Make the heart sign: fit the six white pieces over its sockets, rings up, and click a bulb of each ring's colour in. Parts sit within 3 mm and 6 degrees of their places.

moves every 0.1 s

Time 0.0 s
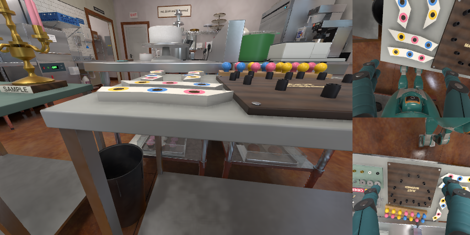C524 R573442288501600501400501499126t500425646i512574647m488574647e616407231 L494461317501600500600499502126t500575645i512426647m488426647e423415294 E499524

hold
R500497500e498496497 L500497500
R500491499e495487492 L500491499e500502505
R500483498501500500500e492476488 L500483499501500500500e501499506
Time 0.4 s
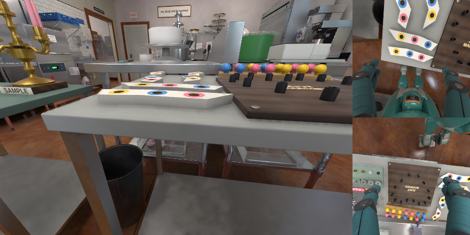C524 R573441287501600501400501499126t500425646i512574647m488574647e615406229 L494460316501600501600499502126t500575645i512426647m488426647e423417294 E499524

R499477498e489469486 L500476499e502492504
R500472498501500500500e487466486 L500470499501500500500e504487501
R500474499e489468488 L500473499e503485499
R500476499e490469490 L500476499501500500500e502483497
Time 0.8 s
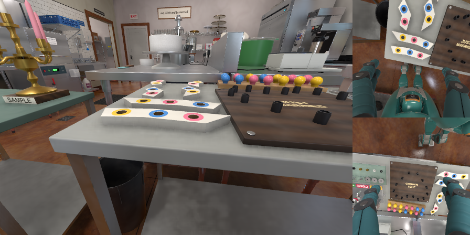C524 R573440285501600502400501499126t500425646i512574647m488574647e610403222 L494458314501600502600499503126t500575645i512426647m488426647e424422294 E499524

R500478499e491469490 L500478499e502482496
R500479499501500500500e492470490 L500479500e502481495
R500478499e493470491 L500478500e503480493
R501479499e495472494 L500479499e503481492
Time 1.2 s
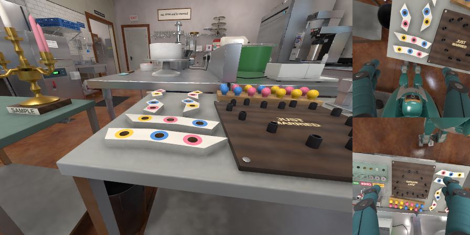C524 R573441283501600503400501499126t500425646i512574647m488574647e606401217 L494460313501600503600499502126t500575645i512426647m488426647e425425290 E499524

R501480500e497473496 L501481500e504482491
R500483501e497474499 L500484501e504484490
R500488503499500500500e497475500 L500489502499500500500e505487489
R500496505498500500500e496481503 L500498503498500500500e504494492
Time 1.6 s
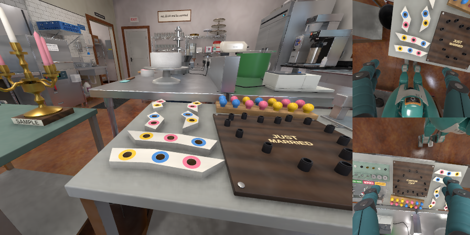C524 R573447283501600502400501498126t500425646i512574647m488574647e604403215 L494466312501600502600499502126t500575645i512426647m488426647e427431285 E499524

R500502505e498492505 L500504503498500500500e503502498
R501504503 L499506503
hold
hold
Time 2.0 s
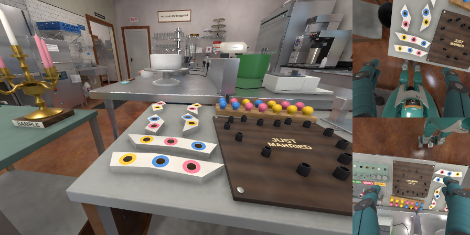C524 R573450284501600501400501498126t500425646i512574647m488574647e604402216 L494469313501600500600499502126t500575645i512426647m488426647e428433284 E499524

R500498498500500500500
hold
B501496499
B503492497
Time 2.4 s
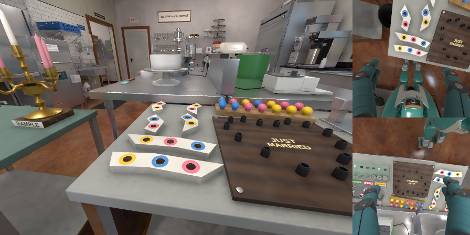C524 R573450284501600501400501498126t500425646i512574647m488574647e604402216 L493469313501600500600499502126t500575645i512426647m488426647e428433284 E499524

B505487495
B507483494
B508479492
B510475491
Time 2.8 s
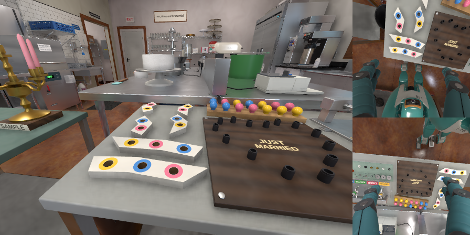C524 R573450284501600501400501498126t500425646i512574647m488574647e604402216 L494469313501600500600499502126t500575645i512426647m488426647e428433284 E499524

B511472490
B512469489
B512466488
B513464487
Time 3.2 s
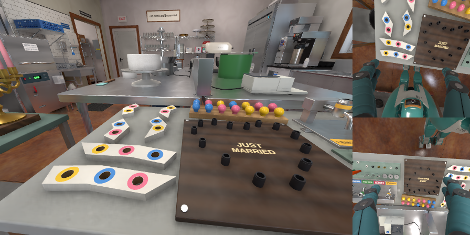C524 R573450284501600501400501498126t500425646i512574647m488574647e602402216 L494469313501600500600499502126t500575645i512426647m488426647e426433283 E499524

B514463486
B514462486
B514461486
B514462486
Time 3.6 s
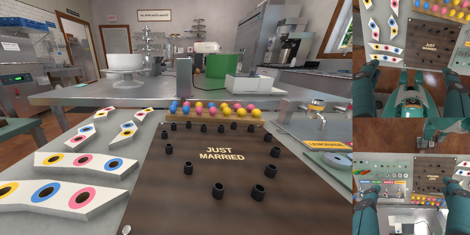C524 R573450284501600501400501498126t500425646i512574647m488574647e602402216 L494469313500600500600500502126t500575645i512426647m488426647e425433283 E499524

B514463486
B514464487
B514465488
L500500500 B513467488
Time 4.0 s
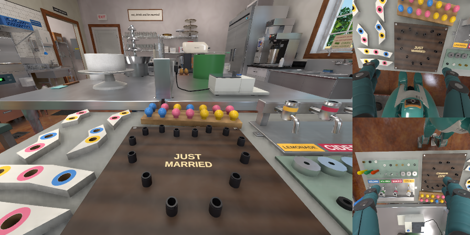C524 R573450284501600501400501498126t500425646i512574647m488574647e602402216 L494469313500600500600500502126t500575645i512426647m488426647e426433283 E499524

B511470489
B510474490
B508477492
B507481493
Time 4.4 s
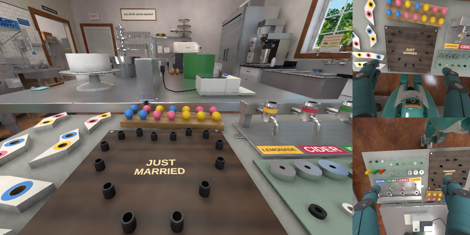C524 R573450284501600501400501498126t500425646i512574647m488574647e603402216 L494469313500600500600500502126t500575645i512426647m488426647e427433283 E499524

B506485495
B504490496
B502494498
hold
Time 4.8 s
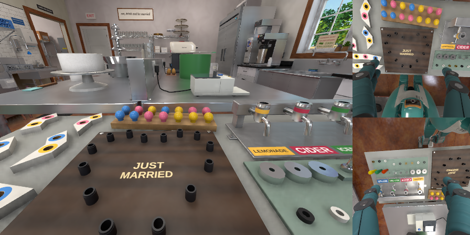C524 R573450284501600501400501498126t500425646i512574647m488574647e604402216 L494469313500600500600500502126t500575645i512426647m488426647e428433284 E499524

hold
hold
hold
hold
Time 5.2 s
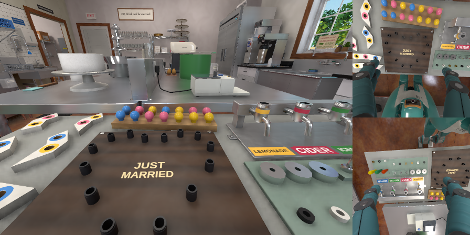C524 R573450284501600501400501498126t500425646i512574647m488574647e604402216 L494469313500600500600499502126t500575645i512426647m488426647e428433284 E499524

hold
hold
L496503502t500497500i500503500m500503500
L491507505t500489500i500511500m500511500e492499498
L484514510t500488500i500512500m500512500e485499496
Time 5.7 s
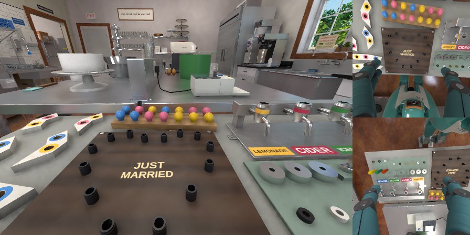C524 R573450284501600501400501498126t500425646i512574647m488574647e604402216 L492470314500600500600500502123t500570646i512431647m488431647e426433284 E499524

L477519514t500490500i500511500m500511500e480504497
L471525517t500493500i500511500m500511500
L468527519t500494500i500511500m500511500
L467527520t500495500i500511500m500511500
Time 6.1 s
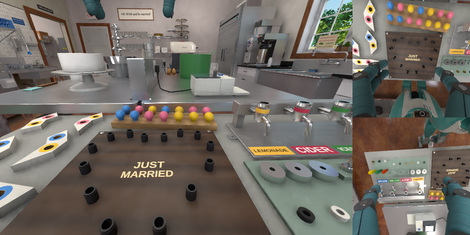C524 R573449284501600501400501498126t500425646i512574647m488574647e604402216 L480480320500600500600500502096t500559646i512446647m488446647e417437283 E499524

L467527519t500494500i500511500m500511500
L467528519t500493500i500511500m500511500
L467528520500499500500t500492500i500511500m500511500
L467528520t500491500i500505500m500505500
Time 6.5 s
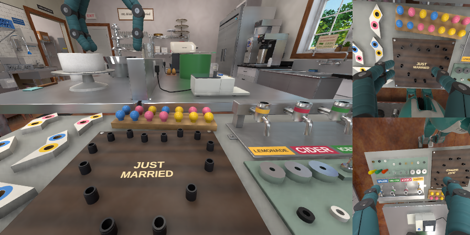C524 R573449284501600501400501498126t500425646i512574647m488574647e604402216 L468490328500600500600500502078t500552646i512457647m488457647e409444282 E499524

L467528520t500491500i500505500m500505500
L468527519t500491500i500504500m500504500
L467528520500500500500t500491500
L468528519t500497499i500504499m500504499
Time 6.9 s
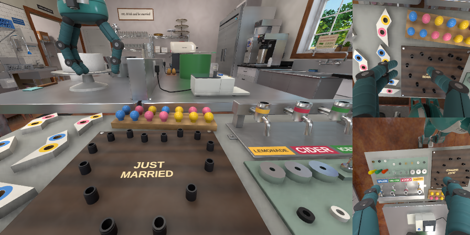C524 R573449284501600501400501498126t500425646i512574647m488574647e604402216 L454502336500600500600500503060t500541646i512464647m488464647e403451281 E499524

L468528519t500488498i500512498m500512498
L468527520t500496499i500503499m500503499
L467527520t500500501i500497500m500497500
L467528519t500503501i500494501m500494501
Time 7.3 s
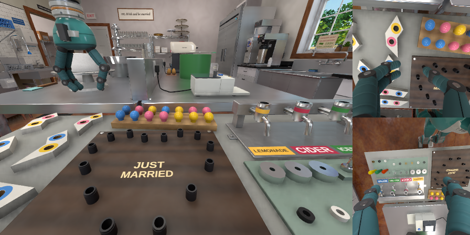C524 R573449284501600501400501498126t500425646i512574647m488574647e604402216 L440514345500600500600500503046t500533645i512470646m488470646e401457281 E499524

L468528519
L470528519t500501500
L472527517500499500500
L478528513
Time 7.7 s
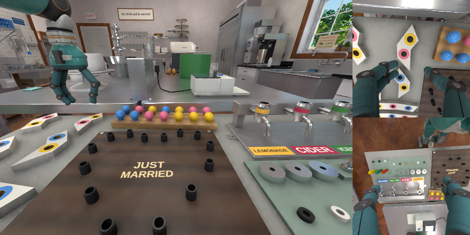C524 R573449284501600501400501498126t500425646i512574647m488574647e604402216 L426526353500600500600500503053t500536646i512465647m488465647e403464282 E499524

L485528509
L493523505
L497516502
L500507500
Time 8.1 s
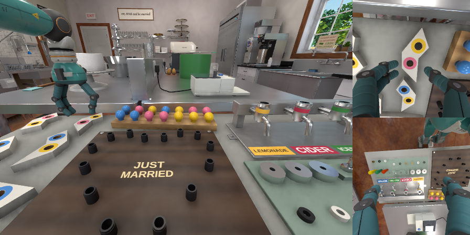C524 R573449284501600501400501498126t500425646i512574647m488574647e604402216 L420537356500600499600500504053t500536646i512465647m488465647e406470284 E499524

L500502500
hold
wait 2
L499506500
L498513500
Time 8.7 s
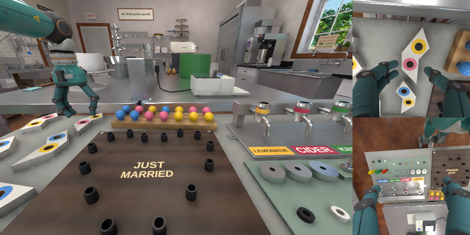C524 R573449284501600501400501498126t500425646i512574647m488574647e604402216 L420539356500600500600500504053t500536646i512465647m488465647e406470284 E499524

L498518500
L498517500t500496500i500504500m500504500
L499516500t500495500i500505500m500505500
L500512500t500495500i500505500m500505500
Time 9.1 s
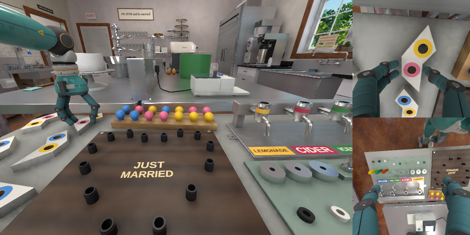C524 R573449284501600501400501498126t500425646i512574647m488574647e604402216 L419545356500600500600500504050t500534646i512467647m488467647e407474284 E499524

L501507500t500494500i500505500m500505500
Lt500496499i500503499m500503499
Lt500487496i500510498m500510498
L499499500t500480493i500515496m500515496
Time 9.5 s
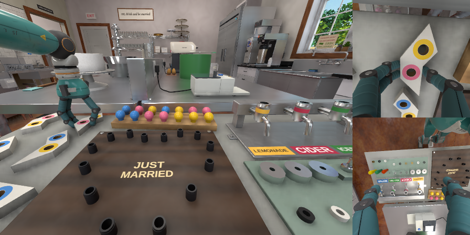C524 R573449284501600501400501498126t500425646i512574647m488574647e604402216 L419548356500600500600500504040t500529645i512472646m488472646e407475284 E499524

L499493500t500480493i500515496m500515496
L500483500i500516496m500516496
L503469499t500482494i500515496m500515496
L508460497t500482495
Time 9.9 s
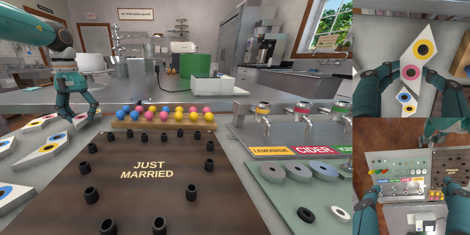C524 R573449284501600501400501498126t500425646i512574647m488574647e604402216 L420541356500600500600500504038t500527645i512472646m488472646e406471283 E499524

L522466492500504500500t500483495
L537479487500509500500i500514496m500514496
L547490483500513500500i500514497m500514497
L551496482500516500500m500513497e506493503
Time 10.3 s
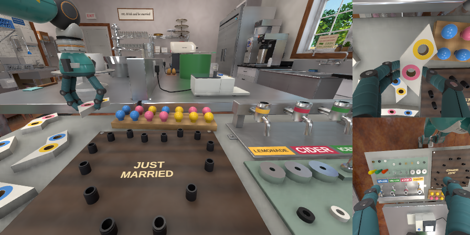C524 R573449284501600501400501498126t500425646i512574647m488574647e604402216 L433531351500600500600500492038t500528645i512472646m488472646e404465283 E499524

L553500481499518500500
L553500481500518500500
L553501481500518500500t500484496i500513497
L553500482500518499500
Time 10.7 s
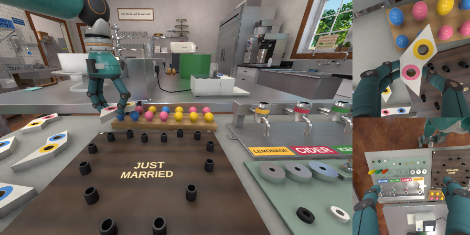C524 R573449284501600501400501498126t500425646i512574647m488574647e604402216 L456531343499600500594501466038t500528645i512472647m488472646e409464285 E499524

L553499482499519499500t500485496
L553500482500518500500i500512497m500512497
L551500482500516500500t500486496m500511497
L548501483500515500500t500487496i500511497
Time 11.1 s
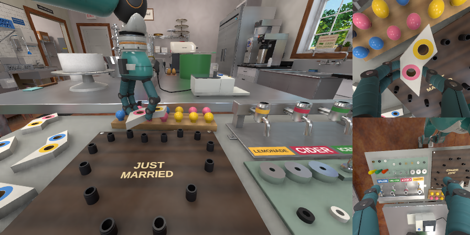C524 R573449284501600501400501498126t500425646i512574647m488574647e604402216 L479531335500600500582500443038t500528645i512472647m488472646e421465289 E499524

L539506486500510499500
L529512489m500510498
L516516494499501500500
L506516499
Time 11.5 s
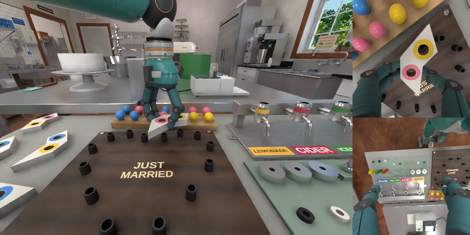C524 R573449284501600501400501498126t500425646i512574647m488574647e604402216 L492535330500600500576500435039t500528645i512472646m488472646e429467291 E499524

L501511500
L499504500501500499500
hold
hold
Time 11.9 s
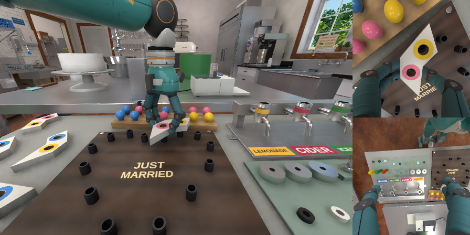C524 R573449284501600501400501498126t500425646i512574647m488574647e604402216 L492538330500600500576500435039t500528645i512472646m488472646e429469291 E499524

hold
L500503500500499501500
L500508500
L501511500500499500500
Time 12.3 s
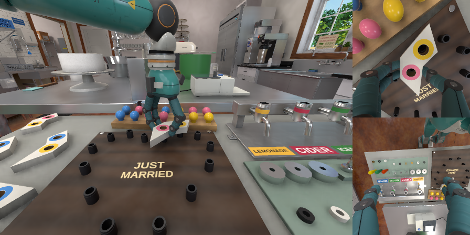C524 R573449284501600501400501498126t500425646i512574647m488574647e604402216 L492540330500600500577500436039t500528645i512472646m488472646e430470291 E499524

L500512500
L500512500
L500511500
L500507500
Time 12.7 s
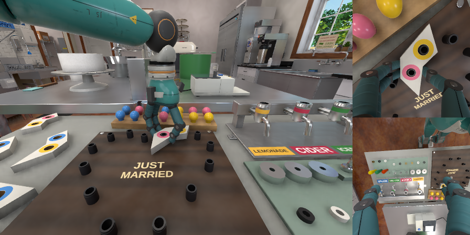C524 R573449284501600501400501498126t500425646i512574647m488574647e604402216 L492545330500600500577500436039t500528645i512472646m488472646e430473291 E499524

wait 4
Lt500493499i500505499m500505499
Lt500501500i500501500m500501500
Lt500502500i500499500m500499500
Lt500502500i500497500m500497500
Lt500503500i500496500m500496500
Lt500505500i500495500m500494500
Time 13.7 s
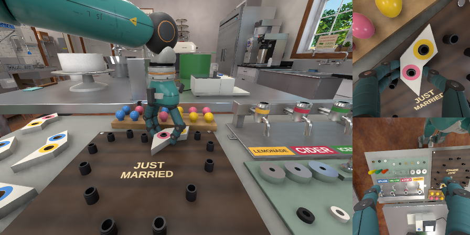C524 R573449284501600501400501498126t500425646i512574647m488574647e604402216 L492545330500600500577500436046t500532645i512469647m488469647e430473291 E499524

Li500496500
Li500497500m500497500
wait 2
L500496500
L500489500
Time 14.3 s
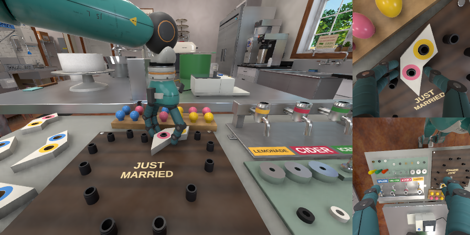C524 R573449284501600501400501498126t500425646i512574647m488574647e604402216 L492545330500600500577500436053t500535645i512466647m488465647e430473291 E499524

L499478499
L495466497
L483467493500502500500
L467479485500506501500
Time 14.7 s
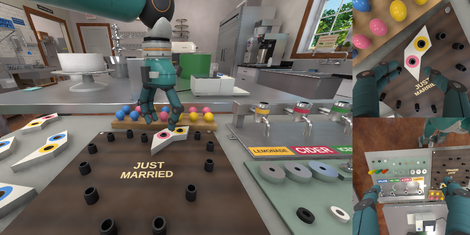C524 R573449284501600501400501498126t500425646i512574647m488574647e604402216 L490534329500600501577500436053t500535645i512466647m488465647e425466290 E499524

L456492479499510500500
L451498477499514500500
L450500476499517500500
L451500476500517500500e453492475
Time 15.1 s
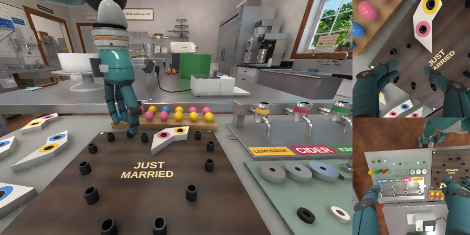C524 R573449284501600501400501498126t500425646i512574647m488574647e604402216 L469531319500600500562500422053t500535645i512466647m488465647e404464283 E499524

L451500476500517500500e456490472
L450500476499517500500
L450500477499517500500
L450500476499516500500
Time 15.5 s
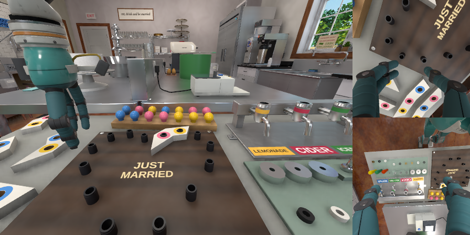C524 R573449284501600501400501498126t500425646i512574647m488574647e604402216 L450531310500600500543500410053t500535645i512466647m488465647e385460269 E499524

L451500476499516501500
L451500477500517501500
L451500477500517500500
L451500476499516500500
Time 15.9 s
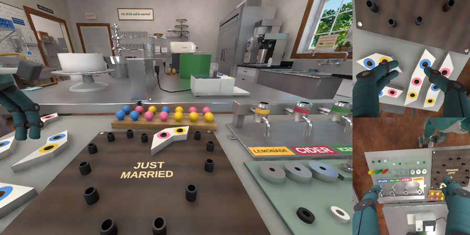C524 R573449284501600501400501498126t500425646i512574647m488574647e604402216 L429530300500600501520501402053t500535645i512466647m488465647e371456251 E499524

L455504478499513500500
L460510481500508500500
L472515487500504500500
L487517494
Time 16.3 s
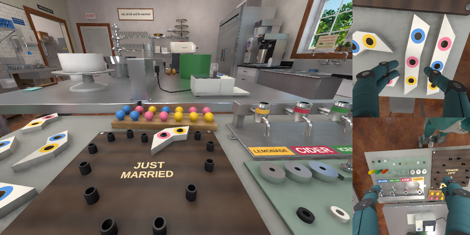C524 R573449284501600501400501498126t500425646i512574647m488574647e604402216 L410534291500600500504500400053t500535645i512466647m488465647e365452236 E499524

L497514499
hold
L500501500
hold
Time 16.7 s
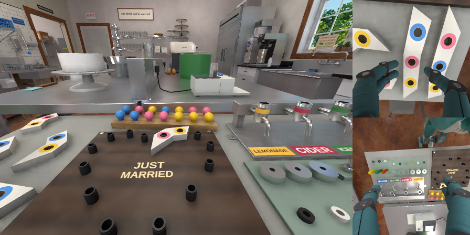C524 R573449284501600501400501498126t500425646i512574647m488574647e604402216 L409538291500600500504500400053t500535645i512466647m488465647e365454236 E499524

hold
hold
L500507500
L500514500
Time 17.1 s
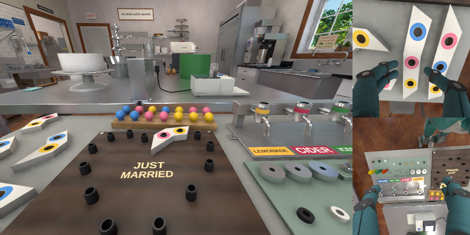C524 R573449284501600501400501498126t500425646i512574647m488574647e604402216 L409540290500600500504500400053t500535645i512466647m488465647e365454236 E499524

L500518500e502504507
L500518501500501500500t500496500i500504500m500504500
L501516501t500495500i500505500m500505500
L500513500t500495500i500505500m500505500
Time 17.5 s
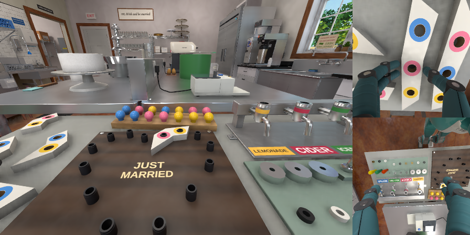C524 R573449284501600501400501498126t500425646i512574647m488574647e604402216 L409546291500600500503500400048t500533646i512468647m488468647e365456238 E499524

L500507499t500495500i500505500m500505500
L500503500t500497500i500502500m500502500
Lt500488497i500508498m500508498
L500499500t500480493i500515496m500515496
L500493500t500478492i500516495m500516495
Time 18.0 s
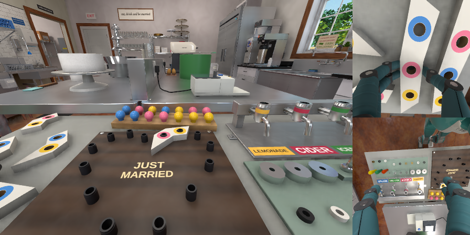C524 R573449284501600501400501498126t500425646i512574647m488574647e604402216 L409548290500600500503500400039t500528645i512472646m488472646e365457239 E499524

L500484501t500479493i500517495m500517495
L502471501t500481494i500517496m500516496
L506461499500498500500i500516496
L517465498500487500500t500482494m500515496
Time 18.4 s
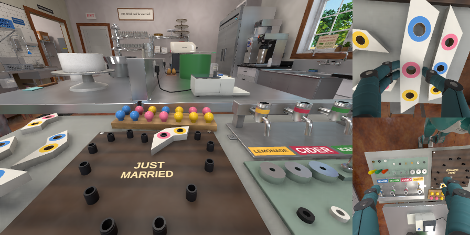C524 R573449284501600501400501498126t500425646i512574647m488574647e604402216 L410537291500600500504500400038t500527645i512472646m488472646e365453236 E499524

L528477498499474500500i500515496
L535489498499463500500t500483495
L535496499500456501500m500514496
L534500499500454501500i500514496e511505526
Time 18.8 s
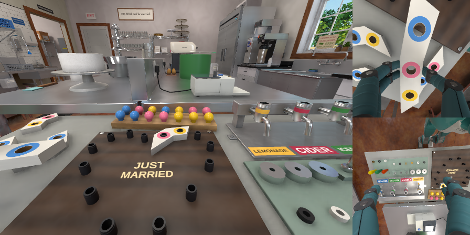C524 R573449284501600501400501498126t500425646i512574647m488574647e604402216 L423531290500600500551500414038t500528645i512472646m488472646e368454243 E499524

L535500498500453500500
L534500498500453500500
L534501498500453500500
L535500499501453500500
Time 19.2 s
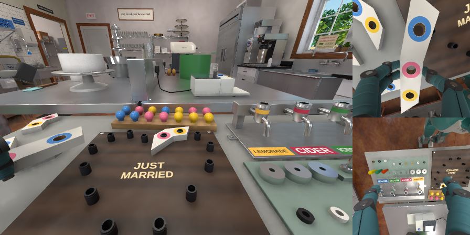C524 R573450284501600501400501498126t500425646i512574647m488574647e604402216 L438531289500600499594500466038t500528645i512472646m488473646e374457255 E499524

L534499498501453500500e519505527
L534499498500453500500e521504527
L534500498500453500500e523506527
L534500499501455500500e524506526
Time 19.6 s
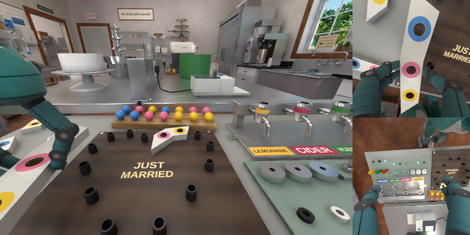C524 R573449284501600501400501498126t500425646i512574647m488574647e604402216 L453531288500600500594500533038t500528645i512472646m488473646e382459266 E499524

L532502498500459500500
L530506499500470500500
L527511499500482500500
L516515499500492500500
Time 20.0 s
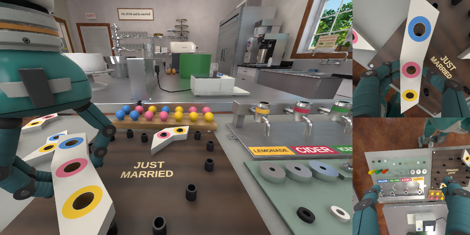C524 R573449284501600501400501498126t500425646i512574647m488574647e604402216 L464532287500600500572500569038t500528645i512472646m488473646e393463276 E499524

L505515499
L500510500
hold
hold
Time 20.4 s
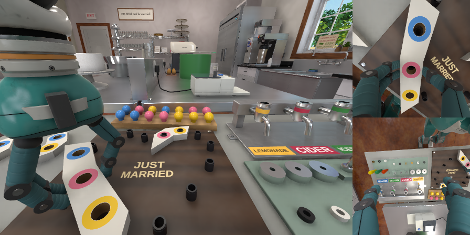C524 R573449284501600501400501498126t500425646i512574647m488574647e604402216 L467538287500600500569500572038t500528645i512472646m488473646e394466277 E499524

hold
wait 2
L501504499501500500500
L501508499501499499500
L501511500
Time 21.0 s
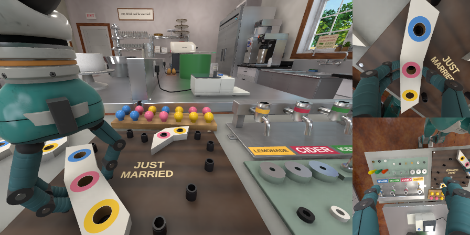C524 R573449284501600501400501498126t500425646i512574647m488574647e604402216 L468539287500600500569500572038t500528645i512472646m488473646e394467277 E499524

L500512500500500500500
L500512500
L500511500
L500507500
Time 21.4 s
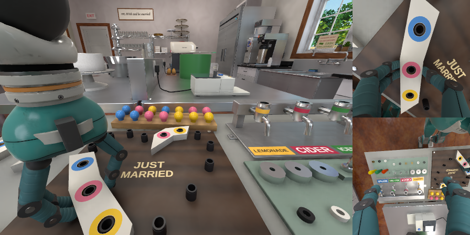C524 R573449284501600501400501498126t500425646i512574647m488574647e604402216 L467545287501600500569499572038t500528645i512472646m488473646e395471277 E499524

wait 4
Lt500492498i500507499m500507499
Lt500501500i500501500m500501500
Lt500501500i500499500m500499500
Lt500502500i500497500m500497500
Lt500503500i500496500m500496500
Lt500505500i500495500m500495500
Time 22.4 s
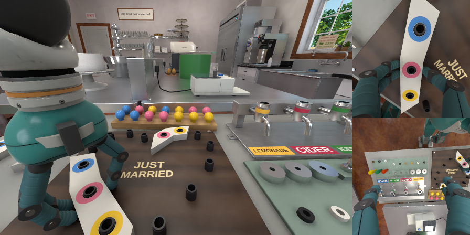C524 R573449284501600501400501498126t500425646i512574647m488574647e604402216 L467545287501600500569499572044t500531645i512470646m488470646e395471277 E499524

Lt500505500
Li500496500m500497500
Li500498500
hold
L500497500
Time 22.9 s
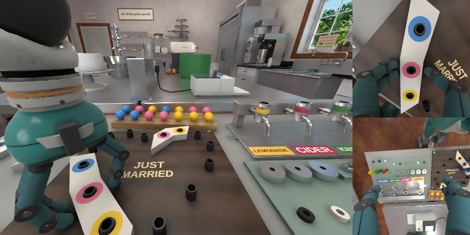C524 R573449284501600501400501498126t500425646i512574647m488574647e604402216 L467545287501600500569499572053t500536645i512465646m488466646e395471277 E499524

L500491500
L499480500
L497469500
L487468497500497500500e487476489
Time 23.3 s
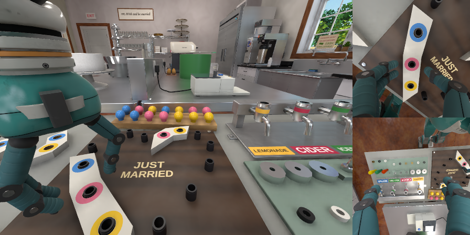C524 R573449284501600501400501498126t500425646i512574647m488574647e604402216 L466535287501600501569499572053t500536645i512465646m488466646e393466276 E499524

L472477492500493500500e474478478
L460488488500488500500e465484467
L453496486499483500500e462489460
L451498487500481500500e463487454
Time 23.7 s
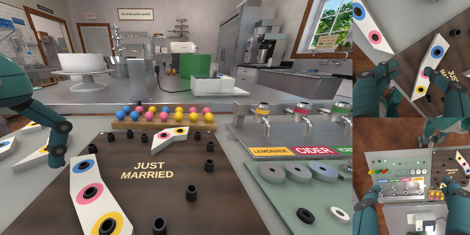C524 R573450284501600501400501498126t500425646i512574647m488574647e604402216 L449531282501600501553499585053t500536645i512465646m488466646e380459263 E499524

L451501485499480500500
L452500486499481501500
L452500486499481501500
L451500486500481501500
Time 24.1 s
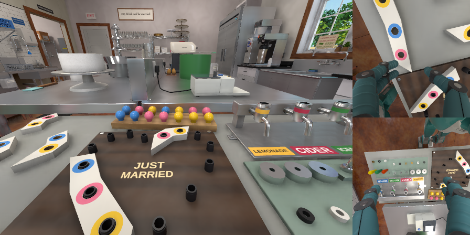C524 R573449284501600501400501498126t500425646i512574647m488574647e604402216 L428531276500600500526500596053t500536645i512465646m488466646e367453242 E499524

L452500486500481500500
L457504488500484500500
L464512490500490500500
L475517493500496500500
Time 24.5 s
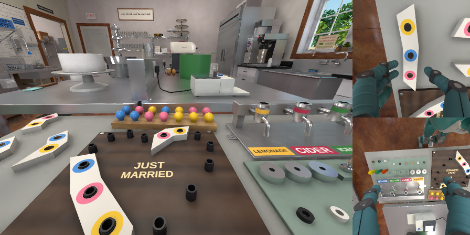C524 R573450284501600501400501498126t500425646i512574647m488574647e604402216 L410534271500600500507500600053t500536645i512465646m488466646e363446222 E499524

L488517497
L497512500
L501505501500500501500
hold
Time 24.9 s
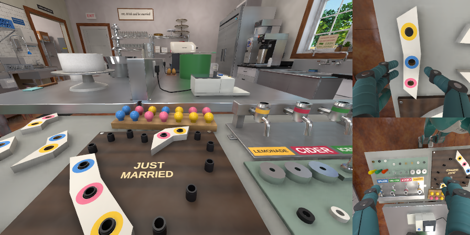C524 R573449284501600501400501498126t500425646i512574647m488574647e604402216 L409538271500600500507500600053t500536645i512465646m488466646e363447221 E499524

hold
L500500500
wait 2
L500507500
L500513500
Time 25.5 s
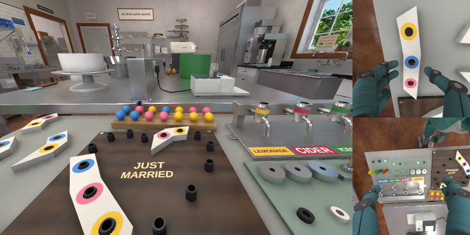C524 R573449284501600501400501498126t500425646i512574647m488574647e604402216 L409539271500600500507500600053t500536645i512465646m488466646e363448222 E499524

L499517500
L499518501t500496500i500504500m500504500
L500517500i500505500m500505500
L500512500500500500500t500495500
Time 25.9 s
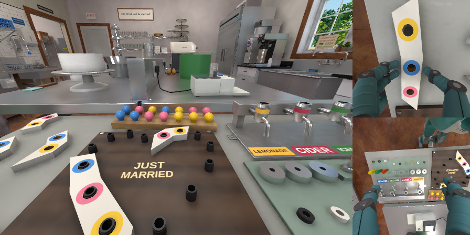C524 R573449284501600501400501498126t500425646i512574647m488574647e604402216 L409546271500600500507500600048t500533645i512468646m488468646e362451225 E499524

L500507500t500496500i500505500m500505500
Lt500496500i500505500m500504500
Li500502500m500502500
L500499500t500486497i500510498m500510498
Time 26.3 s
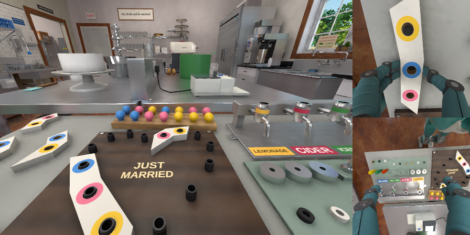C524 R573449284501600501400501498126t500425646i512574647m488574647e604402216 L409548271500600500507500600041t500530645i512472647m488472646e362452226 E499524

L500493500t500475491i500518494m500518494
L500484500t500474490i500520494m500520494
L502471501t500476491
L507462501500501500500t500479493i500518495m500518495
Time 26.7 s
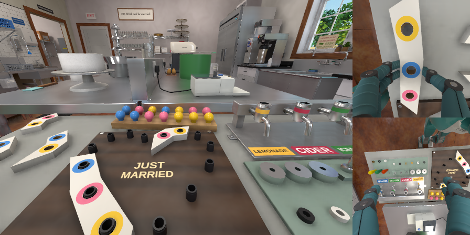C524 R573449284501600501400501498126t500425646i512574647m488574647e604402216 L409539271500600500507500600038t500527645i512473646m488473646e363449223 E499524

L520466505500508500500t500481494i500516496m500516496
L535477510499517500500t500482494i500515496m500515496e503504529
L546489513499528500500t500483495
L551496515500537500500t500484495i500514496m500514496
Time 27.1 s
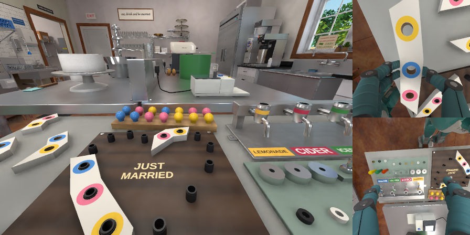C524 R573450284501600501400501498126t500425646i512574647m488574647e604402216 L425531275500600500537500593038t500528645i512473646m488473646e365450233 E499524

L553500514500540500500i500514497m500514497
L553500514500541499500m500513497e526517558
L553500512500541499500e531514555
L554500511500541499500t500485496i500513497e537513553
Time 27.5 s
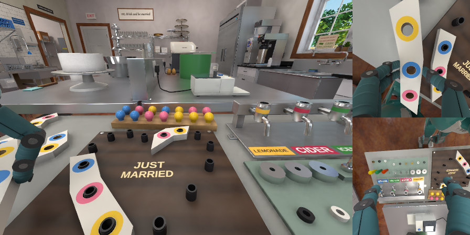C524 R573449284501600501400501498126t500425646i512574647m488574647e604402216 L448531281500600500584500554038t500528645i512472647m488473646e375457258 E499524

L554499511500540500500e541511549
L553500510500540500500t500486496
L554499509500541499500i500512497m500512497
L554500508500541499500t500486496
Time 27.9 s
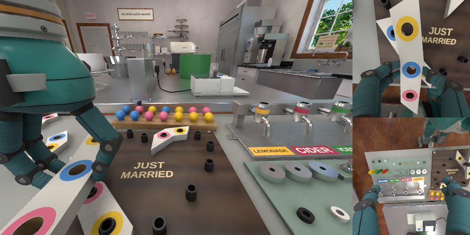C524 R573449284501600501400501498126t500425646i512574647m488574647e604402216 L471531285500600500600500497038t500528645i512473647m488473646e395462277 E499524

L554500507500540499500m500511497
L554500507500540500500t500487496i500511497
L554500506500539500500e553501520
L552501505500534499500e551500515
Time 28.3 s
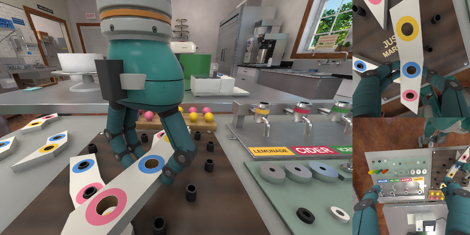C524 R573450284501600501400501498126t500425646i512574647m488574647e604402216 L492531287499600500586500448038t500528645i512473647m488473646e418464288 E499524

L543506504500522499500
L531513503500511499500
L517515502
L505516500
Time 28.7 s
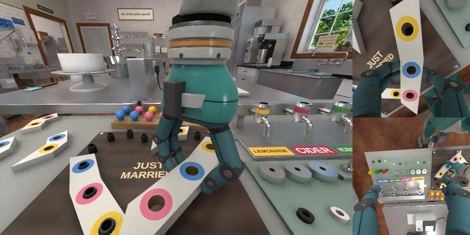C524 R573450284501600501400501498126t500425646i512574647m488574647e604402216 L506535288500600499572500431039t500528645i512473647m488473646e431467291 E499524

L500510500
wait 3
L500500500
hold
hold
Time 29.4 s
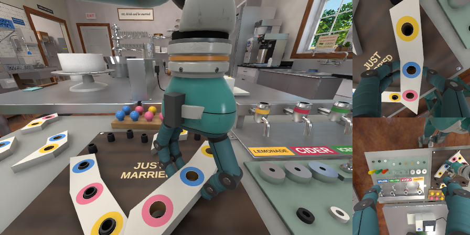C524 R573450284501600501400501498126t500425646i512574647m488574647e604402216 L506538288500600500573499431039t500528645i512473647m488473646e431469291 E499524

L500504499501501500500
L500508499502501500500
L500511499501500500500
L500512500
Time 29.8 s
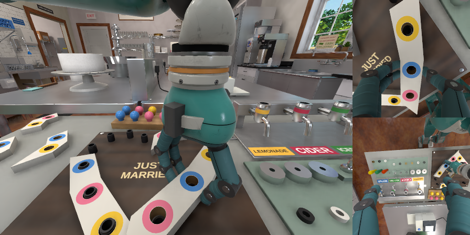C524 R573450284501600501400501498126t500425646i512574647m488574647e604402216 L506541288500600501572501431039t500528645i512473647m488473646e432471291 E499524

L500512500
L500511500
L500507500
hold
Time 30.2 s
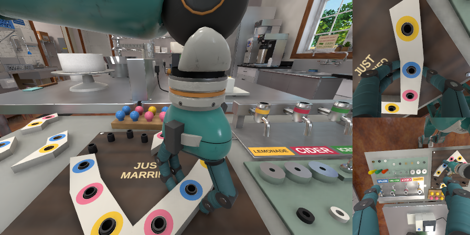C524 R573450284501600501400501498126t500425646i512574647m488574647e604402216 L506545288500600501572500431038t500528645i512473647m488473646e432473291 E499524

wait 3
Lt500493498i500506499m500506499
Lt500499500i500500501m500500501
Lt500501500i500498500m500498500
Lt500502500i500497500m500497500
Lt500504500i500496500m500496500
Lt500506500i500495500m500495500
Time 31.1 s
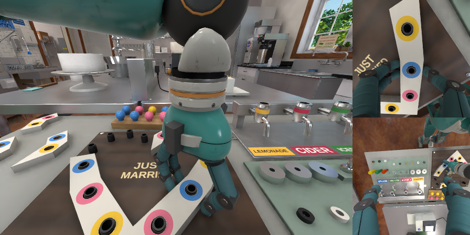C524 R573450284501600501400501498126t500425646i512574647m488574647e604402216 L506545288500600501572501431046t500532645i512469647m488469647e432473291 E499524

hold
Li500496500m500497500
Lt500501500i500498500
hold
L501497500
L500490500
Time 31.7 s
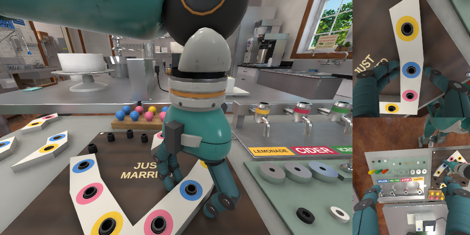C524 R573450284501600501400501498126t500425646i512574647m488574647e604402216 L506545288500600501572500431053t500536645i512465647m488466647e432473291 E499524

L499479501
L496467502
L486467506500497500500
L471478514500493500500
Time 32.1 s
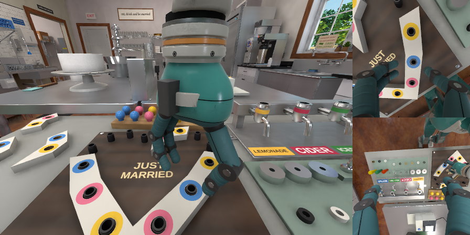C524 R573450284501600501400501498126t500425646i512574647m488574647e604402216 L503533289501600502573501432053t500536645i512465647m488466647e428466291 E499524

L459490520499487500500
L454496522499481500500
L452499522500476500500
L452500522500475500500
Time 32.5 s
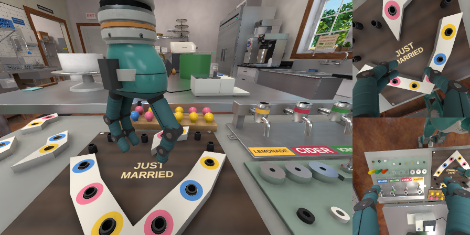C524 R573450284501600501400501498126t500425646i512574647m488574647e604402216 L485531298501600501588500453053t500536645i512465647m488466647e411464286 E499524

L452500523500475500500
L453500523500475500500
L453500523500475501500
L453500523499475501500e474493482
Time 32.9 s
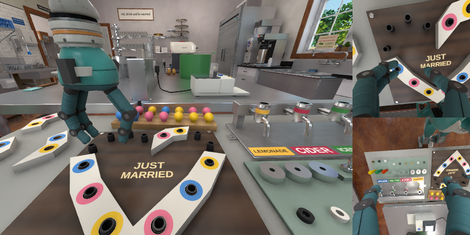C524 R573450284501600501400501498126t500425646i512574647m488574647e604402216 L464531308500600501599500489053t500536645i512465647m488466647e396463278 E499524

L453500523499475500500
L453500523500475500500
L453500522500475500500
L452500523500475500500
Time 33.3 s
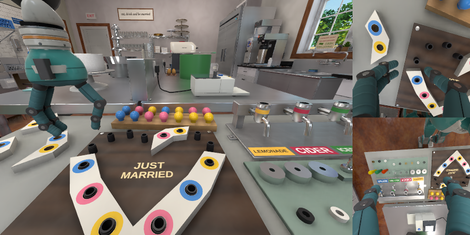C524 R573450284501600501400501498126t500425646i512574647m488574647e604402216 L443531318500600500596500527053t500536645i512465647m488466647e387461271 E499524

L453500523500476501500
L454500522500478501500
L458504520500483500500
L465512517500490500500
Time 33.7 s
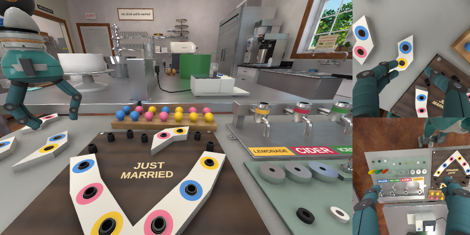C524 R573450284501600501400501498126t500425646i512574647m488574647e604402216 L426531327500600500584500554053t500536645i512465647m488466647e382462266 E499524

L476518512
L489518506501499501500
L498512501
L501506500
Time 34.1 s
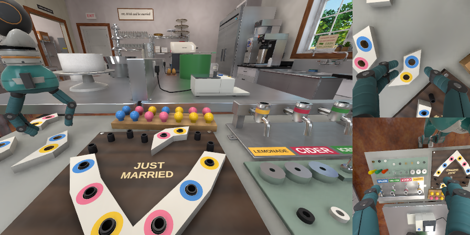C524 R573450284501600501400501498126t500425646i512574647m488574647e604402216 L417538331500600500581500559053t500536645i512465647m488466647e382465266 E499524

hold
L500500500
hold
hold
L500506500
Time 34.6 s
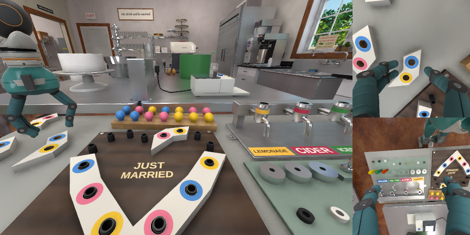C524 R573450284501600501400501498126t500425646i512574647m488574647e604402216 L417538331500600500581500559053t500536645i512465647m488466647e382465266 E499524

L500513500
L500518499
L500517500t500496500i500504500m500504500
L500516500t500495500i500505500m500505500
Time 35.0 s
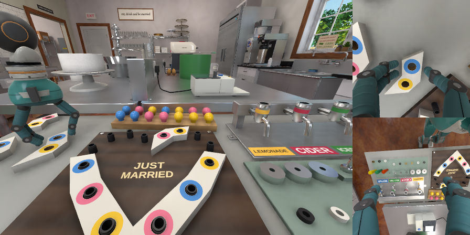C524 R573450284501600501400501498126t500425646i512574647m488574647e604402216 L417546331500600500581500559050t500534645i512467647m488467647e383468267 E499524

L501513500t500495500i500505500m500505500
Lt500495500i500505500m500505500
L500502500t500498500i500501500m500501500
Lt500492499i500507499m500506499
L500499500t500483495i500514496m500513496
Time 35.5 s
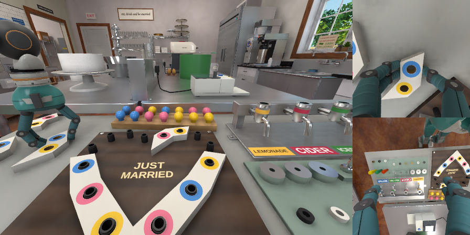C524 R573450284501600501400501498126t500425646i512574647m488574647e604402216 L417548331500600500581500559041t500529645i512471647m488471647e383470267 E499524

L500493500t500476491i500520494m500520494
L500484500t500479493i500517495m500517495e499489499
L502471500t500481494m500516496e498483499
L506462500500499500500t500482494i500515496m500515496e500481500
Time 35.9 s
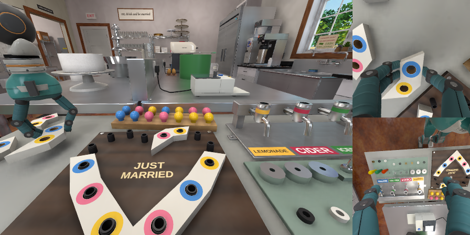C524 R573449284501600501400501498126t500425646i512574647m488574647e604402216 L418541331500600501581500559038t500528645i512473646m488473646e383466267 E499524

L520466501499493500500t500483495m500514497
L536475503500485500500i500514497
L549490503499479500500t500484496
L553496504500474500500t500485496i500513497m500513497
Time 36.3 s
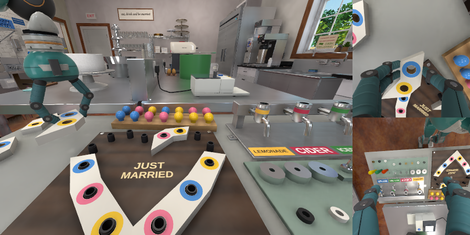C524 R573450284501600501400501498126t500425646i512574647m488574647e604402216 L434531332500600500565500576038t500528645i512473647m488473646e388462272 E499524

L554500504500472500500
L554500503500471500500t500486496i500511497m500511497
L553500504500472500500t500487496
L550501504500475500500i500510498m500510498
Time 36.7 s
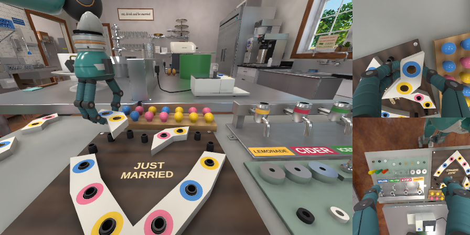C524 R573450284501600501400501498126t500425646i512574647m488574647e604402216 L454531333500600500533500594038t500528645i512473647m488473646e402464281 E499524

L541507503500483500500
L530512502500490500500t500487497
L516516501
L505516500
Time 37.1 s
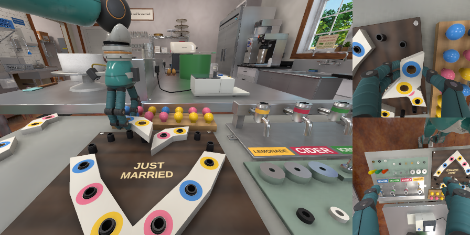C524 R573450284501600501400501498126t500425646i512574647m488574647e604402216 L468536334500600500516500599039t500528645i512472647m488473647e412467286 E499524

L500510500t500488497
Lt500489497i500509498m500509498
hold
hold
hold
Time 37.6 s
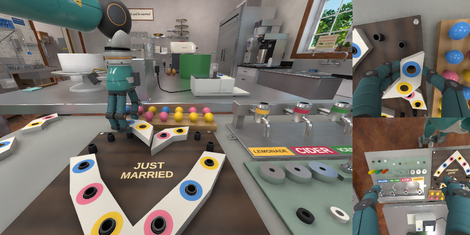C524 R573450284501600501400501498126t500425646i512574647m488574647e604402216 L468538334500600500516500599039t500528645i512472647m488473647e412468286 E499524

L500502500500501498500t500490497
L500504501500501497500
L500507501499501497500
L500508500
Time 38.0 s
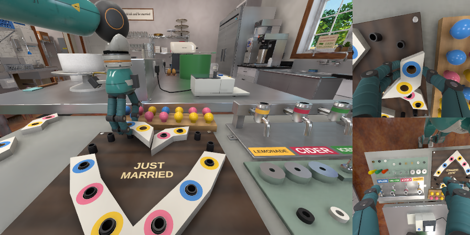C524 R573450284501600501400501498126t500425646i512574647m488574647e604402216 L468540334503600499518500598039t500529645i512473647m488473647e411470286 E499524

L501510500t500488497
L501511500i500510498
L500511500m500510498
L500511500
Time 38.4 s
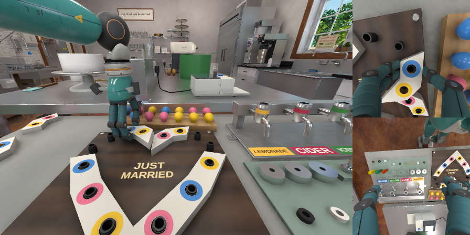C524 R573450284501600501400501498126t500425646i512574647m488574647e604402216 L468544335503600499518500598039t500528645i512473647m488473646e412472286 E499524

L501508500m500509498
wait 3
Lt500489498i500508498
hold
Lt500489497
Lt500490497m500508498
Lt500492498i500506498m500506498
Lt500497500i500502500m500502500
Lt500501500i500499500m500499500
Lt500502500i500498500m500498500
Lt500503500i500497500m500497500
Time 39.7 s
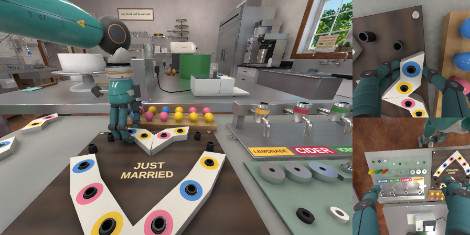C524 R573450284501600501400501498126t500425646i512574647m488574647e604402216 L468546335503600499518500598043t500530645i512471647m488471647e412473286 E499524

Lt500504500i500496500m500496500
Lt500506500i500493500m500495500
Lt500504500i500493500
Li500494500
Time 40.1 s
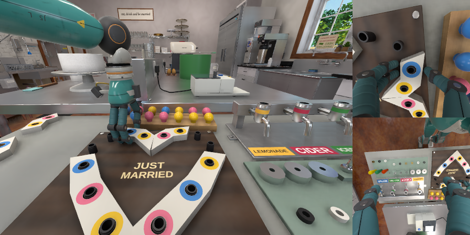C524 R573450284501600501400501498126t500425646i512574647m488574647e604402216 L468546334503600499518500598053t500536645i512465646m488466647e412473286 E499524

Li500496500
L500499500
L500493500
L499484500i500502500
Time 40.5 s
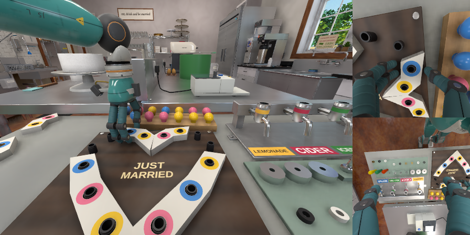C524 R573450284501600501400501498126t500425646i512574647m488574647e604402216 L468544334503600499518500598055t500536645i512462646m488466647e412472286 E499524

L495471499
L489464498500501500500
L472471496500505500500e476480490
L457487493500509500500i500501500e466487483
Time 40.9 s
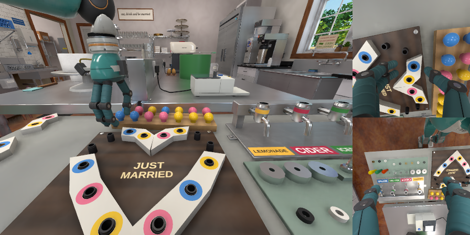C524 R573450284501600501400501498126t500425646i512574647m488574647e604402216 L460531333503600499522500597054t500536645i512464646m488466647e406465284 E499524

L447496492500512500500
L445499492501514500500
L444501492500516501500
L445500492500516501500
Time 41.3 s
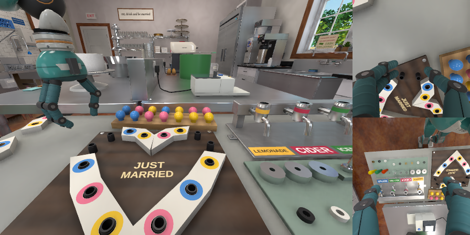C524 R573449284501600501400501498126t500425646i512574647m488574647e604402216 L436531330502600499543500590054t500536645i512465647m488466647e390463274 E499524

L446500492500516501500
L445500492501516501500
L445501491501516501500
L445500491500516500500
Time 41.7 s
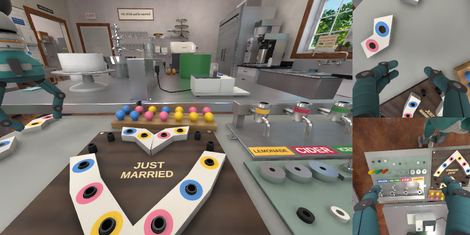C524 R573449284501600501400501498126t500425646i512574647m488574647e604402216 L415531327501600500560499580054t500536645i512465647m488466647e379461262 E499524

L445500492500515500500
L447501493500514501500
L452508493500511501500e490496483
L462514494500506501500
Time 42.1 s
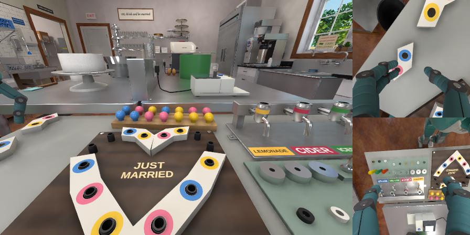C524 R573450284501600501400501498126t500425646i512574647m488574647e604402216 L391533323500600500576500566054t500536645i512465647m488466647e372460253 E499524

L477517497
L492518499500501500500
L500511500
hold
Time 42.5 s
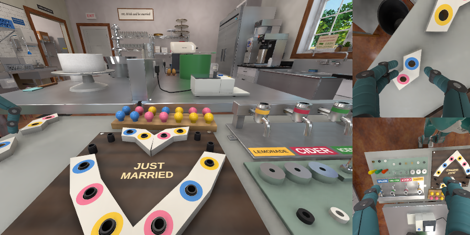C524 R573450284501600501400501498126t500425646i512574647m488574647e604402216 L387539323500600500576500565054t500536645i512465647m488466647e371462252 E499524

L501500500
hold
hold
L500506501
L500512501
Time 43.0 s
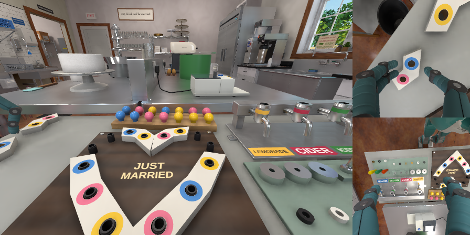C524 R573450284501600501400501498126t500425646i512574647m488574647e604402216 L387539323500600500576500565054t500536645i512465647m488466647e371462252 E499524

L499517500
L499517500t500496500i500504500m500504500
L500516500t500495500i500505500m500505500
L500513500t500495500i500505500m500505500
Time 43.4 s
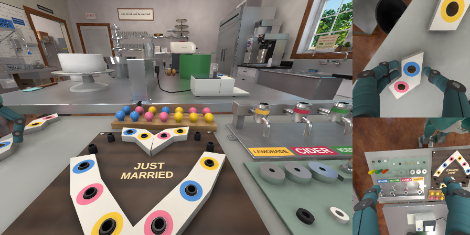C524 R573450284501600501400501498126t500425646i512574647m488574647e604402216 L387546323500600500576500565050t500534645i512466647m488467647e372466253 E499524

L500507500t500495500i500505500m500506500
Lt500496500i500505500
L500500500t500493498i500505499m500506498
L500499499t500484495i500511497m500512496
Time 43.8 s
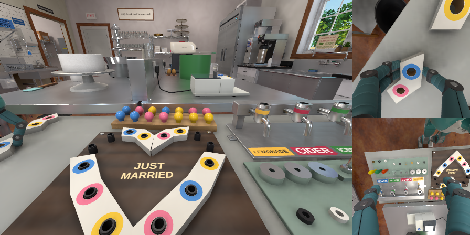C524 R573450284501600501400501498126t500425646i512574647m488574647e604402216 L387548323500600500576500565041t500529646i512472647m488472647e372466253 E499524

L500493500t500479493i500515496m500516495
L500485500t500481494i500514496m500515496
L501472500
L505463500t500482495
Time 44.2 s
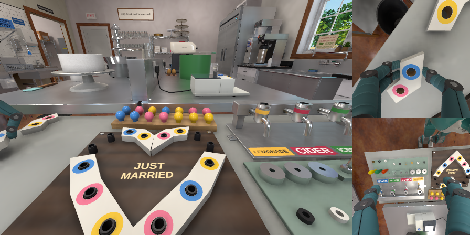C524 R573450284501600501400501498126t500425646i512574647m488574647e604402216 L387540323500600500576500565038t500528645i512472646m488473646e372464252 E499524

L519465502t500483495i500513497m500514497
L534476502
L546488504499499500500t500484495i500512497
L551496504500498500500m500513496
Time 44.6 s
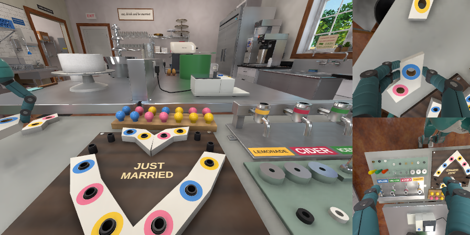C524 R573450284501600501400501498126t500425646i512574647m488574647e604402216 L400531324500600500576500565038t500528645i512472646m488473647e373460255 E499524

L553500504500497500500t500485496m500513497e515501522
L554500504500497500500i500511498
L554500505500498500500m500512497
L553499505500498500500t500486496
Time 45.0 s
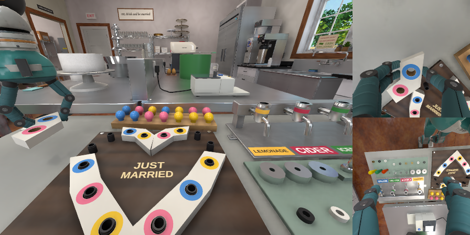C524 R573449284501600501400501498126t500425646i512574647m488574647e604402216 L426531326500600500573500568038t500528645i512472646m488473647e381461265 E499524

L553500504500498500500
L553500504500497500500i500510497
L553500504t500487496m500511497
L552500504500498500500
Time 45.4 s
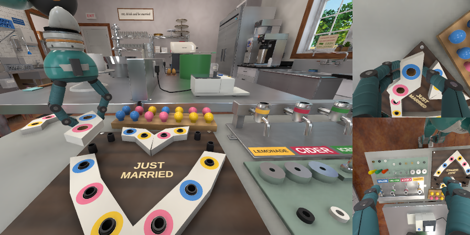C524 R573450284501600501400501498126t500425646i512574647m488574647e604402216 L446531327500600500571500570038t500528645i512472646m488473647e393463275 E499524

L554500504500497499500i500510498
L554500504500497499500e538501522
L553500505500498500500
L553499505500498500500
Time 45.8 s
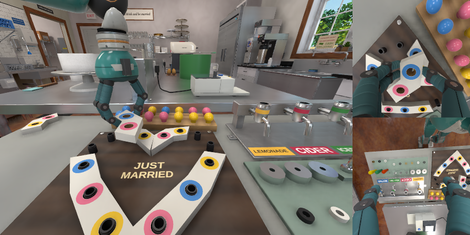C524 R573450284501600501400501498126t500425646i512574647m488574647e604402216 L472531329500600500568500573039t500528645i512472646m488473647e409464285 E499524

L553500504500498500500
L553500504500497500500
L553500504500497500500
L553500504
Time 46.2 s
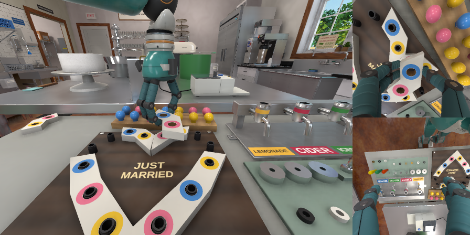C524 R573450284501600501400501498126t500425646i512574647m488574647e604402216 L495531331500600499565501576039t500528645i512472646m488473647e429466291 E499524

L549500503501499499500
L544501503501498499500
L536507503
L528513502500500500500
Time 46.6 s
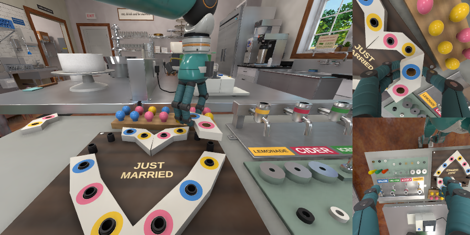C524 R573450284501600501400501498126t500425646i512574647m488574647e604402216 L512533332500600500564500577039t500528645i512472646m488473647e448467291 E499524

L515516502
L505515501
L500510500
L500503500
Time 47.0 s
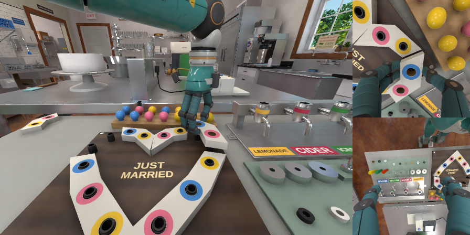C524 R573450284501600501400501498126t500425646i512574647m488574647e604402216 L515538332500600500564500577039t500528645i512472646m488473647e454470290 E499524

hold
hold
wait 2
L500502500499500499500
L500505500498500498500
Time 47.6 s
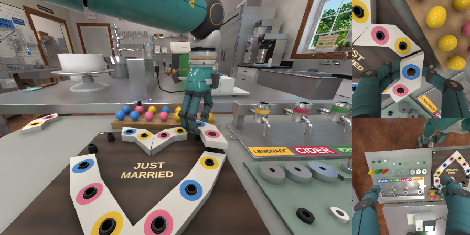C524 R573450284501600501400501498126t500425646i512574647m488574647e604402216 L515538332501600499564500577039t500528645i512472646m488473647e453471290 E499524

L500507500
L500508500
L500510500
L500512500
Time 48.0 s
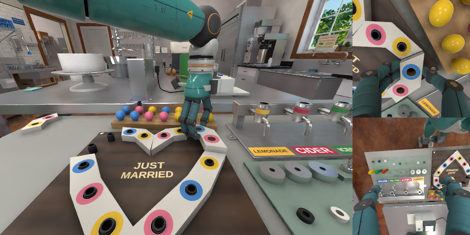C524 R573450284501600501400501498126t500425646i512574647m488574647e604402216 L515542332502600498564500577039t500528645i512472646m488473647e454473290 E499524

L500511500
L500509500
L500505500
hold
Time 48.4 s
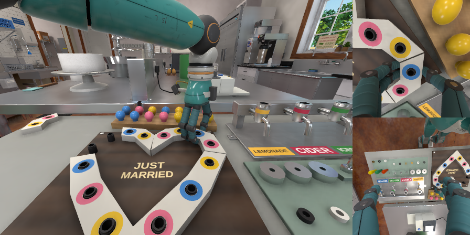C524 R573450284501600501400501498126t500425646i512574647m488574647e604402216 L515545332502600498564500577039t500528645i512472646m488473647e454475290 E499524

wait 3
Lt500493499i500506499m500506499
Lt500501500i500501500m500501500
L500501500t500501500i500499500m500499500
Lt500502500i500497500m500497500
Lt500503500i500496500m500496500
Lt500505500i500494500m500494500
Lt500505500i500493500
Li500493500m500496500
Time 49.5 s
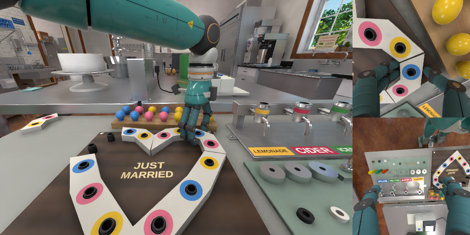C524 R573450284501600501400501498126t500425646i512574647m488574647e604402216 L515546332502600498564500577050t500534645i512467646m488467647e454475290 E499524

hold
Li500496501m500499500
L500496500
L500489500
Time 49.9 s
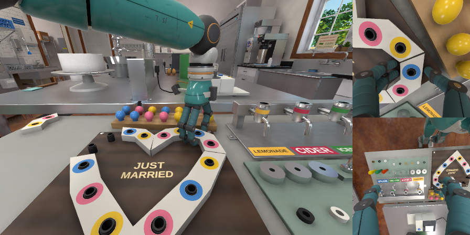C524 R573450284501600501400501498126t500425646i512574647m488574647e604402216 L515545332502600498564500577055t500536645i512462647m488465647e454475290 E499524

L500477500i500502500
L500465500i500503500
L500457500i500503500
L500454500
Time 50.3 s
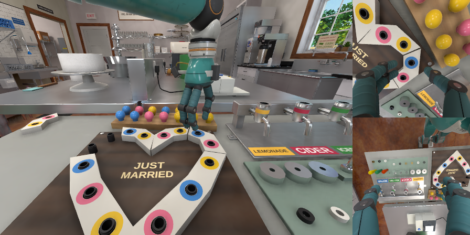C524 R573450284501600501400501498126t500425646i512574647m488574647e604402216 L515532332502600499564500577054t500536645i512464647m488465647e453467291 E499524

L500454500
L500454500
L500455500
L500455500
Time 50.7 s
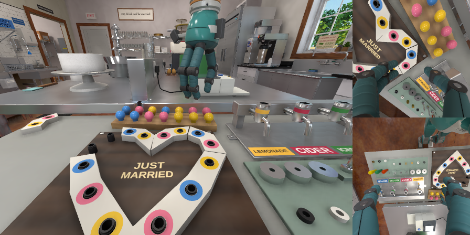C524 R573450284501600501400501498126t500425646i512574647m488574647e604402216 L515512332502600499564500577054t500536645i512464647m488465647e453457290 E499524

L500462500
L500472500
L500484500
L500494500
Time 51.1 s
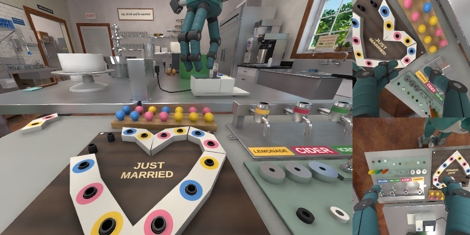C524 R573450284501600501400501498126t500425646i512574647m488574647e604402216 L515499332502600498564500577054t500536645i512464647m488465647e454450289 E499524

hold
hold
B500500499
B500499491
B501497477
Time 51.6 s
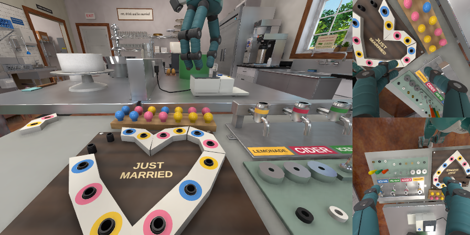C524 R573450284501600501400501498126t500425646i512574647m488574647e604402216 L515499332502600498564500577054t500536645i512464647m488465647e454450289 E499524

B502494460
B503491446
B504490436
B504490431
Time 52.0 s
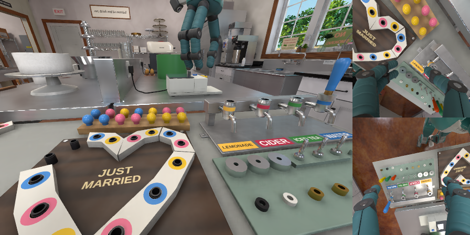C524 R573450284501600501400501498126t500425646i512574647m488574647e605402214 L515499332502600498564500577054t500536645i512464647m488465647e457450291 E499524

B503490431
B503490435
B503491443
B503493454
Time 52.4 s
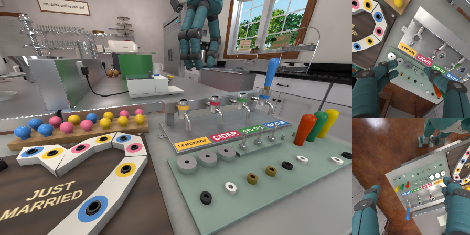C524 R573450284501600501400501498126t500425646i512574647m488574647e605402214 L515499332502600498564500577054t500536645i512464647m488465647e457450290 E499524

B502495470
B501498487
hold
hold
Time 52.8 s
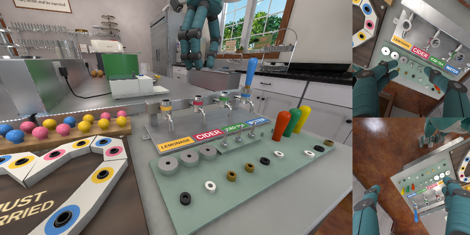C524 R573450284501600501400501498126t500425646i512574647m488574647e604402216 L515499332502600498564500577054t500536645i512464647m488465647e454450289 E499524

hold
hold
hold
hold
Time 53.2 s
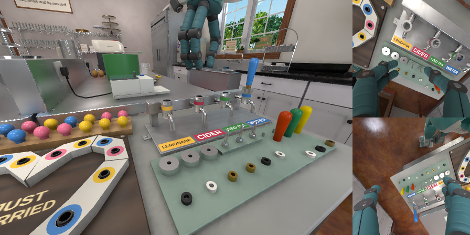C524 R573450284501600501400501498126t500425646i512574647m488574647e604402216 L515499332502600498564500577054t500536645i512464647m488465647e454450289 E499524

hold
E506501
E528504
E560509
E594515
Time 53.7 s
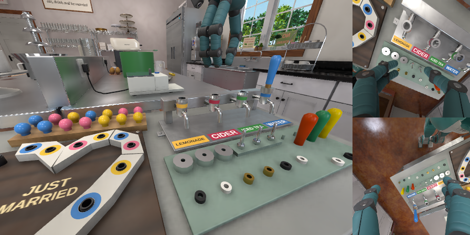C525 R580449273501600500401501513126t500425646i512574647m488574647e601401201 L530499329502600498574500567054t500536645i512464647m488465647e463449295 E507525

E619519
E629520
E621519
E597515
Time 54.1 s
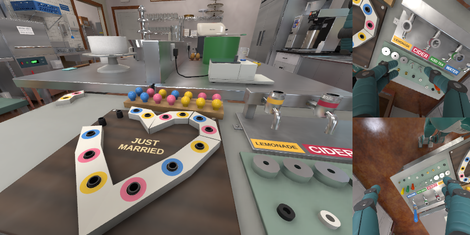C530 R591447227501600500420501561126t500425646i512574647m488574647e573400155 L576497301501600497598500521054t500536645i512464647m488465647e501448305 E537530

E561510
hold
hold
hold
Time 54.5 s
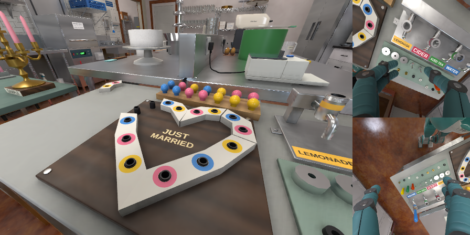C532 R590447214501600500431501572126t500425646i512574647m488574647e561399145 L586496289500600497600500506054t500536645i512464647m488465647e513447304 E546531

hold
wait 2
L494501504
L486503509
L474505518
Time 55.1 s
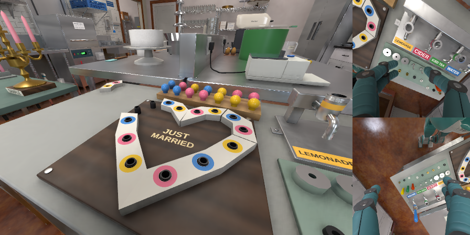C532 R590447213501600500431501572126t500425646i512574647m488574647e561399145 L583497291500600498600500505054t500536645i512464647m488465647e510447308 E546532

L465507525
L458508529
L455508530
L454508530500501500500
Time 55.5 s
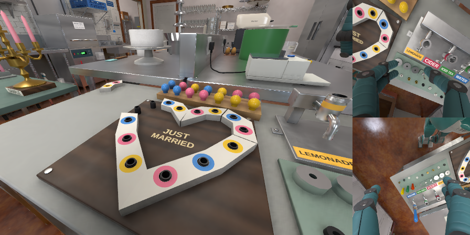C532 R590447213501600500431501572126t500425646i512574647m488574647e561399145 L566500302501600497600500505054t500536645i512464647m488465647e494449324 E546532

L455509530
L455509530
L455509531500500501500
L455509530501501501500
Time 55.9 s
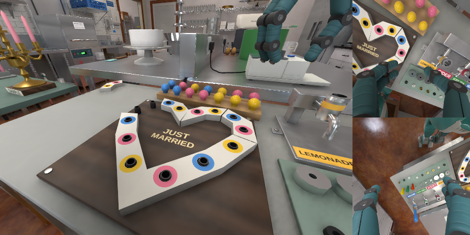C532 R590447213501600500431501572126t500425646i512574647m488574647e561399145 L547504316501600498600499505054t500536645i512464647m488465647e474451336 E546532

L455509530
L455508530
L455509530
L455509530
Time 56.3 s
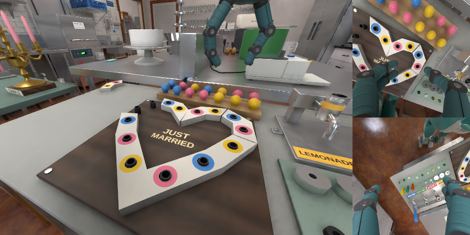C532 R590447213501600500431501572126t500425646i512574647m488574647e561399145 L527508328501600499600499504054t500536645i512464647m488465647e453452341 E546532

L455509530500501501500
L455508530
L456508530e456494494
L455509530500500500500e457492491
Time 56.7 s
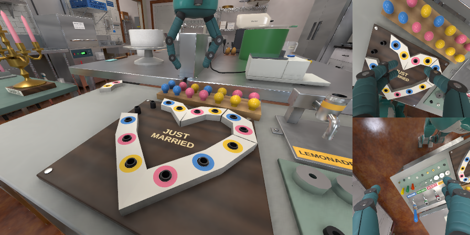C532 R590447213501600500431501572126t500425646i512574647m488574647e561399145 L508511342500600499600500503054t500536645i512464647m488465647e433452340 E546532

L455509530
L455509530500501500500
L455509531
L455509531
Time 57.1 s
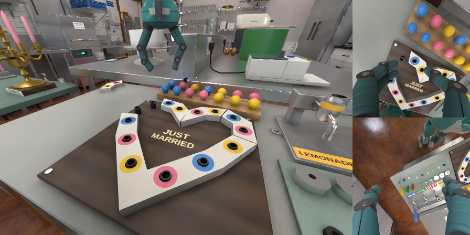C532 R590447213501600500431501572126t500425646i512574647m488574647e561399145 L491515353500600499600500502054t500536645i512464647m488465647e417449335 E546532

L456509530
L455509530
L455509530501501500500
L455508530
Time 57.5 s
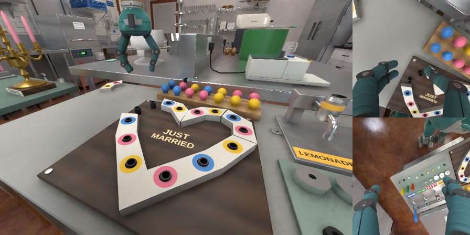C532 R590447213501600500431501572126t500425646i512574647m488574647e561399145 L472519366500600499600500502054t500536645i512464647m488465647e407447330 E546532

L455508530
L456509530
L456509530
L456509531501501500500
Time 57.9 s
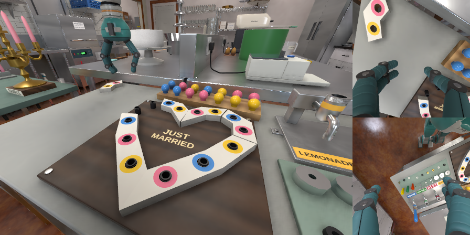C532 R590447213501600500431501572126t500425646i512574647m488574647e561399145 L452523380500600499600500501054t500536645i512464647m488465647e402446327 E546532

L456509530
L456509530
L458510529
L463515526500500500500
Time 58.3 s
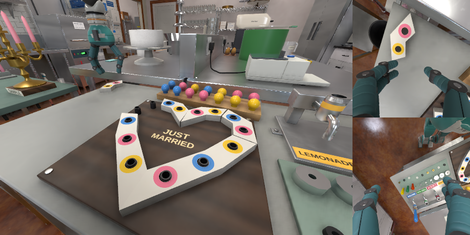C532 R590447213501600500431501572126t500425646i512574647m488574647e561399145 L431527394500600500600500500054t500536645i512464647m488465647e403449328 E546532

L471520520e510512508
L482520511
L494516505
L499510500
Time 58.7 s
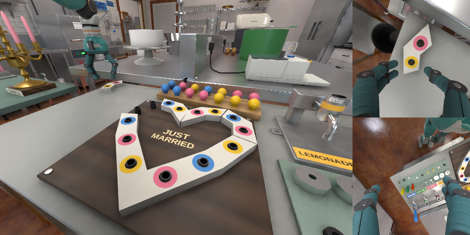C532 R590447213501600500431501572126t500425646i512574647m488574647e561399145 L422535400500600500600500500054t500536645i512464647m488465647e406454330 E546532

L500504500
hold
hold
hold
L501506500
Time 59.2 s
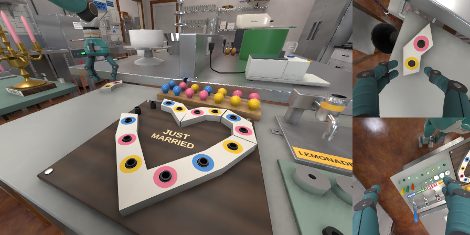C532 R590447213501600500431501572126t500425646i512574647m488574647e561399145 L422536400500600500600500500054t500536645i512464647m488465647e406454331 E546532

L501512500
L500517500500501500500
L500518501t500496500i500505500m500504500
L500516500t500495500m500505500
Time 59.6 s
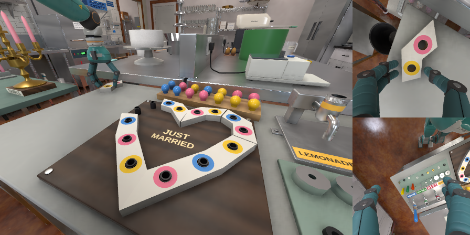C532 R590447213501600500431501572126t500425646i512574647m488574647e561399145 L422543400500600500600500499050t500534645i512467647m488467647e407457332 E546532

L500513500t500495500i500506500m500505500
L499507500t500495500i500506500m500505500
L500503500t500499500i500502499m500501500
Lt500492498i500507498m500507498
L500499500t500483495i500513496m500513496
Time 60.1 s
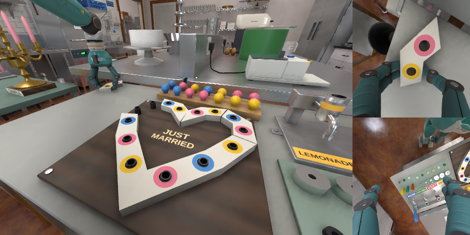C532 R590447213501600500431501572126t500425646i512574647m488574647e561399145 L422546400500600500600500499040t500529645i512472646m488472646e408459332 E546532

L500492500t500477492i500518495m500518495
L501483500
L502469498
L504460494t500480494m500516496
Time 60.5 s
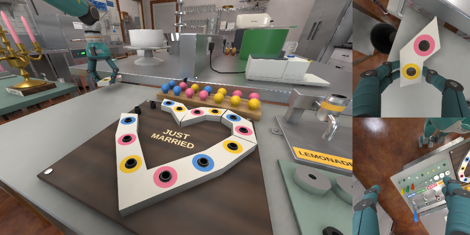C532 R590447213501600500431501572126t500425646i512574647m488574647e561399145 L423536399500600500600500499038t500528645i512473646m488473646e406456331 E546532

L514465482500502500500t500481494i500516496m500515496
L525479469500505500500t500482494i500515496
L532491461500508500500t500482495m500514497
L535497457500510500500i500514497
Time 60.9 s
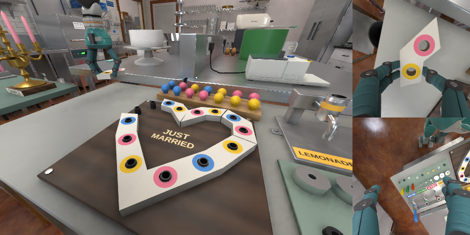C532 R590447213501600500431501572126t500425646i512574647m488574647e561399145 L434528386500600501600500491038t500528645i512473646m488473646e400446325 E546532

L536499456499511500500t500483495
L536500455499512500500
L537500456499512500500
L536500456500511500500t500485496i500513497m500512497
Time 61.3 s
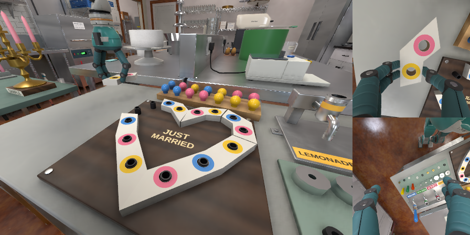C532 R590447213501600500431501572126t500425646i512574647m488574647e561399145 L449528367499600500596501474038t500528645i512472647m488473646e397442322 E546532

L536500457500511499500
L535500457499511499500i500512497
L535500458499510500500t500486496m500511497
L532502461500509500500
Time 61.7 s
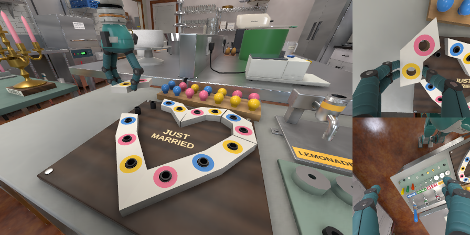C532 R590447213501600500431501572126t500425646i512574647m488574647e561399145 L465528349500600501591500459038t500528645i512473646m488473646e399443323 E546532

L527506467500506500500i500511497
L521511475499503500500m500511498
L512515486
L504517495e505503505
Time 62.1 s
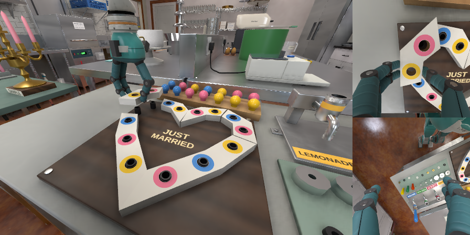C532 R590447213501600500431501572126t500425646i512574647m488574647e561399145 L472534339500600500590500455038t500528645i512472646m488472646e403448327 E546532

L500511499e503499502
hold
hold
hold
hold
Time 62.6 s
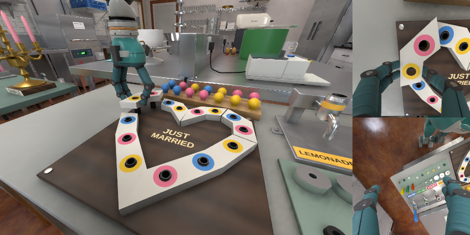C532 R590447213501600500431501572126t500425646i512574647m488574647e561399145 L472535339500600500590500455038t500528645i512472646m488472647e404447328 E546532

L500505501500500499500t500487497i500510498m500510498
L500509501501499499500
L500511500
L500512500
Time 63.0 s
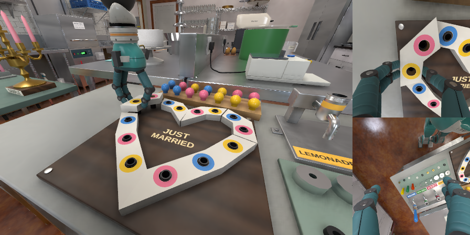C532 R590447213501600500431501572126t500425646i512574647m488574647e561399145 L472537340501600500590500456039t500528645i512472647m488472647e404448329 E546532

L500513500t500488497
L500512500t500489497i500509498m500509498
L500507500
Lt500490497
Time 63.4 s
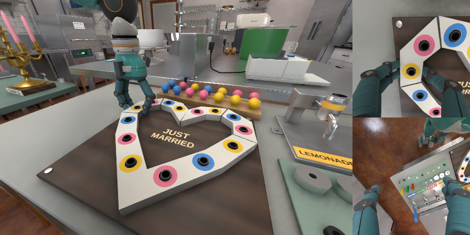C532 R590447213501600500431501572126t500425646i512574647m488574647e561399145 L472543340501600500590499456039t500528645i512472647m488472647e405450330 E546532

Lm500508498
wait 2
Lt500494499i500505499m500504499
Lt500500501i500501500m500500501
Lt500502500i500498500m500499500
Lt500502500i500497500m500497500
Lt500503500i500496500m500496500
Lt500505500i500495500m500495500
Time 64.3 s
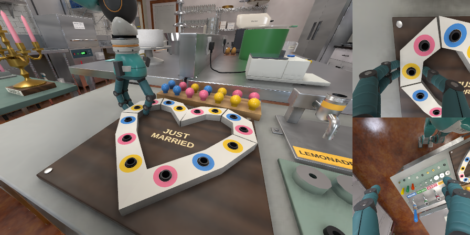C532 R590447213501600500431501572126t500425646i512574647m488574647e561399145 L472543340501600501590500456045t500531646i512469647m488469647e405450330 E546532

Lm500495500
hold
hold
Lt500501500
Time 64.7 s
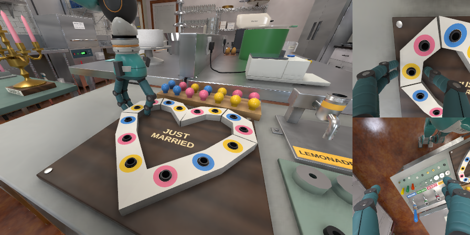C532 R590447213501600500431501572126t500425646i512574647m488574647e561399145 L472543340501600501590500456053t500535646i512466647m488465647e405450330 E546532

L500497500
L500491500
L501479500
L501467500
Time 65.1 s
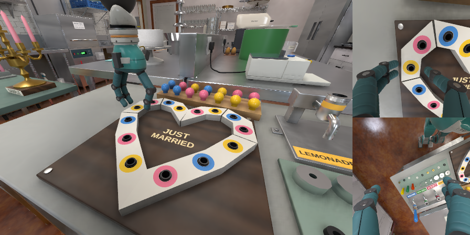C532 R590447213501600500431501572126t500425646i512574647m488574647e561399145 L472536340501600501590500456053t500536646i512466647m488465647e404448328 E546532

L509465505500502500500t500495500i500505500m500505500
L523472512500507500500
L536483519499513500500t500495500i500505500m500505500
L543493523499519501500t500495500i500505500m500505500
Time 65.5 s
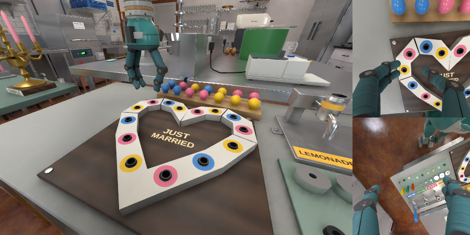C532 R590447213501600500431501572126t500425646i512574647m488574647e561399145 L483526346501600500583499444044t500531646i512470647m488470647e409449331 E546532

L546498525500523501500t500492498i500506498m500506498
L547500525501525500500t500498500i500502500m500503500
L546500524500525500500
L547500524500524500500
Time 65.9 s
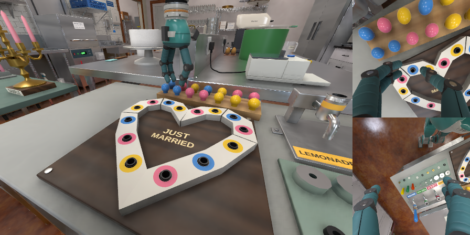C532 R590447213501600500431501572126t500425646i512574647m488574647e561399145 L503526356500600499558500418037t500527645i512473647m488473647e428457339 E546532

L547500525501524499500e549510508
L547500525501525499500
L544500523500522500500
L541503521500517500500
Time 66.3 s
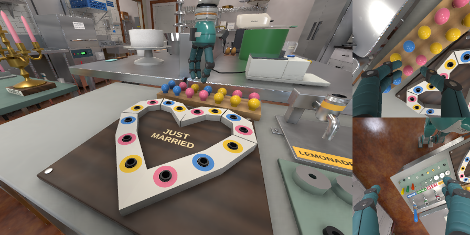C532 R590447213501600500431501572126t500425646i512574647m488574647e561399145 L523526366500600499528499404037t500528646i512473647m488473647e450462341 E546532

L532506517501511499500
L518510510
L506509505
L501505502
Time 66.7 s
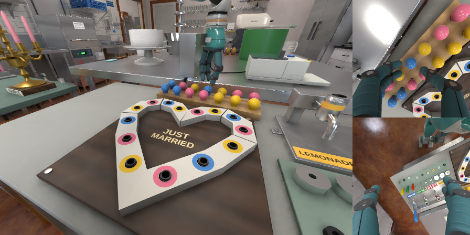C532 R590447213501600500431501572126t500425646i512574647m488574647e561399145 L530529370500600500521500402037t500528646i512473647m488473647e461465340 E546532

hold
hold
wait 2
L500505500
L500510499
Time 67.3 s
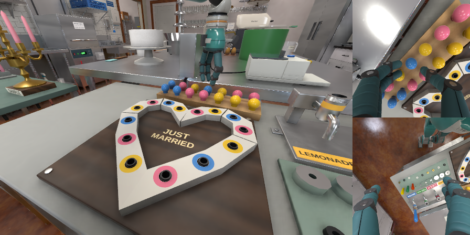C532 R590447213501600500431501572126t500425646i512574647m488574647e561399145 L530530370500600500522500402037t500528646i512473647m488473647e461466340 E546532

L501515499
L501516499t500496500i500505500m500505500
L500515500t500495500
L500511500t500495500i500506500m500506500
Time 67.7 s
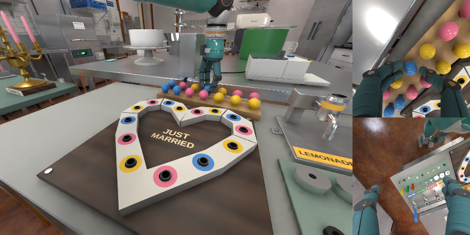C532 R590447213501600500431501572126t500425646i512574647m488574647e561399145 L530537369500600500521500402031t500525646i512476647m488476647e462469340 E546532

L500506500t500497499i500503499m500503499
Lt500488496i500510497m500510497
Lt500484494i500512496m500513496
L500499500t500487496i500509497m500510497
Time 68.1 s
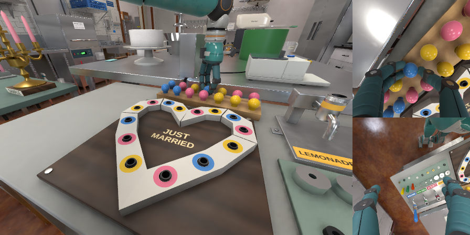C532 R590447213501600500431501572126t500425646i512574647m488574647e561399145 L530538369500600500522500402023t500520645i512481646m488480646e462469340 E546532

L500493500t500489496
L500483500
L500470498t500490497i500508498
L501461493m500509498
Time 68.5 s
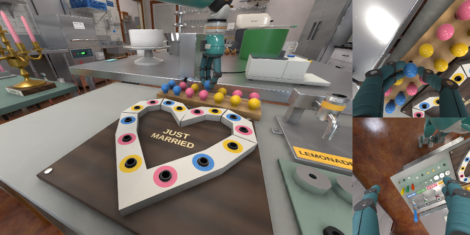C532 R590447213501600500431501572126t500425646i512574647m488574647e561399145 L530531369501600500522500402023t500520645i512481646m488480646e461466340 E546532

L504468477
L507480461500500501500
L509492450t500490497i500507498m500508498
L510497447t500491497i500506498
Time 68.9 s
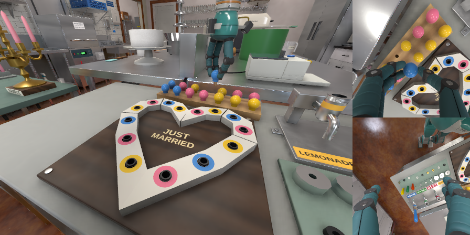C532 R590447213501600500431501572126t500425646i512574647m488574647e561399145 L532522357500600501521501402023t500520645i512481646m488480647e459461340 E546532

L510500446t500492497m500507497
L510500447
L508503453m500506498
L507506462m500507498
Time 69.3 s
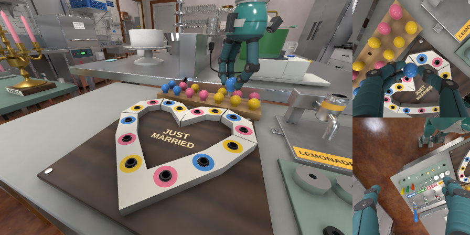C532 R590447213501600500431501572126t500425646i512574647m488574647e561399145 L536522332500600500522500402023t500521645i512481646m488480646e462462340 E546532

L505510477t500490497i500507498m500508498
L502512489t500489496
L500509496i500508497m500509497
hold
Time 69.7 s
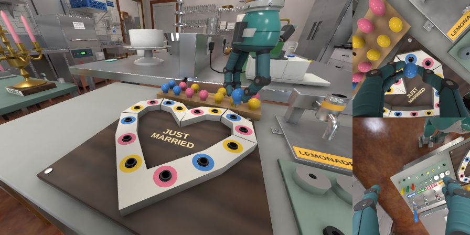C532 R590447213501600500431501572126t500425646i512574647m488574647e561399145 L538526326500600500522500402023t500520645i512481646m488480646e464464339 E546532

Lt500490497
hold
hold
L500506501
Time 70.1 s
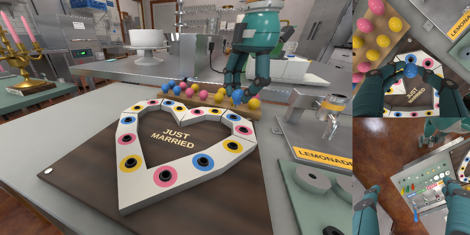C532 R590447213501600500431501572126t500425646i512574647m488574647e561399145 L538526326500600500522500402023t500521645i512481646m488480646e464464339 E546532

L501511501
L501514500
L501513500
L500512500
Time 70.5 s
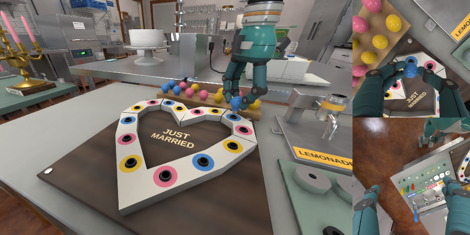C532 R590447213501600500431501572126t500425646i512574647m488574647e561399145 L538531326500600500522500402023t500521645i512481646m488480646e464467339 E546532

L500508500
L500504500
hold
hold
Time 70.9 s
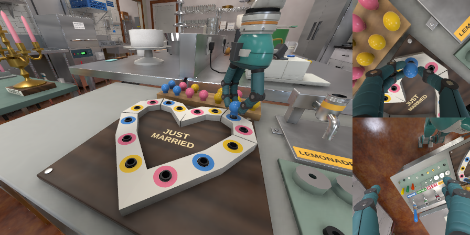C532 R590447213501600500431501572126t500425646i512574647m488574647e561399145 L538534326500600500521500402023t500521645i512481646m488481646e465468339 E546532

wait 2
L500503500t500494498i500504499m500504499
L500506500t500499500i500501500m500501500
L500505500t500502500i500498500m500499500
Lt500503500i500497500m500497500
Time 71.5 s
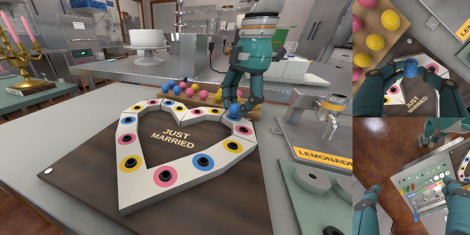C532 R590447213501600500431501572126t500425646i512574647m488574647e561399145 L538535326500600500521500402025t500522645i512480646m488480646e465469339 E546532

Lt500503500i500497500m500496500
Lm500497500
Li500498500
Lt500501500i500498500m500499500
Lt500501500i500498500m500499500
Lt500501500
Lt500501500
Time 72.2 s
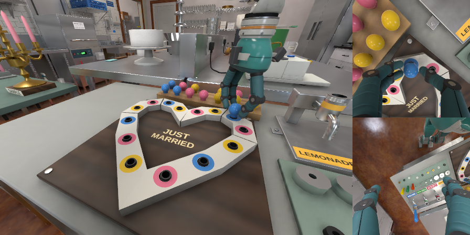C532 R590447213501600500431501572126t500425646i512574647m488574647e561399145 L538535326500600500521500402033t500526645i512476646m488476646e465469339 E546532

Li500499500
L500499500t500502500i500498500m500498500
L500494500e501493500
L501488501
L506481507
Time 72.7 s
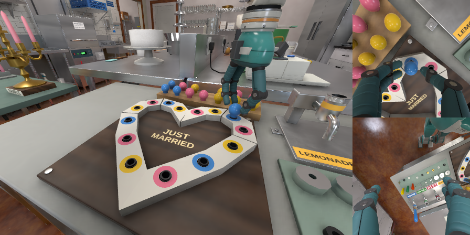C532 R590447213501600500431501572126t500425646i512574647m488574647e561399145 L538532326500600500521500402037t500528645i512474646m488474646e465466339 E546532

L514478514
L524484523
L531494531
L535499535
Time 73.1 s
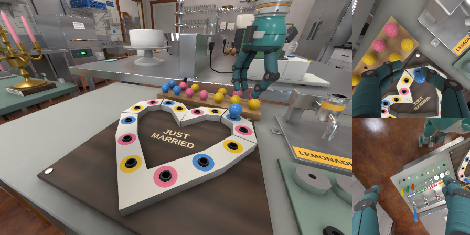C532 R590447213501600500431501572126t500425646i512574647m488574647e561399145 L547526335500600500522500402037t500528645i512474646m488473646e473464337 E546532

L535500536
L533502534
L529504529
L520507519
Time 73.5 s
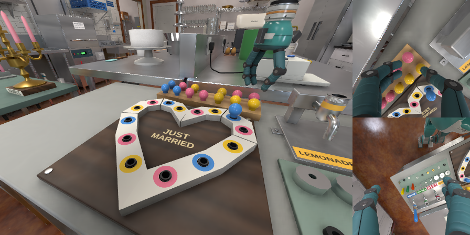C532 R590447213501600500431501572126t500425646i512574647m488574647e561399145 L562527350500600499522500402037t500528645i512474646m488473646e489465329 E546532

L509510510
L503507504
hold
hold
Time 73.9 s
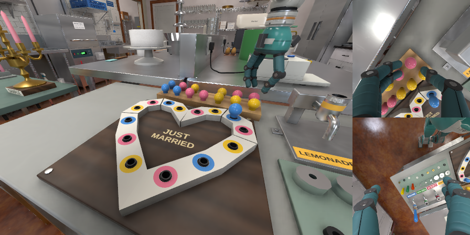C532 R590447213501600500431501572126t500425646i512574647m488574647e561399145 L563529352500600500521500402037t500528645i512474646m488473646e493467326 E546532

L500500500500500500500
hold
hold
L501505500
L501511500
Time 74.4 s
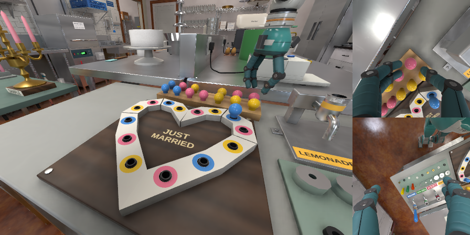C532 R590447213501600500431501572126t500425646i512574647m488574647e561399145 L564531352500600500521500402037t500528645i512474646m488473646e494467326 E546532

L501515501
L501516501t500496500i500504500m500504500
L500515500t500495500m500505500
L500512500t500495500i500504500
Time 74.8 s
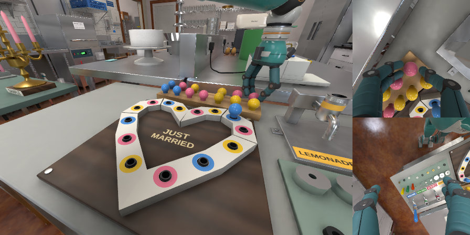C532 R590447213501600500431501572126t500425646i512574647m488574647e561399145 L564537352500600500521500402030t500524645i512477646m488477646e495471325 E546532

L500506500t500496500i500504500m500505500
Lt500496499m500503499
Lt500486495i500510497m500510497
L500500500t500482493i500512496m500513496
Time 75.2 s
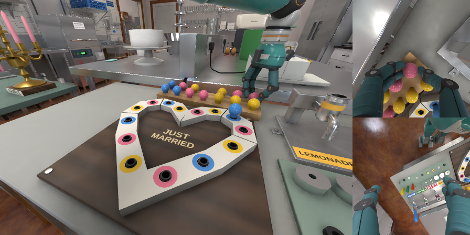C532 R590447213501600500431501572126t500425646i512574647m488574647e561399145 L564538352500600500521500402023t500520645i512480646m488479646e495471325 E546532

L500494500t500488496i500508497m500510497
L500486500t500488496i500510497m500512496
L500474500t500489496i500509497
L498466497t500490497i500508498m500511497
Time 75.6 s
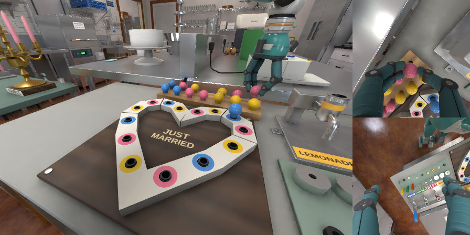C532 R590447213501600500431501572126t500425646i512574647m488574647e561399145 L564530352500600500521500402023t500520645i512481646m488479646e494468325 E546532

L492466486500501500500m500510498
L484475475500503500500t500491497i500507498m500509498
L477487465500505500500i500506498
L473496460500506501500
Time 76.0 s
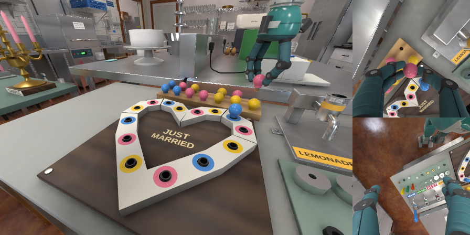C532 R590447213501600500431501572126t500425646i512574647m488574647e561399145 L556522340500600501516501401023t500520645i512481646m488480647e483462332 E546532

L472500457499506501500i500507498m500509497
L473500456499506500500
L474501458499506500500
L475501459499506501500
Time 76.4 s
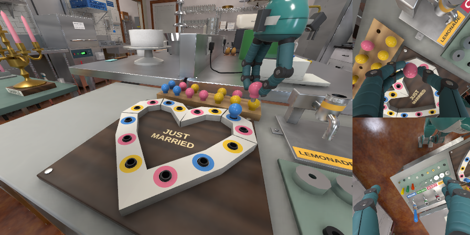C532 R590447213501600500431501572126t500425646i512574647m488574647e561399145 L545522322501600500508500400023t500520645i512481646m488480646e472462337 E546532

L478504465499504501500t500491497i500506498
L483507473500503500500m500508497
L490511483t500493498i500505499m500507498
L495512492t500495498i500503499m500506498
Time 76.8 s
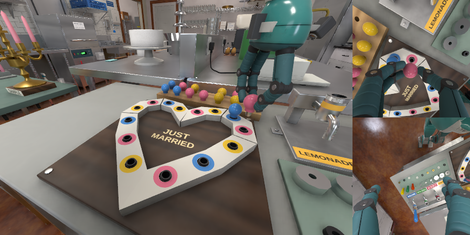C532 R590447213501600500431501572126t500425646i512574647m488574647e561399145 L539525312501600501504501400023t500520645i512481646m488480646e469463338 E546532

L499508497499500501500t500494498
hold
Lt500493498i500504499
Lm500507498
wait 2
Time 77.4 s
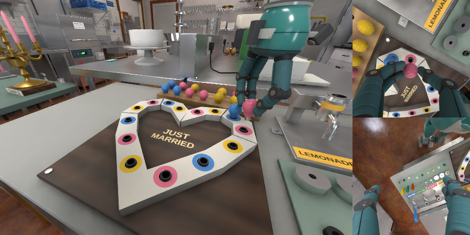C532 R590447213501600500431501572126t500425646i512574647m488574647e561399145 L538526312500600500504500400023t500521645i512481646m488480646e469464338 E546532

L500506501
L500511501
L500514501
L500513500
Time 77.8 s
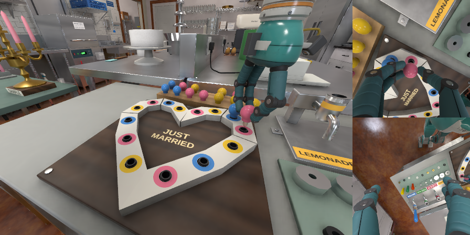C532 R590447213501600500431501572126t500425646i512574647m488574647e561399145 L538531312500600500504500400023t500521645i512481646m488480646e469466338 E546532

L500511500
L501508500
hold
L500502500
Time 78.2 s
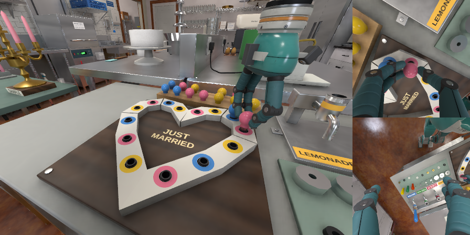C532 R590447213501600500431501572126t500425646i512574647m488574647e561399145 L539533312500600500504500400023t500521645i512481646m488480646e469468338 E546532

hold
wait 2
L500503500t500496499i500502499m500503499
L500506500t500499500i500501500m500501500
Lt500502500i500498500m500498500
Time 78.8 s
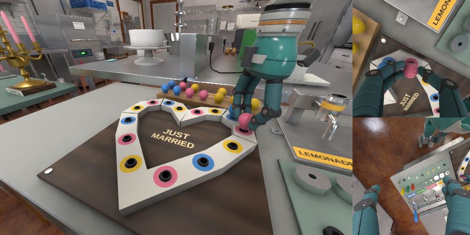C532 R590447213501600500431501572126t500425646i512574647m488574647e561399145 L539535312500600500504500400024t500521645i512480646m488479646e469469338 E546532

Lt500503500i500497500m500497500
Lt500503500i500496500m500496500
L500500500
Lt500502500i500498500
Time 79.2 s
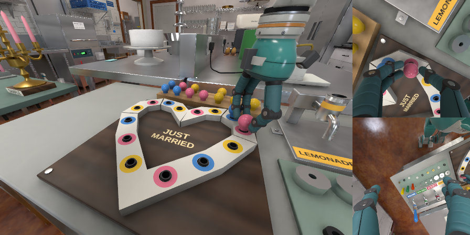C532 R590447213501600500431501572126t500425646i512574647m488574647e561399145 L539535312500600500504500400031t500524645i512477646m488476647e469469338 E546532

hold
Li500499500
hold
hold
L500495500t500502500i500498500m500498500
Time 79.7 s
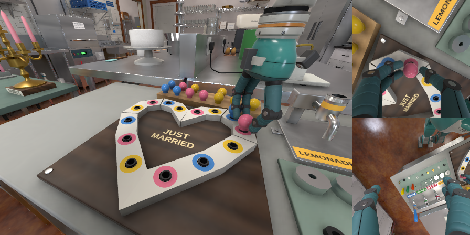C532 R590447213501600500431501572126t500425646i512574647m488574647e561399145 L538535312500600500504500400034t500526645i512475646m488475647e469469338 E546532

L501488501m500497500
L505480507m500498500
L509478514
L517484526
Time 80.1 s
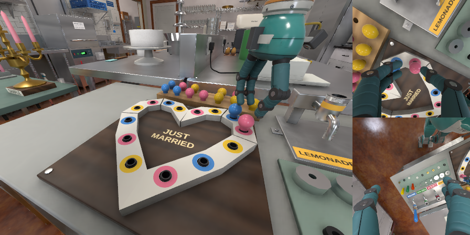C532 R590447213501600500431501572126t500425646i512574647m488574647e561399145 L541527316500600500504500400037t500528646i512474646m488473647e470465338 E546532

L523494535
L526499539
L527500539500500499500
L525502537
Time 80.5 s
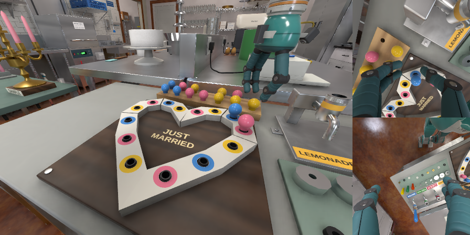C532 R590447213501600500431501572126t500425646i512574647m488574647e561399145 L552526333500600499504499400037t500528646i512474646m488473647e477465335 E546532

L521504532
L513507521
L506509510
L502507503
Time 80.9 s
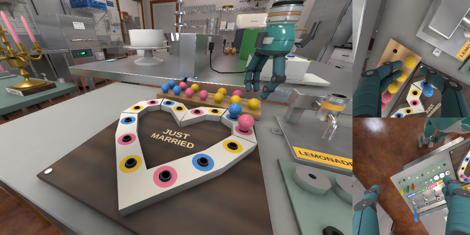C532 R590447213501600500431501572126t500425646i512574647m488574647e561399145 L557529340500600500504500400037t500528646i512474646m488473647e483467332 E546532

hold
hold
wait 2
L500505500
L501510499
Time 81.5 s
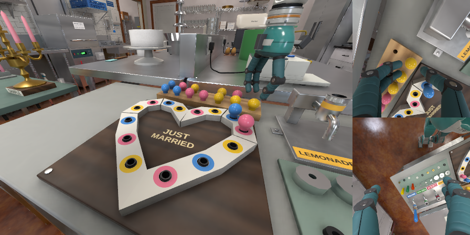C532 R590447213501600500431501572126t500425646i512574647m488574647e561399145 L557530341500600500504500400037t500528646i512474646m488473647e483467332 E546532

L501515499
L501516500t500496500i500504500m500504500
L500515500t500495500m500505500
L500511500t500495500i500504500m500505500
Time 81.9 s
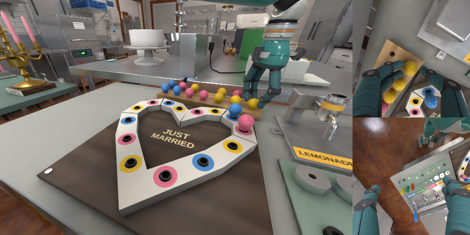C532 R590447213501600500431501572126t500425646i512574647m488574647e561399145 L558537340500600500504500400032t500525645i512476646m488476647e484471332 E546532

L500506500t500496500i500504500m500505500
Lt500493498i500505499m500505499
L500501500t500484494i500512496m500512496
L500500500t500477490i500517494m500518493
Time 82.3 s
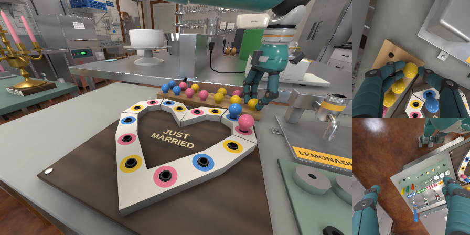C532 R590447213501600500431501572126t500425646i512574647m488574647e561399145 L558538340500600500504500400025t500521645i512480646m488479647e484471332 E546532

L500494500t500481492i500514495m500516494
L500485500t500483493i500513496m500515495
L500472500t500484494i500512496
L497463497t500485495m500514496
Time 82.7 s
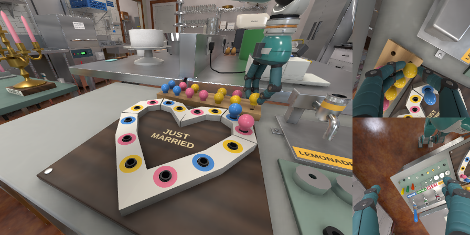C532 R590447213501600500431501572126t500425646i512574647m488574647e561399145 L558532340500600500504500400022t500519645i512481646m488479646e483468332 E546532

L489467484t500486495i500511497m500513496
L480478472i500510497m500512496
L473489463t500487495
L470496460t500488496i500509498m500511497
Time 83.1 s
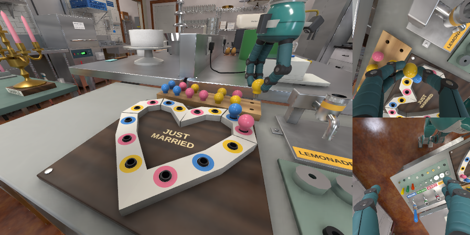C532 R590447213501600500431501572126t500425646i512574647m488574647e561399145 L550522330501600500504500400023t500520645i512481646m488479646e475463336 E546532

L469500458i500508498m500510497e479495508
L469501457t500489496
L470501458500500501500t500490496
L471501460t500490497i500507498m500509498
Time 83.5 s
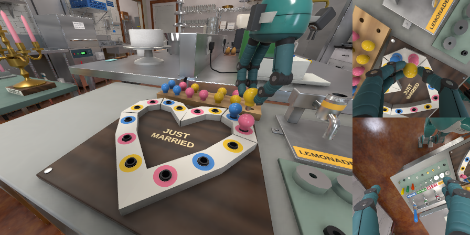C532 R590447213501600500431501572126t500425646i512574647m488574647e561399145 L537521312501600500504500400023t500520645i512481646m488479646e467461339 E546532

L475503465t500491497
L480506472
L488510482i500506498m500508497
L494512491t500492497
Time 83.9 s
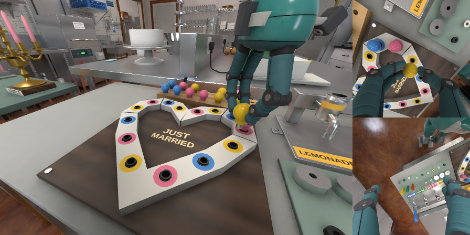C532 R590447213501600500431501572126t500425646i512574647m488574647e561399145 L529524300500600500504500400023t500520645i512481646m488479647e465462339 E546532

L498508497i500505498
Lm500507498
Lt500491497i500506498m500508498
L500500500t500489496i500507498m500509497
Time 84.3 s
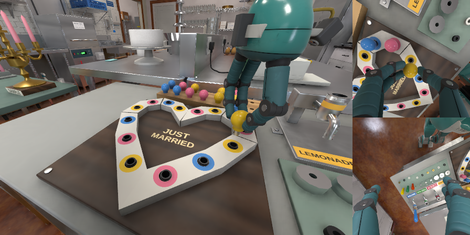C532 R590447213501600500431501572126t500425646i512574647m488574647e561399145 L528526299500600500504500400023t500520645i512481646m488479646e465463339 E546532

Li500508498m500510497
hold
hold
L500506500
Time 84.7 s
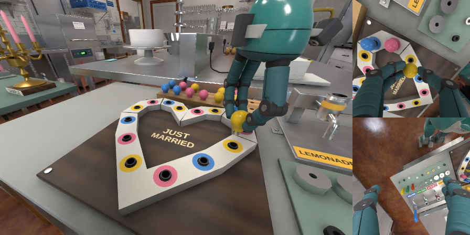C532 R590447213501600500431501572126t500425646i512574647m488574647e561399145 L528526299500600500504500400023t500520645i512481646m488479646e465463339 E546532

L500511500
L501514500
L501513500
L500511500
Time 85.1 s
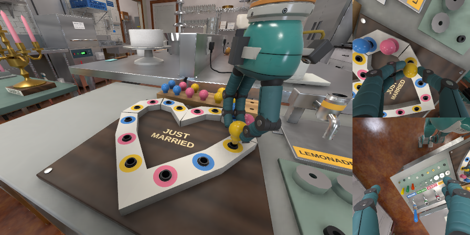C532 R590447213501600500431501572126t500425646i512574647m488574647e561399145 L528532299500600500504500400023t500520645i512481646m488479646e466466339 E546532

L500508500
L500504500
hold
hold
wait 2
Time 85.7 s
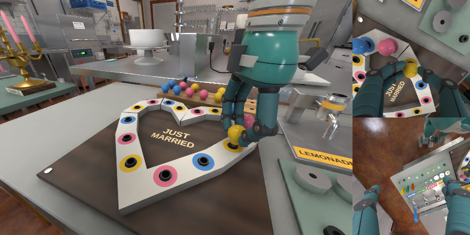C532 R590447213501600500431501572126t500425646i512574647m488574647e561399145 L528533299500600500504500400023t500520645i512481646m488479646e466468339 E546532

L500503500t500495499i500503499m500505499
L500506500t500499500i500501500m500501500
L500505500t500501500i500498500m500499500
Lt500502500i500497500m500497500
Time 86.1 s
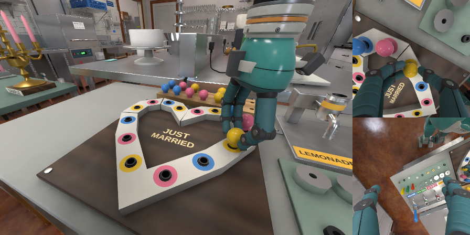C532 R590447213501600500431501572126t500425646i512574647m488574647e561399145 L528535299500600500504500400026t500522645i512479646m488478647e466469339 E546532

Lt500503500i500496500m500496500
hold
Lt500502500m500499500
Lt500502500i500498500
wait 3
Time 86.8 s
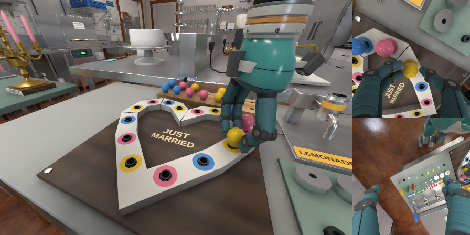C532 R590447213501600500431501572126t500425646i512574647m488574647e561399145 L528535299500600500504500400034t500526646i512475646m488475647e466469339 E546532

L500493500t500502500i500498500m500498500
L500485502
L502479513i500499500
L505479526
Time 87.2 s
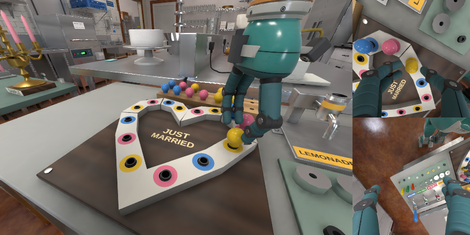C532 R590447213501600500431501572126t500425646i512574647m488574647e561399145 L528529301500600500504500400037t500528646i512473647m488473647e464466340 E546532

L508487539
L510495549
L510500554
L510500555e496496500
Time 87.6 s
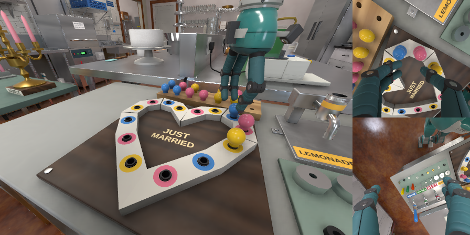C532 R590447213501600500431501572126t500425646i512574647m488574647e561399145 L533526321500600500504500400037t500528646i512473647m488473647e461463340 E546532

L510500553
L511499554
L511501553500500500500
L511500553
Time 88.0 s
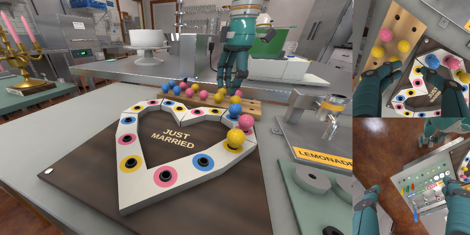C532 R590447213501600500431501572126t500425646i512574647m488574647e561399145 L537526344499600500504500400037t500528646i512473647m488473647e463463340 E546532

L510501550
L508503544501500499500
L506507530
L504510516
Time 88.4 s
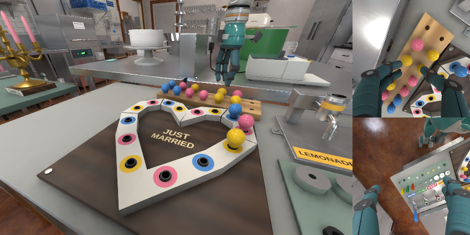C532 R590447213501600500431501572126t500425646i512574647m488574647e561399145 L540528362500600500504500400037t500528646i512473647m488473647e470465338 E546532

L501508506
hold
L500500500
hold
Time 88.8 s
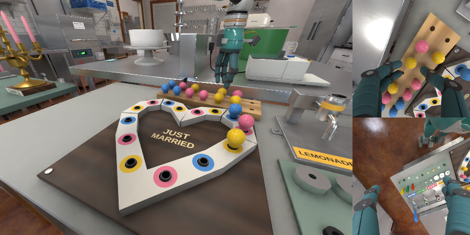C532 R590447213501600500431501572126t500425646i512574647m488574647e561399145 L541530364500600500504500400037t500528646i512473647m488473647e471466338 E546532

hold
L501505500
L501510500
L501514500
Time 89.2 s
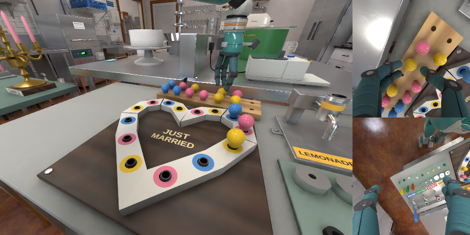C532 R590447213501600500431501572126t500425646i512574647m488574647e561399145 L541532364500600500504500400037t500528646i512473647m488473647e471467337 E546532

L501516500t500496500i500504500m500505500
L501515499t500495500i500505500
L500511500t500495500i500505500m500505500
L500506500t500498500i500501500m500501500
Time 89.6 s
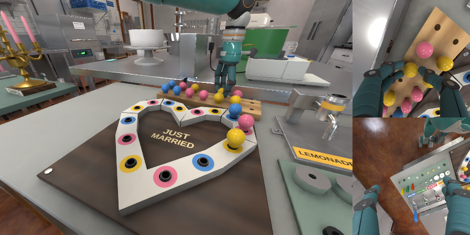C532 R590447213501600500431501572126t500425646i512574647m488574647e561399145 L541538363500600500504500400029t500523646i512478647m488478647e472470337 E546532

Lt500492497i500506498m500506498
L500501500t500484494i500512496m500513496
L500499500t500484494m500513496
L500492500t500487495
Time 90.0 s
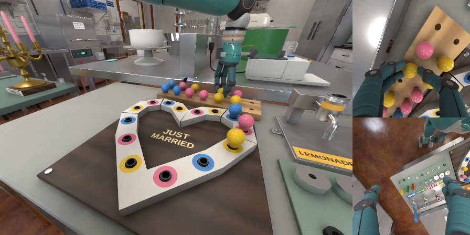C532 R590447213501600500431501572126t500425646i512574647m488574647e561399145 L541538363500600500504500400022t500519644i512481645m488479646e472470337 E546532

L499483500t500488496i500509498
L498470499t500489496i500508498
L493461496m500511497
L480466486
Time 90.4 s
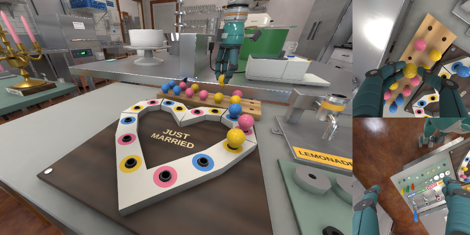C532 R590447213501600500431501572126t500425646i512574647m488574647e561399145 L539525362501600501504501400023t500520644i512481646m488479646e469464338 E546532

L465481476t500490497i500507498m500510497
L456493471m500511497
L454498469t500488496i500508497
L453500468t500487495i500509497m500512496
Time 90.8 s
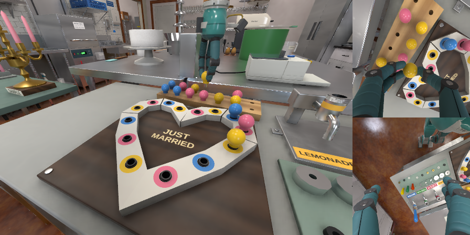C532 R590447213501600500431501572126t500425646i512574647m488574647e561399145 L521521350501600501504501400023t500520645i512481646m488480646e449460341 E546532

L454501468t500486495i500510497m500513496
L460503472t500487495i500509497
L467506478m500512496e470491495
L479511486t500488496
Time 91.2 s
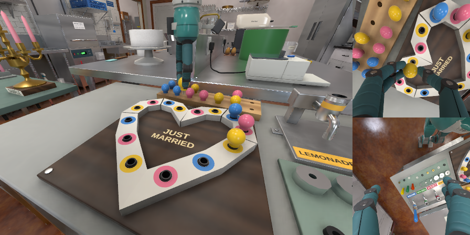C532 R590447213501600500431501572126t500425646i512574647m488574647e561399145 L506522340501600501504501400022t500520645i512481646m488480646e431456340 E546532

L490513493i500508498
L497509497499500501500m500511497
hold
L500500500
Lt500489497i500507498
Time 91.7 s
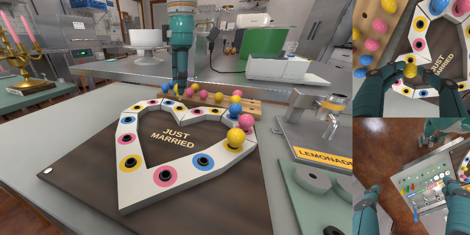C532 R590447213501600500431501572126t500425646i512574647m488574647e561399145 L503526338500600500504500400023t500520645i512481646m488480647e429457340 E546532

Lt500490497m500510497
hold
Lt500491497i500506498m500509497
Lt500492497i500505498m500508497
L500501500t500493498m500508498
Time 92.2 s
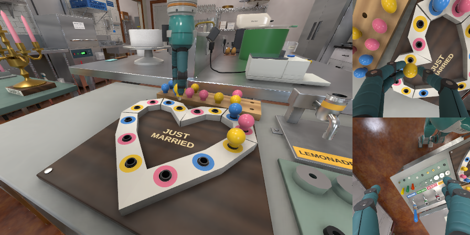C532 R590447213501600500431501572126t500425646i512574647m488574647e561399145 L503526338500600500504500400023t500520645i512481646m488480646e429457340 E546532

L500506500i500504499m500507498
L500511501i500505499m500508498
L501513501t500492497
L501513500
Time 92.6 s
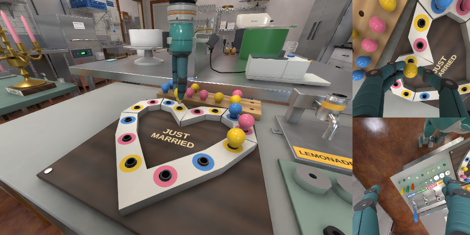C532 R590447213501600500431501572126t500425646i512574647m488574647e561399145 L503530338500600500504500400023t500521645i512481646m488480647e430458340 E546532

L500511500
L500508501t500493498m500507498
L500505500i500504499
hold
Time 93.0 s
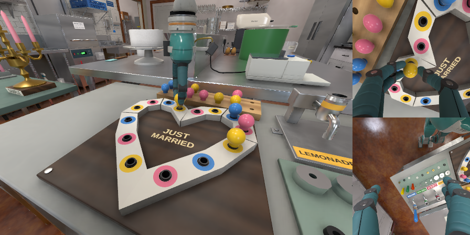C532 R590447213501600500431501572126t500425646i512574647m488574647e561399145 L504533338500600500504500400023t500520645i512481646m488479647e430460340 E546532

hold
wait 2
L500503500t500497499i500502499m500503499
L500506500t500499500i500501500m500501500
Lt500501500i500498500m500498500
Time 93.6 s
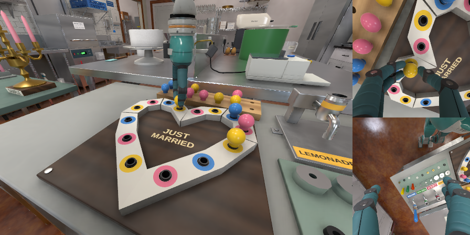C532 R590447213501600500431501572126t500425646i512574647m488574647e561399145 L503535338500600500504500400024t500521645i512481646m488479647e430461340 E546532

L500501500t500503500i500497500m500497500
Lt500504500i500496500m500496500
hold
Li500497500
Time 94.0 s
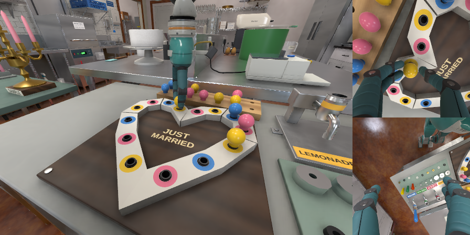C532 R590447213501600500431501572126t500425646i512574647m488574647e561399145 L503535338500600500504500400032t500525646i512477646m488475647e430461340 E546532

Lt500501500
hold
hold
L500494500t500502500i500498500m500499500
L501486502
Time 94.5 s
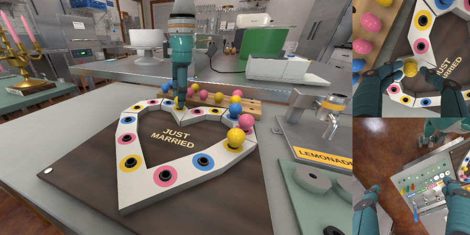C532 R590447213501600500431501572126t500425646i512574647m488574647e561399145 L503534338500600500504500400035t500526646i512475646m488475647e430460340 E546532

L504479511m500499500
L508478522
L514485536
L518495545
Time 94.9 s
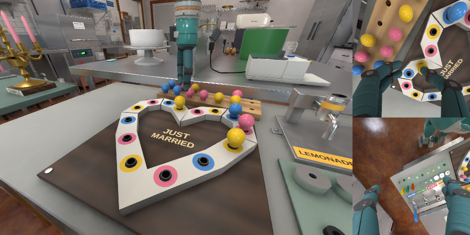C532 R590447213501600500431501572126t500425646i512574647m488574647e561399145 L508526350500600499504499400037t500528646i512474646m488474647e433458341 E546532

L520500548
L520500548
L518502546
L516504541501500499500
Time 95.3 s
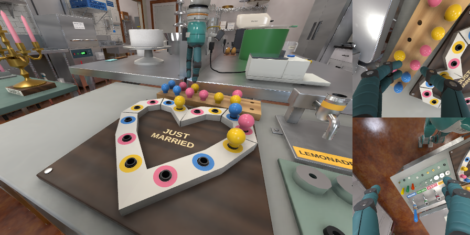C532 R590447213501600500431501572126t500425646i512574647m488574647e561399145 L516526370500600499504499400037t500528646i512473646m488474647e446462342 E546532

L511507528
L505510515
L502507505
hold
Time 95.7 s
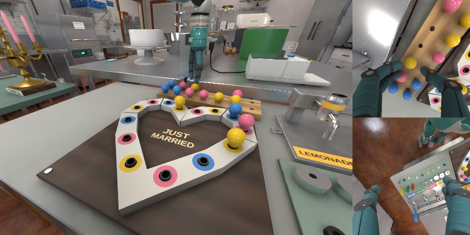C532 R590447213501600500431501572126t500425646i512574647m488574647e561399145 L518529375500600500504500400037t500528646i512473646m488474647e452465341 E546532

L500500500
hold
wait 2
L501505500
L501511500
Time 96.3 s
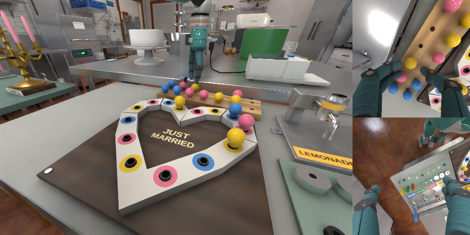C532 R590447213501600500431501572126t500425646i512574647m488574647e561399145 L518530375500600500504500400037t500528646i512473646m488474647e452465341 E546532

L501515500
L501516500t500495500i500504500m500505500
L501515500i500505500m500506500
L500512500t500495500
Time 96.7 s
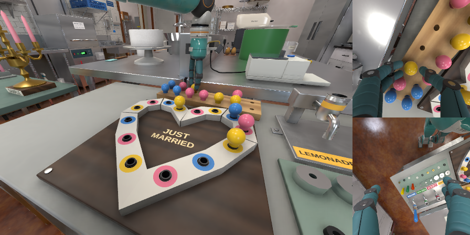C532 R590447213501600500431501572126t500425646i512574647m488574647e561399145 L519536375500600500504500400031t500524646i512476646m488477647e453468341 E546532

L500507500t500496500i500505500m500504500
Lt500493498i500504499m500506498
Lt500485495i500510497m500512496
L500500500t500482492i500512495m500515494
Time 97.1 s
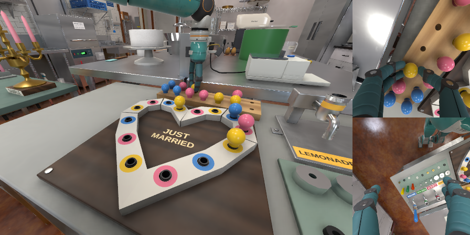C532 R590447213501600500431501572126t500425646i512574647m488574647e561399145 L519538375500600500504500400024t500521645i512481646m488479646e453469341 E546532

L500493500t500485494i500510497m500513496
L499483500m500514496e498488501
L498468499t500486495i500509498
L493460495m500514496
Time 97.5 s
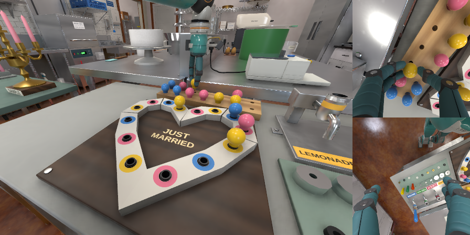C532 R590447213501600500431501572126t500425646i512574647m488574647e561399145 L518531375500600500504500400023t500520645i512481646m488479647e452465341 E546532

L480467484t500487496i500508498m500513496
L466482473t500488496m500512496
L457493467t500489497i500507498
L455498465t500490497i500506498m500510497
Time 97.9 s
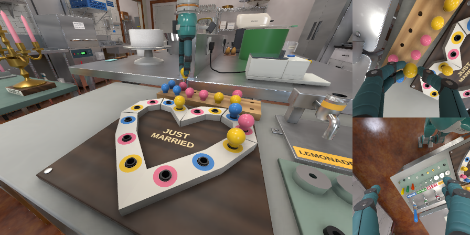C532 R590447213501600500431501572126t500425646i512574647m488574647e561399145 L506521365501600501504501400023t500520645i512481646m488479647e435458341 E546532

L455501464t500491497i500505498m500509497
L455501464t500492497i500504498
L456500465i500504499m500508498
L456501465499500501500t500493498i500503499
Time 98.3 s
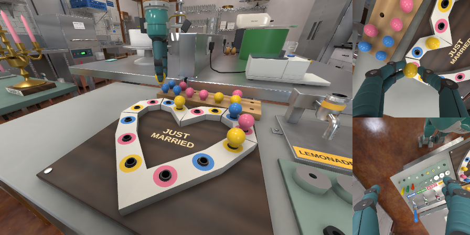C532 R590447213501600500431501572126t500425646i512574647m488574647e561399145 L489521352501600501504501400023t500521645i512481646m488479647e414451334 E546532

L462502469t500492497i500504499m500509497
L470505476
L480509485
L489512492t500491497i500505498
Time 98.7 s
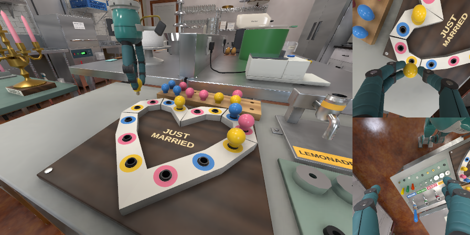C532 R590447213501600500431501572126t500425646i512574647m488574647e561399145 L474523340500600500504500400024t500521645i512481646m488479647e403445327 E546532

L496509497t500490497i500506498m500510497
hold
hold
hold
hold
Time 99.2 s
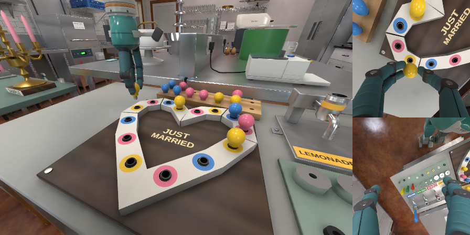C532 R590447213501600500431501572126t500425646i512574647m488574647e561399145 L472526339500600500504500400023t500521645i512481646m488479647e402445326 E546532

L500505500
L500510500
L500513501
L500512501
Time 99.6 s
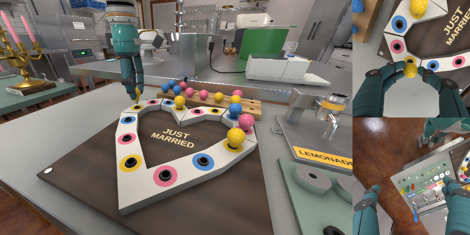C532 R590447213501600500431501572126t500425646i512574647m488574647e561399145 L472530339500600499504499400023t500521645i512481646m488479647e403446327 E546532

L500510500
L500508500
hold
hold
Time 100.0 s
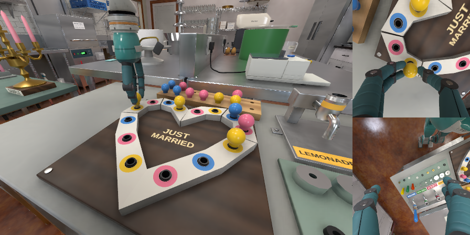C532 R590447213501600500431501572126t500425646i512574647m488574647e561399145 L472533339500600500504500400023t500521645i512481646m488479647e403447328 E546532

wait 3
L500503500t500495499i500502500m500505499
L501506500t500499500i500501500m500501500
L501505500t500501500i500499500m500499500
L500502500t500503500i500497500m500497500
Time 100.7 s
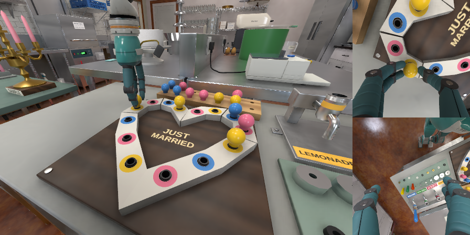C532 R590447213501600500431501572126t500425646i512574647m488574647e561399145 L473534339500600500504500400025t500522646i512480646m488479647e404448328 E546532

Lt500503500i500496500m500496500
hold
Lt500502500
Li500498500
hold
Lt500501500
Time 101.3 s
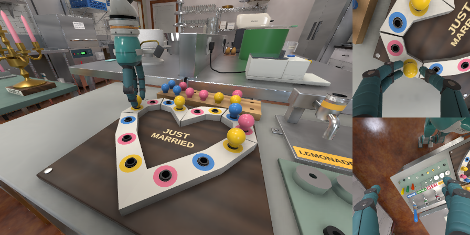C532 R590447213501600500431501572126t500425646i512574647m488574647e561399145 L473534339500600500504500400033t500526646i512476646m488474647e404448328 E546532

hold
hold
L500493500t500502500i500498501m500499500
L501485502
L509480511i500498500
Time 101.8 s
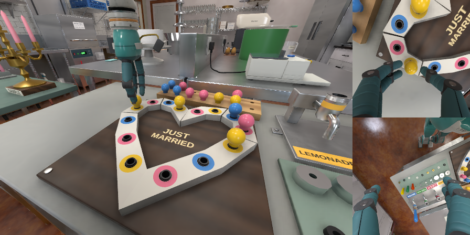C532 R590447213501600500431501572126t500425646i512574647m488574647e561399145 L473530340500600500504500400037t500528646i512474647m488474647e403447328 E546532

L518480522e514502509
L527488532e525510516
L533495539e531514519
L535500542
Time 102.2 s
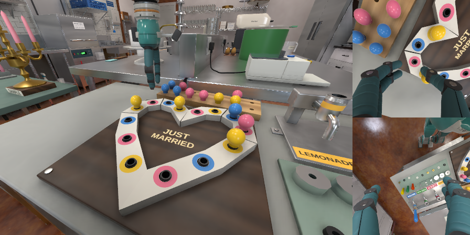C532 R590447213501600500431501572126t500425646i512574647m488574647e561399145 L485526354500600499504499400038t500528646i512473647m488474647e413451333 E546532

L535500543
L535500543
L535500543
L533501540
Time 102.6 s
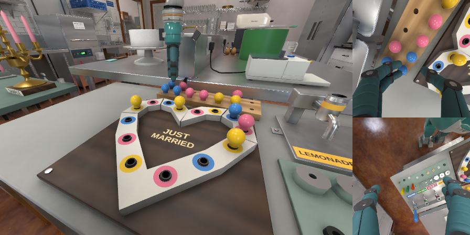C532 R590447213501600500431501572126t500425646i512574647m488574647e561399145 L500526372500600499504499400038t500528646i512473647m488474647e431458340 E546532

L529503536
L519507525
L510510513
L503507505
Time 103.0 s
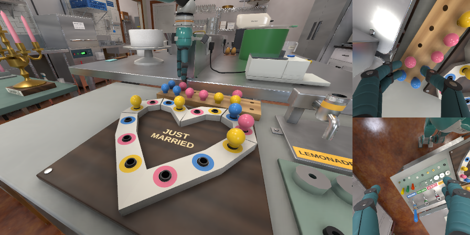C532 R590447213501600500431501572126t500425646i512574647m488574647e561399145 L507529381499600500504500400038t500528646i512473647m488474647e444463342 E546532

hold
hold
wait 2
L500505500
L501511500
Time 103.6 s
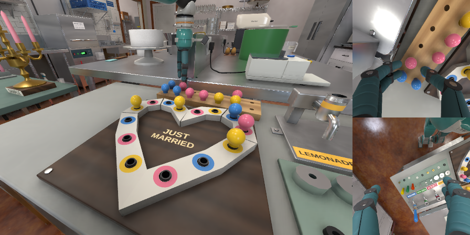C532 R590447213501600500431501572126t500425646i512574647m488574647e561399145 L507530381500600500504500400038t500528646i512473647m488474647e444464342 E546532

L501515500
L501516500t500495500i500504500m500505500
L501515500t500494500i500505500m500506500
L500512500t500494500i500505500m500506500
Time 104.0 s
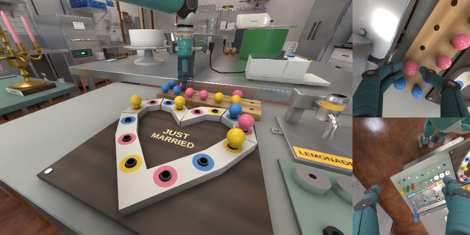C532 R590447213501600500431501572126t500425646i512574647m488574647e561399145 L508536381500600500504500400031t500524646i512476647m488477647e445467342 E546532

L500507500t500496500i500505500
Lt500494498i500504499m500505498
Lt500488495i500508497m500511496
L499500500500499500500t500485494i500510496m500513495
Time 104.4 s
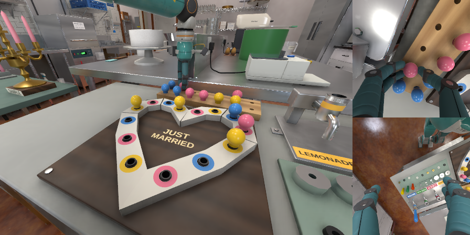C532 R590447213501600500431501572126t500425646i512574647m488574647e561399145 L508538381500600500504500400024t500520645i512480646m488480646e446467342 E546532

L499494500t500488495i500508497m500511496
L500485500t500489496i500507498m500511497
L500471499t500491498i500505499m500509498
L497463495t500491497
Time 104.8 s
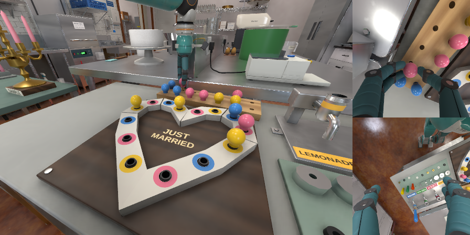C532 R590447213501600500431501572126t500425646i512574647m488574647e561399145 L507532381500600500505500400023t500520645i512480646m488480646e445465342 E546532

L488467484m500510497
L478479472m500509497
L471490463
L468496459
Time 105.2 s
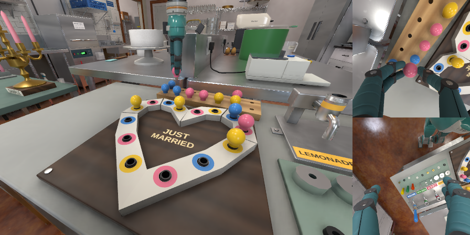C532 R590447213501600500431501572126t500425646i512574647m488574647e561399145 L499522371500600501505501400023t500520645i512480646m488480647e431457340 E546532

L468500457t500490497i500506498m500510497e458482487
L469501458
L473503464
L478507472t500492498i500505499m500509498
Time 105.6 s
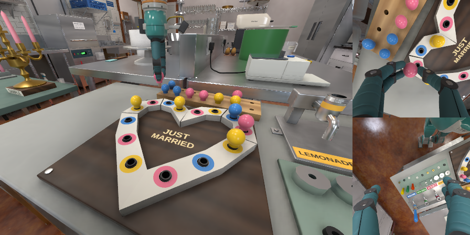C532 R590447213501600500431501572126t500425646i512574647m488574647e561399145 L488522355500600501505501400023t500520645i512480646m488480647e415451334 E546532

L486510482t500494498i500504499m500508498
L494512492i500503499m500507498
L498508497t500495498i500502499
L500503499m500506498
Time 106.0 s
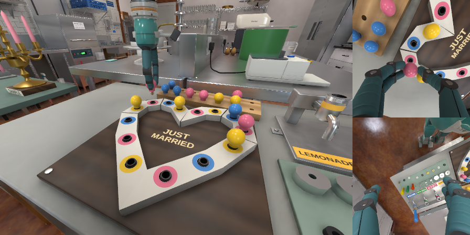C532 R590447213501600500431501572126t500425646i512574647m488574647e561399145 L482526348500600500505500400024t500521645i512480646m488480647e411450333 E546532

hold
Lt500494498
Lt500493498i500504499m500507498
Lt500492498m500508498
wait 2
L499505501t500493498
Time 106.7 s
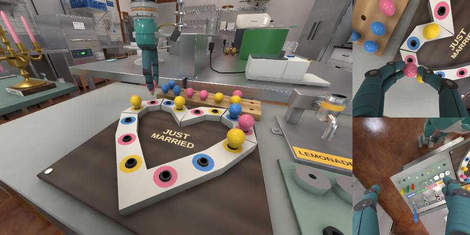C532 R590447213501600500431501572126t500425646i512574647m488574647e561399145 L482526348500600500505500400024t500520645i512480646m488480647e411450333 E546532

L499510501t500494498i500503499
L499513501m500507498
L499512501
L499510500501500500500
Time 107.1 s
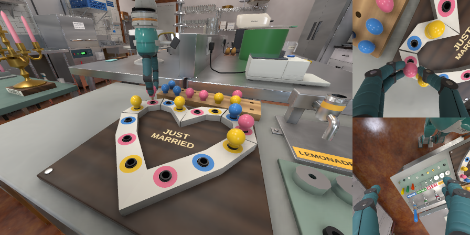C532 R590447213501600500431501572126t500425646i512574647m488574647e561399145 L482531349500600500505500400024t500521645i512480646m488480647e412452333 E546532

L500507500t500495498i500502500
hold
L500501500
hold
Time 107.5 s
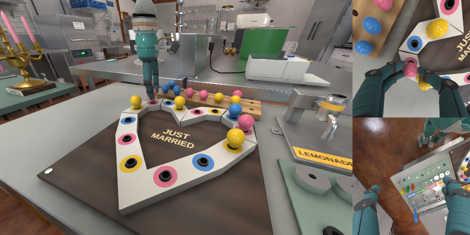C532 R590447213501600500431501572126t500425646i512574647m488574647e561399145 L482533349500600501505501400024t500521645i512480646m488480647e412453333 E546532

hold
Lt500493498i500503499
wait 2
L501503500t500497499i500502499m500504499
L501506500t500501500i500500501m500501500
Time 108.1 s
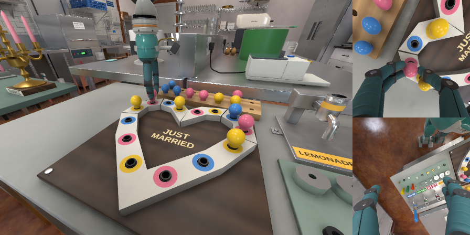C532 R590447213501600500431501572126t500425646i512574647m488574647e561399145 L482534349500600501505501400024t500521645i512480646m488479647e412453333 E546532

Lt500502500i500498500m500498500
L500502500t500502500i500497500m500497500
Lt500503500i500496500m500496500
Lm500496500
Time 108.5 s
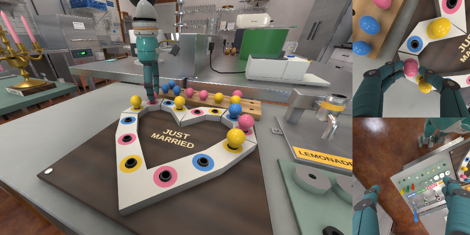C532 R590447213501600500431501572126t500425646i512574647m488574647e561399145 L482535349500600501505501400031t500524645i512477646m488476647e412453334 E546532

Lt500502500m500498500
hold
Lt500501500i500499500
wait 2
L500493500t500502500i500498500m500499499
L501486502
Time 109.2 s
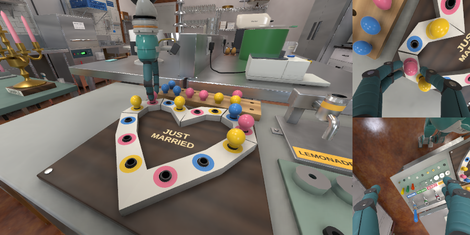C532 R590447213501600500431501572126t500425646i512574647m488574647e561399145 L482533349500600501505501400036t500527645i512474647m488474647e412453334 E546532

L505481513m500499500
L509480525
L513487537
L517495546
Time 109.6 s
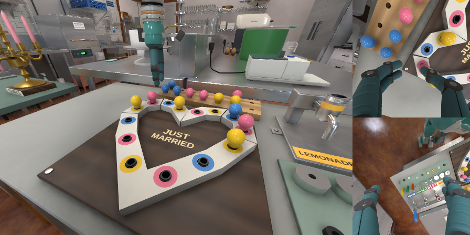C532 R590447213501600500431501572126t500425646i512574647m488574647e561399145 L486526358500600501505501400037t500528645i512474647m488473647e416453335 E546532

L518500549
L518500550500501500500e534511511
L517501547e536510510
L515503542e535510508
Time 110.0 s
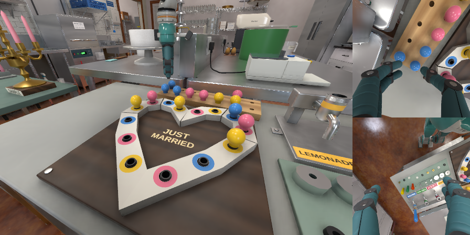C532 R590447213501600500431501572126t500425646i512574647m488574647e561399145 L494526381500600499504499400037t500528645i512473647m488473647e431458340 E546532

L510508528
L505509515
L501507505
hold
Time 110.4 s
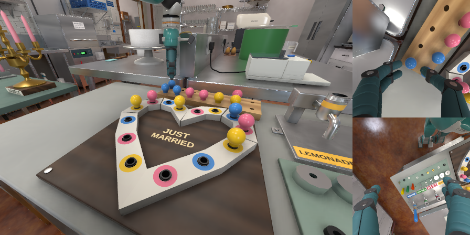C532 R590447213501600500431501572126t500425646i512574647m488574647e561399145 L496529387499600500504500400037t500528645i512473647m488473647e438462341 E546532

hold
hold
hold
L500505500
L501511500
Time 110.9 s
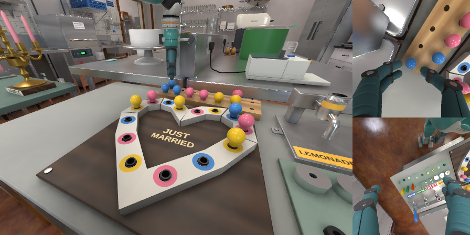C532 R590447213501600500431501572126t500425646i512574647m488574647e561399145 L496529387500600501504501400037t500528645i512473647m488473647e438462341 E546532

L501515500
L501516499t500496500i500504500m500505500
L501515499500500499500t500495500i500505500
L500512500t500495500i500505500m500506500
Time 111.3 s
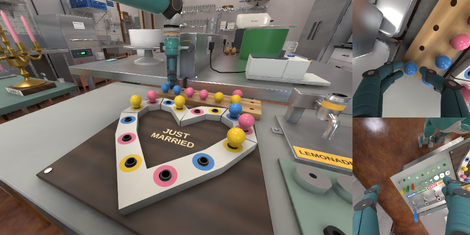C532 R590447213501600500431501572126t500425646i512574647m488574647e561399145 L496536387500600500504500400031t500525645i512476647m488477647e438465341 E546532

L500507501t500498500i500501500m500501500
L500502500t500492498i500506498m500506498
Lt500484494i500512496m500512496
L500499500t500479491i500516494m500518493
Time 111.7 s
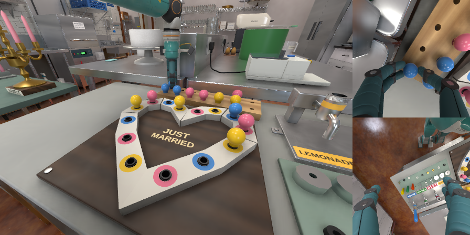C532 R590447213501600500431501572126t500425646i512574647m488574647e561399145 L496538387500600500504500400023t500520645i512481646m488479646e438465341 E546532

L500493500t500482492i500513496m500517494
L500484500t500487496i500509498m500514496
L499470498t500489496i500507498m500513496
L497461493
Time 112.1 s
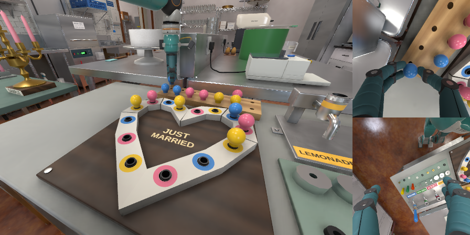C532 R590447213501600500431501572126t500425646i512574647m488574647e561399145 L496531387500600500504500400023t500520645i512482646m488479646e437462341 E546532

L491467478t500489497i500506498m500511497
L485481462t500490497
L480492453
L479498449t500488496i500507498m500512496
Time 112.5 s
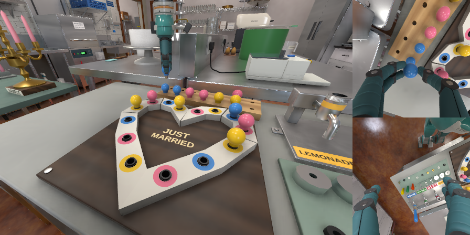C532 R590447213501600500431501572126t500425646i512574647m488574647e561399145 L491521373501600501504501400023t500521645i512482646m488479646e424455338 E546532

L479501447499500501500
L480501447t500487495i500508497m500513496
L480500448t500488496i500507498
L479501448m500512496
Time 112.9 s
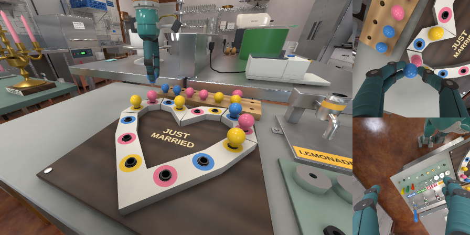C532 R590447213501600500431501572126t500425646i512574647m488574647e561399145 L482521350500600501504501400023t500520645i512482646m488480646e411449332 E546532

L479501448
L481501450t500489496
L484502456
L486505465i500506498
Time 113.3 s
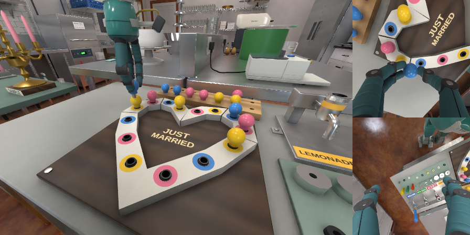C532 R590447213501600500431501572126t500425646i512574647m488574647e561399145 L474522329500600500504500400023t500520645i512482646m488480646e402443325 E546532

L491509477t500491497i500505498m500510497
L495512488t500493498i500503499m500508498
L498509496
L500503500i500504499m500509498
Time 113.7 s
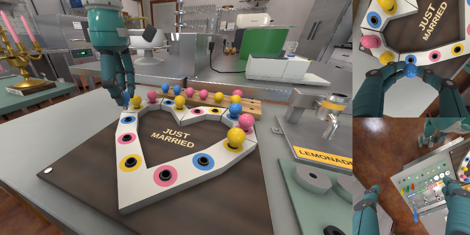C532 R590447213501600500431501572126t500425646i512574647m488574647e561399145 L471526323500600500504500400023t500521645i512482646m488479647e400443324 E546532

hold
hold
hold
L501505500t500493498i500503499m500508497
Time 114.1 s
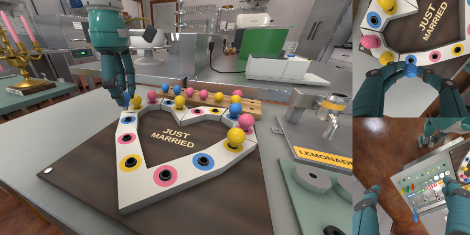C532 R590447213501600500431501572126t500425646i512574647m488574647e561399145 L471526323500600500504500400023t500521645i512482646m488479647e400443324 E546532

L501510500t500494498
L500513500
L500512501m500507498
L500510500
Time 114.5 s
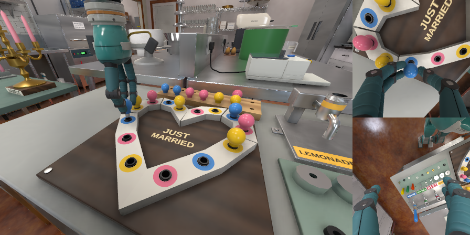C532 R590447213501600500431501572126t500425646i512574647m488574647e561399145 L471531323500600499504499400024t500521645i512482646m488480647e401445326 E546532

L500507500t500492498m500508498
L500504500501500500500
hold
hold
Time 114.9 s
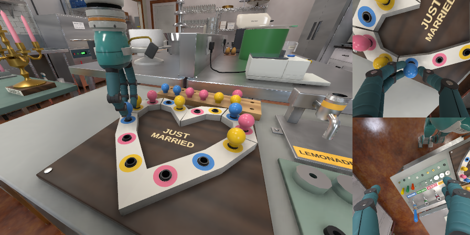C532 R590447213501600500431501572126t500425646i512574647m488574647e561399145 L471532323500600500504500400024t500521645i512481646m488479647e402446326 E546532

Lt500493498
Lt500494498m500508498
Li500502500m500507498
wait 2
L501503500t500497499i500501499m500504499
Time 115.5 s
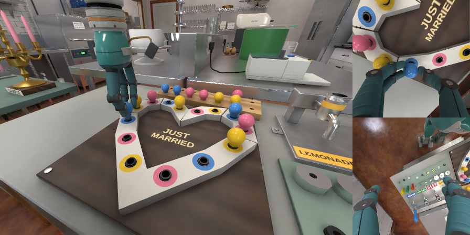C532 R590447213501600500431501572126t500425646i512574647m488574647e561399145 L471532323500600500504500400024t500521645i512481646m488479647e402446326 E546532

L501506500t500499500i500500499m500501500
L500505500t500501500i500499500m500499500
Lt500503500i500497500m500497500
Lt500504500i500496500m500496500
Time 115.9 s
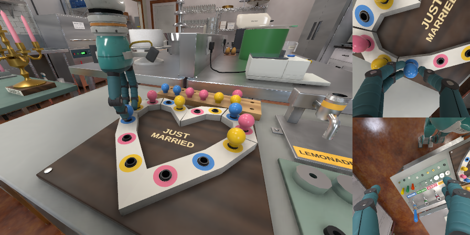C532 R590447213501600500431501572126t500425646i512574647m488574647e561399145 L471534323500600500504500400027t500523646i512480646m488478647e402447327 E546532

hold
Li500497501
hold
hold
L500493500t500502500i500498500m500499500
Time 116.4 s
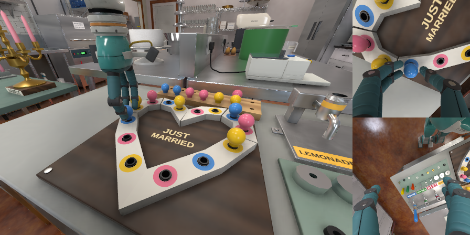C532 R590447213501600500431501572126t500425646i512574647m488574647e561399145 L471534323500600500504500400034t500526646i512476647m488475647e402447327 E546532

L501485502i500498500
L505480514
L510481528
L515488542e510502508
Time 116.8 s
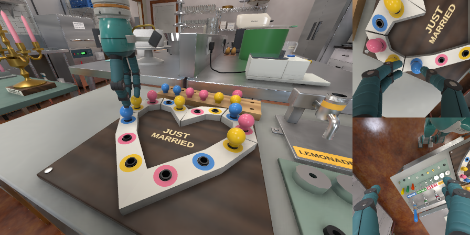C532 R590447213501600500431501572126t500425646i512574647m488574647e561399145 L473527329500600500504500400037t500528646i512474647m488474647e402445326 E546532

L518496549
L519499553500500500500
L518501553
L519500553
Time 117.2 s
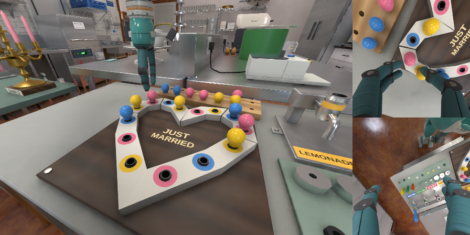C532 R590447213501600500431501572126t500425646i512574647m488574647e561399145 L481526351500600500504500400037t500528646i512474647m488474647e411450332 E546532

L518500552
L518501550
L516503544
L511507530
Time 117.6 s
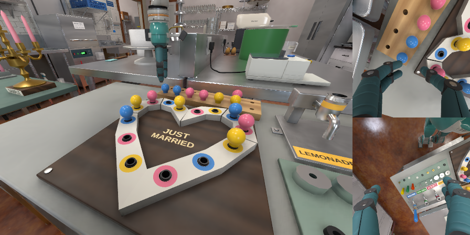C532 R590447213501600500431501572126t500425646i512574647m488574647e561399145 L489526372500600500504500400037t500528646i512474647m488474647e423456338 E546532

L505510516
L501508506
L500503501500500499500
hold
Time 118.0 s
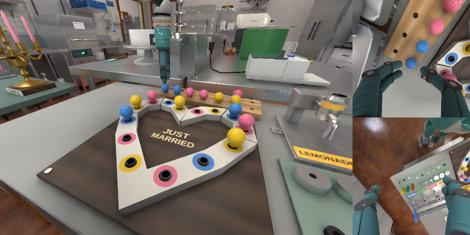C532 R590447213501600500431501572126t500425646i512574647m488574647e561399145 L490529376500600500504500400037t500528646i512474647m488474647e426459339 E546532

hold
hold
L500505500
L501510499
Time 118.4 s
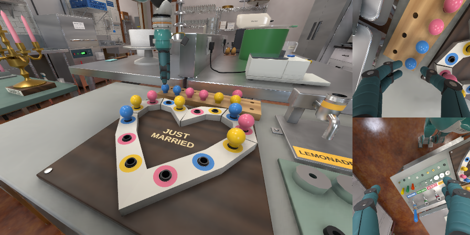C532 R590447213501600500431501572126t500425646i512574647m488574647e561399145 L490531376500600500504500400037t500528646i512474647m488474647e426459339 E546532

L501515499
L501516500t500495500i500505500m500505500
L500515500t500494500m500506500
L500511500t500494500i500506500m500506500
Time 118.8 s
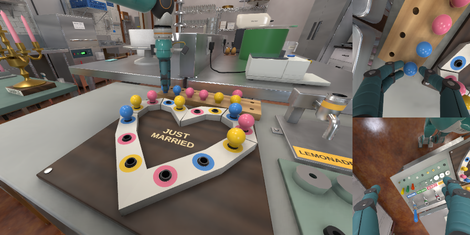C532 R590447213501600500431501572126t500425646i512574647m488574647e561399145 L490537375500600500504500400028t500523646i512478647m488478647e427462339 E546532

L500506500t500496499i500503499m500504499
Lt500490496i500508497m500508497e502497500
Lt500486494i500511496m500512496
L501500500t500487495i500509497
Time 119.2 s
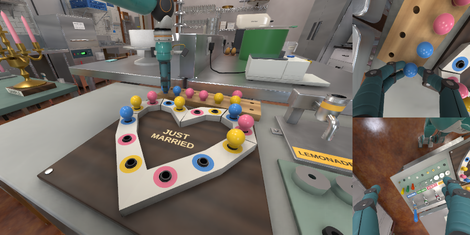C532 R590447213501600500431501572126t500425646i512574647m488574647e561399145 L490538375500600500504500400023t500520644i512481646m488480646e427462339 E546532

L500495500t500486495i500510497m500512496
L500486500t500485495i500511497m500513496
L501472499
L501464495
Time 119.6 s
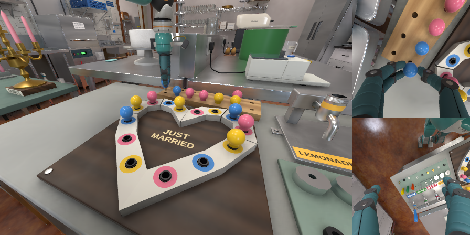C532 R590447213501600500431501572126t500425646i512574647m488574647e561399145 L491530375501600500504500400023t500520645i512481646m488480646e426459339 E546532

L502467482t500491497i500507498m500509497
L505477467500500501500t500492497i500506498
L507488457t500492498m500508498
L508496454t500492498
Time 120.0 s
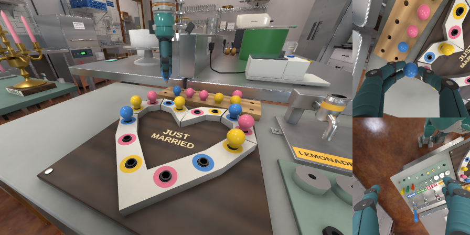C532 R590447213501600500431501572126t500425646i512574647m488574647e561399145 L493522360500600500504500400024t500521645i512481646m488480646e423454338 E546532

L507503457
L505507465t500491497
L503510479t500493497i500504499m500507498
L502511490t500493498m500506498
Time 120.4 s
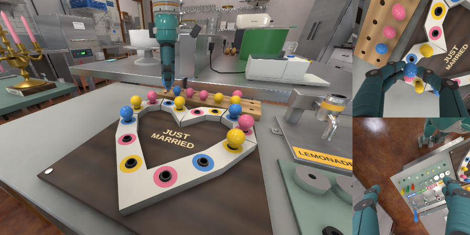C532 R590447213501600500431501572126t500425646i512574647m488574647e561399145 L495525348500600500504500400024t500521645i512481646m488480647e422454337 E546532

L501508497
L500504500t500493498
hold
L500500500
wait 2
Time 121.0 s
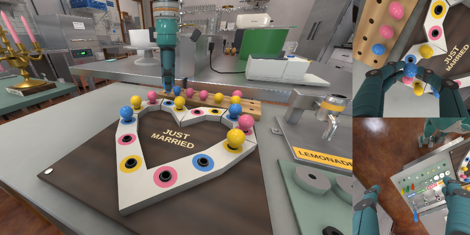C532 R590447213501600500431501572126t500425646i512574647m488574647e561399145 L495526347500600500504500400024t500521645i512481646m488480646e422455337 E546532

L500505500
L499511500
L499514500
L500513500
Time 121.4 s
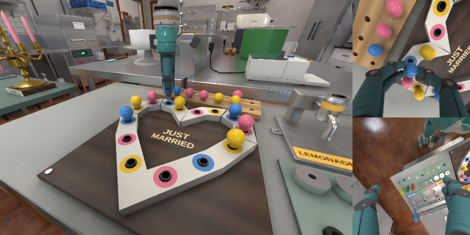C532 R590447213501600500431501572126t500425646i512574647m488574647e561399145 L495531347500600500504500400024t500521645i512481646m488480646e422457338 E546532

L500511501
L500508501
L500504500
hold
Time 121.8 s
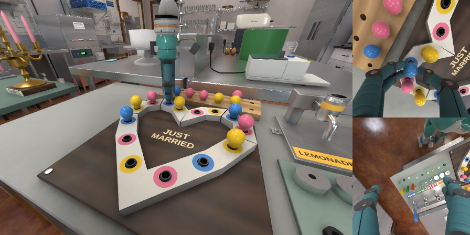C532 R590447213501600500431501572126t500425646i512574647m488574647e561399145 L495533348500600500504500400024t500521645i512481646m488480646e423458338 E546532

hold
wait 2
L500503500t500497499i500502499m500503499
L500506500t500501500i500501500m500501500
L499505500t500502500i500499500m500499500
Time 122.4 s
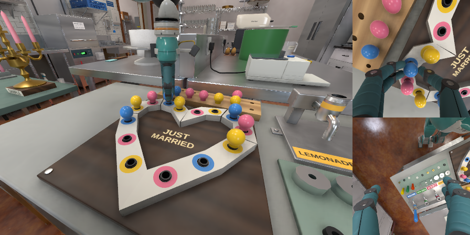C532 R590447213501600500431501572126t500425646i512574647m488574647e561399145 L495535348500600500504500400026t500523645i512480646m488479647e423459338 E546532

Lt500502500i500497500m500497500
Lt500503500i500496500m500496500
hold
L501500500i500497500
Lm500499500
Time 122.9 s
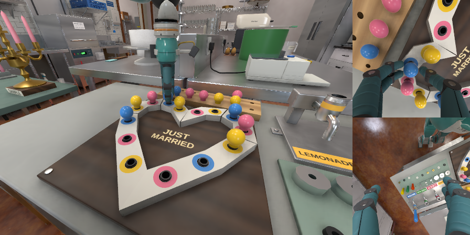C532 R590447213501600500431501572126t500425646i512574647m488574647e561399145 L495535347500600500504500400033t500526645i512476646m488476647e423459338 E546532

Lm500499500
L500500500
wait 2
L500495500t500502500i500498500m500498500
L500488501
L502480507m500499500
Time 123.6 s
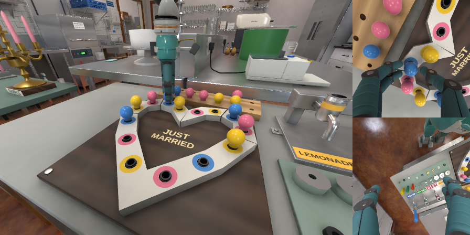C532 R590447213501600500431501572126t500425646i512574647m488574647e561399145 L495533348500600500504500400036t500527645i512474646m488474647e422458338 E546532

L504478515e505490501
L508484529
L512494539
L513500541
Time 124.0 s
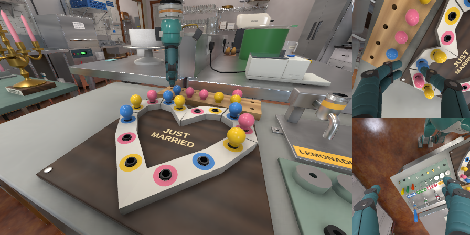C532 R590447213501600500431501572126t500425646i512574647m488574647e561399145 L498526359500600500504500400037t500528645i512473646m488473647e427456339 E546532

L511505536
L507508523
L503509510
L500506503
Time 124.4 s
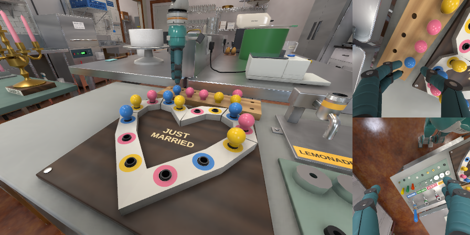C532 R590447213501600500431501572126t500425646i512574647m488574647e561399145 L501529369500600500504500400037t500528645i512473646m488473647e433459341 E546532

hold
hold
hold
hold
L501505500
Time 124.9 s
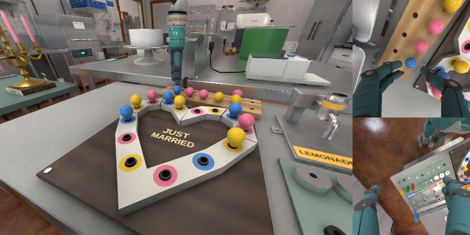C532 R590447213501600500431501572126t500425646i512574647m488574647e561399145 L501529370500600500504500400037t500528645i512473646m488473647e433460341 E546532

L501511500
L501516500
L501516500t500496500i500504500m500505500
L501514499t500495500
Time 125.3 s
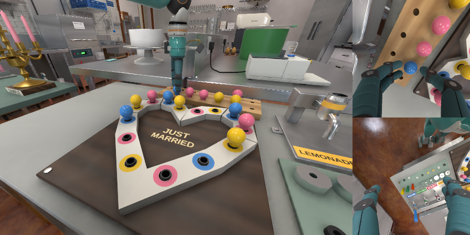C532 R590447213501600500431501572126t500425646i512574647m488574647e561399145 L502535370500600500504500400034t500526645i512475646m488476647e434462341 E546532

L500512500t500495500i500504500m500505500
L500507500t500496500i500504500m500504500
Lt500497499i500502500m500503499
Lt500488496i500509498m500510497
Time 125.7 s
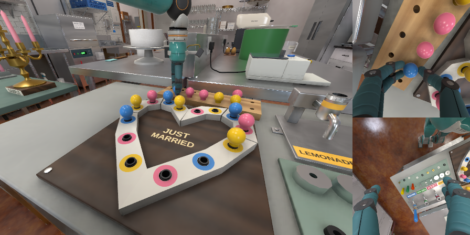C532 R590447213501600500431501572126t500425646i512574647m488574647e561399145 L502538370500600500504500400026t500522645i512479646m488479647e435464341 E546532

L500499500t500481492i500514495m500515494
L500493500m500515495
L500483500t500486495i500511497m500513496
L500469498t500489497i500508498m500511497
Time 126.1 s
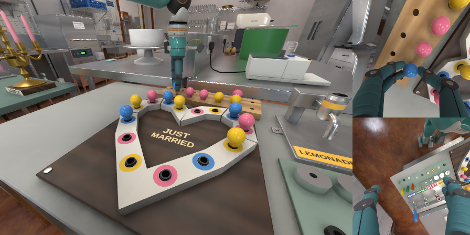C532 R590447213501600500431501572126t500425646i512574647m488574647e561399145 L502533369500600500504500400023t500520644i512480646m488480646e434462341 E546532

L501461493
L503468477m500510497
L505481460t500490497i500507498
L507492449t500491497i500506498m500508498
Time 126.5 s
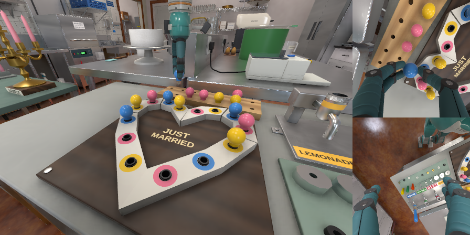C532 R590447213501600500431501572126t500425646i512574647m488574647e561399145 L503521357500600500504500400023t500520645i512480646m488480646e431456340 E546532

L507498446t500492497i500505498e498494499
L508500444t500491497i500506498e503495500
L508501445500500500500t500492498i500505499m500508498
L508501444t500493498m500507498
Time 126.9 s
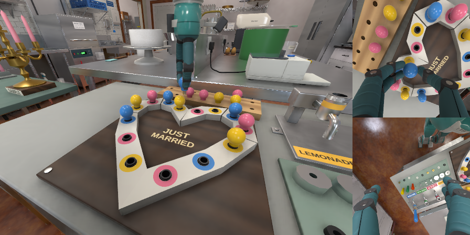C532 R590447213501600500431501572126t500425646i512574647m488574647e561399145 L507522333500600501504501400024t500521645i512480646m488480647e432455340 E546532

L508500445
L508500445
L507501445t500494498i500504499m500506498
L507500446
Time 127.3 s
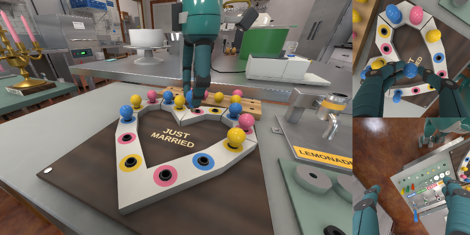C532 R590447213501600500431501572126t500425646i512574647m488574647e561399145 L510522310500600500504500400024t500521645i512480646m488480647e441457341 E546532

L508500448t500495498i500503499
L507502455m500505499e536504498
L505506464
L504509476500500500500t500493498i500504499m500506499
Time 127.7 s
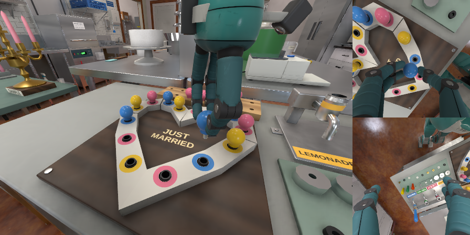C532 R590447213501600500431501572126t500425646i512574647m488574647e561399145 L512523293500600500504500400024t500521645i512480646m488479647e455459341 E546532

L502513487m500507498
L501508496
L500503499
hold
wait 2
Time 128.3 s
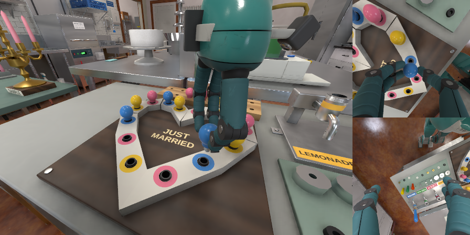C532 R590447213501600500431501572126t500425646i512574647m488574647e561399145 L513526289500600500504500400024t500521645i512480646m488480647e459462341 E546532

L499505501
L499511500
L498514500
L499513500
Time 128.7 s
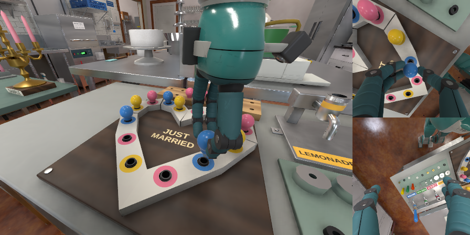C532 R590447213501600500431501572126t500425646i512574647m488574647e561399145 L512530289500600500504500400024t500521645i512480646m488480647e458464341 E546532

L500510500
L500508500
hold
hold
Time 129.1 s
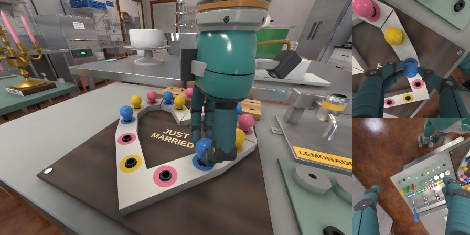C532 R590447213501600500431501572126t500425646i512574647m488574647e561399145 L512533290500600500504500400024t500521645i512480646m488480647e458467341 E546532

L500500500
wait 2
L500503500t500497499i500502499m500503499
L500506500t500499500i500501500m500501500
L500505500t500502500i500498500m500499500
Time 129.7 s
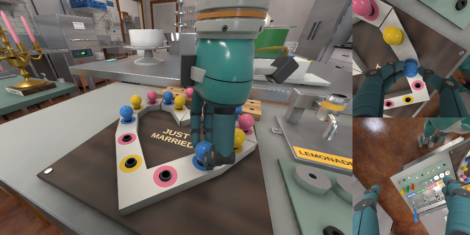C532 R590447213501600500431501572126t500425646i512574647m488574647e561399145 L512535289500600500504500400025t500522645i512479646m488479647e458468341 E546532

Lt500503500i500497500m500497500
Lt500504500i500496500m500496500
hold
hold
Li500499500
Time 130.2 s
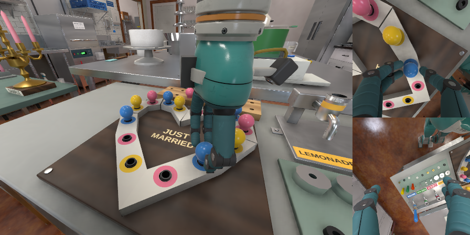C532 R590447213501600500431501572126t500425646i512574647m488574647e561399145 L512535290500600500504500400034t500526645i512475647m488475647e458468341 E546532

hold
hold
L500493500t500502500i500498500m500498500
L501485502
L505479512
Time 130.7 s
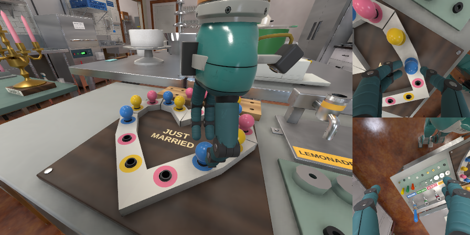C532 R590447213501600500431501572126t500425646i512574647m488574647e561399145 L512531290500600500504500400037t500528646i512474647m488474647e458466341 E546532

L508478525
L513485539
L517495547
L519500551e492496501
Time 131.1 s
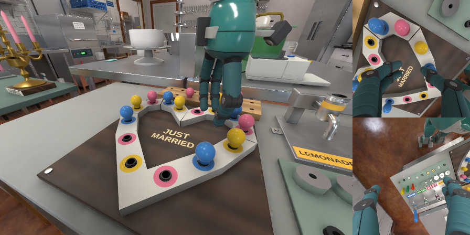C532 R590447213501600500431501572126t500425646i512574647m488574647e561399145 L519526308500600500504500400038t500528646i512473647m488473647e453461341 E546532

L519500553e496496500
L519499552500500500500e500499500
L519499552e504501500
L519501551e509502499
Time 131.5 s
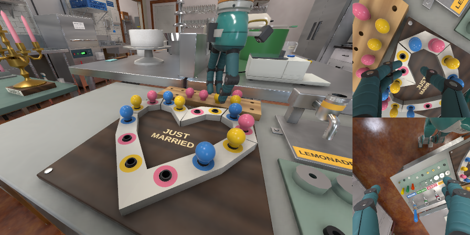C532 R590447213501600500431501572126t500425646i512574647m488574647e561399145 L527526330500600500504500400038t500528646i512473647m488473647e453461341 E546532

L519500551
L518500549
L515504543
L511507529500499499500
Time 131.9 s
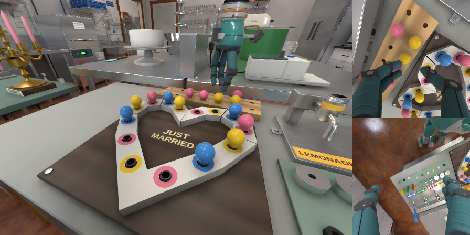C532 R590447213501600500431501572126t500425646i512574647m488574647e561399145 L534527350499600500504500400038t500528646i512473647m488473647e459463340 E546532

L506510516
L502508506
hold
hold
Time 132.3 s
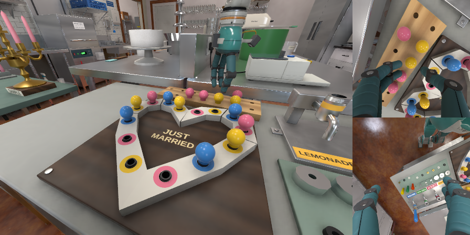C532 R590447213501600500431501572126t500425646i512574647m488574647e561399145 L535529352500600500505500400038t500528646i512473647m488473647e461464340 E546532

hold
hold
L501505500
L501511499
L501515499
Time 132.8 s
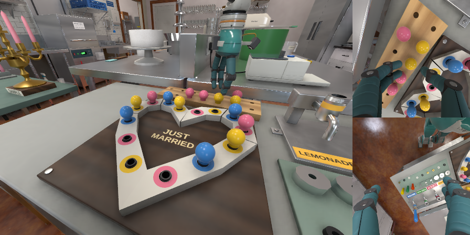C532 R590447213501600500431501572126t500425646i512574647m488574647e561399145 L535532352500600500505500400038t500528646i512473647m488473647e462465340 E546532

L501516500t500496500i500504500m500505500
L501515500t500495500i500505500m500506500
L500512500t500495500i500505500m500506500
L500507500t500498500i500502500m500501499
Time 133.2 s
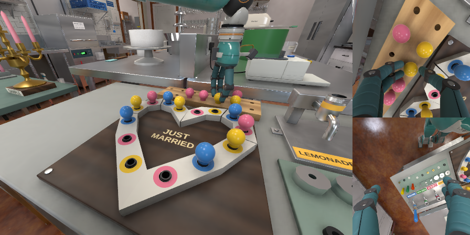C532 R590447213501600500431501572126t500425646i512574647m488574647e561399145 L535538352500600500505500400028t500523645i512478647m488478647e462469340 E546532

Lt500493498i500506499m500507498
Lt500486495i500511497m500512496
L500499500t500489496i500508497m500510497
L500493500t500489496i500507497
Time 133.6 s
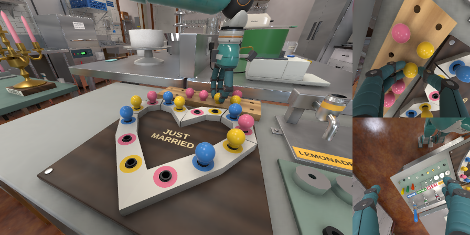C532 R590447213501600500431501572126t500425646i512574647m488574647e561399145 L535538352500600500505500400023t500521645i512481646m488480646e462469340 E546532

L500484500
L500471499i500507498
L498463494m500509497
L492467480
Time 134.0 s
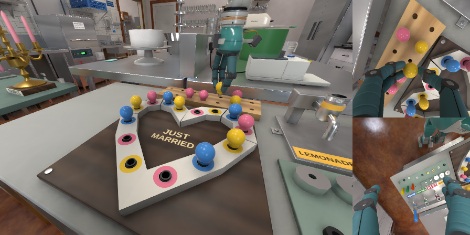C532 R590447213501600500431501572126t500425646i512574647m488574647e561399145 L535527351501600500505500400023t500520645i512480646m488480646e461464340 E546532

L487479467500501501500
L485493462t500488496i500509497m500511497
L486503465t500486495i500510497m500512496
L490510477t500485495i500511497m500513496
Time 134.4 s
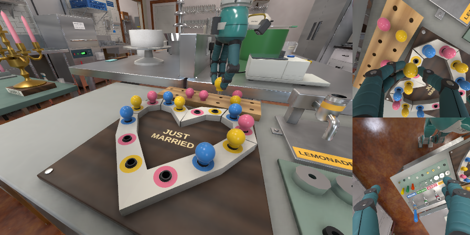C532 R590447213501600500431501572126t500425646i512574647m488574647e561399145 L529523337500600500504500400023t500520645i512481646m488480646e455461341 E546532

L496512488
L499509496t500486495
L500504499500500500500
Lt500488496i500509497m500511497
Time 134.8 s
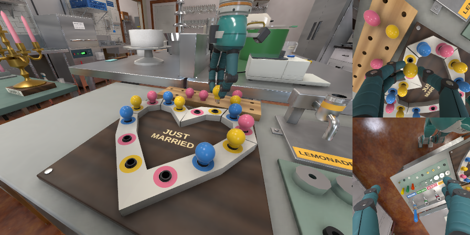C532 R590447213501600500431501572126t500425646i512574647m488574647e561399145 L528526333500600500504500400022t500520645i512481646m488480646e454462341 E546532

Lt500489496i500508497m500510497
Lt500490496
Lt500490497i500507498m500509497
hold
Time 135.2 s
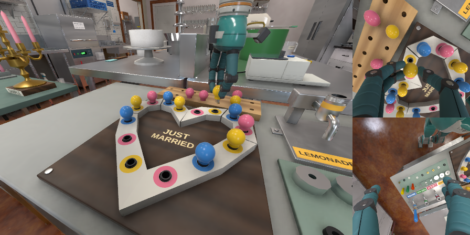C532 R590447213501600500431501572126t500425646i512574647m488574647e561399145 L528526333500600500504500400023t500520645i512481646m488480646e454462341 E546532

hold
L500505501
L500511501
L500514501t500491497
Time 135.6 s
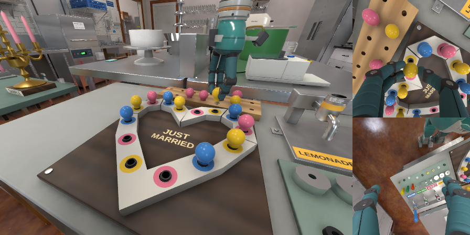C532 R590447213501600500431501572126t500425646i512574647m488574647e561399145 L528528334500600500504500400023t500521645i512481646m488480646e454463341 E546532

L501512501i500506498m500508498
L500510500
L500508500
L500504500
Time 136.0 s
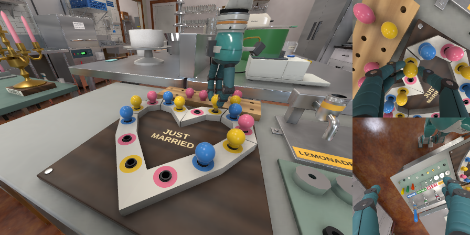C532 R590447213501600500431501572126t500425646i512574647m488574647e561399145 L528533334500600500504500400023t500521645i512480646m488480647e454465341 E546532

hold
hold
Lt500492497
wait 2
L500504500t500496499i500503499m500504499
L500506500t500500501i500499500m500499500
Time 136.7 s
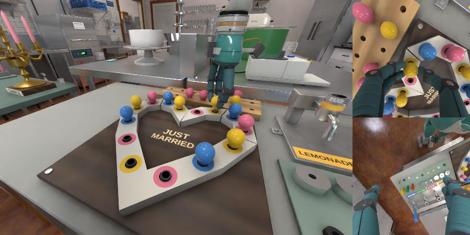C532 R590447213501600500431501572126t500425646i512574647m488574647e561399145 L528534334500600500504500400024t500521645i512480646m488480647e454466341 E546532

L500505500t500501500i500498500m500498500
Lt500502500i500497500m500497500
Lt500503499i500496500m500496500
Li500497500m500497500
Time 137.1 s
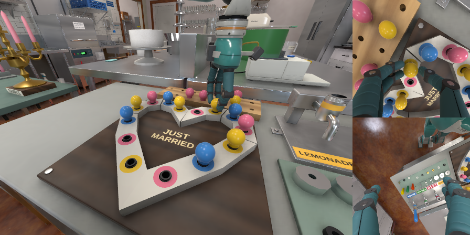C532 R590447213501600500431501572126t500425646i512574647m488574647e561399145 L528535334500600500504500400030t500524645i512477646m488477647e454466341 E546532

Lt500502500
Li500499500m500499500
Lm500499500
Lt500501500i500499500
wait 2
L500495500t500502500i500498500m500498500
L501488501e501491501
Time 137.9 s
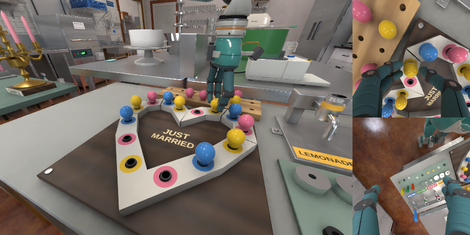C532 R590447213501600500431501572126t500425646i512574647m488574647e561399145 L528534334500600500504500400035t500527645i512474646m488474647e454466341 E546532

L506481506t500501500m500499500e505488500
L512478512
L522483521
L530494529
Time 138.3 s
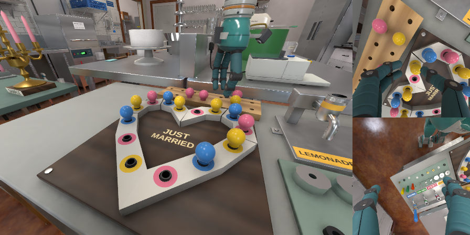C532 R590447213501600500431501572126t500425646i512574647m488574647e561399145 L533526339500600500504500400038t500528645i512473646m488473647e459462341 E546532

L534500533
L534501533
L531502531
L527503527
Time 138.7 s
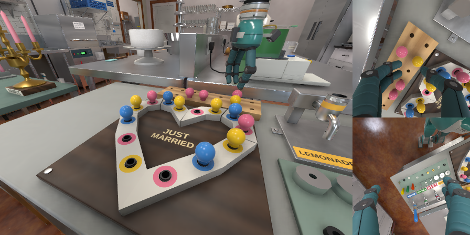C532 R590447213501600500431501572126t500425646i512574647m488574647e561399145 L547527353500600500504500400038t500528645i512473646m488473647e475464336 E546532

L518507518
L508509509
L502507503
L500502501500500499500
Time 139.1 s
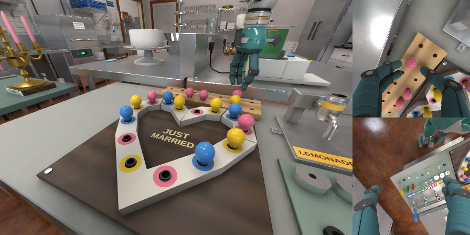C532 R590447213501600500431501572126t500425646i512574647m488574647e561399145 L552529358499600500504500400038t500528645i512473646m488473647e482466333 E546532

hold
L500500500
hold
hold
L501505499
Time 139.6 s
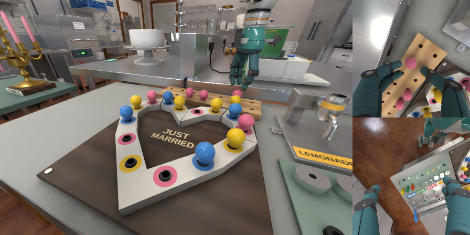C532 R590447213501600500431501572126t500425646i512574647m488574647e561399145 L552529358500600500504500400038t500528645i512473646m488473647e482466333 E546532

L501510499
L501515499
L501516500t500496500i500504500m500505500
L501515500t500495500i500505500
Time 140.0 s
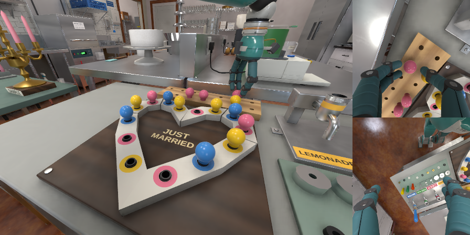C532 R590447213501600500431501572126t500425646i512574647m488574647e561399145 L553534358500600500504500400037t500528645i512473646m488473647e482469333 E546532

L500512500m500505500
L500506500t500496500i500505500m500504500
L500502500t500496499i500503499m500504499
Lt500487496i500509498m500510497
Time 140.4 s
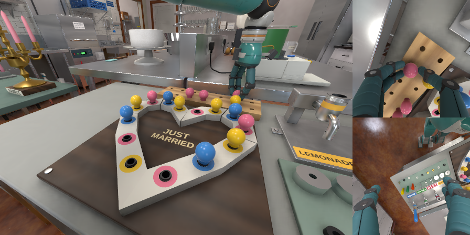C532 R590447213501600500431501572126t500425646i512574647m488574647e561399145 L553538358500600500504500400026t500522645i512480646m488479647e483471332 E546532

L500499500t500483493i500511496m500514495
L500493500t500486495i500509497m500513496
L500484500t500488496i500509497
L499470499t500489497i500508498
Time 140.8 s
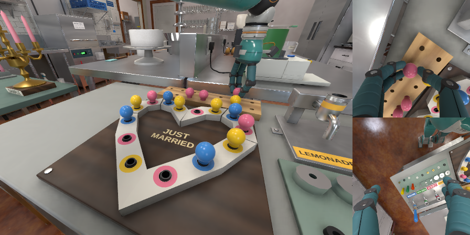C532 R590447213501600500431501572126t500425646i512574647m488574647e561399145 L553535358500600500504500400022t500520644i512481646m488480646e482469333 E546532

L494461496t500490497m500511497
L481467487t500490497i500506498m500510497
L466481478t500491497m500509497
L456492472i500505498
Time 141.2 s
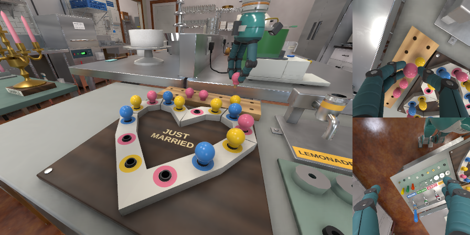C532 R590447213501600500431501572126t500425646i512574647m488574647e561399145 L545522352500600501504500400023t500520645i512481646m488480646e471462337 E546532

L454497470
L454500468i500506498
L454502469499499501500t500490496m500510497
L460504473
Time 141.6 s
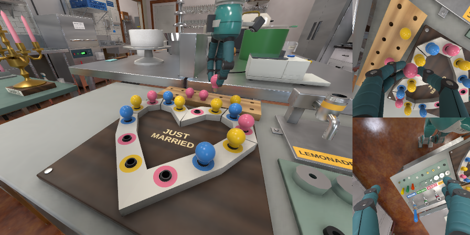C532 R590447213501600500431501572126t500425646i512574647m488574647e561399145 L526521339501600500504500400023t500520645i512481646m488480646e451459341 E546532

L468506478
L479510486t500492498i500505499m500509498e482497500
L490512493t500493498i500504499m500508498
L497509497
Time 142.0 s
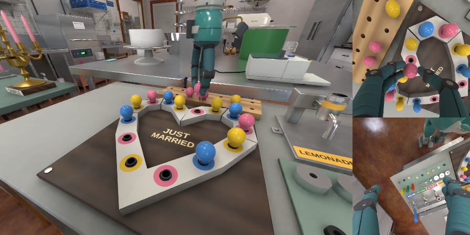C532 R590447213501600500431501572126t500425646i512574647m488574647e561399145 L516524333500600500505500400023t500521645i512481646m488480647e442458342 E546532

hold
Lt500493498m500507498
hold
Lt500494498i500503499
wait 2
L500506501
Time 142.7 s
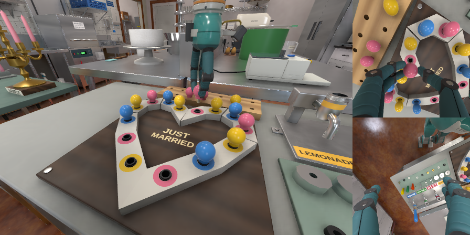C532 R590447213501600500431501572126t500425646i512574647m488574647e561399145 L516525333500600499505499400023t500521645i512481646m488480647e442459342 E546532

L500512501
L500514501
L500513501
L500511500
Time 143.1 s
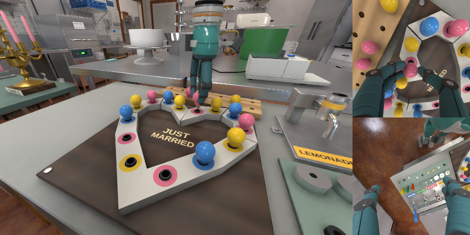C532 R590447213501600500431501572126t500425646i512574647m488574647e561399145 L516531333500600500505500400023t500521645i512481646m488480647e442461342 E546532

L500509500
L500504500501500500500
L500501500
hold
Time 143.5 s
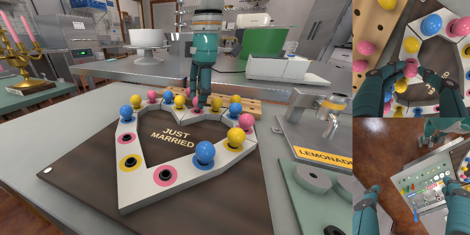C532 R590447213501600500431501572126t500425646i512574647m488574647e561399145 L516533333500600500505500400023t500521645i512481646m488480647e442462342 E546532

hold
hold
L500503500t500497499i500502500m500503499
L500506500t500499500i500501500m500501500
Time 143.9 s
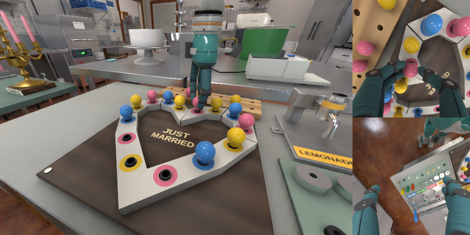C532 R590447213501600500431501572126t500425646i512574647m488574647e561399145 L516534333500600500505500400024t500521645i512481646m488480647e443462342 E546532

L500505500t500501500i500498500m500498500
L500502500t500503500i500497500m500497500
Lt500504500i500496500m500496500
hold
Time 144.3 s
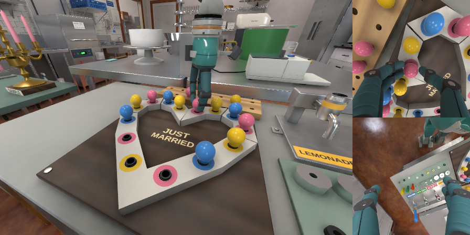C532 R590447213501600500431501572126t500425646i512574647m488574647e561399145 L516535333500600500505500400030t500524645i512478646m488477647e443463342 E546532

Li500498500
Li500498500
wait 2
L500496500i500499500
L500491500
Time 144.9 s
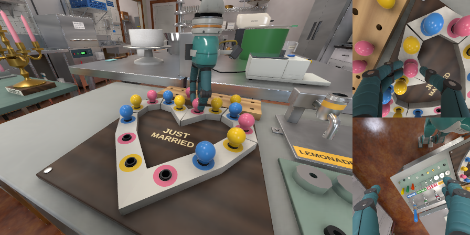C532 R590447213501600500431501572126t500425646i512574647m488574647e561399145 L516534333500600500505500400034t500526645i512475646m488475647e443463342 E546532

L500483500
L500479500
L500482500
L500488500
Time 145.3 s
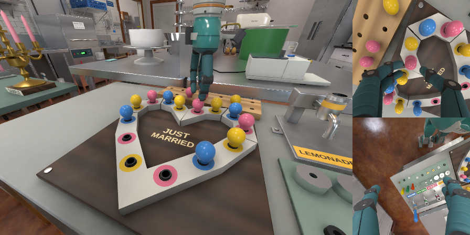C532 R590447213501600500431501572126t500425646i512574647m488574647e561399145 L516526333500600500505500400034t500526645i512475646m488475647e442460342 E546532

L500494500
hold
L500500500
hold
B499500500
B490499500
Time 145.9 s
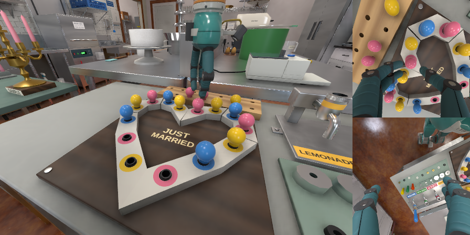C532 R590447213501600500431501572126t500425646i512574647m488574647e561399145 L516525333500600500505500400034t500526645i512475646m488475647e442459341 E546532

B476496500
B463494500
B459493500
B466495500
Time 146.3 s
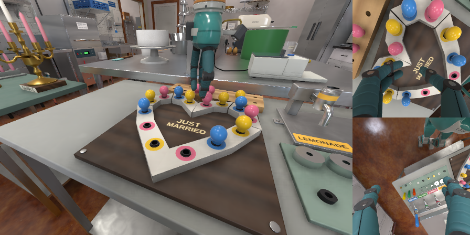C531 R590446213501600500431501572126t500425646i512574647m488574647e563399147 L516525333500600501505501400034t500526645i512475646m488475647e444459344 E546532

B483497500
hold
hold
hold
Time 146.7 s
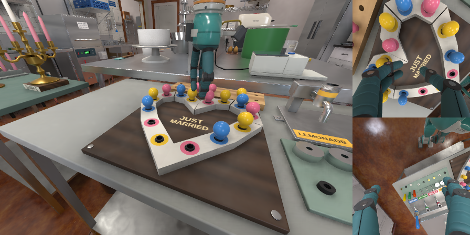C532 R590447214501600499431501572126t500425646i512574647m488574647e560399144 L516526333500600500505500400034t500526645i512475646m488475647e441459341 E546532

hold
hold
hold
hold
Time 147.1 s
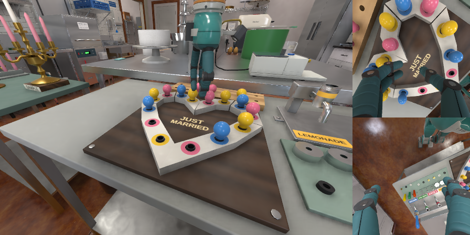C532 R590447213501600500431501572126t500425646i512574647m488574647e561399145 L516525333500600500505500400034t500526645i512475646m488475647e442459342 E546532

hold
hold
L502500505t500502500i500498500m500498499
L506500512
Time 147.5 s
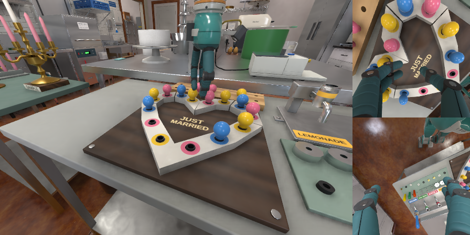C532 R590447213501600500431501572126t500425646i512574647m488574647e561399145 L516525334500600500505500400035t500526645i512475646m488475647e442459342 E546532

L511501523
L516500533m500499500
L519500540
L521500543
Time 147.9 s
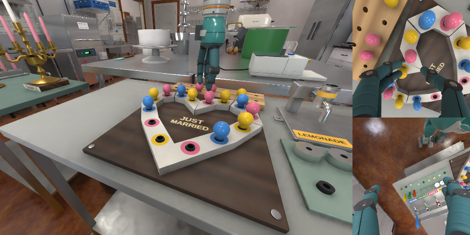C532 R590447213501600500431501572126t500425646i512574647m488574647e561399145 L523525349500600500505500400038t500528645i512473646m488473646e448461342 E546532

L521500545
L521501545500501499500
L520502541
L518504535
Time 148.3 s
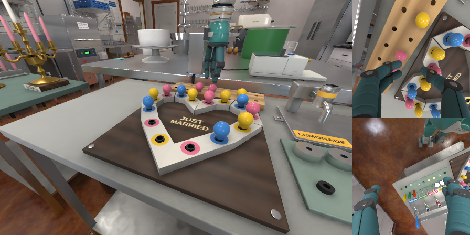C532 R590447213501600500431501572126t500425646i512574647m488574647e561399145 L531526365500600499504499400038t500528645i512473646m488473646e461463340 E546532

L512507524
L505509512
L501507505
hold
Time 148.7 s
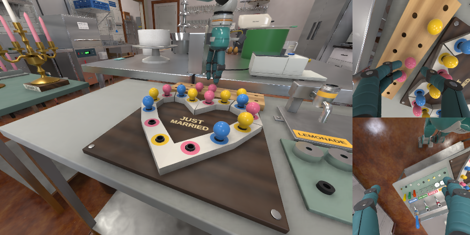C532 R590447213501600500431501572126t500425646i512574647m488574647e561399145 L534529372500600500504500400038t500528645i512473646m488473646e467465339 E546532

hold
hold
hold
L501505500
L501510500
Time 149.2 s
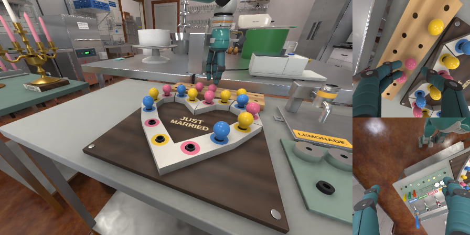C532 R590447213501600500431501572126t500425646i512574647m488574647e561399145 L534530372500600500504500400038t500528645i512473646m488473646e467466339 E546532

L501515500
L501516501t500496500i500504500m500503500
L501515500t500495500m500504500
L500512500t500495500i500504500m500504500
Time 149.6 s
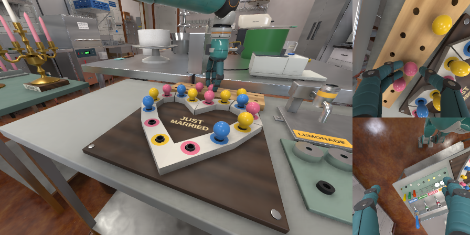C532 R590447213501600500431501572126t500425646i512574647m488574647e561399145 L535537372500600500504500400031t500524645i512476646m488476646e468469338 E546532

L500507500t500495500i500504500m500504500
L500502500t500497500i500504500m500504500
Lt500492498i500505499m500505499
L500498500t500484493i500511496m500512496
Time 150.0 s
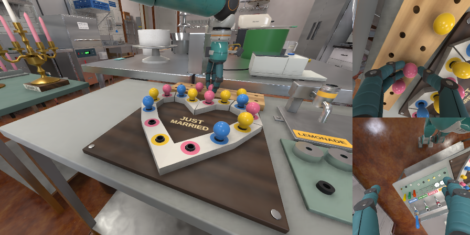C532 R590447213501600500431501572126t500425646i512574647m488574647e561399145 L535538372500600500504500400024t500520645i512480646m488479646e469470338 E546532

L500493500t500481492i500513495m500514495
L500484500t500486494i500511496m500512496
L499470498t500487495i500511497
L498461493t500490497i500508498m500510498
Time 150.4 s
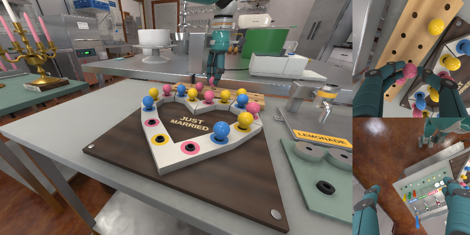C532 R590447213501600500431501572126t500425646i512574647m488574647e561399145 L534528372500600500504500400022t500519644i512480646m488479646e467466339 E546532

L492468479t500491497m500509498
L486481463
L482492453i500507498
L481497449t500490497i500508498m500509497
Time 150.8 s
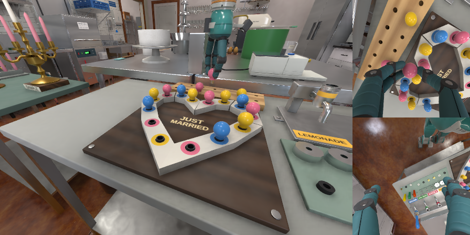C532 R590447213501600500431501572126t500425646i512574647m488574647e561399145 L529521356501600501504501400023t500519645i512480646m488479646e457461341 E546532

L481500448t500489497m500510497e475493502
L482501448t500489496e480492501
L481501447499499501500t500490496m500509497
L481500447t500491497i500507498m500508498
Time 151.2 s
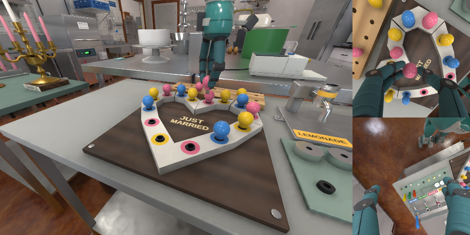C532 R590446213501600500431501572126t500425646i512574647m488574647e561399145 L521521333500600500505500400023t500519645i512480646m488479646e447458342 E546532

R500500500 L481500448500500501500t500492497i500506498
L482501448m500507498
L482501449t500493498
L482501450i500505499
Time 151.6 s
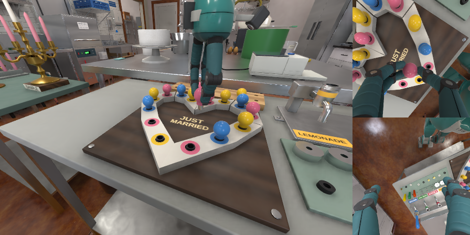C532 R590446213501600500431501572126t500425646i512574647m488574647e561399145 L513521311500600501504501400023t500520645i512480646m488479646e445457342 E546532

L484502457
L488505465t500494498i500504499m500506498
L493509478t500496499i500503499m500504499
L496512488
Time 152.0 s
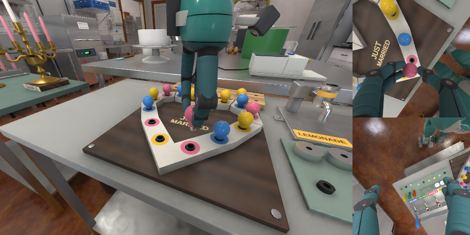C532 R590446213501600500431501572126t500425646i512574647m488574647e561399145 L508523298500600500504500400023t500520645i512480646m488479646e448459342 E546532

L498509496
Li500502499
hold
hold
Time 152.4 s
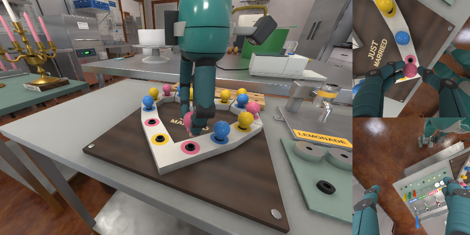C532 R590446213501600500431501572126t500425646i512574647m488574647e561399145 L508525297500600500504500400024t500520646i512480646m488479646e448461342 E546532

hold
hold
L501505500t500495498i500503499e500499500
L501511501
L501513501m500505498
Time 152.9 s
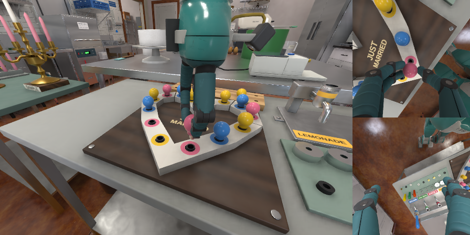C532 R590447213501600500431501572126t500425646i512574647m488574647e561399145 L508528297500600500504500400024t500520645i512480646m488479647e448461342 E546532

L500514500t500494498i500504499m500506498
L500511500t500493498i500505499
L500508500t500492498m500507498
hold
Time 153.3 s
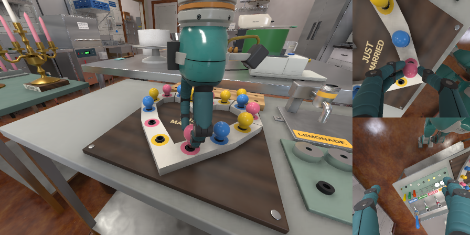C532 R590447213501600500431501572126t500425646i512574647m488574647e561399145 L508532298500600500504500400023t500520645i512480646m488479646e449464342 E546532

hold
Lt500493497m500506498
Lt500494498i500504499
Lt500495498i500503499m500505498
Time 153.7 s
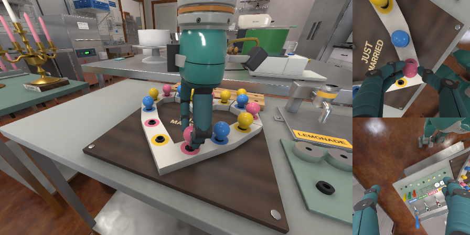C532 R590447213501600500431501572126t500425646i512574647m488574647e561399145 L508533297500600500504500400023t500520645i512480646m488479646e449464342 E546532

hold
Lt500494498i500504499
Lt500493498i500505499m500506499
L500501500t500494498i500504499m500505499
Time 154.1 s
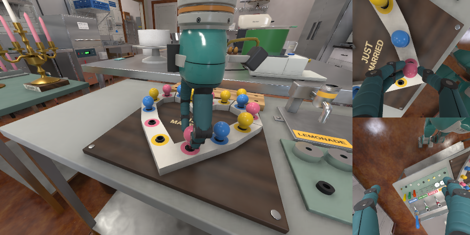C532 R590447213501600500431501572126t500425646i512574647m488574647e561399145 L508533297500600500504500400023t500520645i512480646m488479646e449464342 E546532

L500504500t500498500i500501500m500502500
L500506500t500501500i500499500m500499500
L500504500t500502500i500498500m500498500
Lt500503500i500497500m500497500
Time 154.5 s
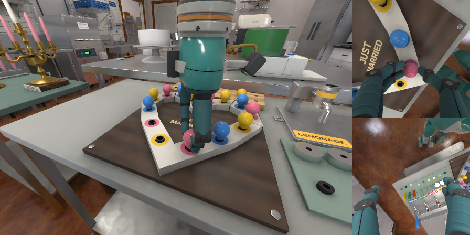C532 R590447213501600500431501572126t500425646i512574647m488574647e561399145 L508534297500600500504500400026t500522646i512479647m488478646e449465342 E546532

Lt500503500i500496500m500497500
Lt500503500
Lm500499500
hold
Lt500501500
hold
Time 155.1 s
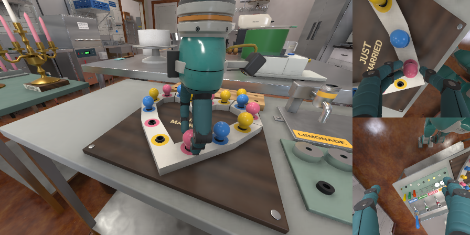C532 R590447213501600500431501572126t500425646i512574647m488574647e561399145 L508534297500600500504500400033t500526646i512475647m488475646e449465342 E546532

hold
L500493500t500502500i500498500m500498500
L501485502
L509479511
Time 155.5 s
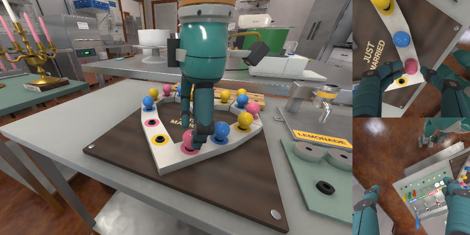C532 R590447213501600500431501572126t500425646i512574647m488574647e561399145 L508531298500600500504500400036t500527646i512474647m488474646e448464342 E546532

L517480522
L526487534
L532495541
L534499544
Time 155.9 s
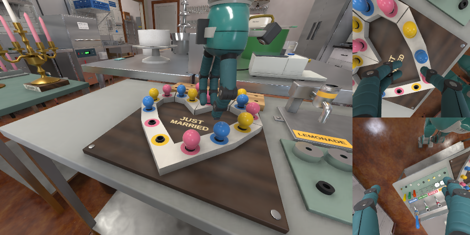C532 R590447213501600500431501572126t500425646i512574647m488574647e561399145 L520526313499600500504500400038t500528646i512473647m488473646e451461342 E546532

L534499544e517500499
L534500544e520500498
L534500545
L534500544
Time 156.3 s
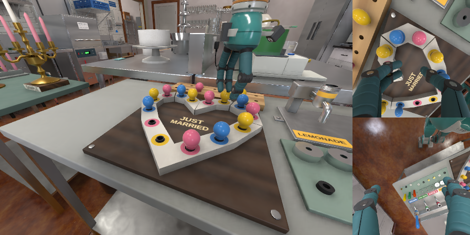C532 R590447213501600500431501572126t500425646i512574647m488574647e561399145 L535526333499600500504500400038t500528646i512473647m488473646e460462341 E546532

L534500544500500499500
L534500544
L534500544
L532501540
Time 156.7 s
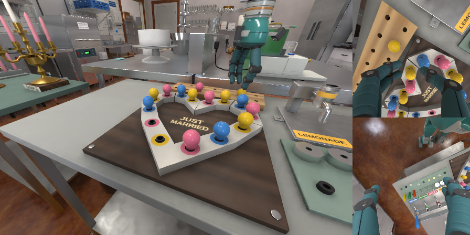C532 R590447213501600500431501572126t500425646i512574647m488574647e561399145 L548526349500600499504499400038t500528646i512473647m488473646e474464337 E546532

L529502536
L520507525
L511511514
L505509507
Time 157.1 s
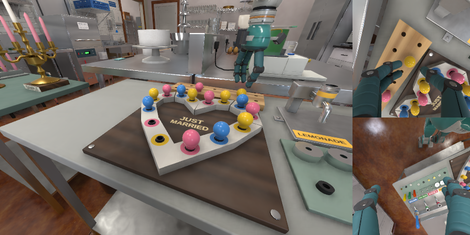C532 R590447213501600500431501572126t500425646i512574647m488574647e561399145 L556529360499600500504500400038t500528646i512473647m488473646e488466330 E546532

hold
hold
hold
hold
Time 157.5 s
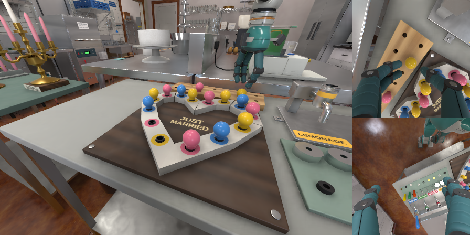C532 R590447213501600500431501572126t500425646i512574647m488574647e561399145 L557529361500600500504500400038t500528646i512473647m488473646e489466329 E546532

L500506499
L501511499
L502515499
L502516500t500495500i500505500m500504500
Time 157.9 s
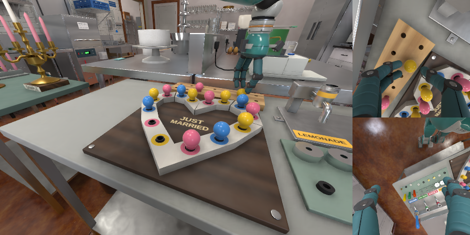C532 R590447213501600500431501572126t500425646i512574647m488574647e561399145 L557534360500600500504500400037t500528646i512473647m488473646e490468329 E546532

L500515500m500505500
L500512500t500495500i500505500
L500507500t500496500i500504500m500505500
Lt500493498i500505499m500505499
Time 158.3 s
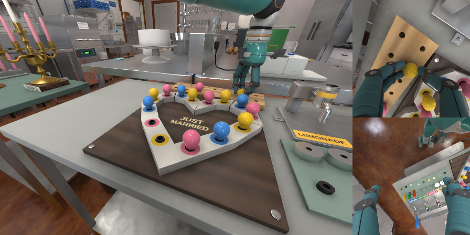C532 R590447213501600500431501572126t500425646i512574647m488574647e561399145 L557538360500600500504500400026t500522646i512479647m488479646e491471328 E546532

Lt500486495i500511497m500510497
L500499500i500509497
L500493500t500489496
L500485500t500491497i500507498m500508498
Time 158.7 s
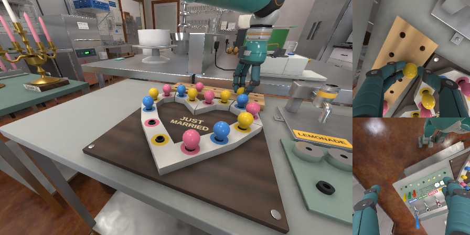C532 R590447213501600500431501572126t500425646i512574647m488574647e561399145 L557537360500600500504500400023t500520645i512481646m488479646e490470328 E546532

L499472499t500492498
L496463497t500493498i500506498m500507498
L487467489i500505498
L476479479t500493498i500504499m500505499
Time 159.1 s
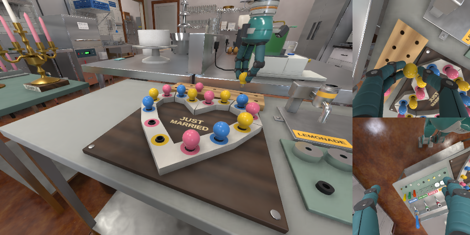C532 R590447213501600500431501572126t500425646i512574647m488574647e561399145 L554523357500600501504501400023t500520645i512481646m488479646e485463332 E546532

L466490471
L462496467i500505499m500506499
L460500465t500492497i500506498m500507498
L460501464
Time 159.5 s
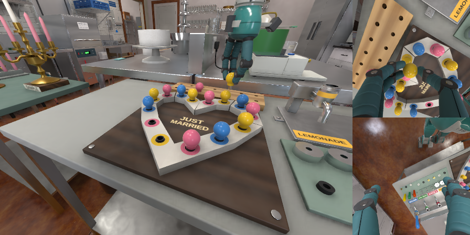C532 R590447213501600500431501572126t500425646i512574647m488574647e561399145 L538521343500600501504501400023t500520645i512481646m488479647e465461339 E546532

L460501464t500493498
L459501464i500505498
L460501464m500506498e465492502
L460501464i500505499
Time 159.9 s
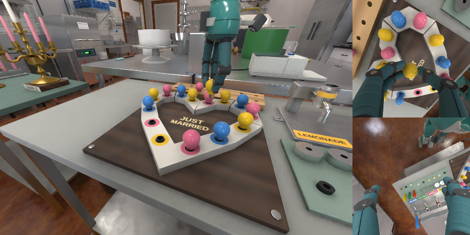C532 R590447213501600500431501572126t500425646i512574647m488574647e561399145 L520521328501600500504500400023t500520645i512481646m488479646e449459342 E546532

L460501464500500500500t500493498
L460501465
L461500466
L463501467
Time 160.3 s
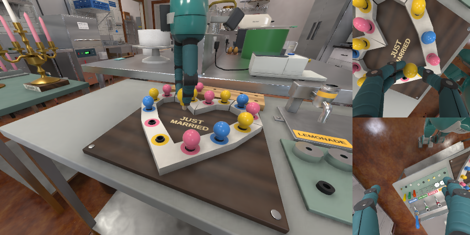C532 R590447213501600500431501572126t500425646i512574647m488574647e561399145 L503521313501600501504501400023t500520645i512481647m488479646e435456341 E546532

L468503471t500495499i500503499m500504499
L474505476m500505499
L482509484m500504499
L491512492t500497499i500502499m500503499e498501499
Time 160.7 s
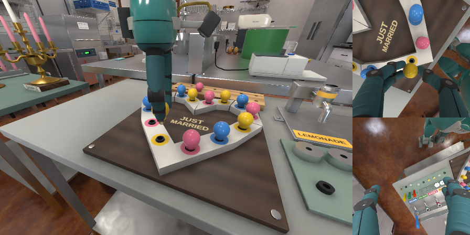C532 R590447213501600500431501572126t500425646i512574647m488574647e561399145 L493524304501600500504500400024t500521646i512481647m488479646e428455339 E546532

L497509497
L500503499
hold
Lt500496498
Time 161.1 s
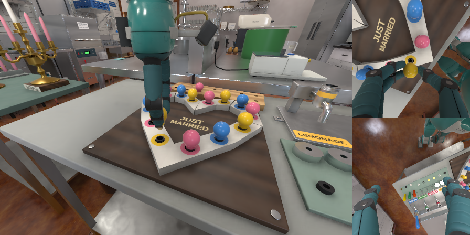C532 R590447213501600500431501572126t500425646i512574647m488574647e561399145 L493526303501600500504500400024t500521646i512481646m488479646e428455339 E546532

hold
Lt500495498m500504499
Lt500493498i500504499m500505498
Lt500492498i500506499m500507498
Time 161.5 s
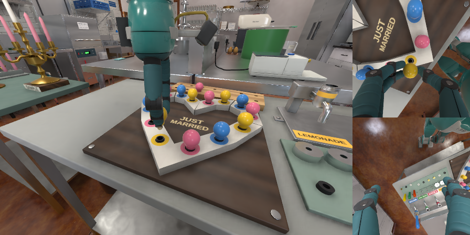C532 R590447213501600500431501572126t500425646i512574647m488574647e561399145 L493526303501600500504500400024t500521645i512480646m488479646e428455339 E546532

L500501500
L500505500
L499510500t500493498i500505498m500506498
L499512500t500494498i500504498
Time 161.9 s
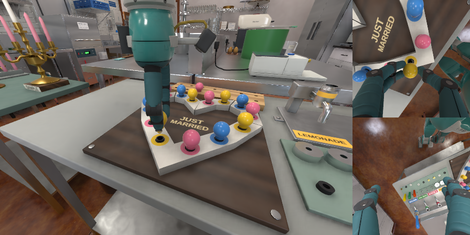C532 R590447213501600500431501572126t500425646i512574647m488574647e561399145 L493529303500600500504500400023t500520645i512481647m488479646e428456339 E546532

L500512501i500503499m500505499
L500511501t500495498
L500509500
L500505500i500504499
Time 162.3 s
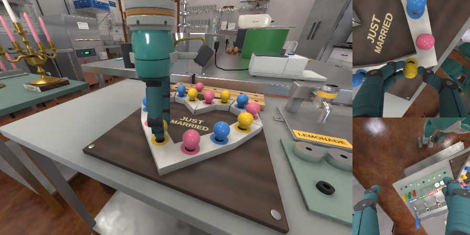C532 R590447213501600500431501572126t500425646i512574647m488574647e561399145 L493533304501600500504500400024t500520645i512480647m488479646e429459340 E546532

hold
L500500500t500494498m500506498
hold
Li500505498
Lt500493498
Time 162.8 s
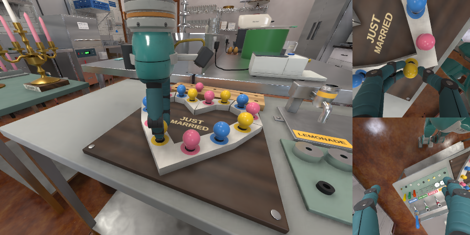C532 R590447213501600500431501572126t500425646i512574647m488574647e561399145 L493533304501600500504500400023t500521645i512481646m488479646e429459340 E546532

hold
hold
L500503500t500496499i500503499m500504499
L500506500t500499500i500501500m500501500
L500505500t500501500i500499500m500499500
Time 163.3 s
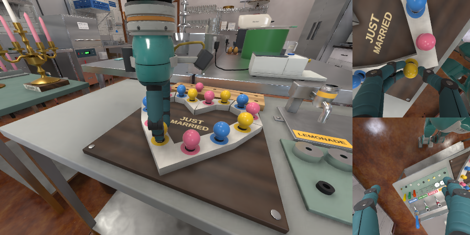C532 R590447213501600500431501572126t500425646i512574647m488574647e561399145 L493534304500600500504500400024t500521645i512481646m488479646e429460340 E546532

Lt500502500i500497500m500497500
Lt500503500i500496500m500496500
hold
Lt500502500i500497500m500499500
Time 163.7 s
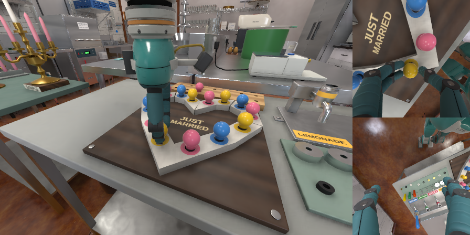C532 R590447213501600500431501572126t500425646i512574647m488574647e561399145 L493535304501600500504500400031t500524646i512477646m488475646e429460340 E546532

Lt500502500m500499500
hold
Li500499500
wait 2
L500492500t500502500i500498500m500499500
L501484502
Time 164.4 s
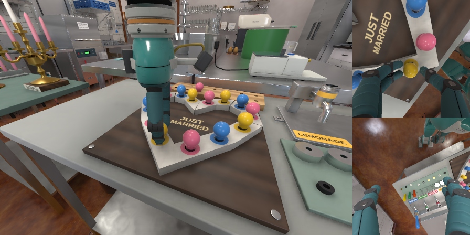C532 R590447213501600500431501572126t500425646i512574647m488574647e561399145 L493534304501600500504500400035t500526646i512475646m488475646e429460340 E546532

L505479512m500499500
L510479525m500499500
L516486539
L520495548
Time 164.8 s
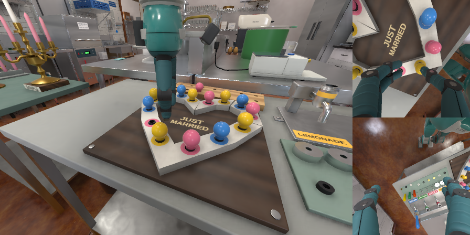C532 R590447213501600500431501572126t500425646i512574647m488574647e561399145 L497526314501600500504500400037t500528646i512473646m488474647e427455339 E546532

L521499552
L522500553e512502503
L522500553500500500500e516502504
L522500552
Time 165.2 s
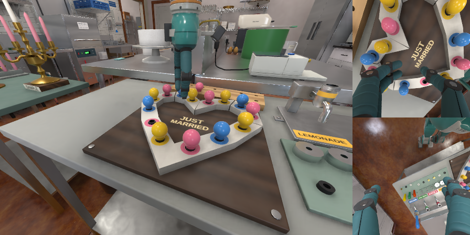C532 R590446213501600500431501572126t500425646i512574647m488574647e561399145 L506525336500600499504499400038t500528646i512473646m488473647e432456340 E546532

L521499553
L521499553
L521500552
L521500552
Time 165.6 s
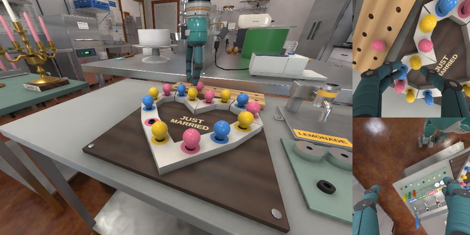C532 R590446213501600500431501572126t500425646i512574647m488574647e561399145 L514525356500600499504499400038t500528646i512473646m488473647e443460342 E546532

L521501550
L518504544
L512508529
L507510516
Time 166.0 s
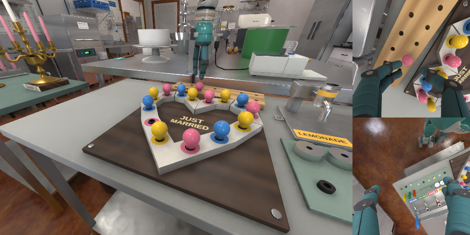C532 R590446213501600500431501572126t500425646i512574647m488574647e561399145 L523526377500600499504500400038t500528646i512473646m488473647e457463341 E546532

L502508506
hold
hold
L500500500
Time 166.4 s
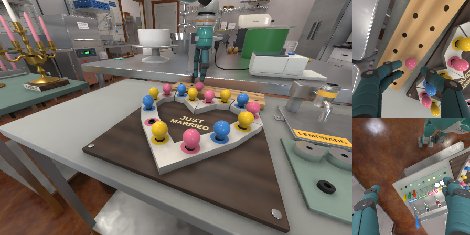C532 R590446213501600500431501572126t500425646i512574647m488574647e561399145 L523528378500600500504500400038t500528646i512473646m488473647e458464341 E546532

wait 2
L501505500
L501511500
L501515500
L501516500t500495500i500504500m500504500
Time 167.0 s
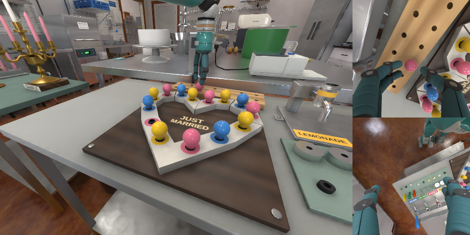C532 R590446213501600500431501572126t500425646i512574647m488574647e561399145 L523532378500600501504501400038t500528646i512473646m488473647e459466341 E546532

L501515500i500505500m500505500
L500512500t500495500m500505500
L500506500t500496500i500505500m500505500
L500502500t500492498i500505499m500505499
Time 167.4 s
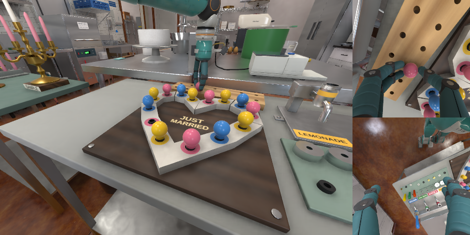C532 R590446213501600500431501572126t500425646i512574647m488574647e561399145 L524537378500600501504501400027t500522646i512478646m488478647e460469341 E546532

Lt500485494i500511496m500511496
L500500500i500509497
L500493500t500488496m500511497
L499483500t500490497i500507498m500510497
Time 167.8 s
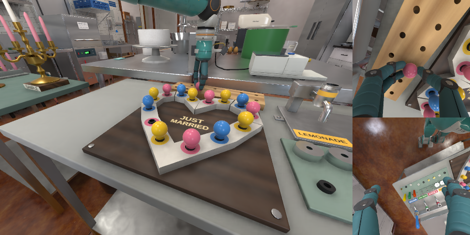C532 R590446213501600500431501572126t500425646i512574647m488574647e561399145 L524536378500600501504501400022t500519645i512481646m488479646e460468341 E546532

L499469498
L496461493t500490497
L487468480t500491497i500506499m500509498
L478481465
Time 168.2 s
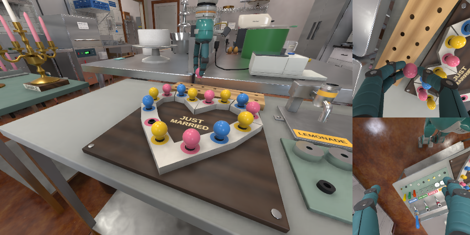C532 R590446213501600500431501572126t500425646i512574647m488574647e561399145 L522524376500600501504501400023t500520645i512481646m488479646e454461342 E546532

L472492456e457486500
L470498453m500509497e458487497
L470501452
L470501452
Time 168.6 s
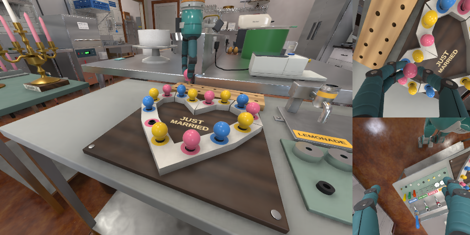C532 R590447213501600500431501572126t500425646i512574647m488574647e561399145 L509521355500600501504501400023t500520645i512481646m488479647e436456341 E546532

L470501451
L470500452t500492497i500505498m500508497
L470500452t500492498m500508498
L471501454t500493498
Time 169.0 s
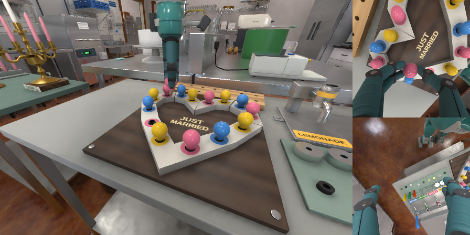C532 R590447213501600500431501572126t500425646i512574647m488574647e561399145 L496521334500600501504501400023t500520645i512481646m488479646e422452337 E546532

L475503460t500492498
L480505468499500501500
L487509479t500493498i500503499m500506498
L494512489t500495498i500502499m500505498
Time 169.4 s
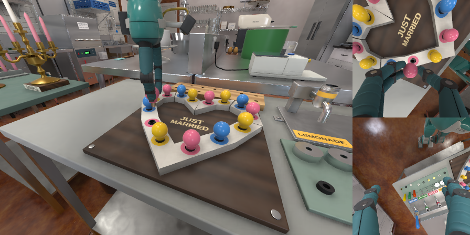C532 R590447213501600500431501572126t500425646i512574647m488574647e561399145 L487523320500600500504500400023t500520645i512481646m488479647e415450335 E546532

L497509496i500502500
Lt500496499m500505499
Lt500494498i500503499m500506498
Li500504499
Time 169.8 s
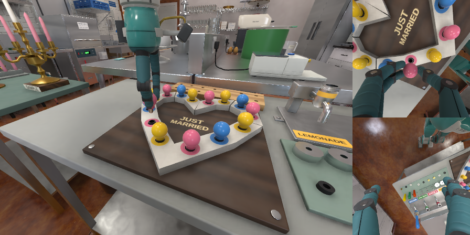C532 R590447213501600500431501572126t500425646i512574647m488574647e561399145 L487525319500600500504500400024t500521645i512480646m488479646e415451335 E546532

hold
hold
L501506500
L500512500e504501501
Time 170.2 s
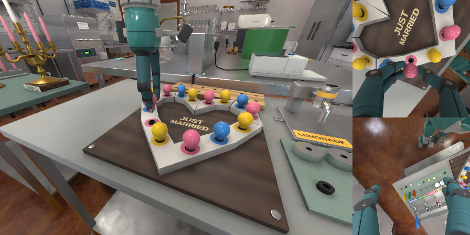C532 R590447213501600500431501572126t500425646i512574647m488574647e561399145 L487526319500600500504500400023t500520645i512481646m488479646e415452335 E546532

L500514500e503503502
L500512501
L500512500
L501507501
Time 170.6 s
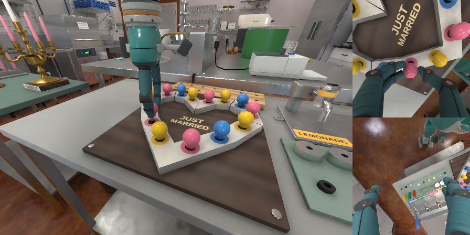C532 R590446213501600500431501572126t500425646i512574647m488574647e561399145 L487531319500600500504500400023t500520645i512481646m488479646e416453336 E546532

hold
L500501500
L500500500
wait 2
L500503500t500497499i500502499m500503499
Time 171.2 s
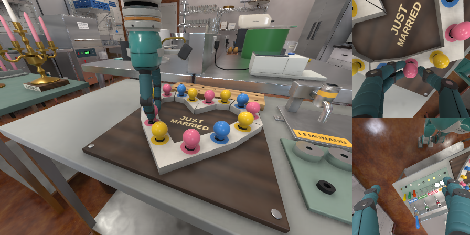C532 R590446213501600500431501572126t500425646i512574647m488574647e561399145 L487533319500600500504500400023t500520645i512481646m488479646e417454336 E546532

L500506500t500500499i500501500m500501500
L500505500t500501500i500498500m500499500
Lt500502500i500497500m500497500
Lt500503500i500496500m500496500
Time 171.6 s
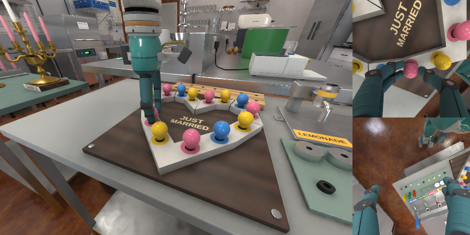C532 R590446213501600500431501572126t500425646i512574647m488574647e561399145 L487534319500600500504500400027t500522645i512479646m488478646e417454336 E546532

Lt500503500
Lt500503500i500497500m500499500
hold
Lm500499500
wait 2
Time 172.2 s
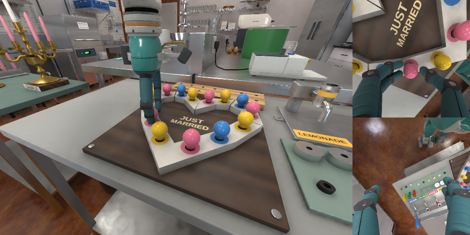C532 R590446213501600500431501572126t500425646i512574647m488574647e561399145 L487534319500600500504500400034t500526645i512475646m488475646e417454336 E546532

L500493500
L499486502t500496500i500504500m500504500
L496479512t500495500
L493478523i500504500m500505500
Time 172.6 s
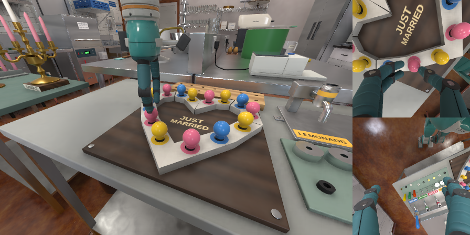C532 R590446213501600500431501572126t500425646i512574647m488574647e561399145 L486528323500600500504500400028t500523645i512478646m488478646e415452335 E546532

L490486533t500495500i500504500m500505500
L489496537t500495500i500504500m500505500
L491503530t500495500i500504500m500505500
L494505519t500495500i500504500m500505500
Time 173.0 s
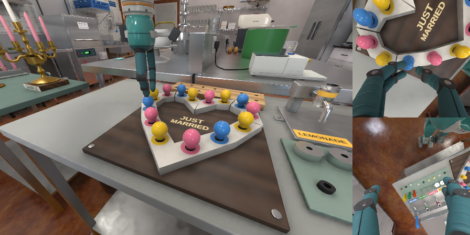C532 R590446213501600500431501572126t500425646i512574647m488574647e561399145 L482526336500600500504500400017t500517645i512483646m488483646e410448332 E546532

L497504509t500495500i500504500m500505500
Lt500495500i500504500m500505500
L500500500i500504500m500504500
Li500504500m500503500
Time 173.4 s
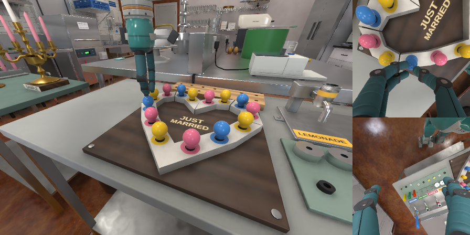C532 R590446213501600500431501572126t500425646i512574647m488574647e561399145 L481527337500600500504500400006t500512645i512487646m488489647e409449332 E546532

Lt500495498i500503499m500504499
Lt500499500i500502500m500501500
Lt500496499i500503499m500503499
Lt500502501i500501501m500499501
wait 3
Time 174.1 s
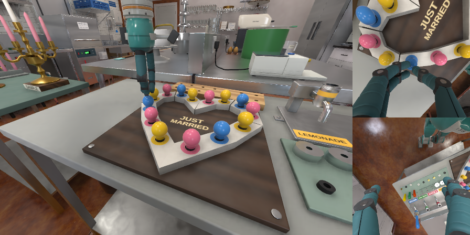C532 R590446213501600500431501572126t500425646i512574647m488574647e561399145 L481527337500600500504500400003t500510645i512490647m488490647e409449332 E546532

L500504500
L500508500
L500510500
L500510499
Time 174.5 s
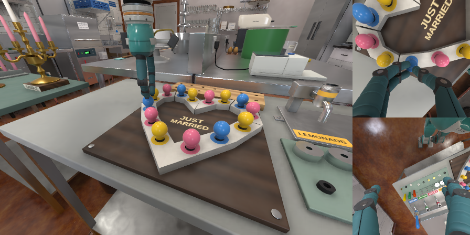C532 R590446213501600500431501572126t500425646i512574647m488574647e561399145 L481529337500600500504500400004t500511645i512490647m488490647e410450332 E546532

L499510498
L498513498m500501499
L498514498499500500500
L498514498m500502499
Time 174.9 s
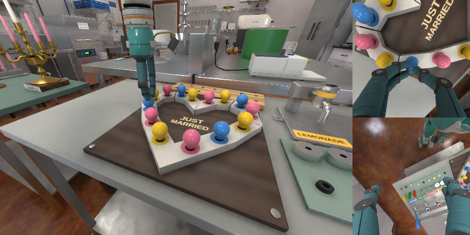C531 R590447213501600500431501572126t500425646i512574647m488574647e561399145 L481530338501600501504501400006t500511645i512488647m488488646e410450332 E546532

L498514498t500498500i500504499
Lt500496499i500506498m500505499
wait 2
L498514498
L498515498
hold
L498513499
L499504500
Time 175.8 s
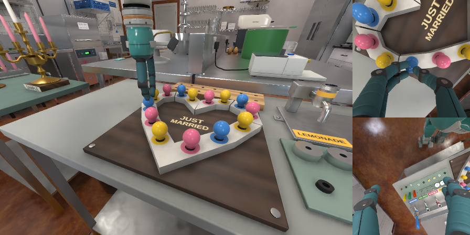C531 R590447213501600500431501572126t500425646i512574647m488574647e561399145 L481530338501600501504501400006t500511645i512488647m488488646e410450332 E546532

L500495503
L502491514
L503490527
L503496534t500502501i500497501m500498501
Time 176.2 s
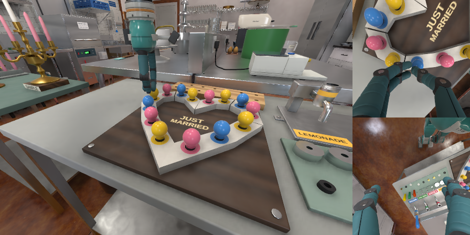C532 R590446213501600500431501572126t500425646i512574647m488574647e561399145 L482527343500600500504500400000t500508644i512493645m488492645e410449332 E546532

L503502535e510502505
L502505525
L501506512
L499510502
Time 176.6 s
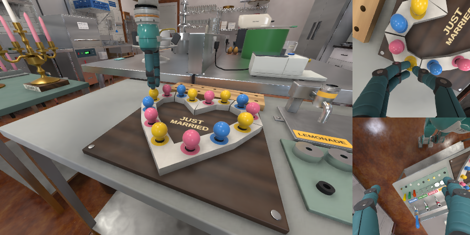C532 R590447213501600500431501572126t500425646i512574647m488574647e561399145 L483529354500600500504500400003t500511645i512490646m488490646e413451334 E546532

L499511500
L499512498
L498515498
L498516498i500501500m500501500
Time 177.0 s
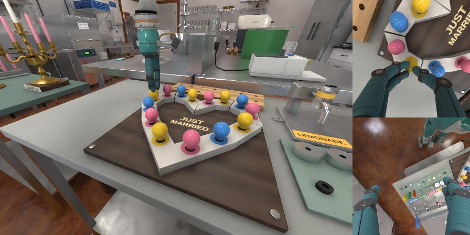C531 R590447213501600500431501572126t500425646i512574647m488574647e561399145 L483531354501600501504501400006t500511645i512489646m488489646e413452334 E546532

L498517498t500498499i500502499m500503499
Lt500495499i500505499m500505499
L498515498t500495499m500505499
L499505499
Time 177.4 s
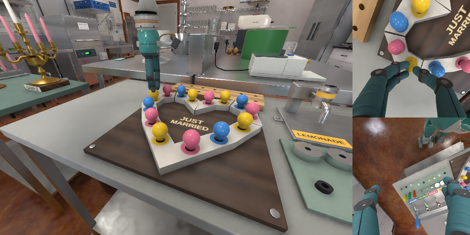C531 R590447213501600500431501572126t500425646i512574647m488574647e561399146 L483531354501600501504501400006t500511645i512488646m488488646e413452334 E546532

L502496502
L509491509
L517490516
L521495519t500503501i500498501m500498501
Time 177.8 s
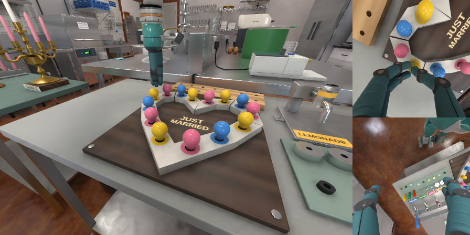C532 R590446213501600500431501572126t500425646i512574647m488574647e561399145 L485528356500600500504500400000t500508644i512493646m488492646e417452335 E546532

L521501519
L516505514
L508508507
L501510501
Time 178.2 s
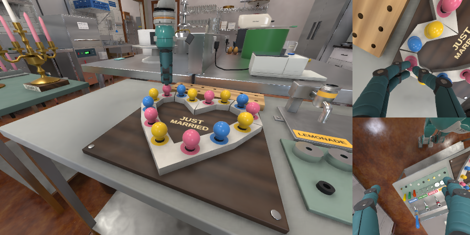C532 R590447213501600500431501572126t500425646i512574647m488574647e561399145 L493529363500600500504500400003t500511645i512491647m488490647e424456338 E546532

L498512499
L498513498
L498515498
L497517498
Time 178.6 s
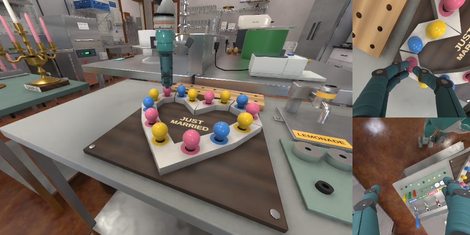C531 R590447213501600500431501572126t500425646i512574647m488574647e561399145 L493531364501600501504501400006t500511645i512488647m488488647e423457339 E546532

L497518498t500499500i500504499m500504499
Lt500496499i500507498m500507498
L497515498
L499505499
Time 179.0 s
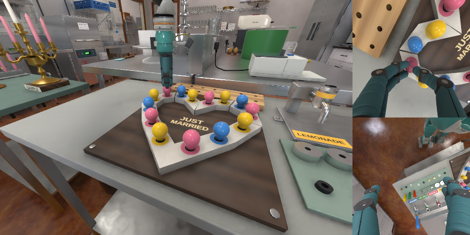C531 R590447213501600500431501572126t500425646i512574647m488574647e561399146 L493531364501600501504501400007t500511644i512487647m488487647e423457339 E546532

L502495501
L511490500
L521489498
L526495497t500503502i500497501m500498501
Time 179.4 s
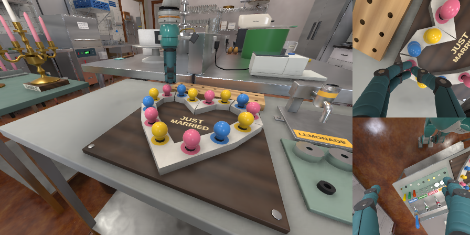C532 R590446213501600500431501572126t500425646i512574647m488574647e561399145 L497527363500600500504500400000t500508644i512494646m488493646e427457339 E546532

L526501498t500503502m500497501
L519506499
L509508500
L502509499
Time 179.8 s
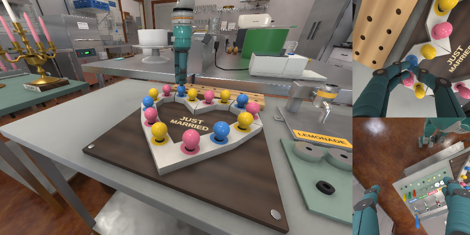C532 R590447213501600500431501572126t500425646i512574647m488574647e561399145 L505529362500600500504500400003t500511646i512490647m488490646e434460341 E546532

L500507499
hold
hold
R500500501 L500500501t500501500
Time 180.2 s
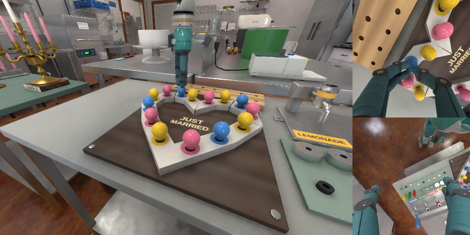C532 R590447213501600500431501572126t500425646i512574647m488574647e561399145 L505530362500600500504500400004t500511645i512490647m488489647e434460341 E546532

hold
L500501500
hold
hold
hold
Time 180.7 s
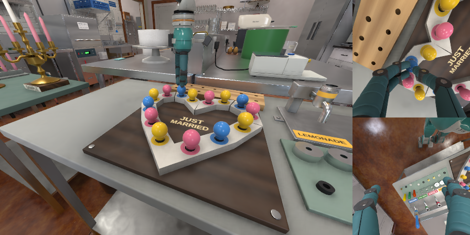C532 R590446213501600500431501572126t500425646i512574647m488574647e561399145 L505530362500600500504500400004t500511645i512490647m488490647e434460341 E546532

L499505500
L498510499
L497513498
L497516498t500500501
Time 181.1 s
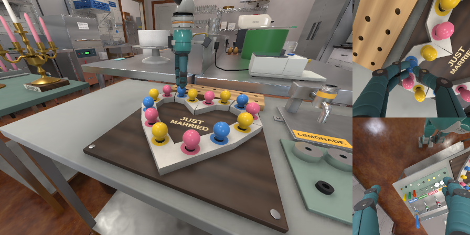C532 R590447213501600500431501572126t500425646i512574647m488574647e561399145 L505531362501600501504501400006t500511645i512489647m488488647e434461341 E546532

L496518498m500503499
L496518499t500499500i500504499
L496519499t500496499i500507498m500507498
L496516499
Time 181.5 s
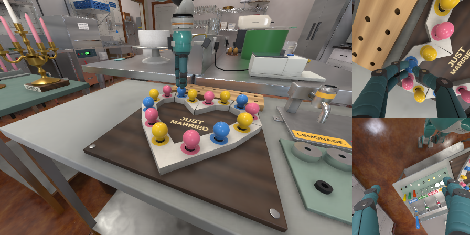C531 R590447213501600500431501572126t500425646i512574647m488574647e561399146 L505531363502600501504501400007t500511644i512488647m488487647e434461341 E546532

L498506500
L500496500
L507491493
L514489485
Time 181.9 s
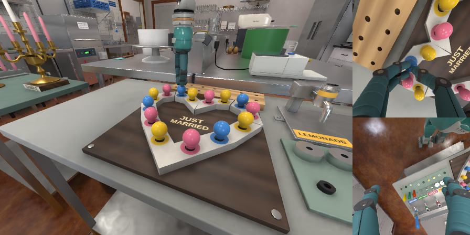C532 R590446214501600500431501572126t500425646i512574647m488574647e561399145 L506529361500600500504500400000t500508644i512492646m488490646e435460341 E546532

L518494479t500503501i500498500m500499500
L518501480m500498501
L513506486
L506508493i500498501
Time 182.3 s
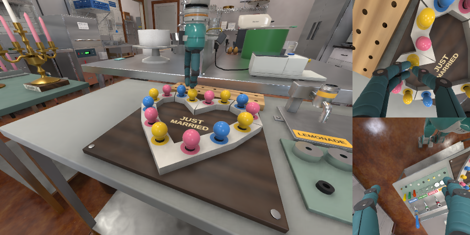C532 R590446213501600500431501572126t500425646i512574647m488574647e561399145 L513528353500600500504500400003t500511645i512491646m488490646e440461342 E546532

L501510497
L499512499
L498513499
L497516499
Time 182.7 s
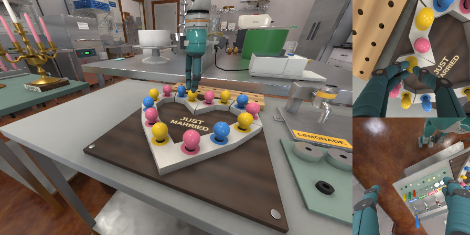C532 R590447213501600500431501572126t500425646i512574647m488574647e561399145 L514531353501600501504501400006t500511645i512488647m488488647e440462342 E546532

L497517499i500502499
L497518499t500497499i500506498m500506498
R501500502 L497518499t500496499i500507498
L497516499
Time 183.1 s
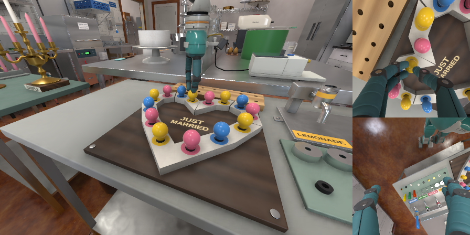C531 R590447213501600500431501572126t500425646i512574647m488574647e561399146 L514531353501600501504501400007t500511644i512487647m488487647e440463342 E546532

L498506500m500507498
L502495500
L511490497
L521489492
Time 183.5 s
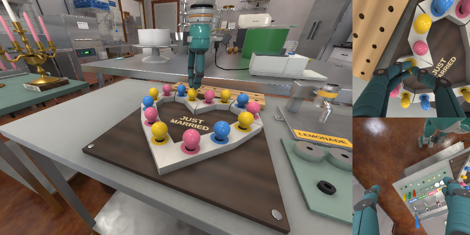C532 R590446213501600500431501572126t500425646i512574647m488574647e561399145 L517528351500600500504500400000t500508644i512493646m488492646e442462342 E546532

L526495489t500503502i500498501m500499501
L526501489
L518506493
L508508497
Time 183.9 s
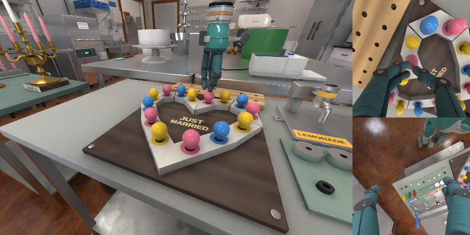C532 R590446213501600500431501572126t500425646i512574647m488574647e561399145 L525529348500600500504500400003t500511646i512491647m488491647e451464342 E546532

L502510499m500499500
L499512499
L498514498e499502500
L497517499
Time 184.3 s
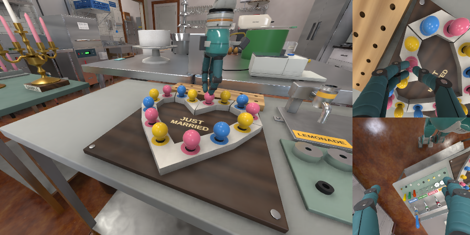C531 R590447213501600500431501572126t500425646i512574647m488574647e561399145 L526531348501600501504501400006t500511645i512488647m488488647e451464342 E546532

L497518499m500502499
L496519499i500503499
hold
L497517500t500496499i500507498m500506498
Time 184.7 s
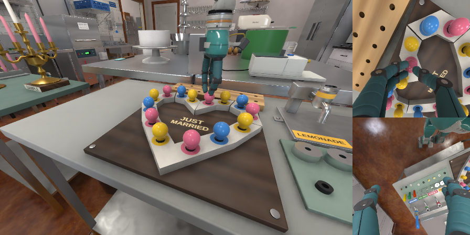C531 R590447213501600500431501572126t500425646i512574647m488574647e561399146 L526531348502600501504501400007t500511645i512487647m488487647e451464342 E546532

L498506500
L502495501
L511490502
L521489502
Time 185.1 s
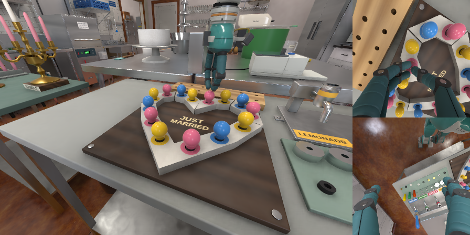C532 R590446213501600500431501572126t500425646i512574647m488574647e561399145 L529528348500600500504500400000t500508644i512493646m488492645e454463341 E546532

L526495501t500503502i500498501m500499501
L527502501i500497501
L519507502t500503501
L509508501
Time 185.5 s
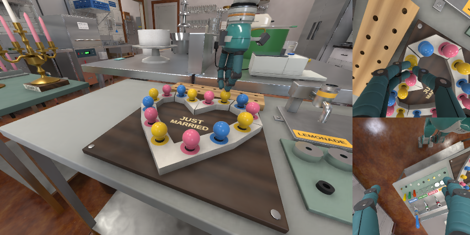C532 R590446213501600500431501572126t500425646i512574647m488574647e561399145 L538528348500600500504500400003t500511646i512491647m488491646e464464340 E546532

L501510500
L498512499
L497514499
L497518499
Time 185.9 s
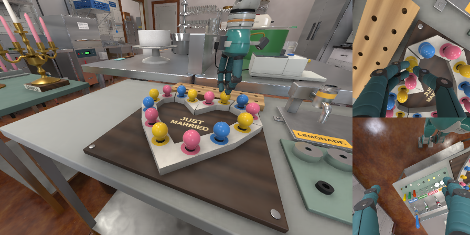C531 R590447213501600500431501572126t500425646i512574647m488574647e561399145 L539531349501600501504501400006t500512645i512488647m488489647e464466340 E546532

L497519499
L497520499t500498500i500504499m500503499
Lt500495499i500506498m500506498
L497517500
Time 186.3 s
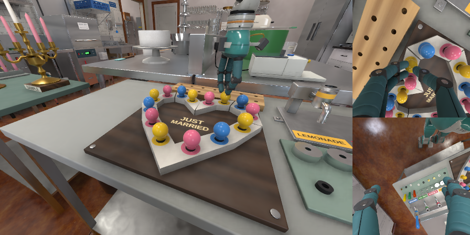C531 R590447213501600500431501572126t500425646i512574647m488574647e561399146 L539531349501600501505501400007t500511644i512487647m488487647e464466340 E546532

L499507500t500496499
L501496500i500507498
L509491494
L516489487
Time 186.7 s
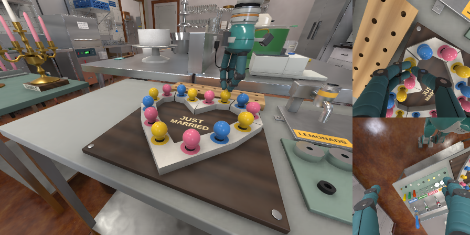C532 R590446213501600500431501572126t500425646i512574647m488574647e561399145 L540529348500600500505500400000t500509644i512492646m488491646e466465339 E546532

L521494482t500502502i500498501m500499501
L520501483t500503502i500497501
L515506488
L507508495
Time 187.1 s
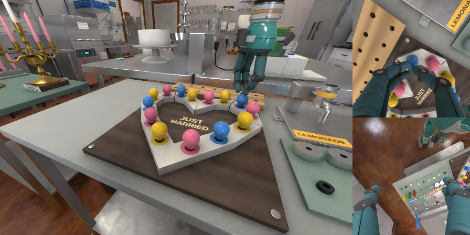C532 R590446213501600500431501572126t500425646i512574647m488574647e561399145 L548528341500600500504500400003t500510645i512490646m488491647e473465337 E546532

L501511498
L498513499
L497514499
L497518499
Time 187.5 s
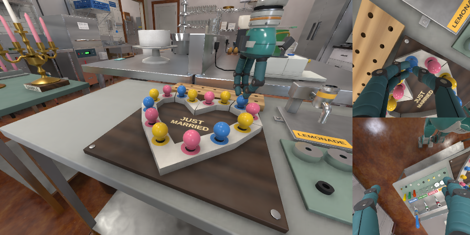C531 R590447213501600500431501572126t500425646i512574647m488574647e561399145 L548531341501600501504501400005t500511645i512489646m488489647e473467337 E546532

L497520499
L496521499
Li500501500m500502499
L496518500t500496499i500504499m500505498
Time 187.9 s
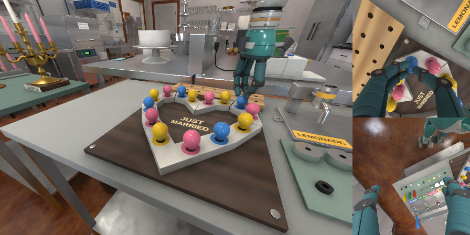C531 R590447213501600500431501572126t500425646i512574647m488574647e561399146 L548531341502600501504501400006t500511645i512488646m488487647e473467337 E546532

L498508500m500506498
L500496499
L500491490
L501490478t500497499
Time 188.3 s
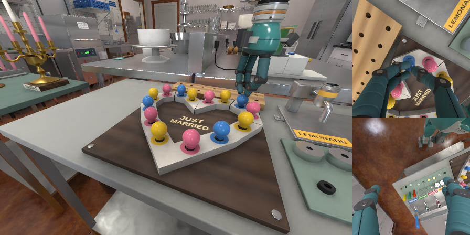C532 R590446213501600500431501572126t500425646i512574647m488574647e561399145 L548529338500600500504500400000t500508644i512491646m488491646e473466337 E546532

L501494470t500503501i500499501m500499501
L501501470
L501506480
L501508491
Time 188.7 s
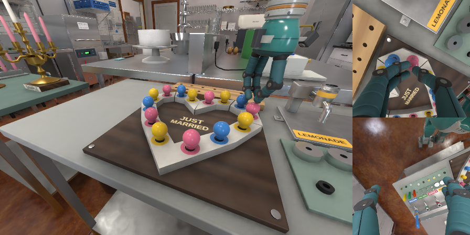C532 R590446213501600500431501572126t500425646i512574647m488574647e561399145 L549528327500600500504500400003t500511645i512490647m488491646e474466337 E546532

L500506497
hold
hold
hold
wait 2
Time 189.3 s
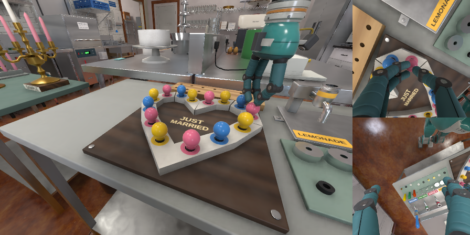C532 R590446213501600500431501572126t500425646i512574647m488574647e561399145 L549529327500600500504500400003t500511645i512490647m488490646e475466336 E546532

hold
L500502500
hold
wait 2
L499506500
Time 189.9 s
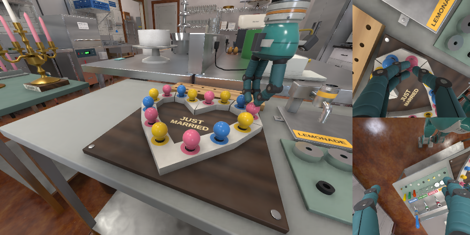C532 R590446213501600500431501572126t500425646i512574647m488574647e561399145 L549530327500600500504500400004t500511645i512490647m488490646e475466336 E546532

L498511499
L498515499t500500501
L497518499
L497519500i500502500
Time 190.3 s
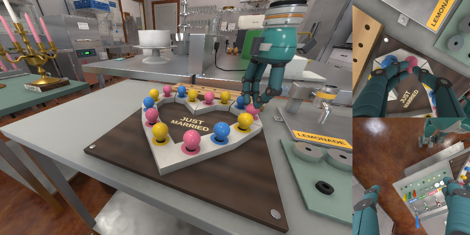C531 R590447213501600500431501572126t500425646i512574647m488574647e561399145 L549531327502600501504500400007t500511645i512487647m488487647e474467337 E546532

L497520500t500499500i500504499m500504499
Lt500496499i500507498m500506498
L497518500
L498508501t500496499
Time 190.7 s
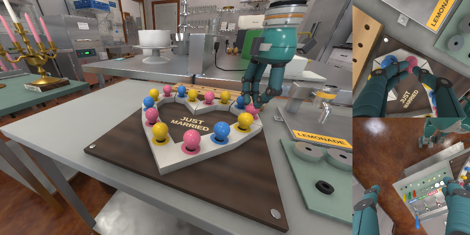C531 R590447213501600500431501572126t500425646i512574647m488574647e561399146 L549531327502600500504500400007t500511645i512487647m488487647e474467337 E546532

L499497499
L492492490
L483490479
L476495471t500503502i500503499m500499501
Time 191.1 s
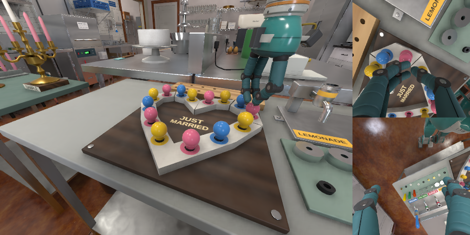C532 R590446213501600500431501572126t500425646i512574647m488574647e561399145 L544528321500600500504500400000t500508644i512492646m488492645e472465338 E546532

L476501472
L485505481t500503501
L493508491500500501500
L497510497
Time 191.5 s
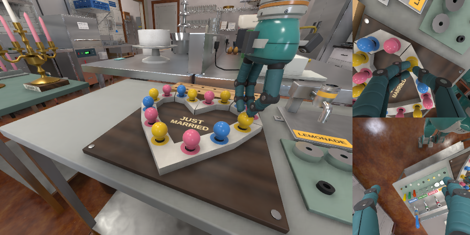C532 R590446213501600500431501572126t500425646i512574647m488574647e561399145 L538530314500600501504501400004t500511645i512490647m488490647e468466339 E546532

L498512499
L497514499
L497517500
L496518500
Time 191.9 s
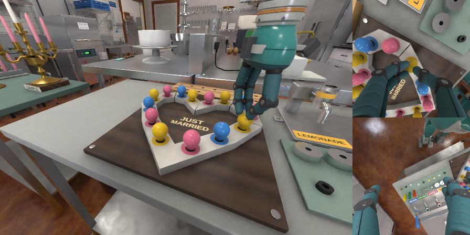C531 R590447213501600500431501572126t500425646i512574647m488574647e561399145 L539531314501600501504501400007t500511644i512487647m488487647e468467339 E546532

L496519500t500497499i500505498m500506498
Lt500496499i500507498m500507498
L497516500
L498506501i500507498e501499500
L498496500
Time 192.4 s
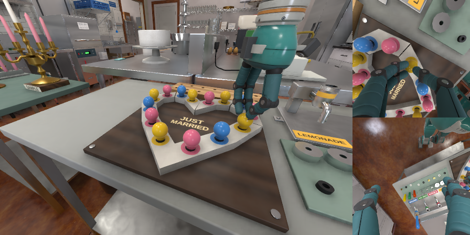C532 R590447213501600499431501572126t500425646i512574647m488574647e561399145 L538531314501600501504501400007t500511644i512487647m488487647e468467339 E546532

L487491493
L474490485
L466496480t500503502i500500501m500498501
L466502480500500500500
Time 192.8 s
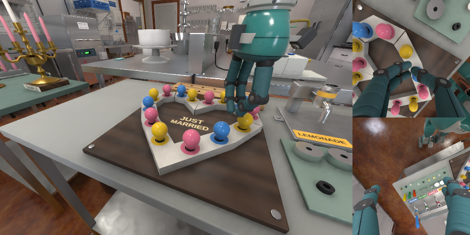C532 R590446213501600500431501572126t500425646i512574647m488574647e561399145 L529528308500600501504501400000t500508644i512492646m488493646e462464340 E546532

L477506486i500498501
L489507494i500499500
L496509498
L498511499
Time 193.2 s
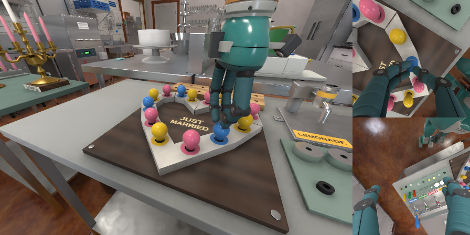C532 R590446213501600500431501572126t500425646i512574647m488574647e561399145 L523530304501600501504501400004t500511645i512490647m488490647e457465341 E546532

L498513499
L497515499
L497517500
L497517500m500503499
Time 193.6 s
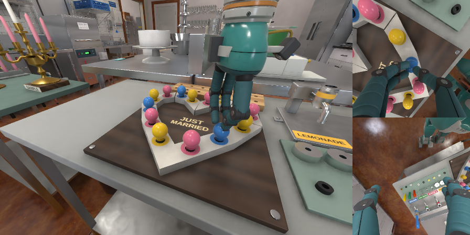C532 R590447213501600500431501572126t500425646i512574647m488574647e561399145 L523531305502600501504501400007t500511645i512488647m488487647e457466341 E546532

L497517500t500498499i500503499m500504498
L497515500t500495499i500506498m500507498
L498506501
L497496500
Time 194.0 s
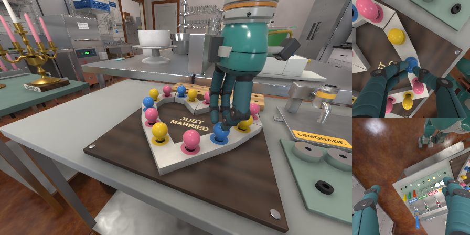C532 R590447213501600500431501572126t500425646i512574647m488574647e561399145 L523531304501600500504500400007t500511644i512487647m488486647e457466341 E546532

L487491496t500496499
L475491490
L468496486t500503502i500499501m500498501e478491501
L467502486t500504502i500498501e478494501
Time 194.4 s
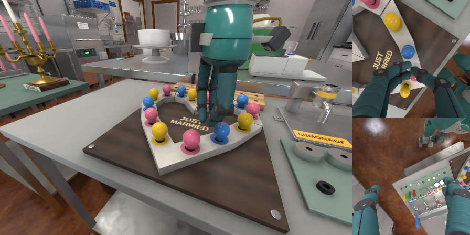C532 R590446213501600500431501572126t500425646i512574647m488574647e561399145 L516528301500600500504500400000t500507644i512492646m488493646e451463342 E546532

L478506491
L489508495
L496508498
L498510499
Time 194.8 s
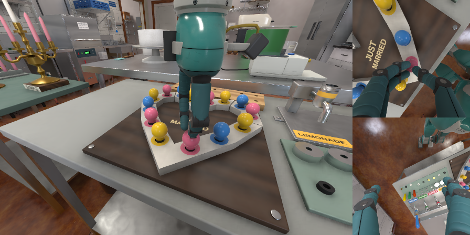C532 R590446213501600500431501572126t500425646i512574647m488574647e561399145 L507530298501600500504500400004t500511645i512490647m488489647e447463342 E546532

L499512500
L498514500
L497515500m500503499
L497515500
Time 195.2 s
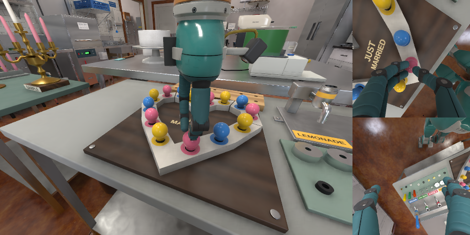C531 R590447213501600500431501572126t500425646i512574647m488574647e561399145 L507531298501600501504501400007t500511645i512488647m488487647e447464342 E546532

Lt500497499i500505498m500507498
L497513501t500496499i500506498
L498505501m500507498
L498496502
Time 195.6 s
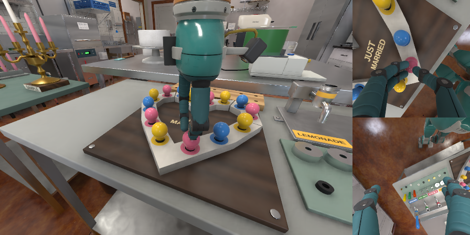C532 R590447213501600500431501572126t500425646i512574647m488574647e561399145 L507531298501600500504500400007t500511644i512488647m488487647e447464342 E546532

L487492506
L476491511
L468496512t500503502i500498501m500498501
L468501513
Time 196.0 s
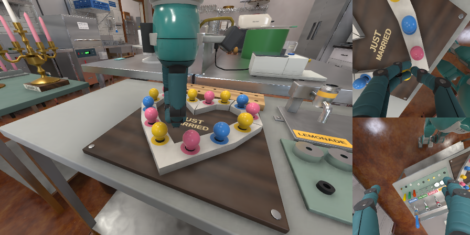C532 R590446213501600500431501572126t500425646i512574647m488574647e561399145 L498528302500600500504500400000t500508644i512492646m488492646e436459341 E546532

L479506509
L490507505
L497509501
L498510500
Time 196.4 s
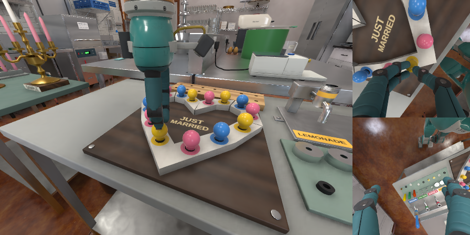C532 R590446213501600500431501572126t500425646i512574647m488574647e561399145 L493530304500600500504500400004t500511646i512490647m488489647e428458340 E546532

L498512499
L498514499i500501500
L498515500m500503499
L498515500m500503499
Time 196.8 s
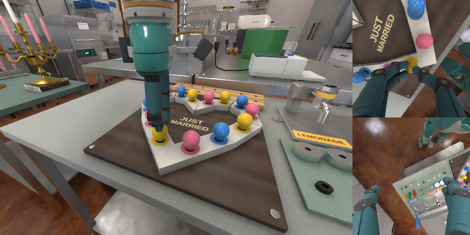C531 R590447213501600500431501572126t500425646i512574647m488574647e561399145 L493531304501600501504501400007t500511645i512487647m488487647e428459340 E546532

Lt500496499i500506498m500506498
L498513500
L499505501
L499496504e499493499
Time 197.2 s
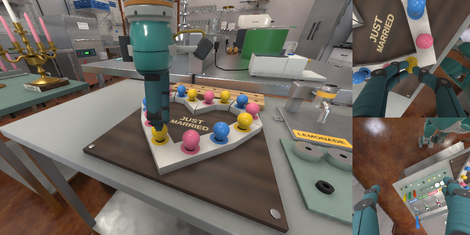C532 R590447213501600500431501572126t500425646i512574647m488574647e561399145 L493531304501600500504500400007t500511644i512487647m488486647e428459340 E546532

L494492514
L489491526
L486497533t500501501i500498501m500499501
L487501533
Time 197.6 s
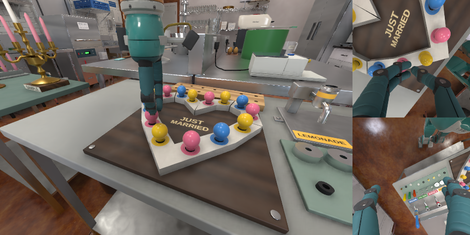C532 R590447213501600500431501572126t500425646i512574647m488574647e561399145 L489528313500600500504500400000t500508644i512492646m488492646e420454337 E546532

L491505523i500498501
L496506512
L499505504
L500502501
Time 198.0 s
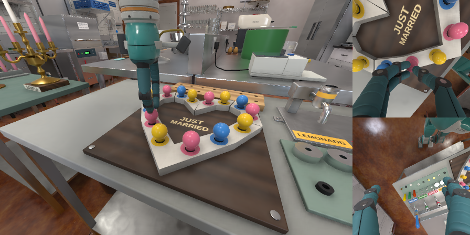C532 R590447213501600500431501572126t500425646i512574647m488574647e561399145 L486530320500600500504500400004t500511646i512490646m488490647e415453335 E546532

hold
hold
L499505499
L499509499
L498512499
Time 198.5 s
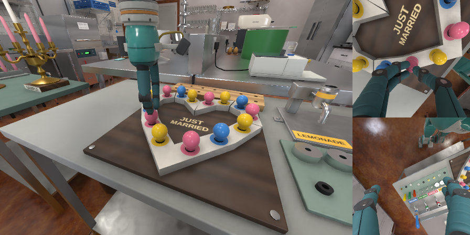C532 R590447213501600500431501572126t500425646i512574647m488574647e561399145 L486531320501600501504501400005t500511645i512489647m488489647e415453335 E546532

L498514499
L498515499
L498515499
Lt500496499i500506498m500506498
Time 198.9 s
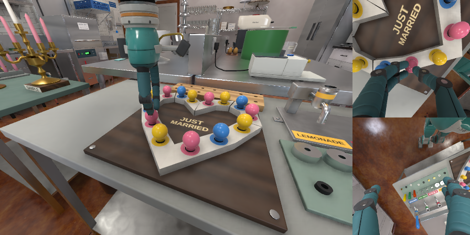C531 R590447213501600500431501572126t500425646i512574647m488574647e561399145 L486531320501600501504501400007t500511645i512487647m488487647e415453335 E546532

L498513500
L499505501
L500494501
L500481502t500496499
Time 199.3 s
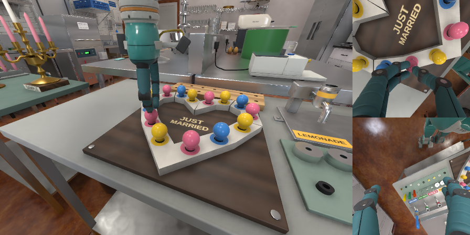C532 R590447213501600500431501572126t500425646i512574647m488574647e561399145 L486529319500600500504500400001t500509644i512491646m488491646e415453335 E546532

L501468502i500503499
L502460502t500508501i500493501m500493501
L503457504t500524503i500476502m500477502
L504458507t500533502i500471502m500471502
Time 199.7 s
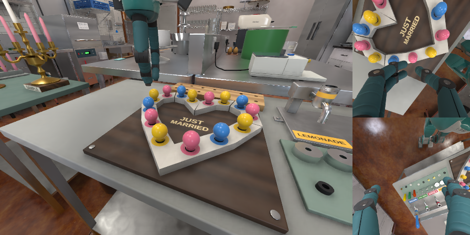C532 R590447213501600500431501572126t500425646i512574647m488574647e561399145 L487512321500600501504501400027t500523646i512479647m488479647e413447333 E546532

L505462508t500527500i500473500m500473500
L504473506
L503483504
L502492503
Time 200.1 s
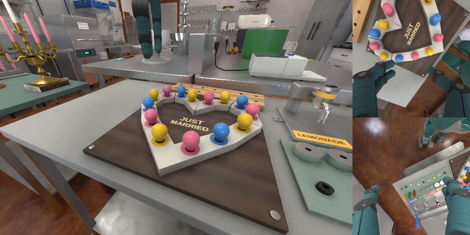C532 R590447213501600500431501572126t500425646i512574647m488574647e561399145 L489501324500600501505501400068t500543645i512458647m488458647e414444333 E546532

Lt500501500
L500500500
hold
hold
hold
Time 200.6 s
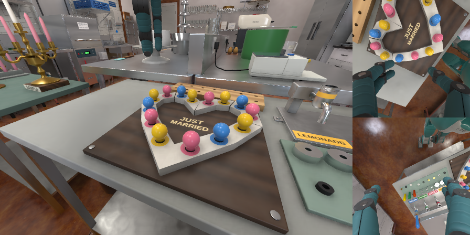C532 R590447213501600500431501572126t500425646i512574647m488574647e561399145 L489501324500600501504501400070t500544646i512457647m488457647e414444333 E546532

hold
hold
hold
hold
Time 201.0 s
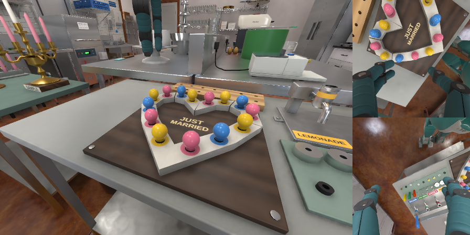C532 R590447213501600500431501572126t500425646i512574647m488574647e561399145 L489501324500600501504501400070t500544646i512457647m488457647e414444333 E546532

hold
hold
hold
hold
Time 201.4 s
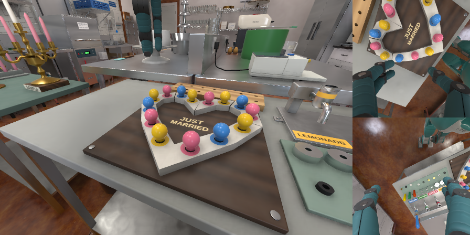C532 R590447213501600500431501572126t500425646i512574647m488574647e561399145 L489501324500600501504501400070t500544646i512457647m488457647e414444333 E546532

done
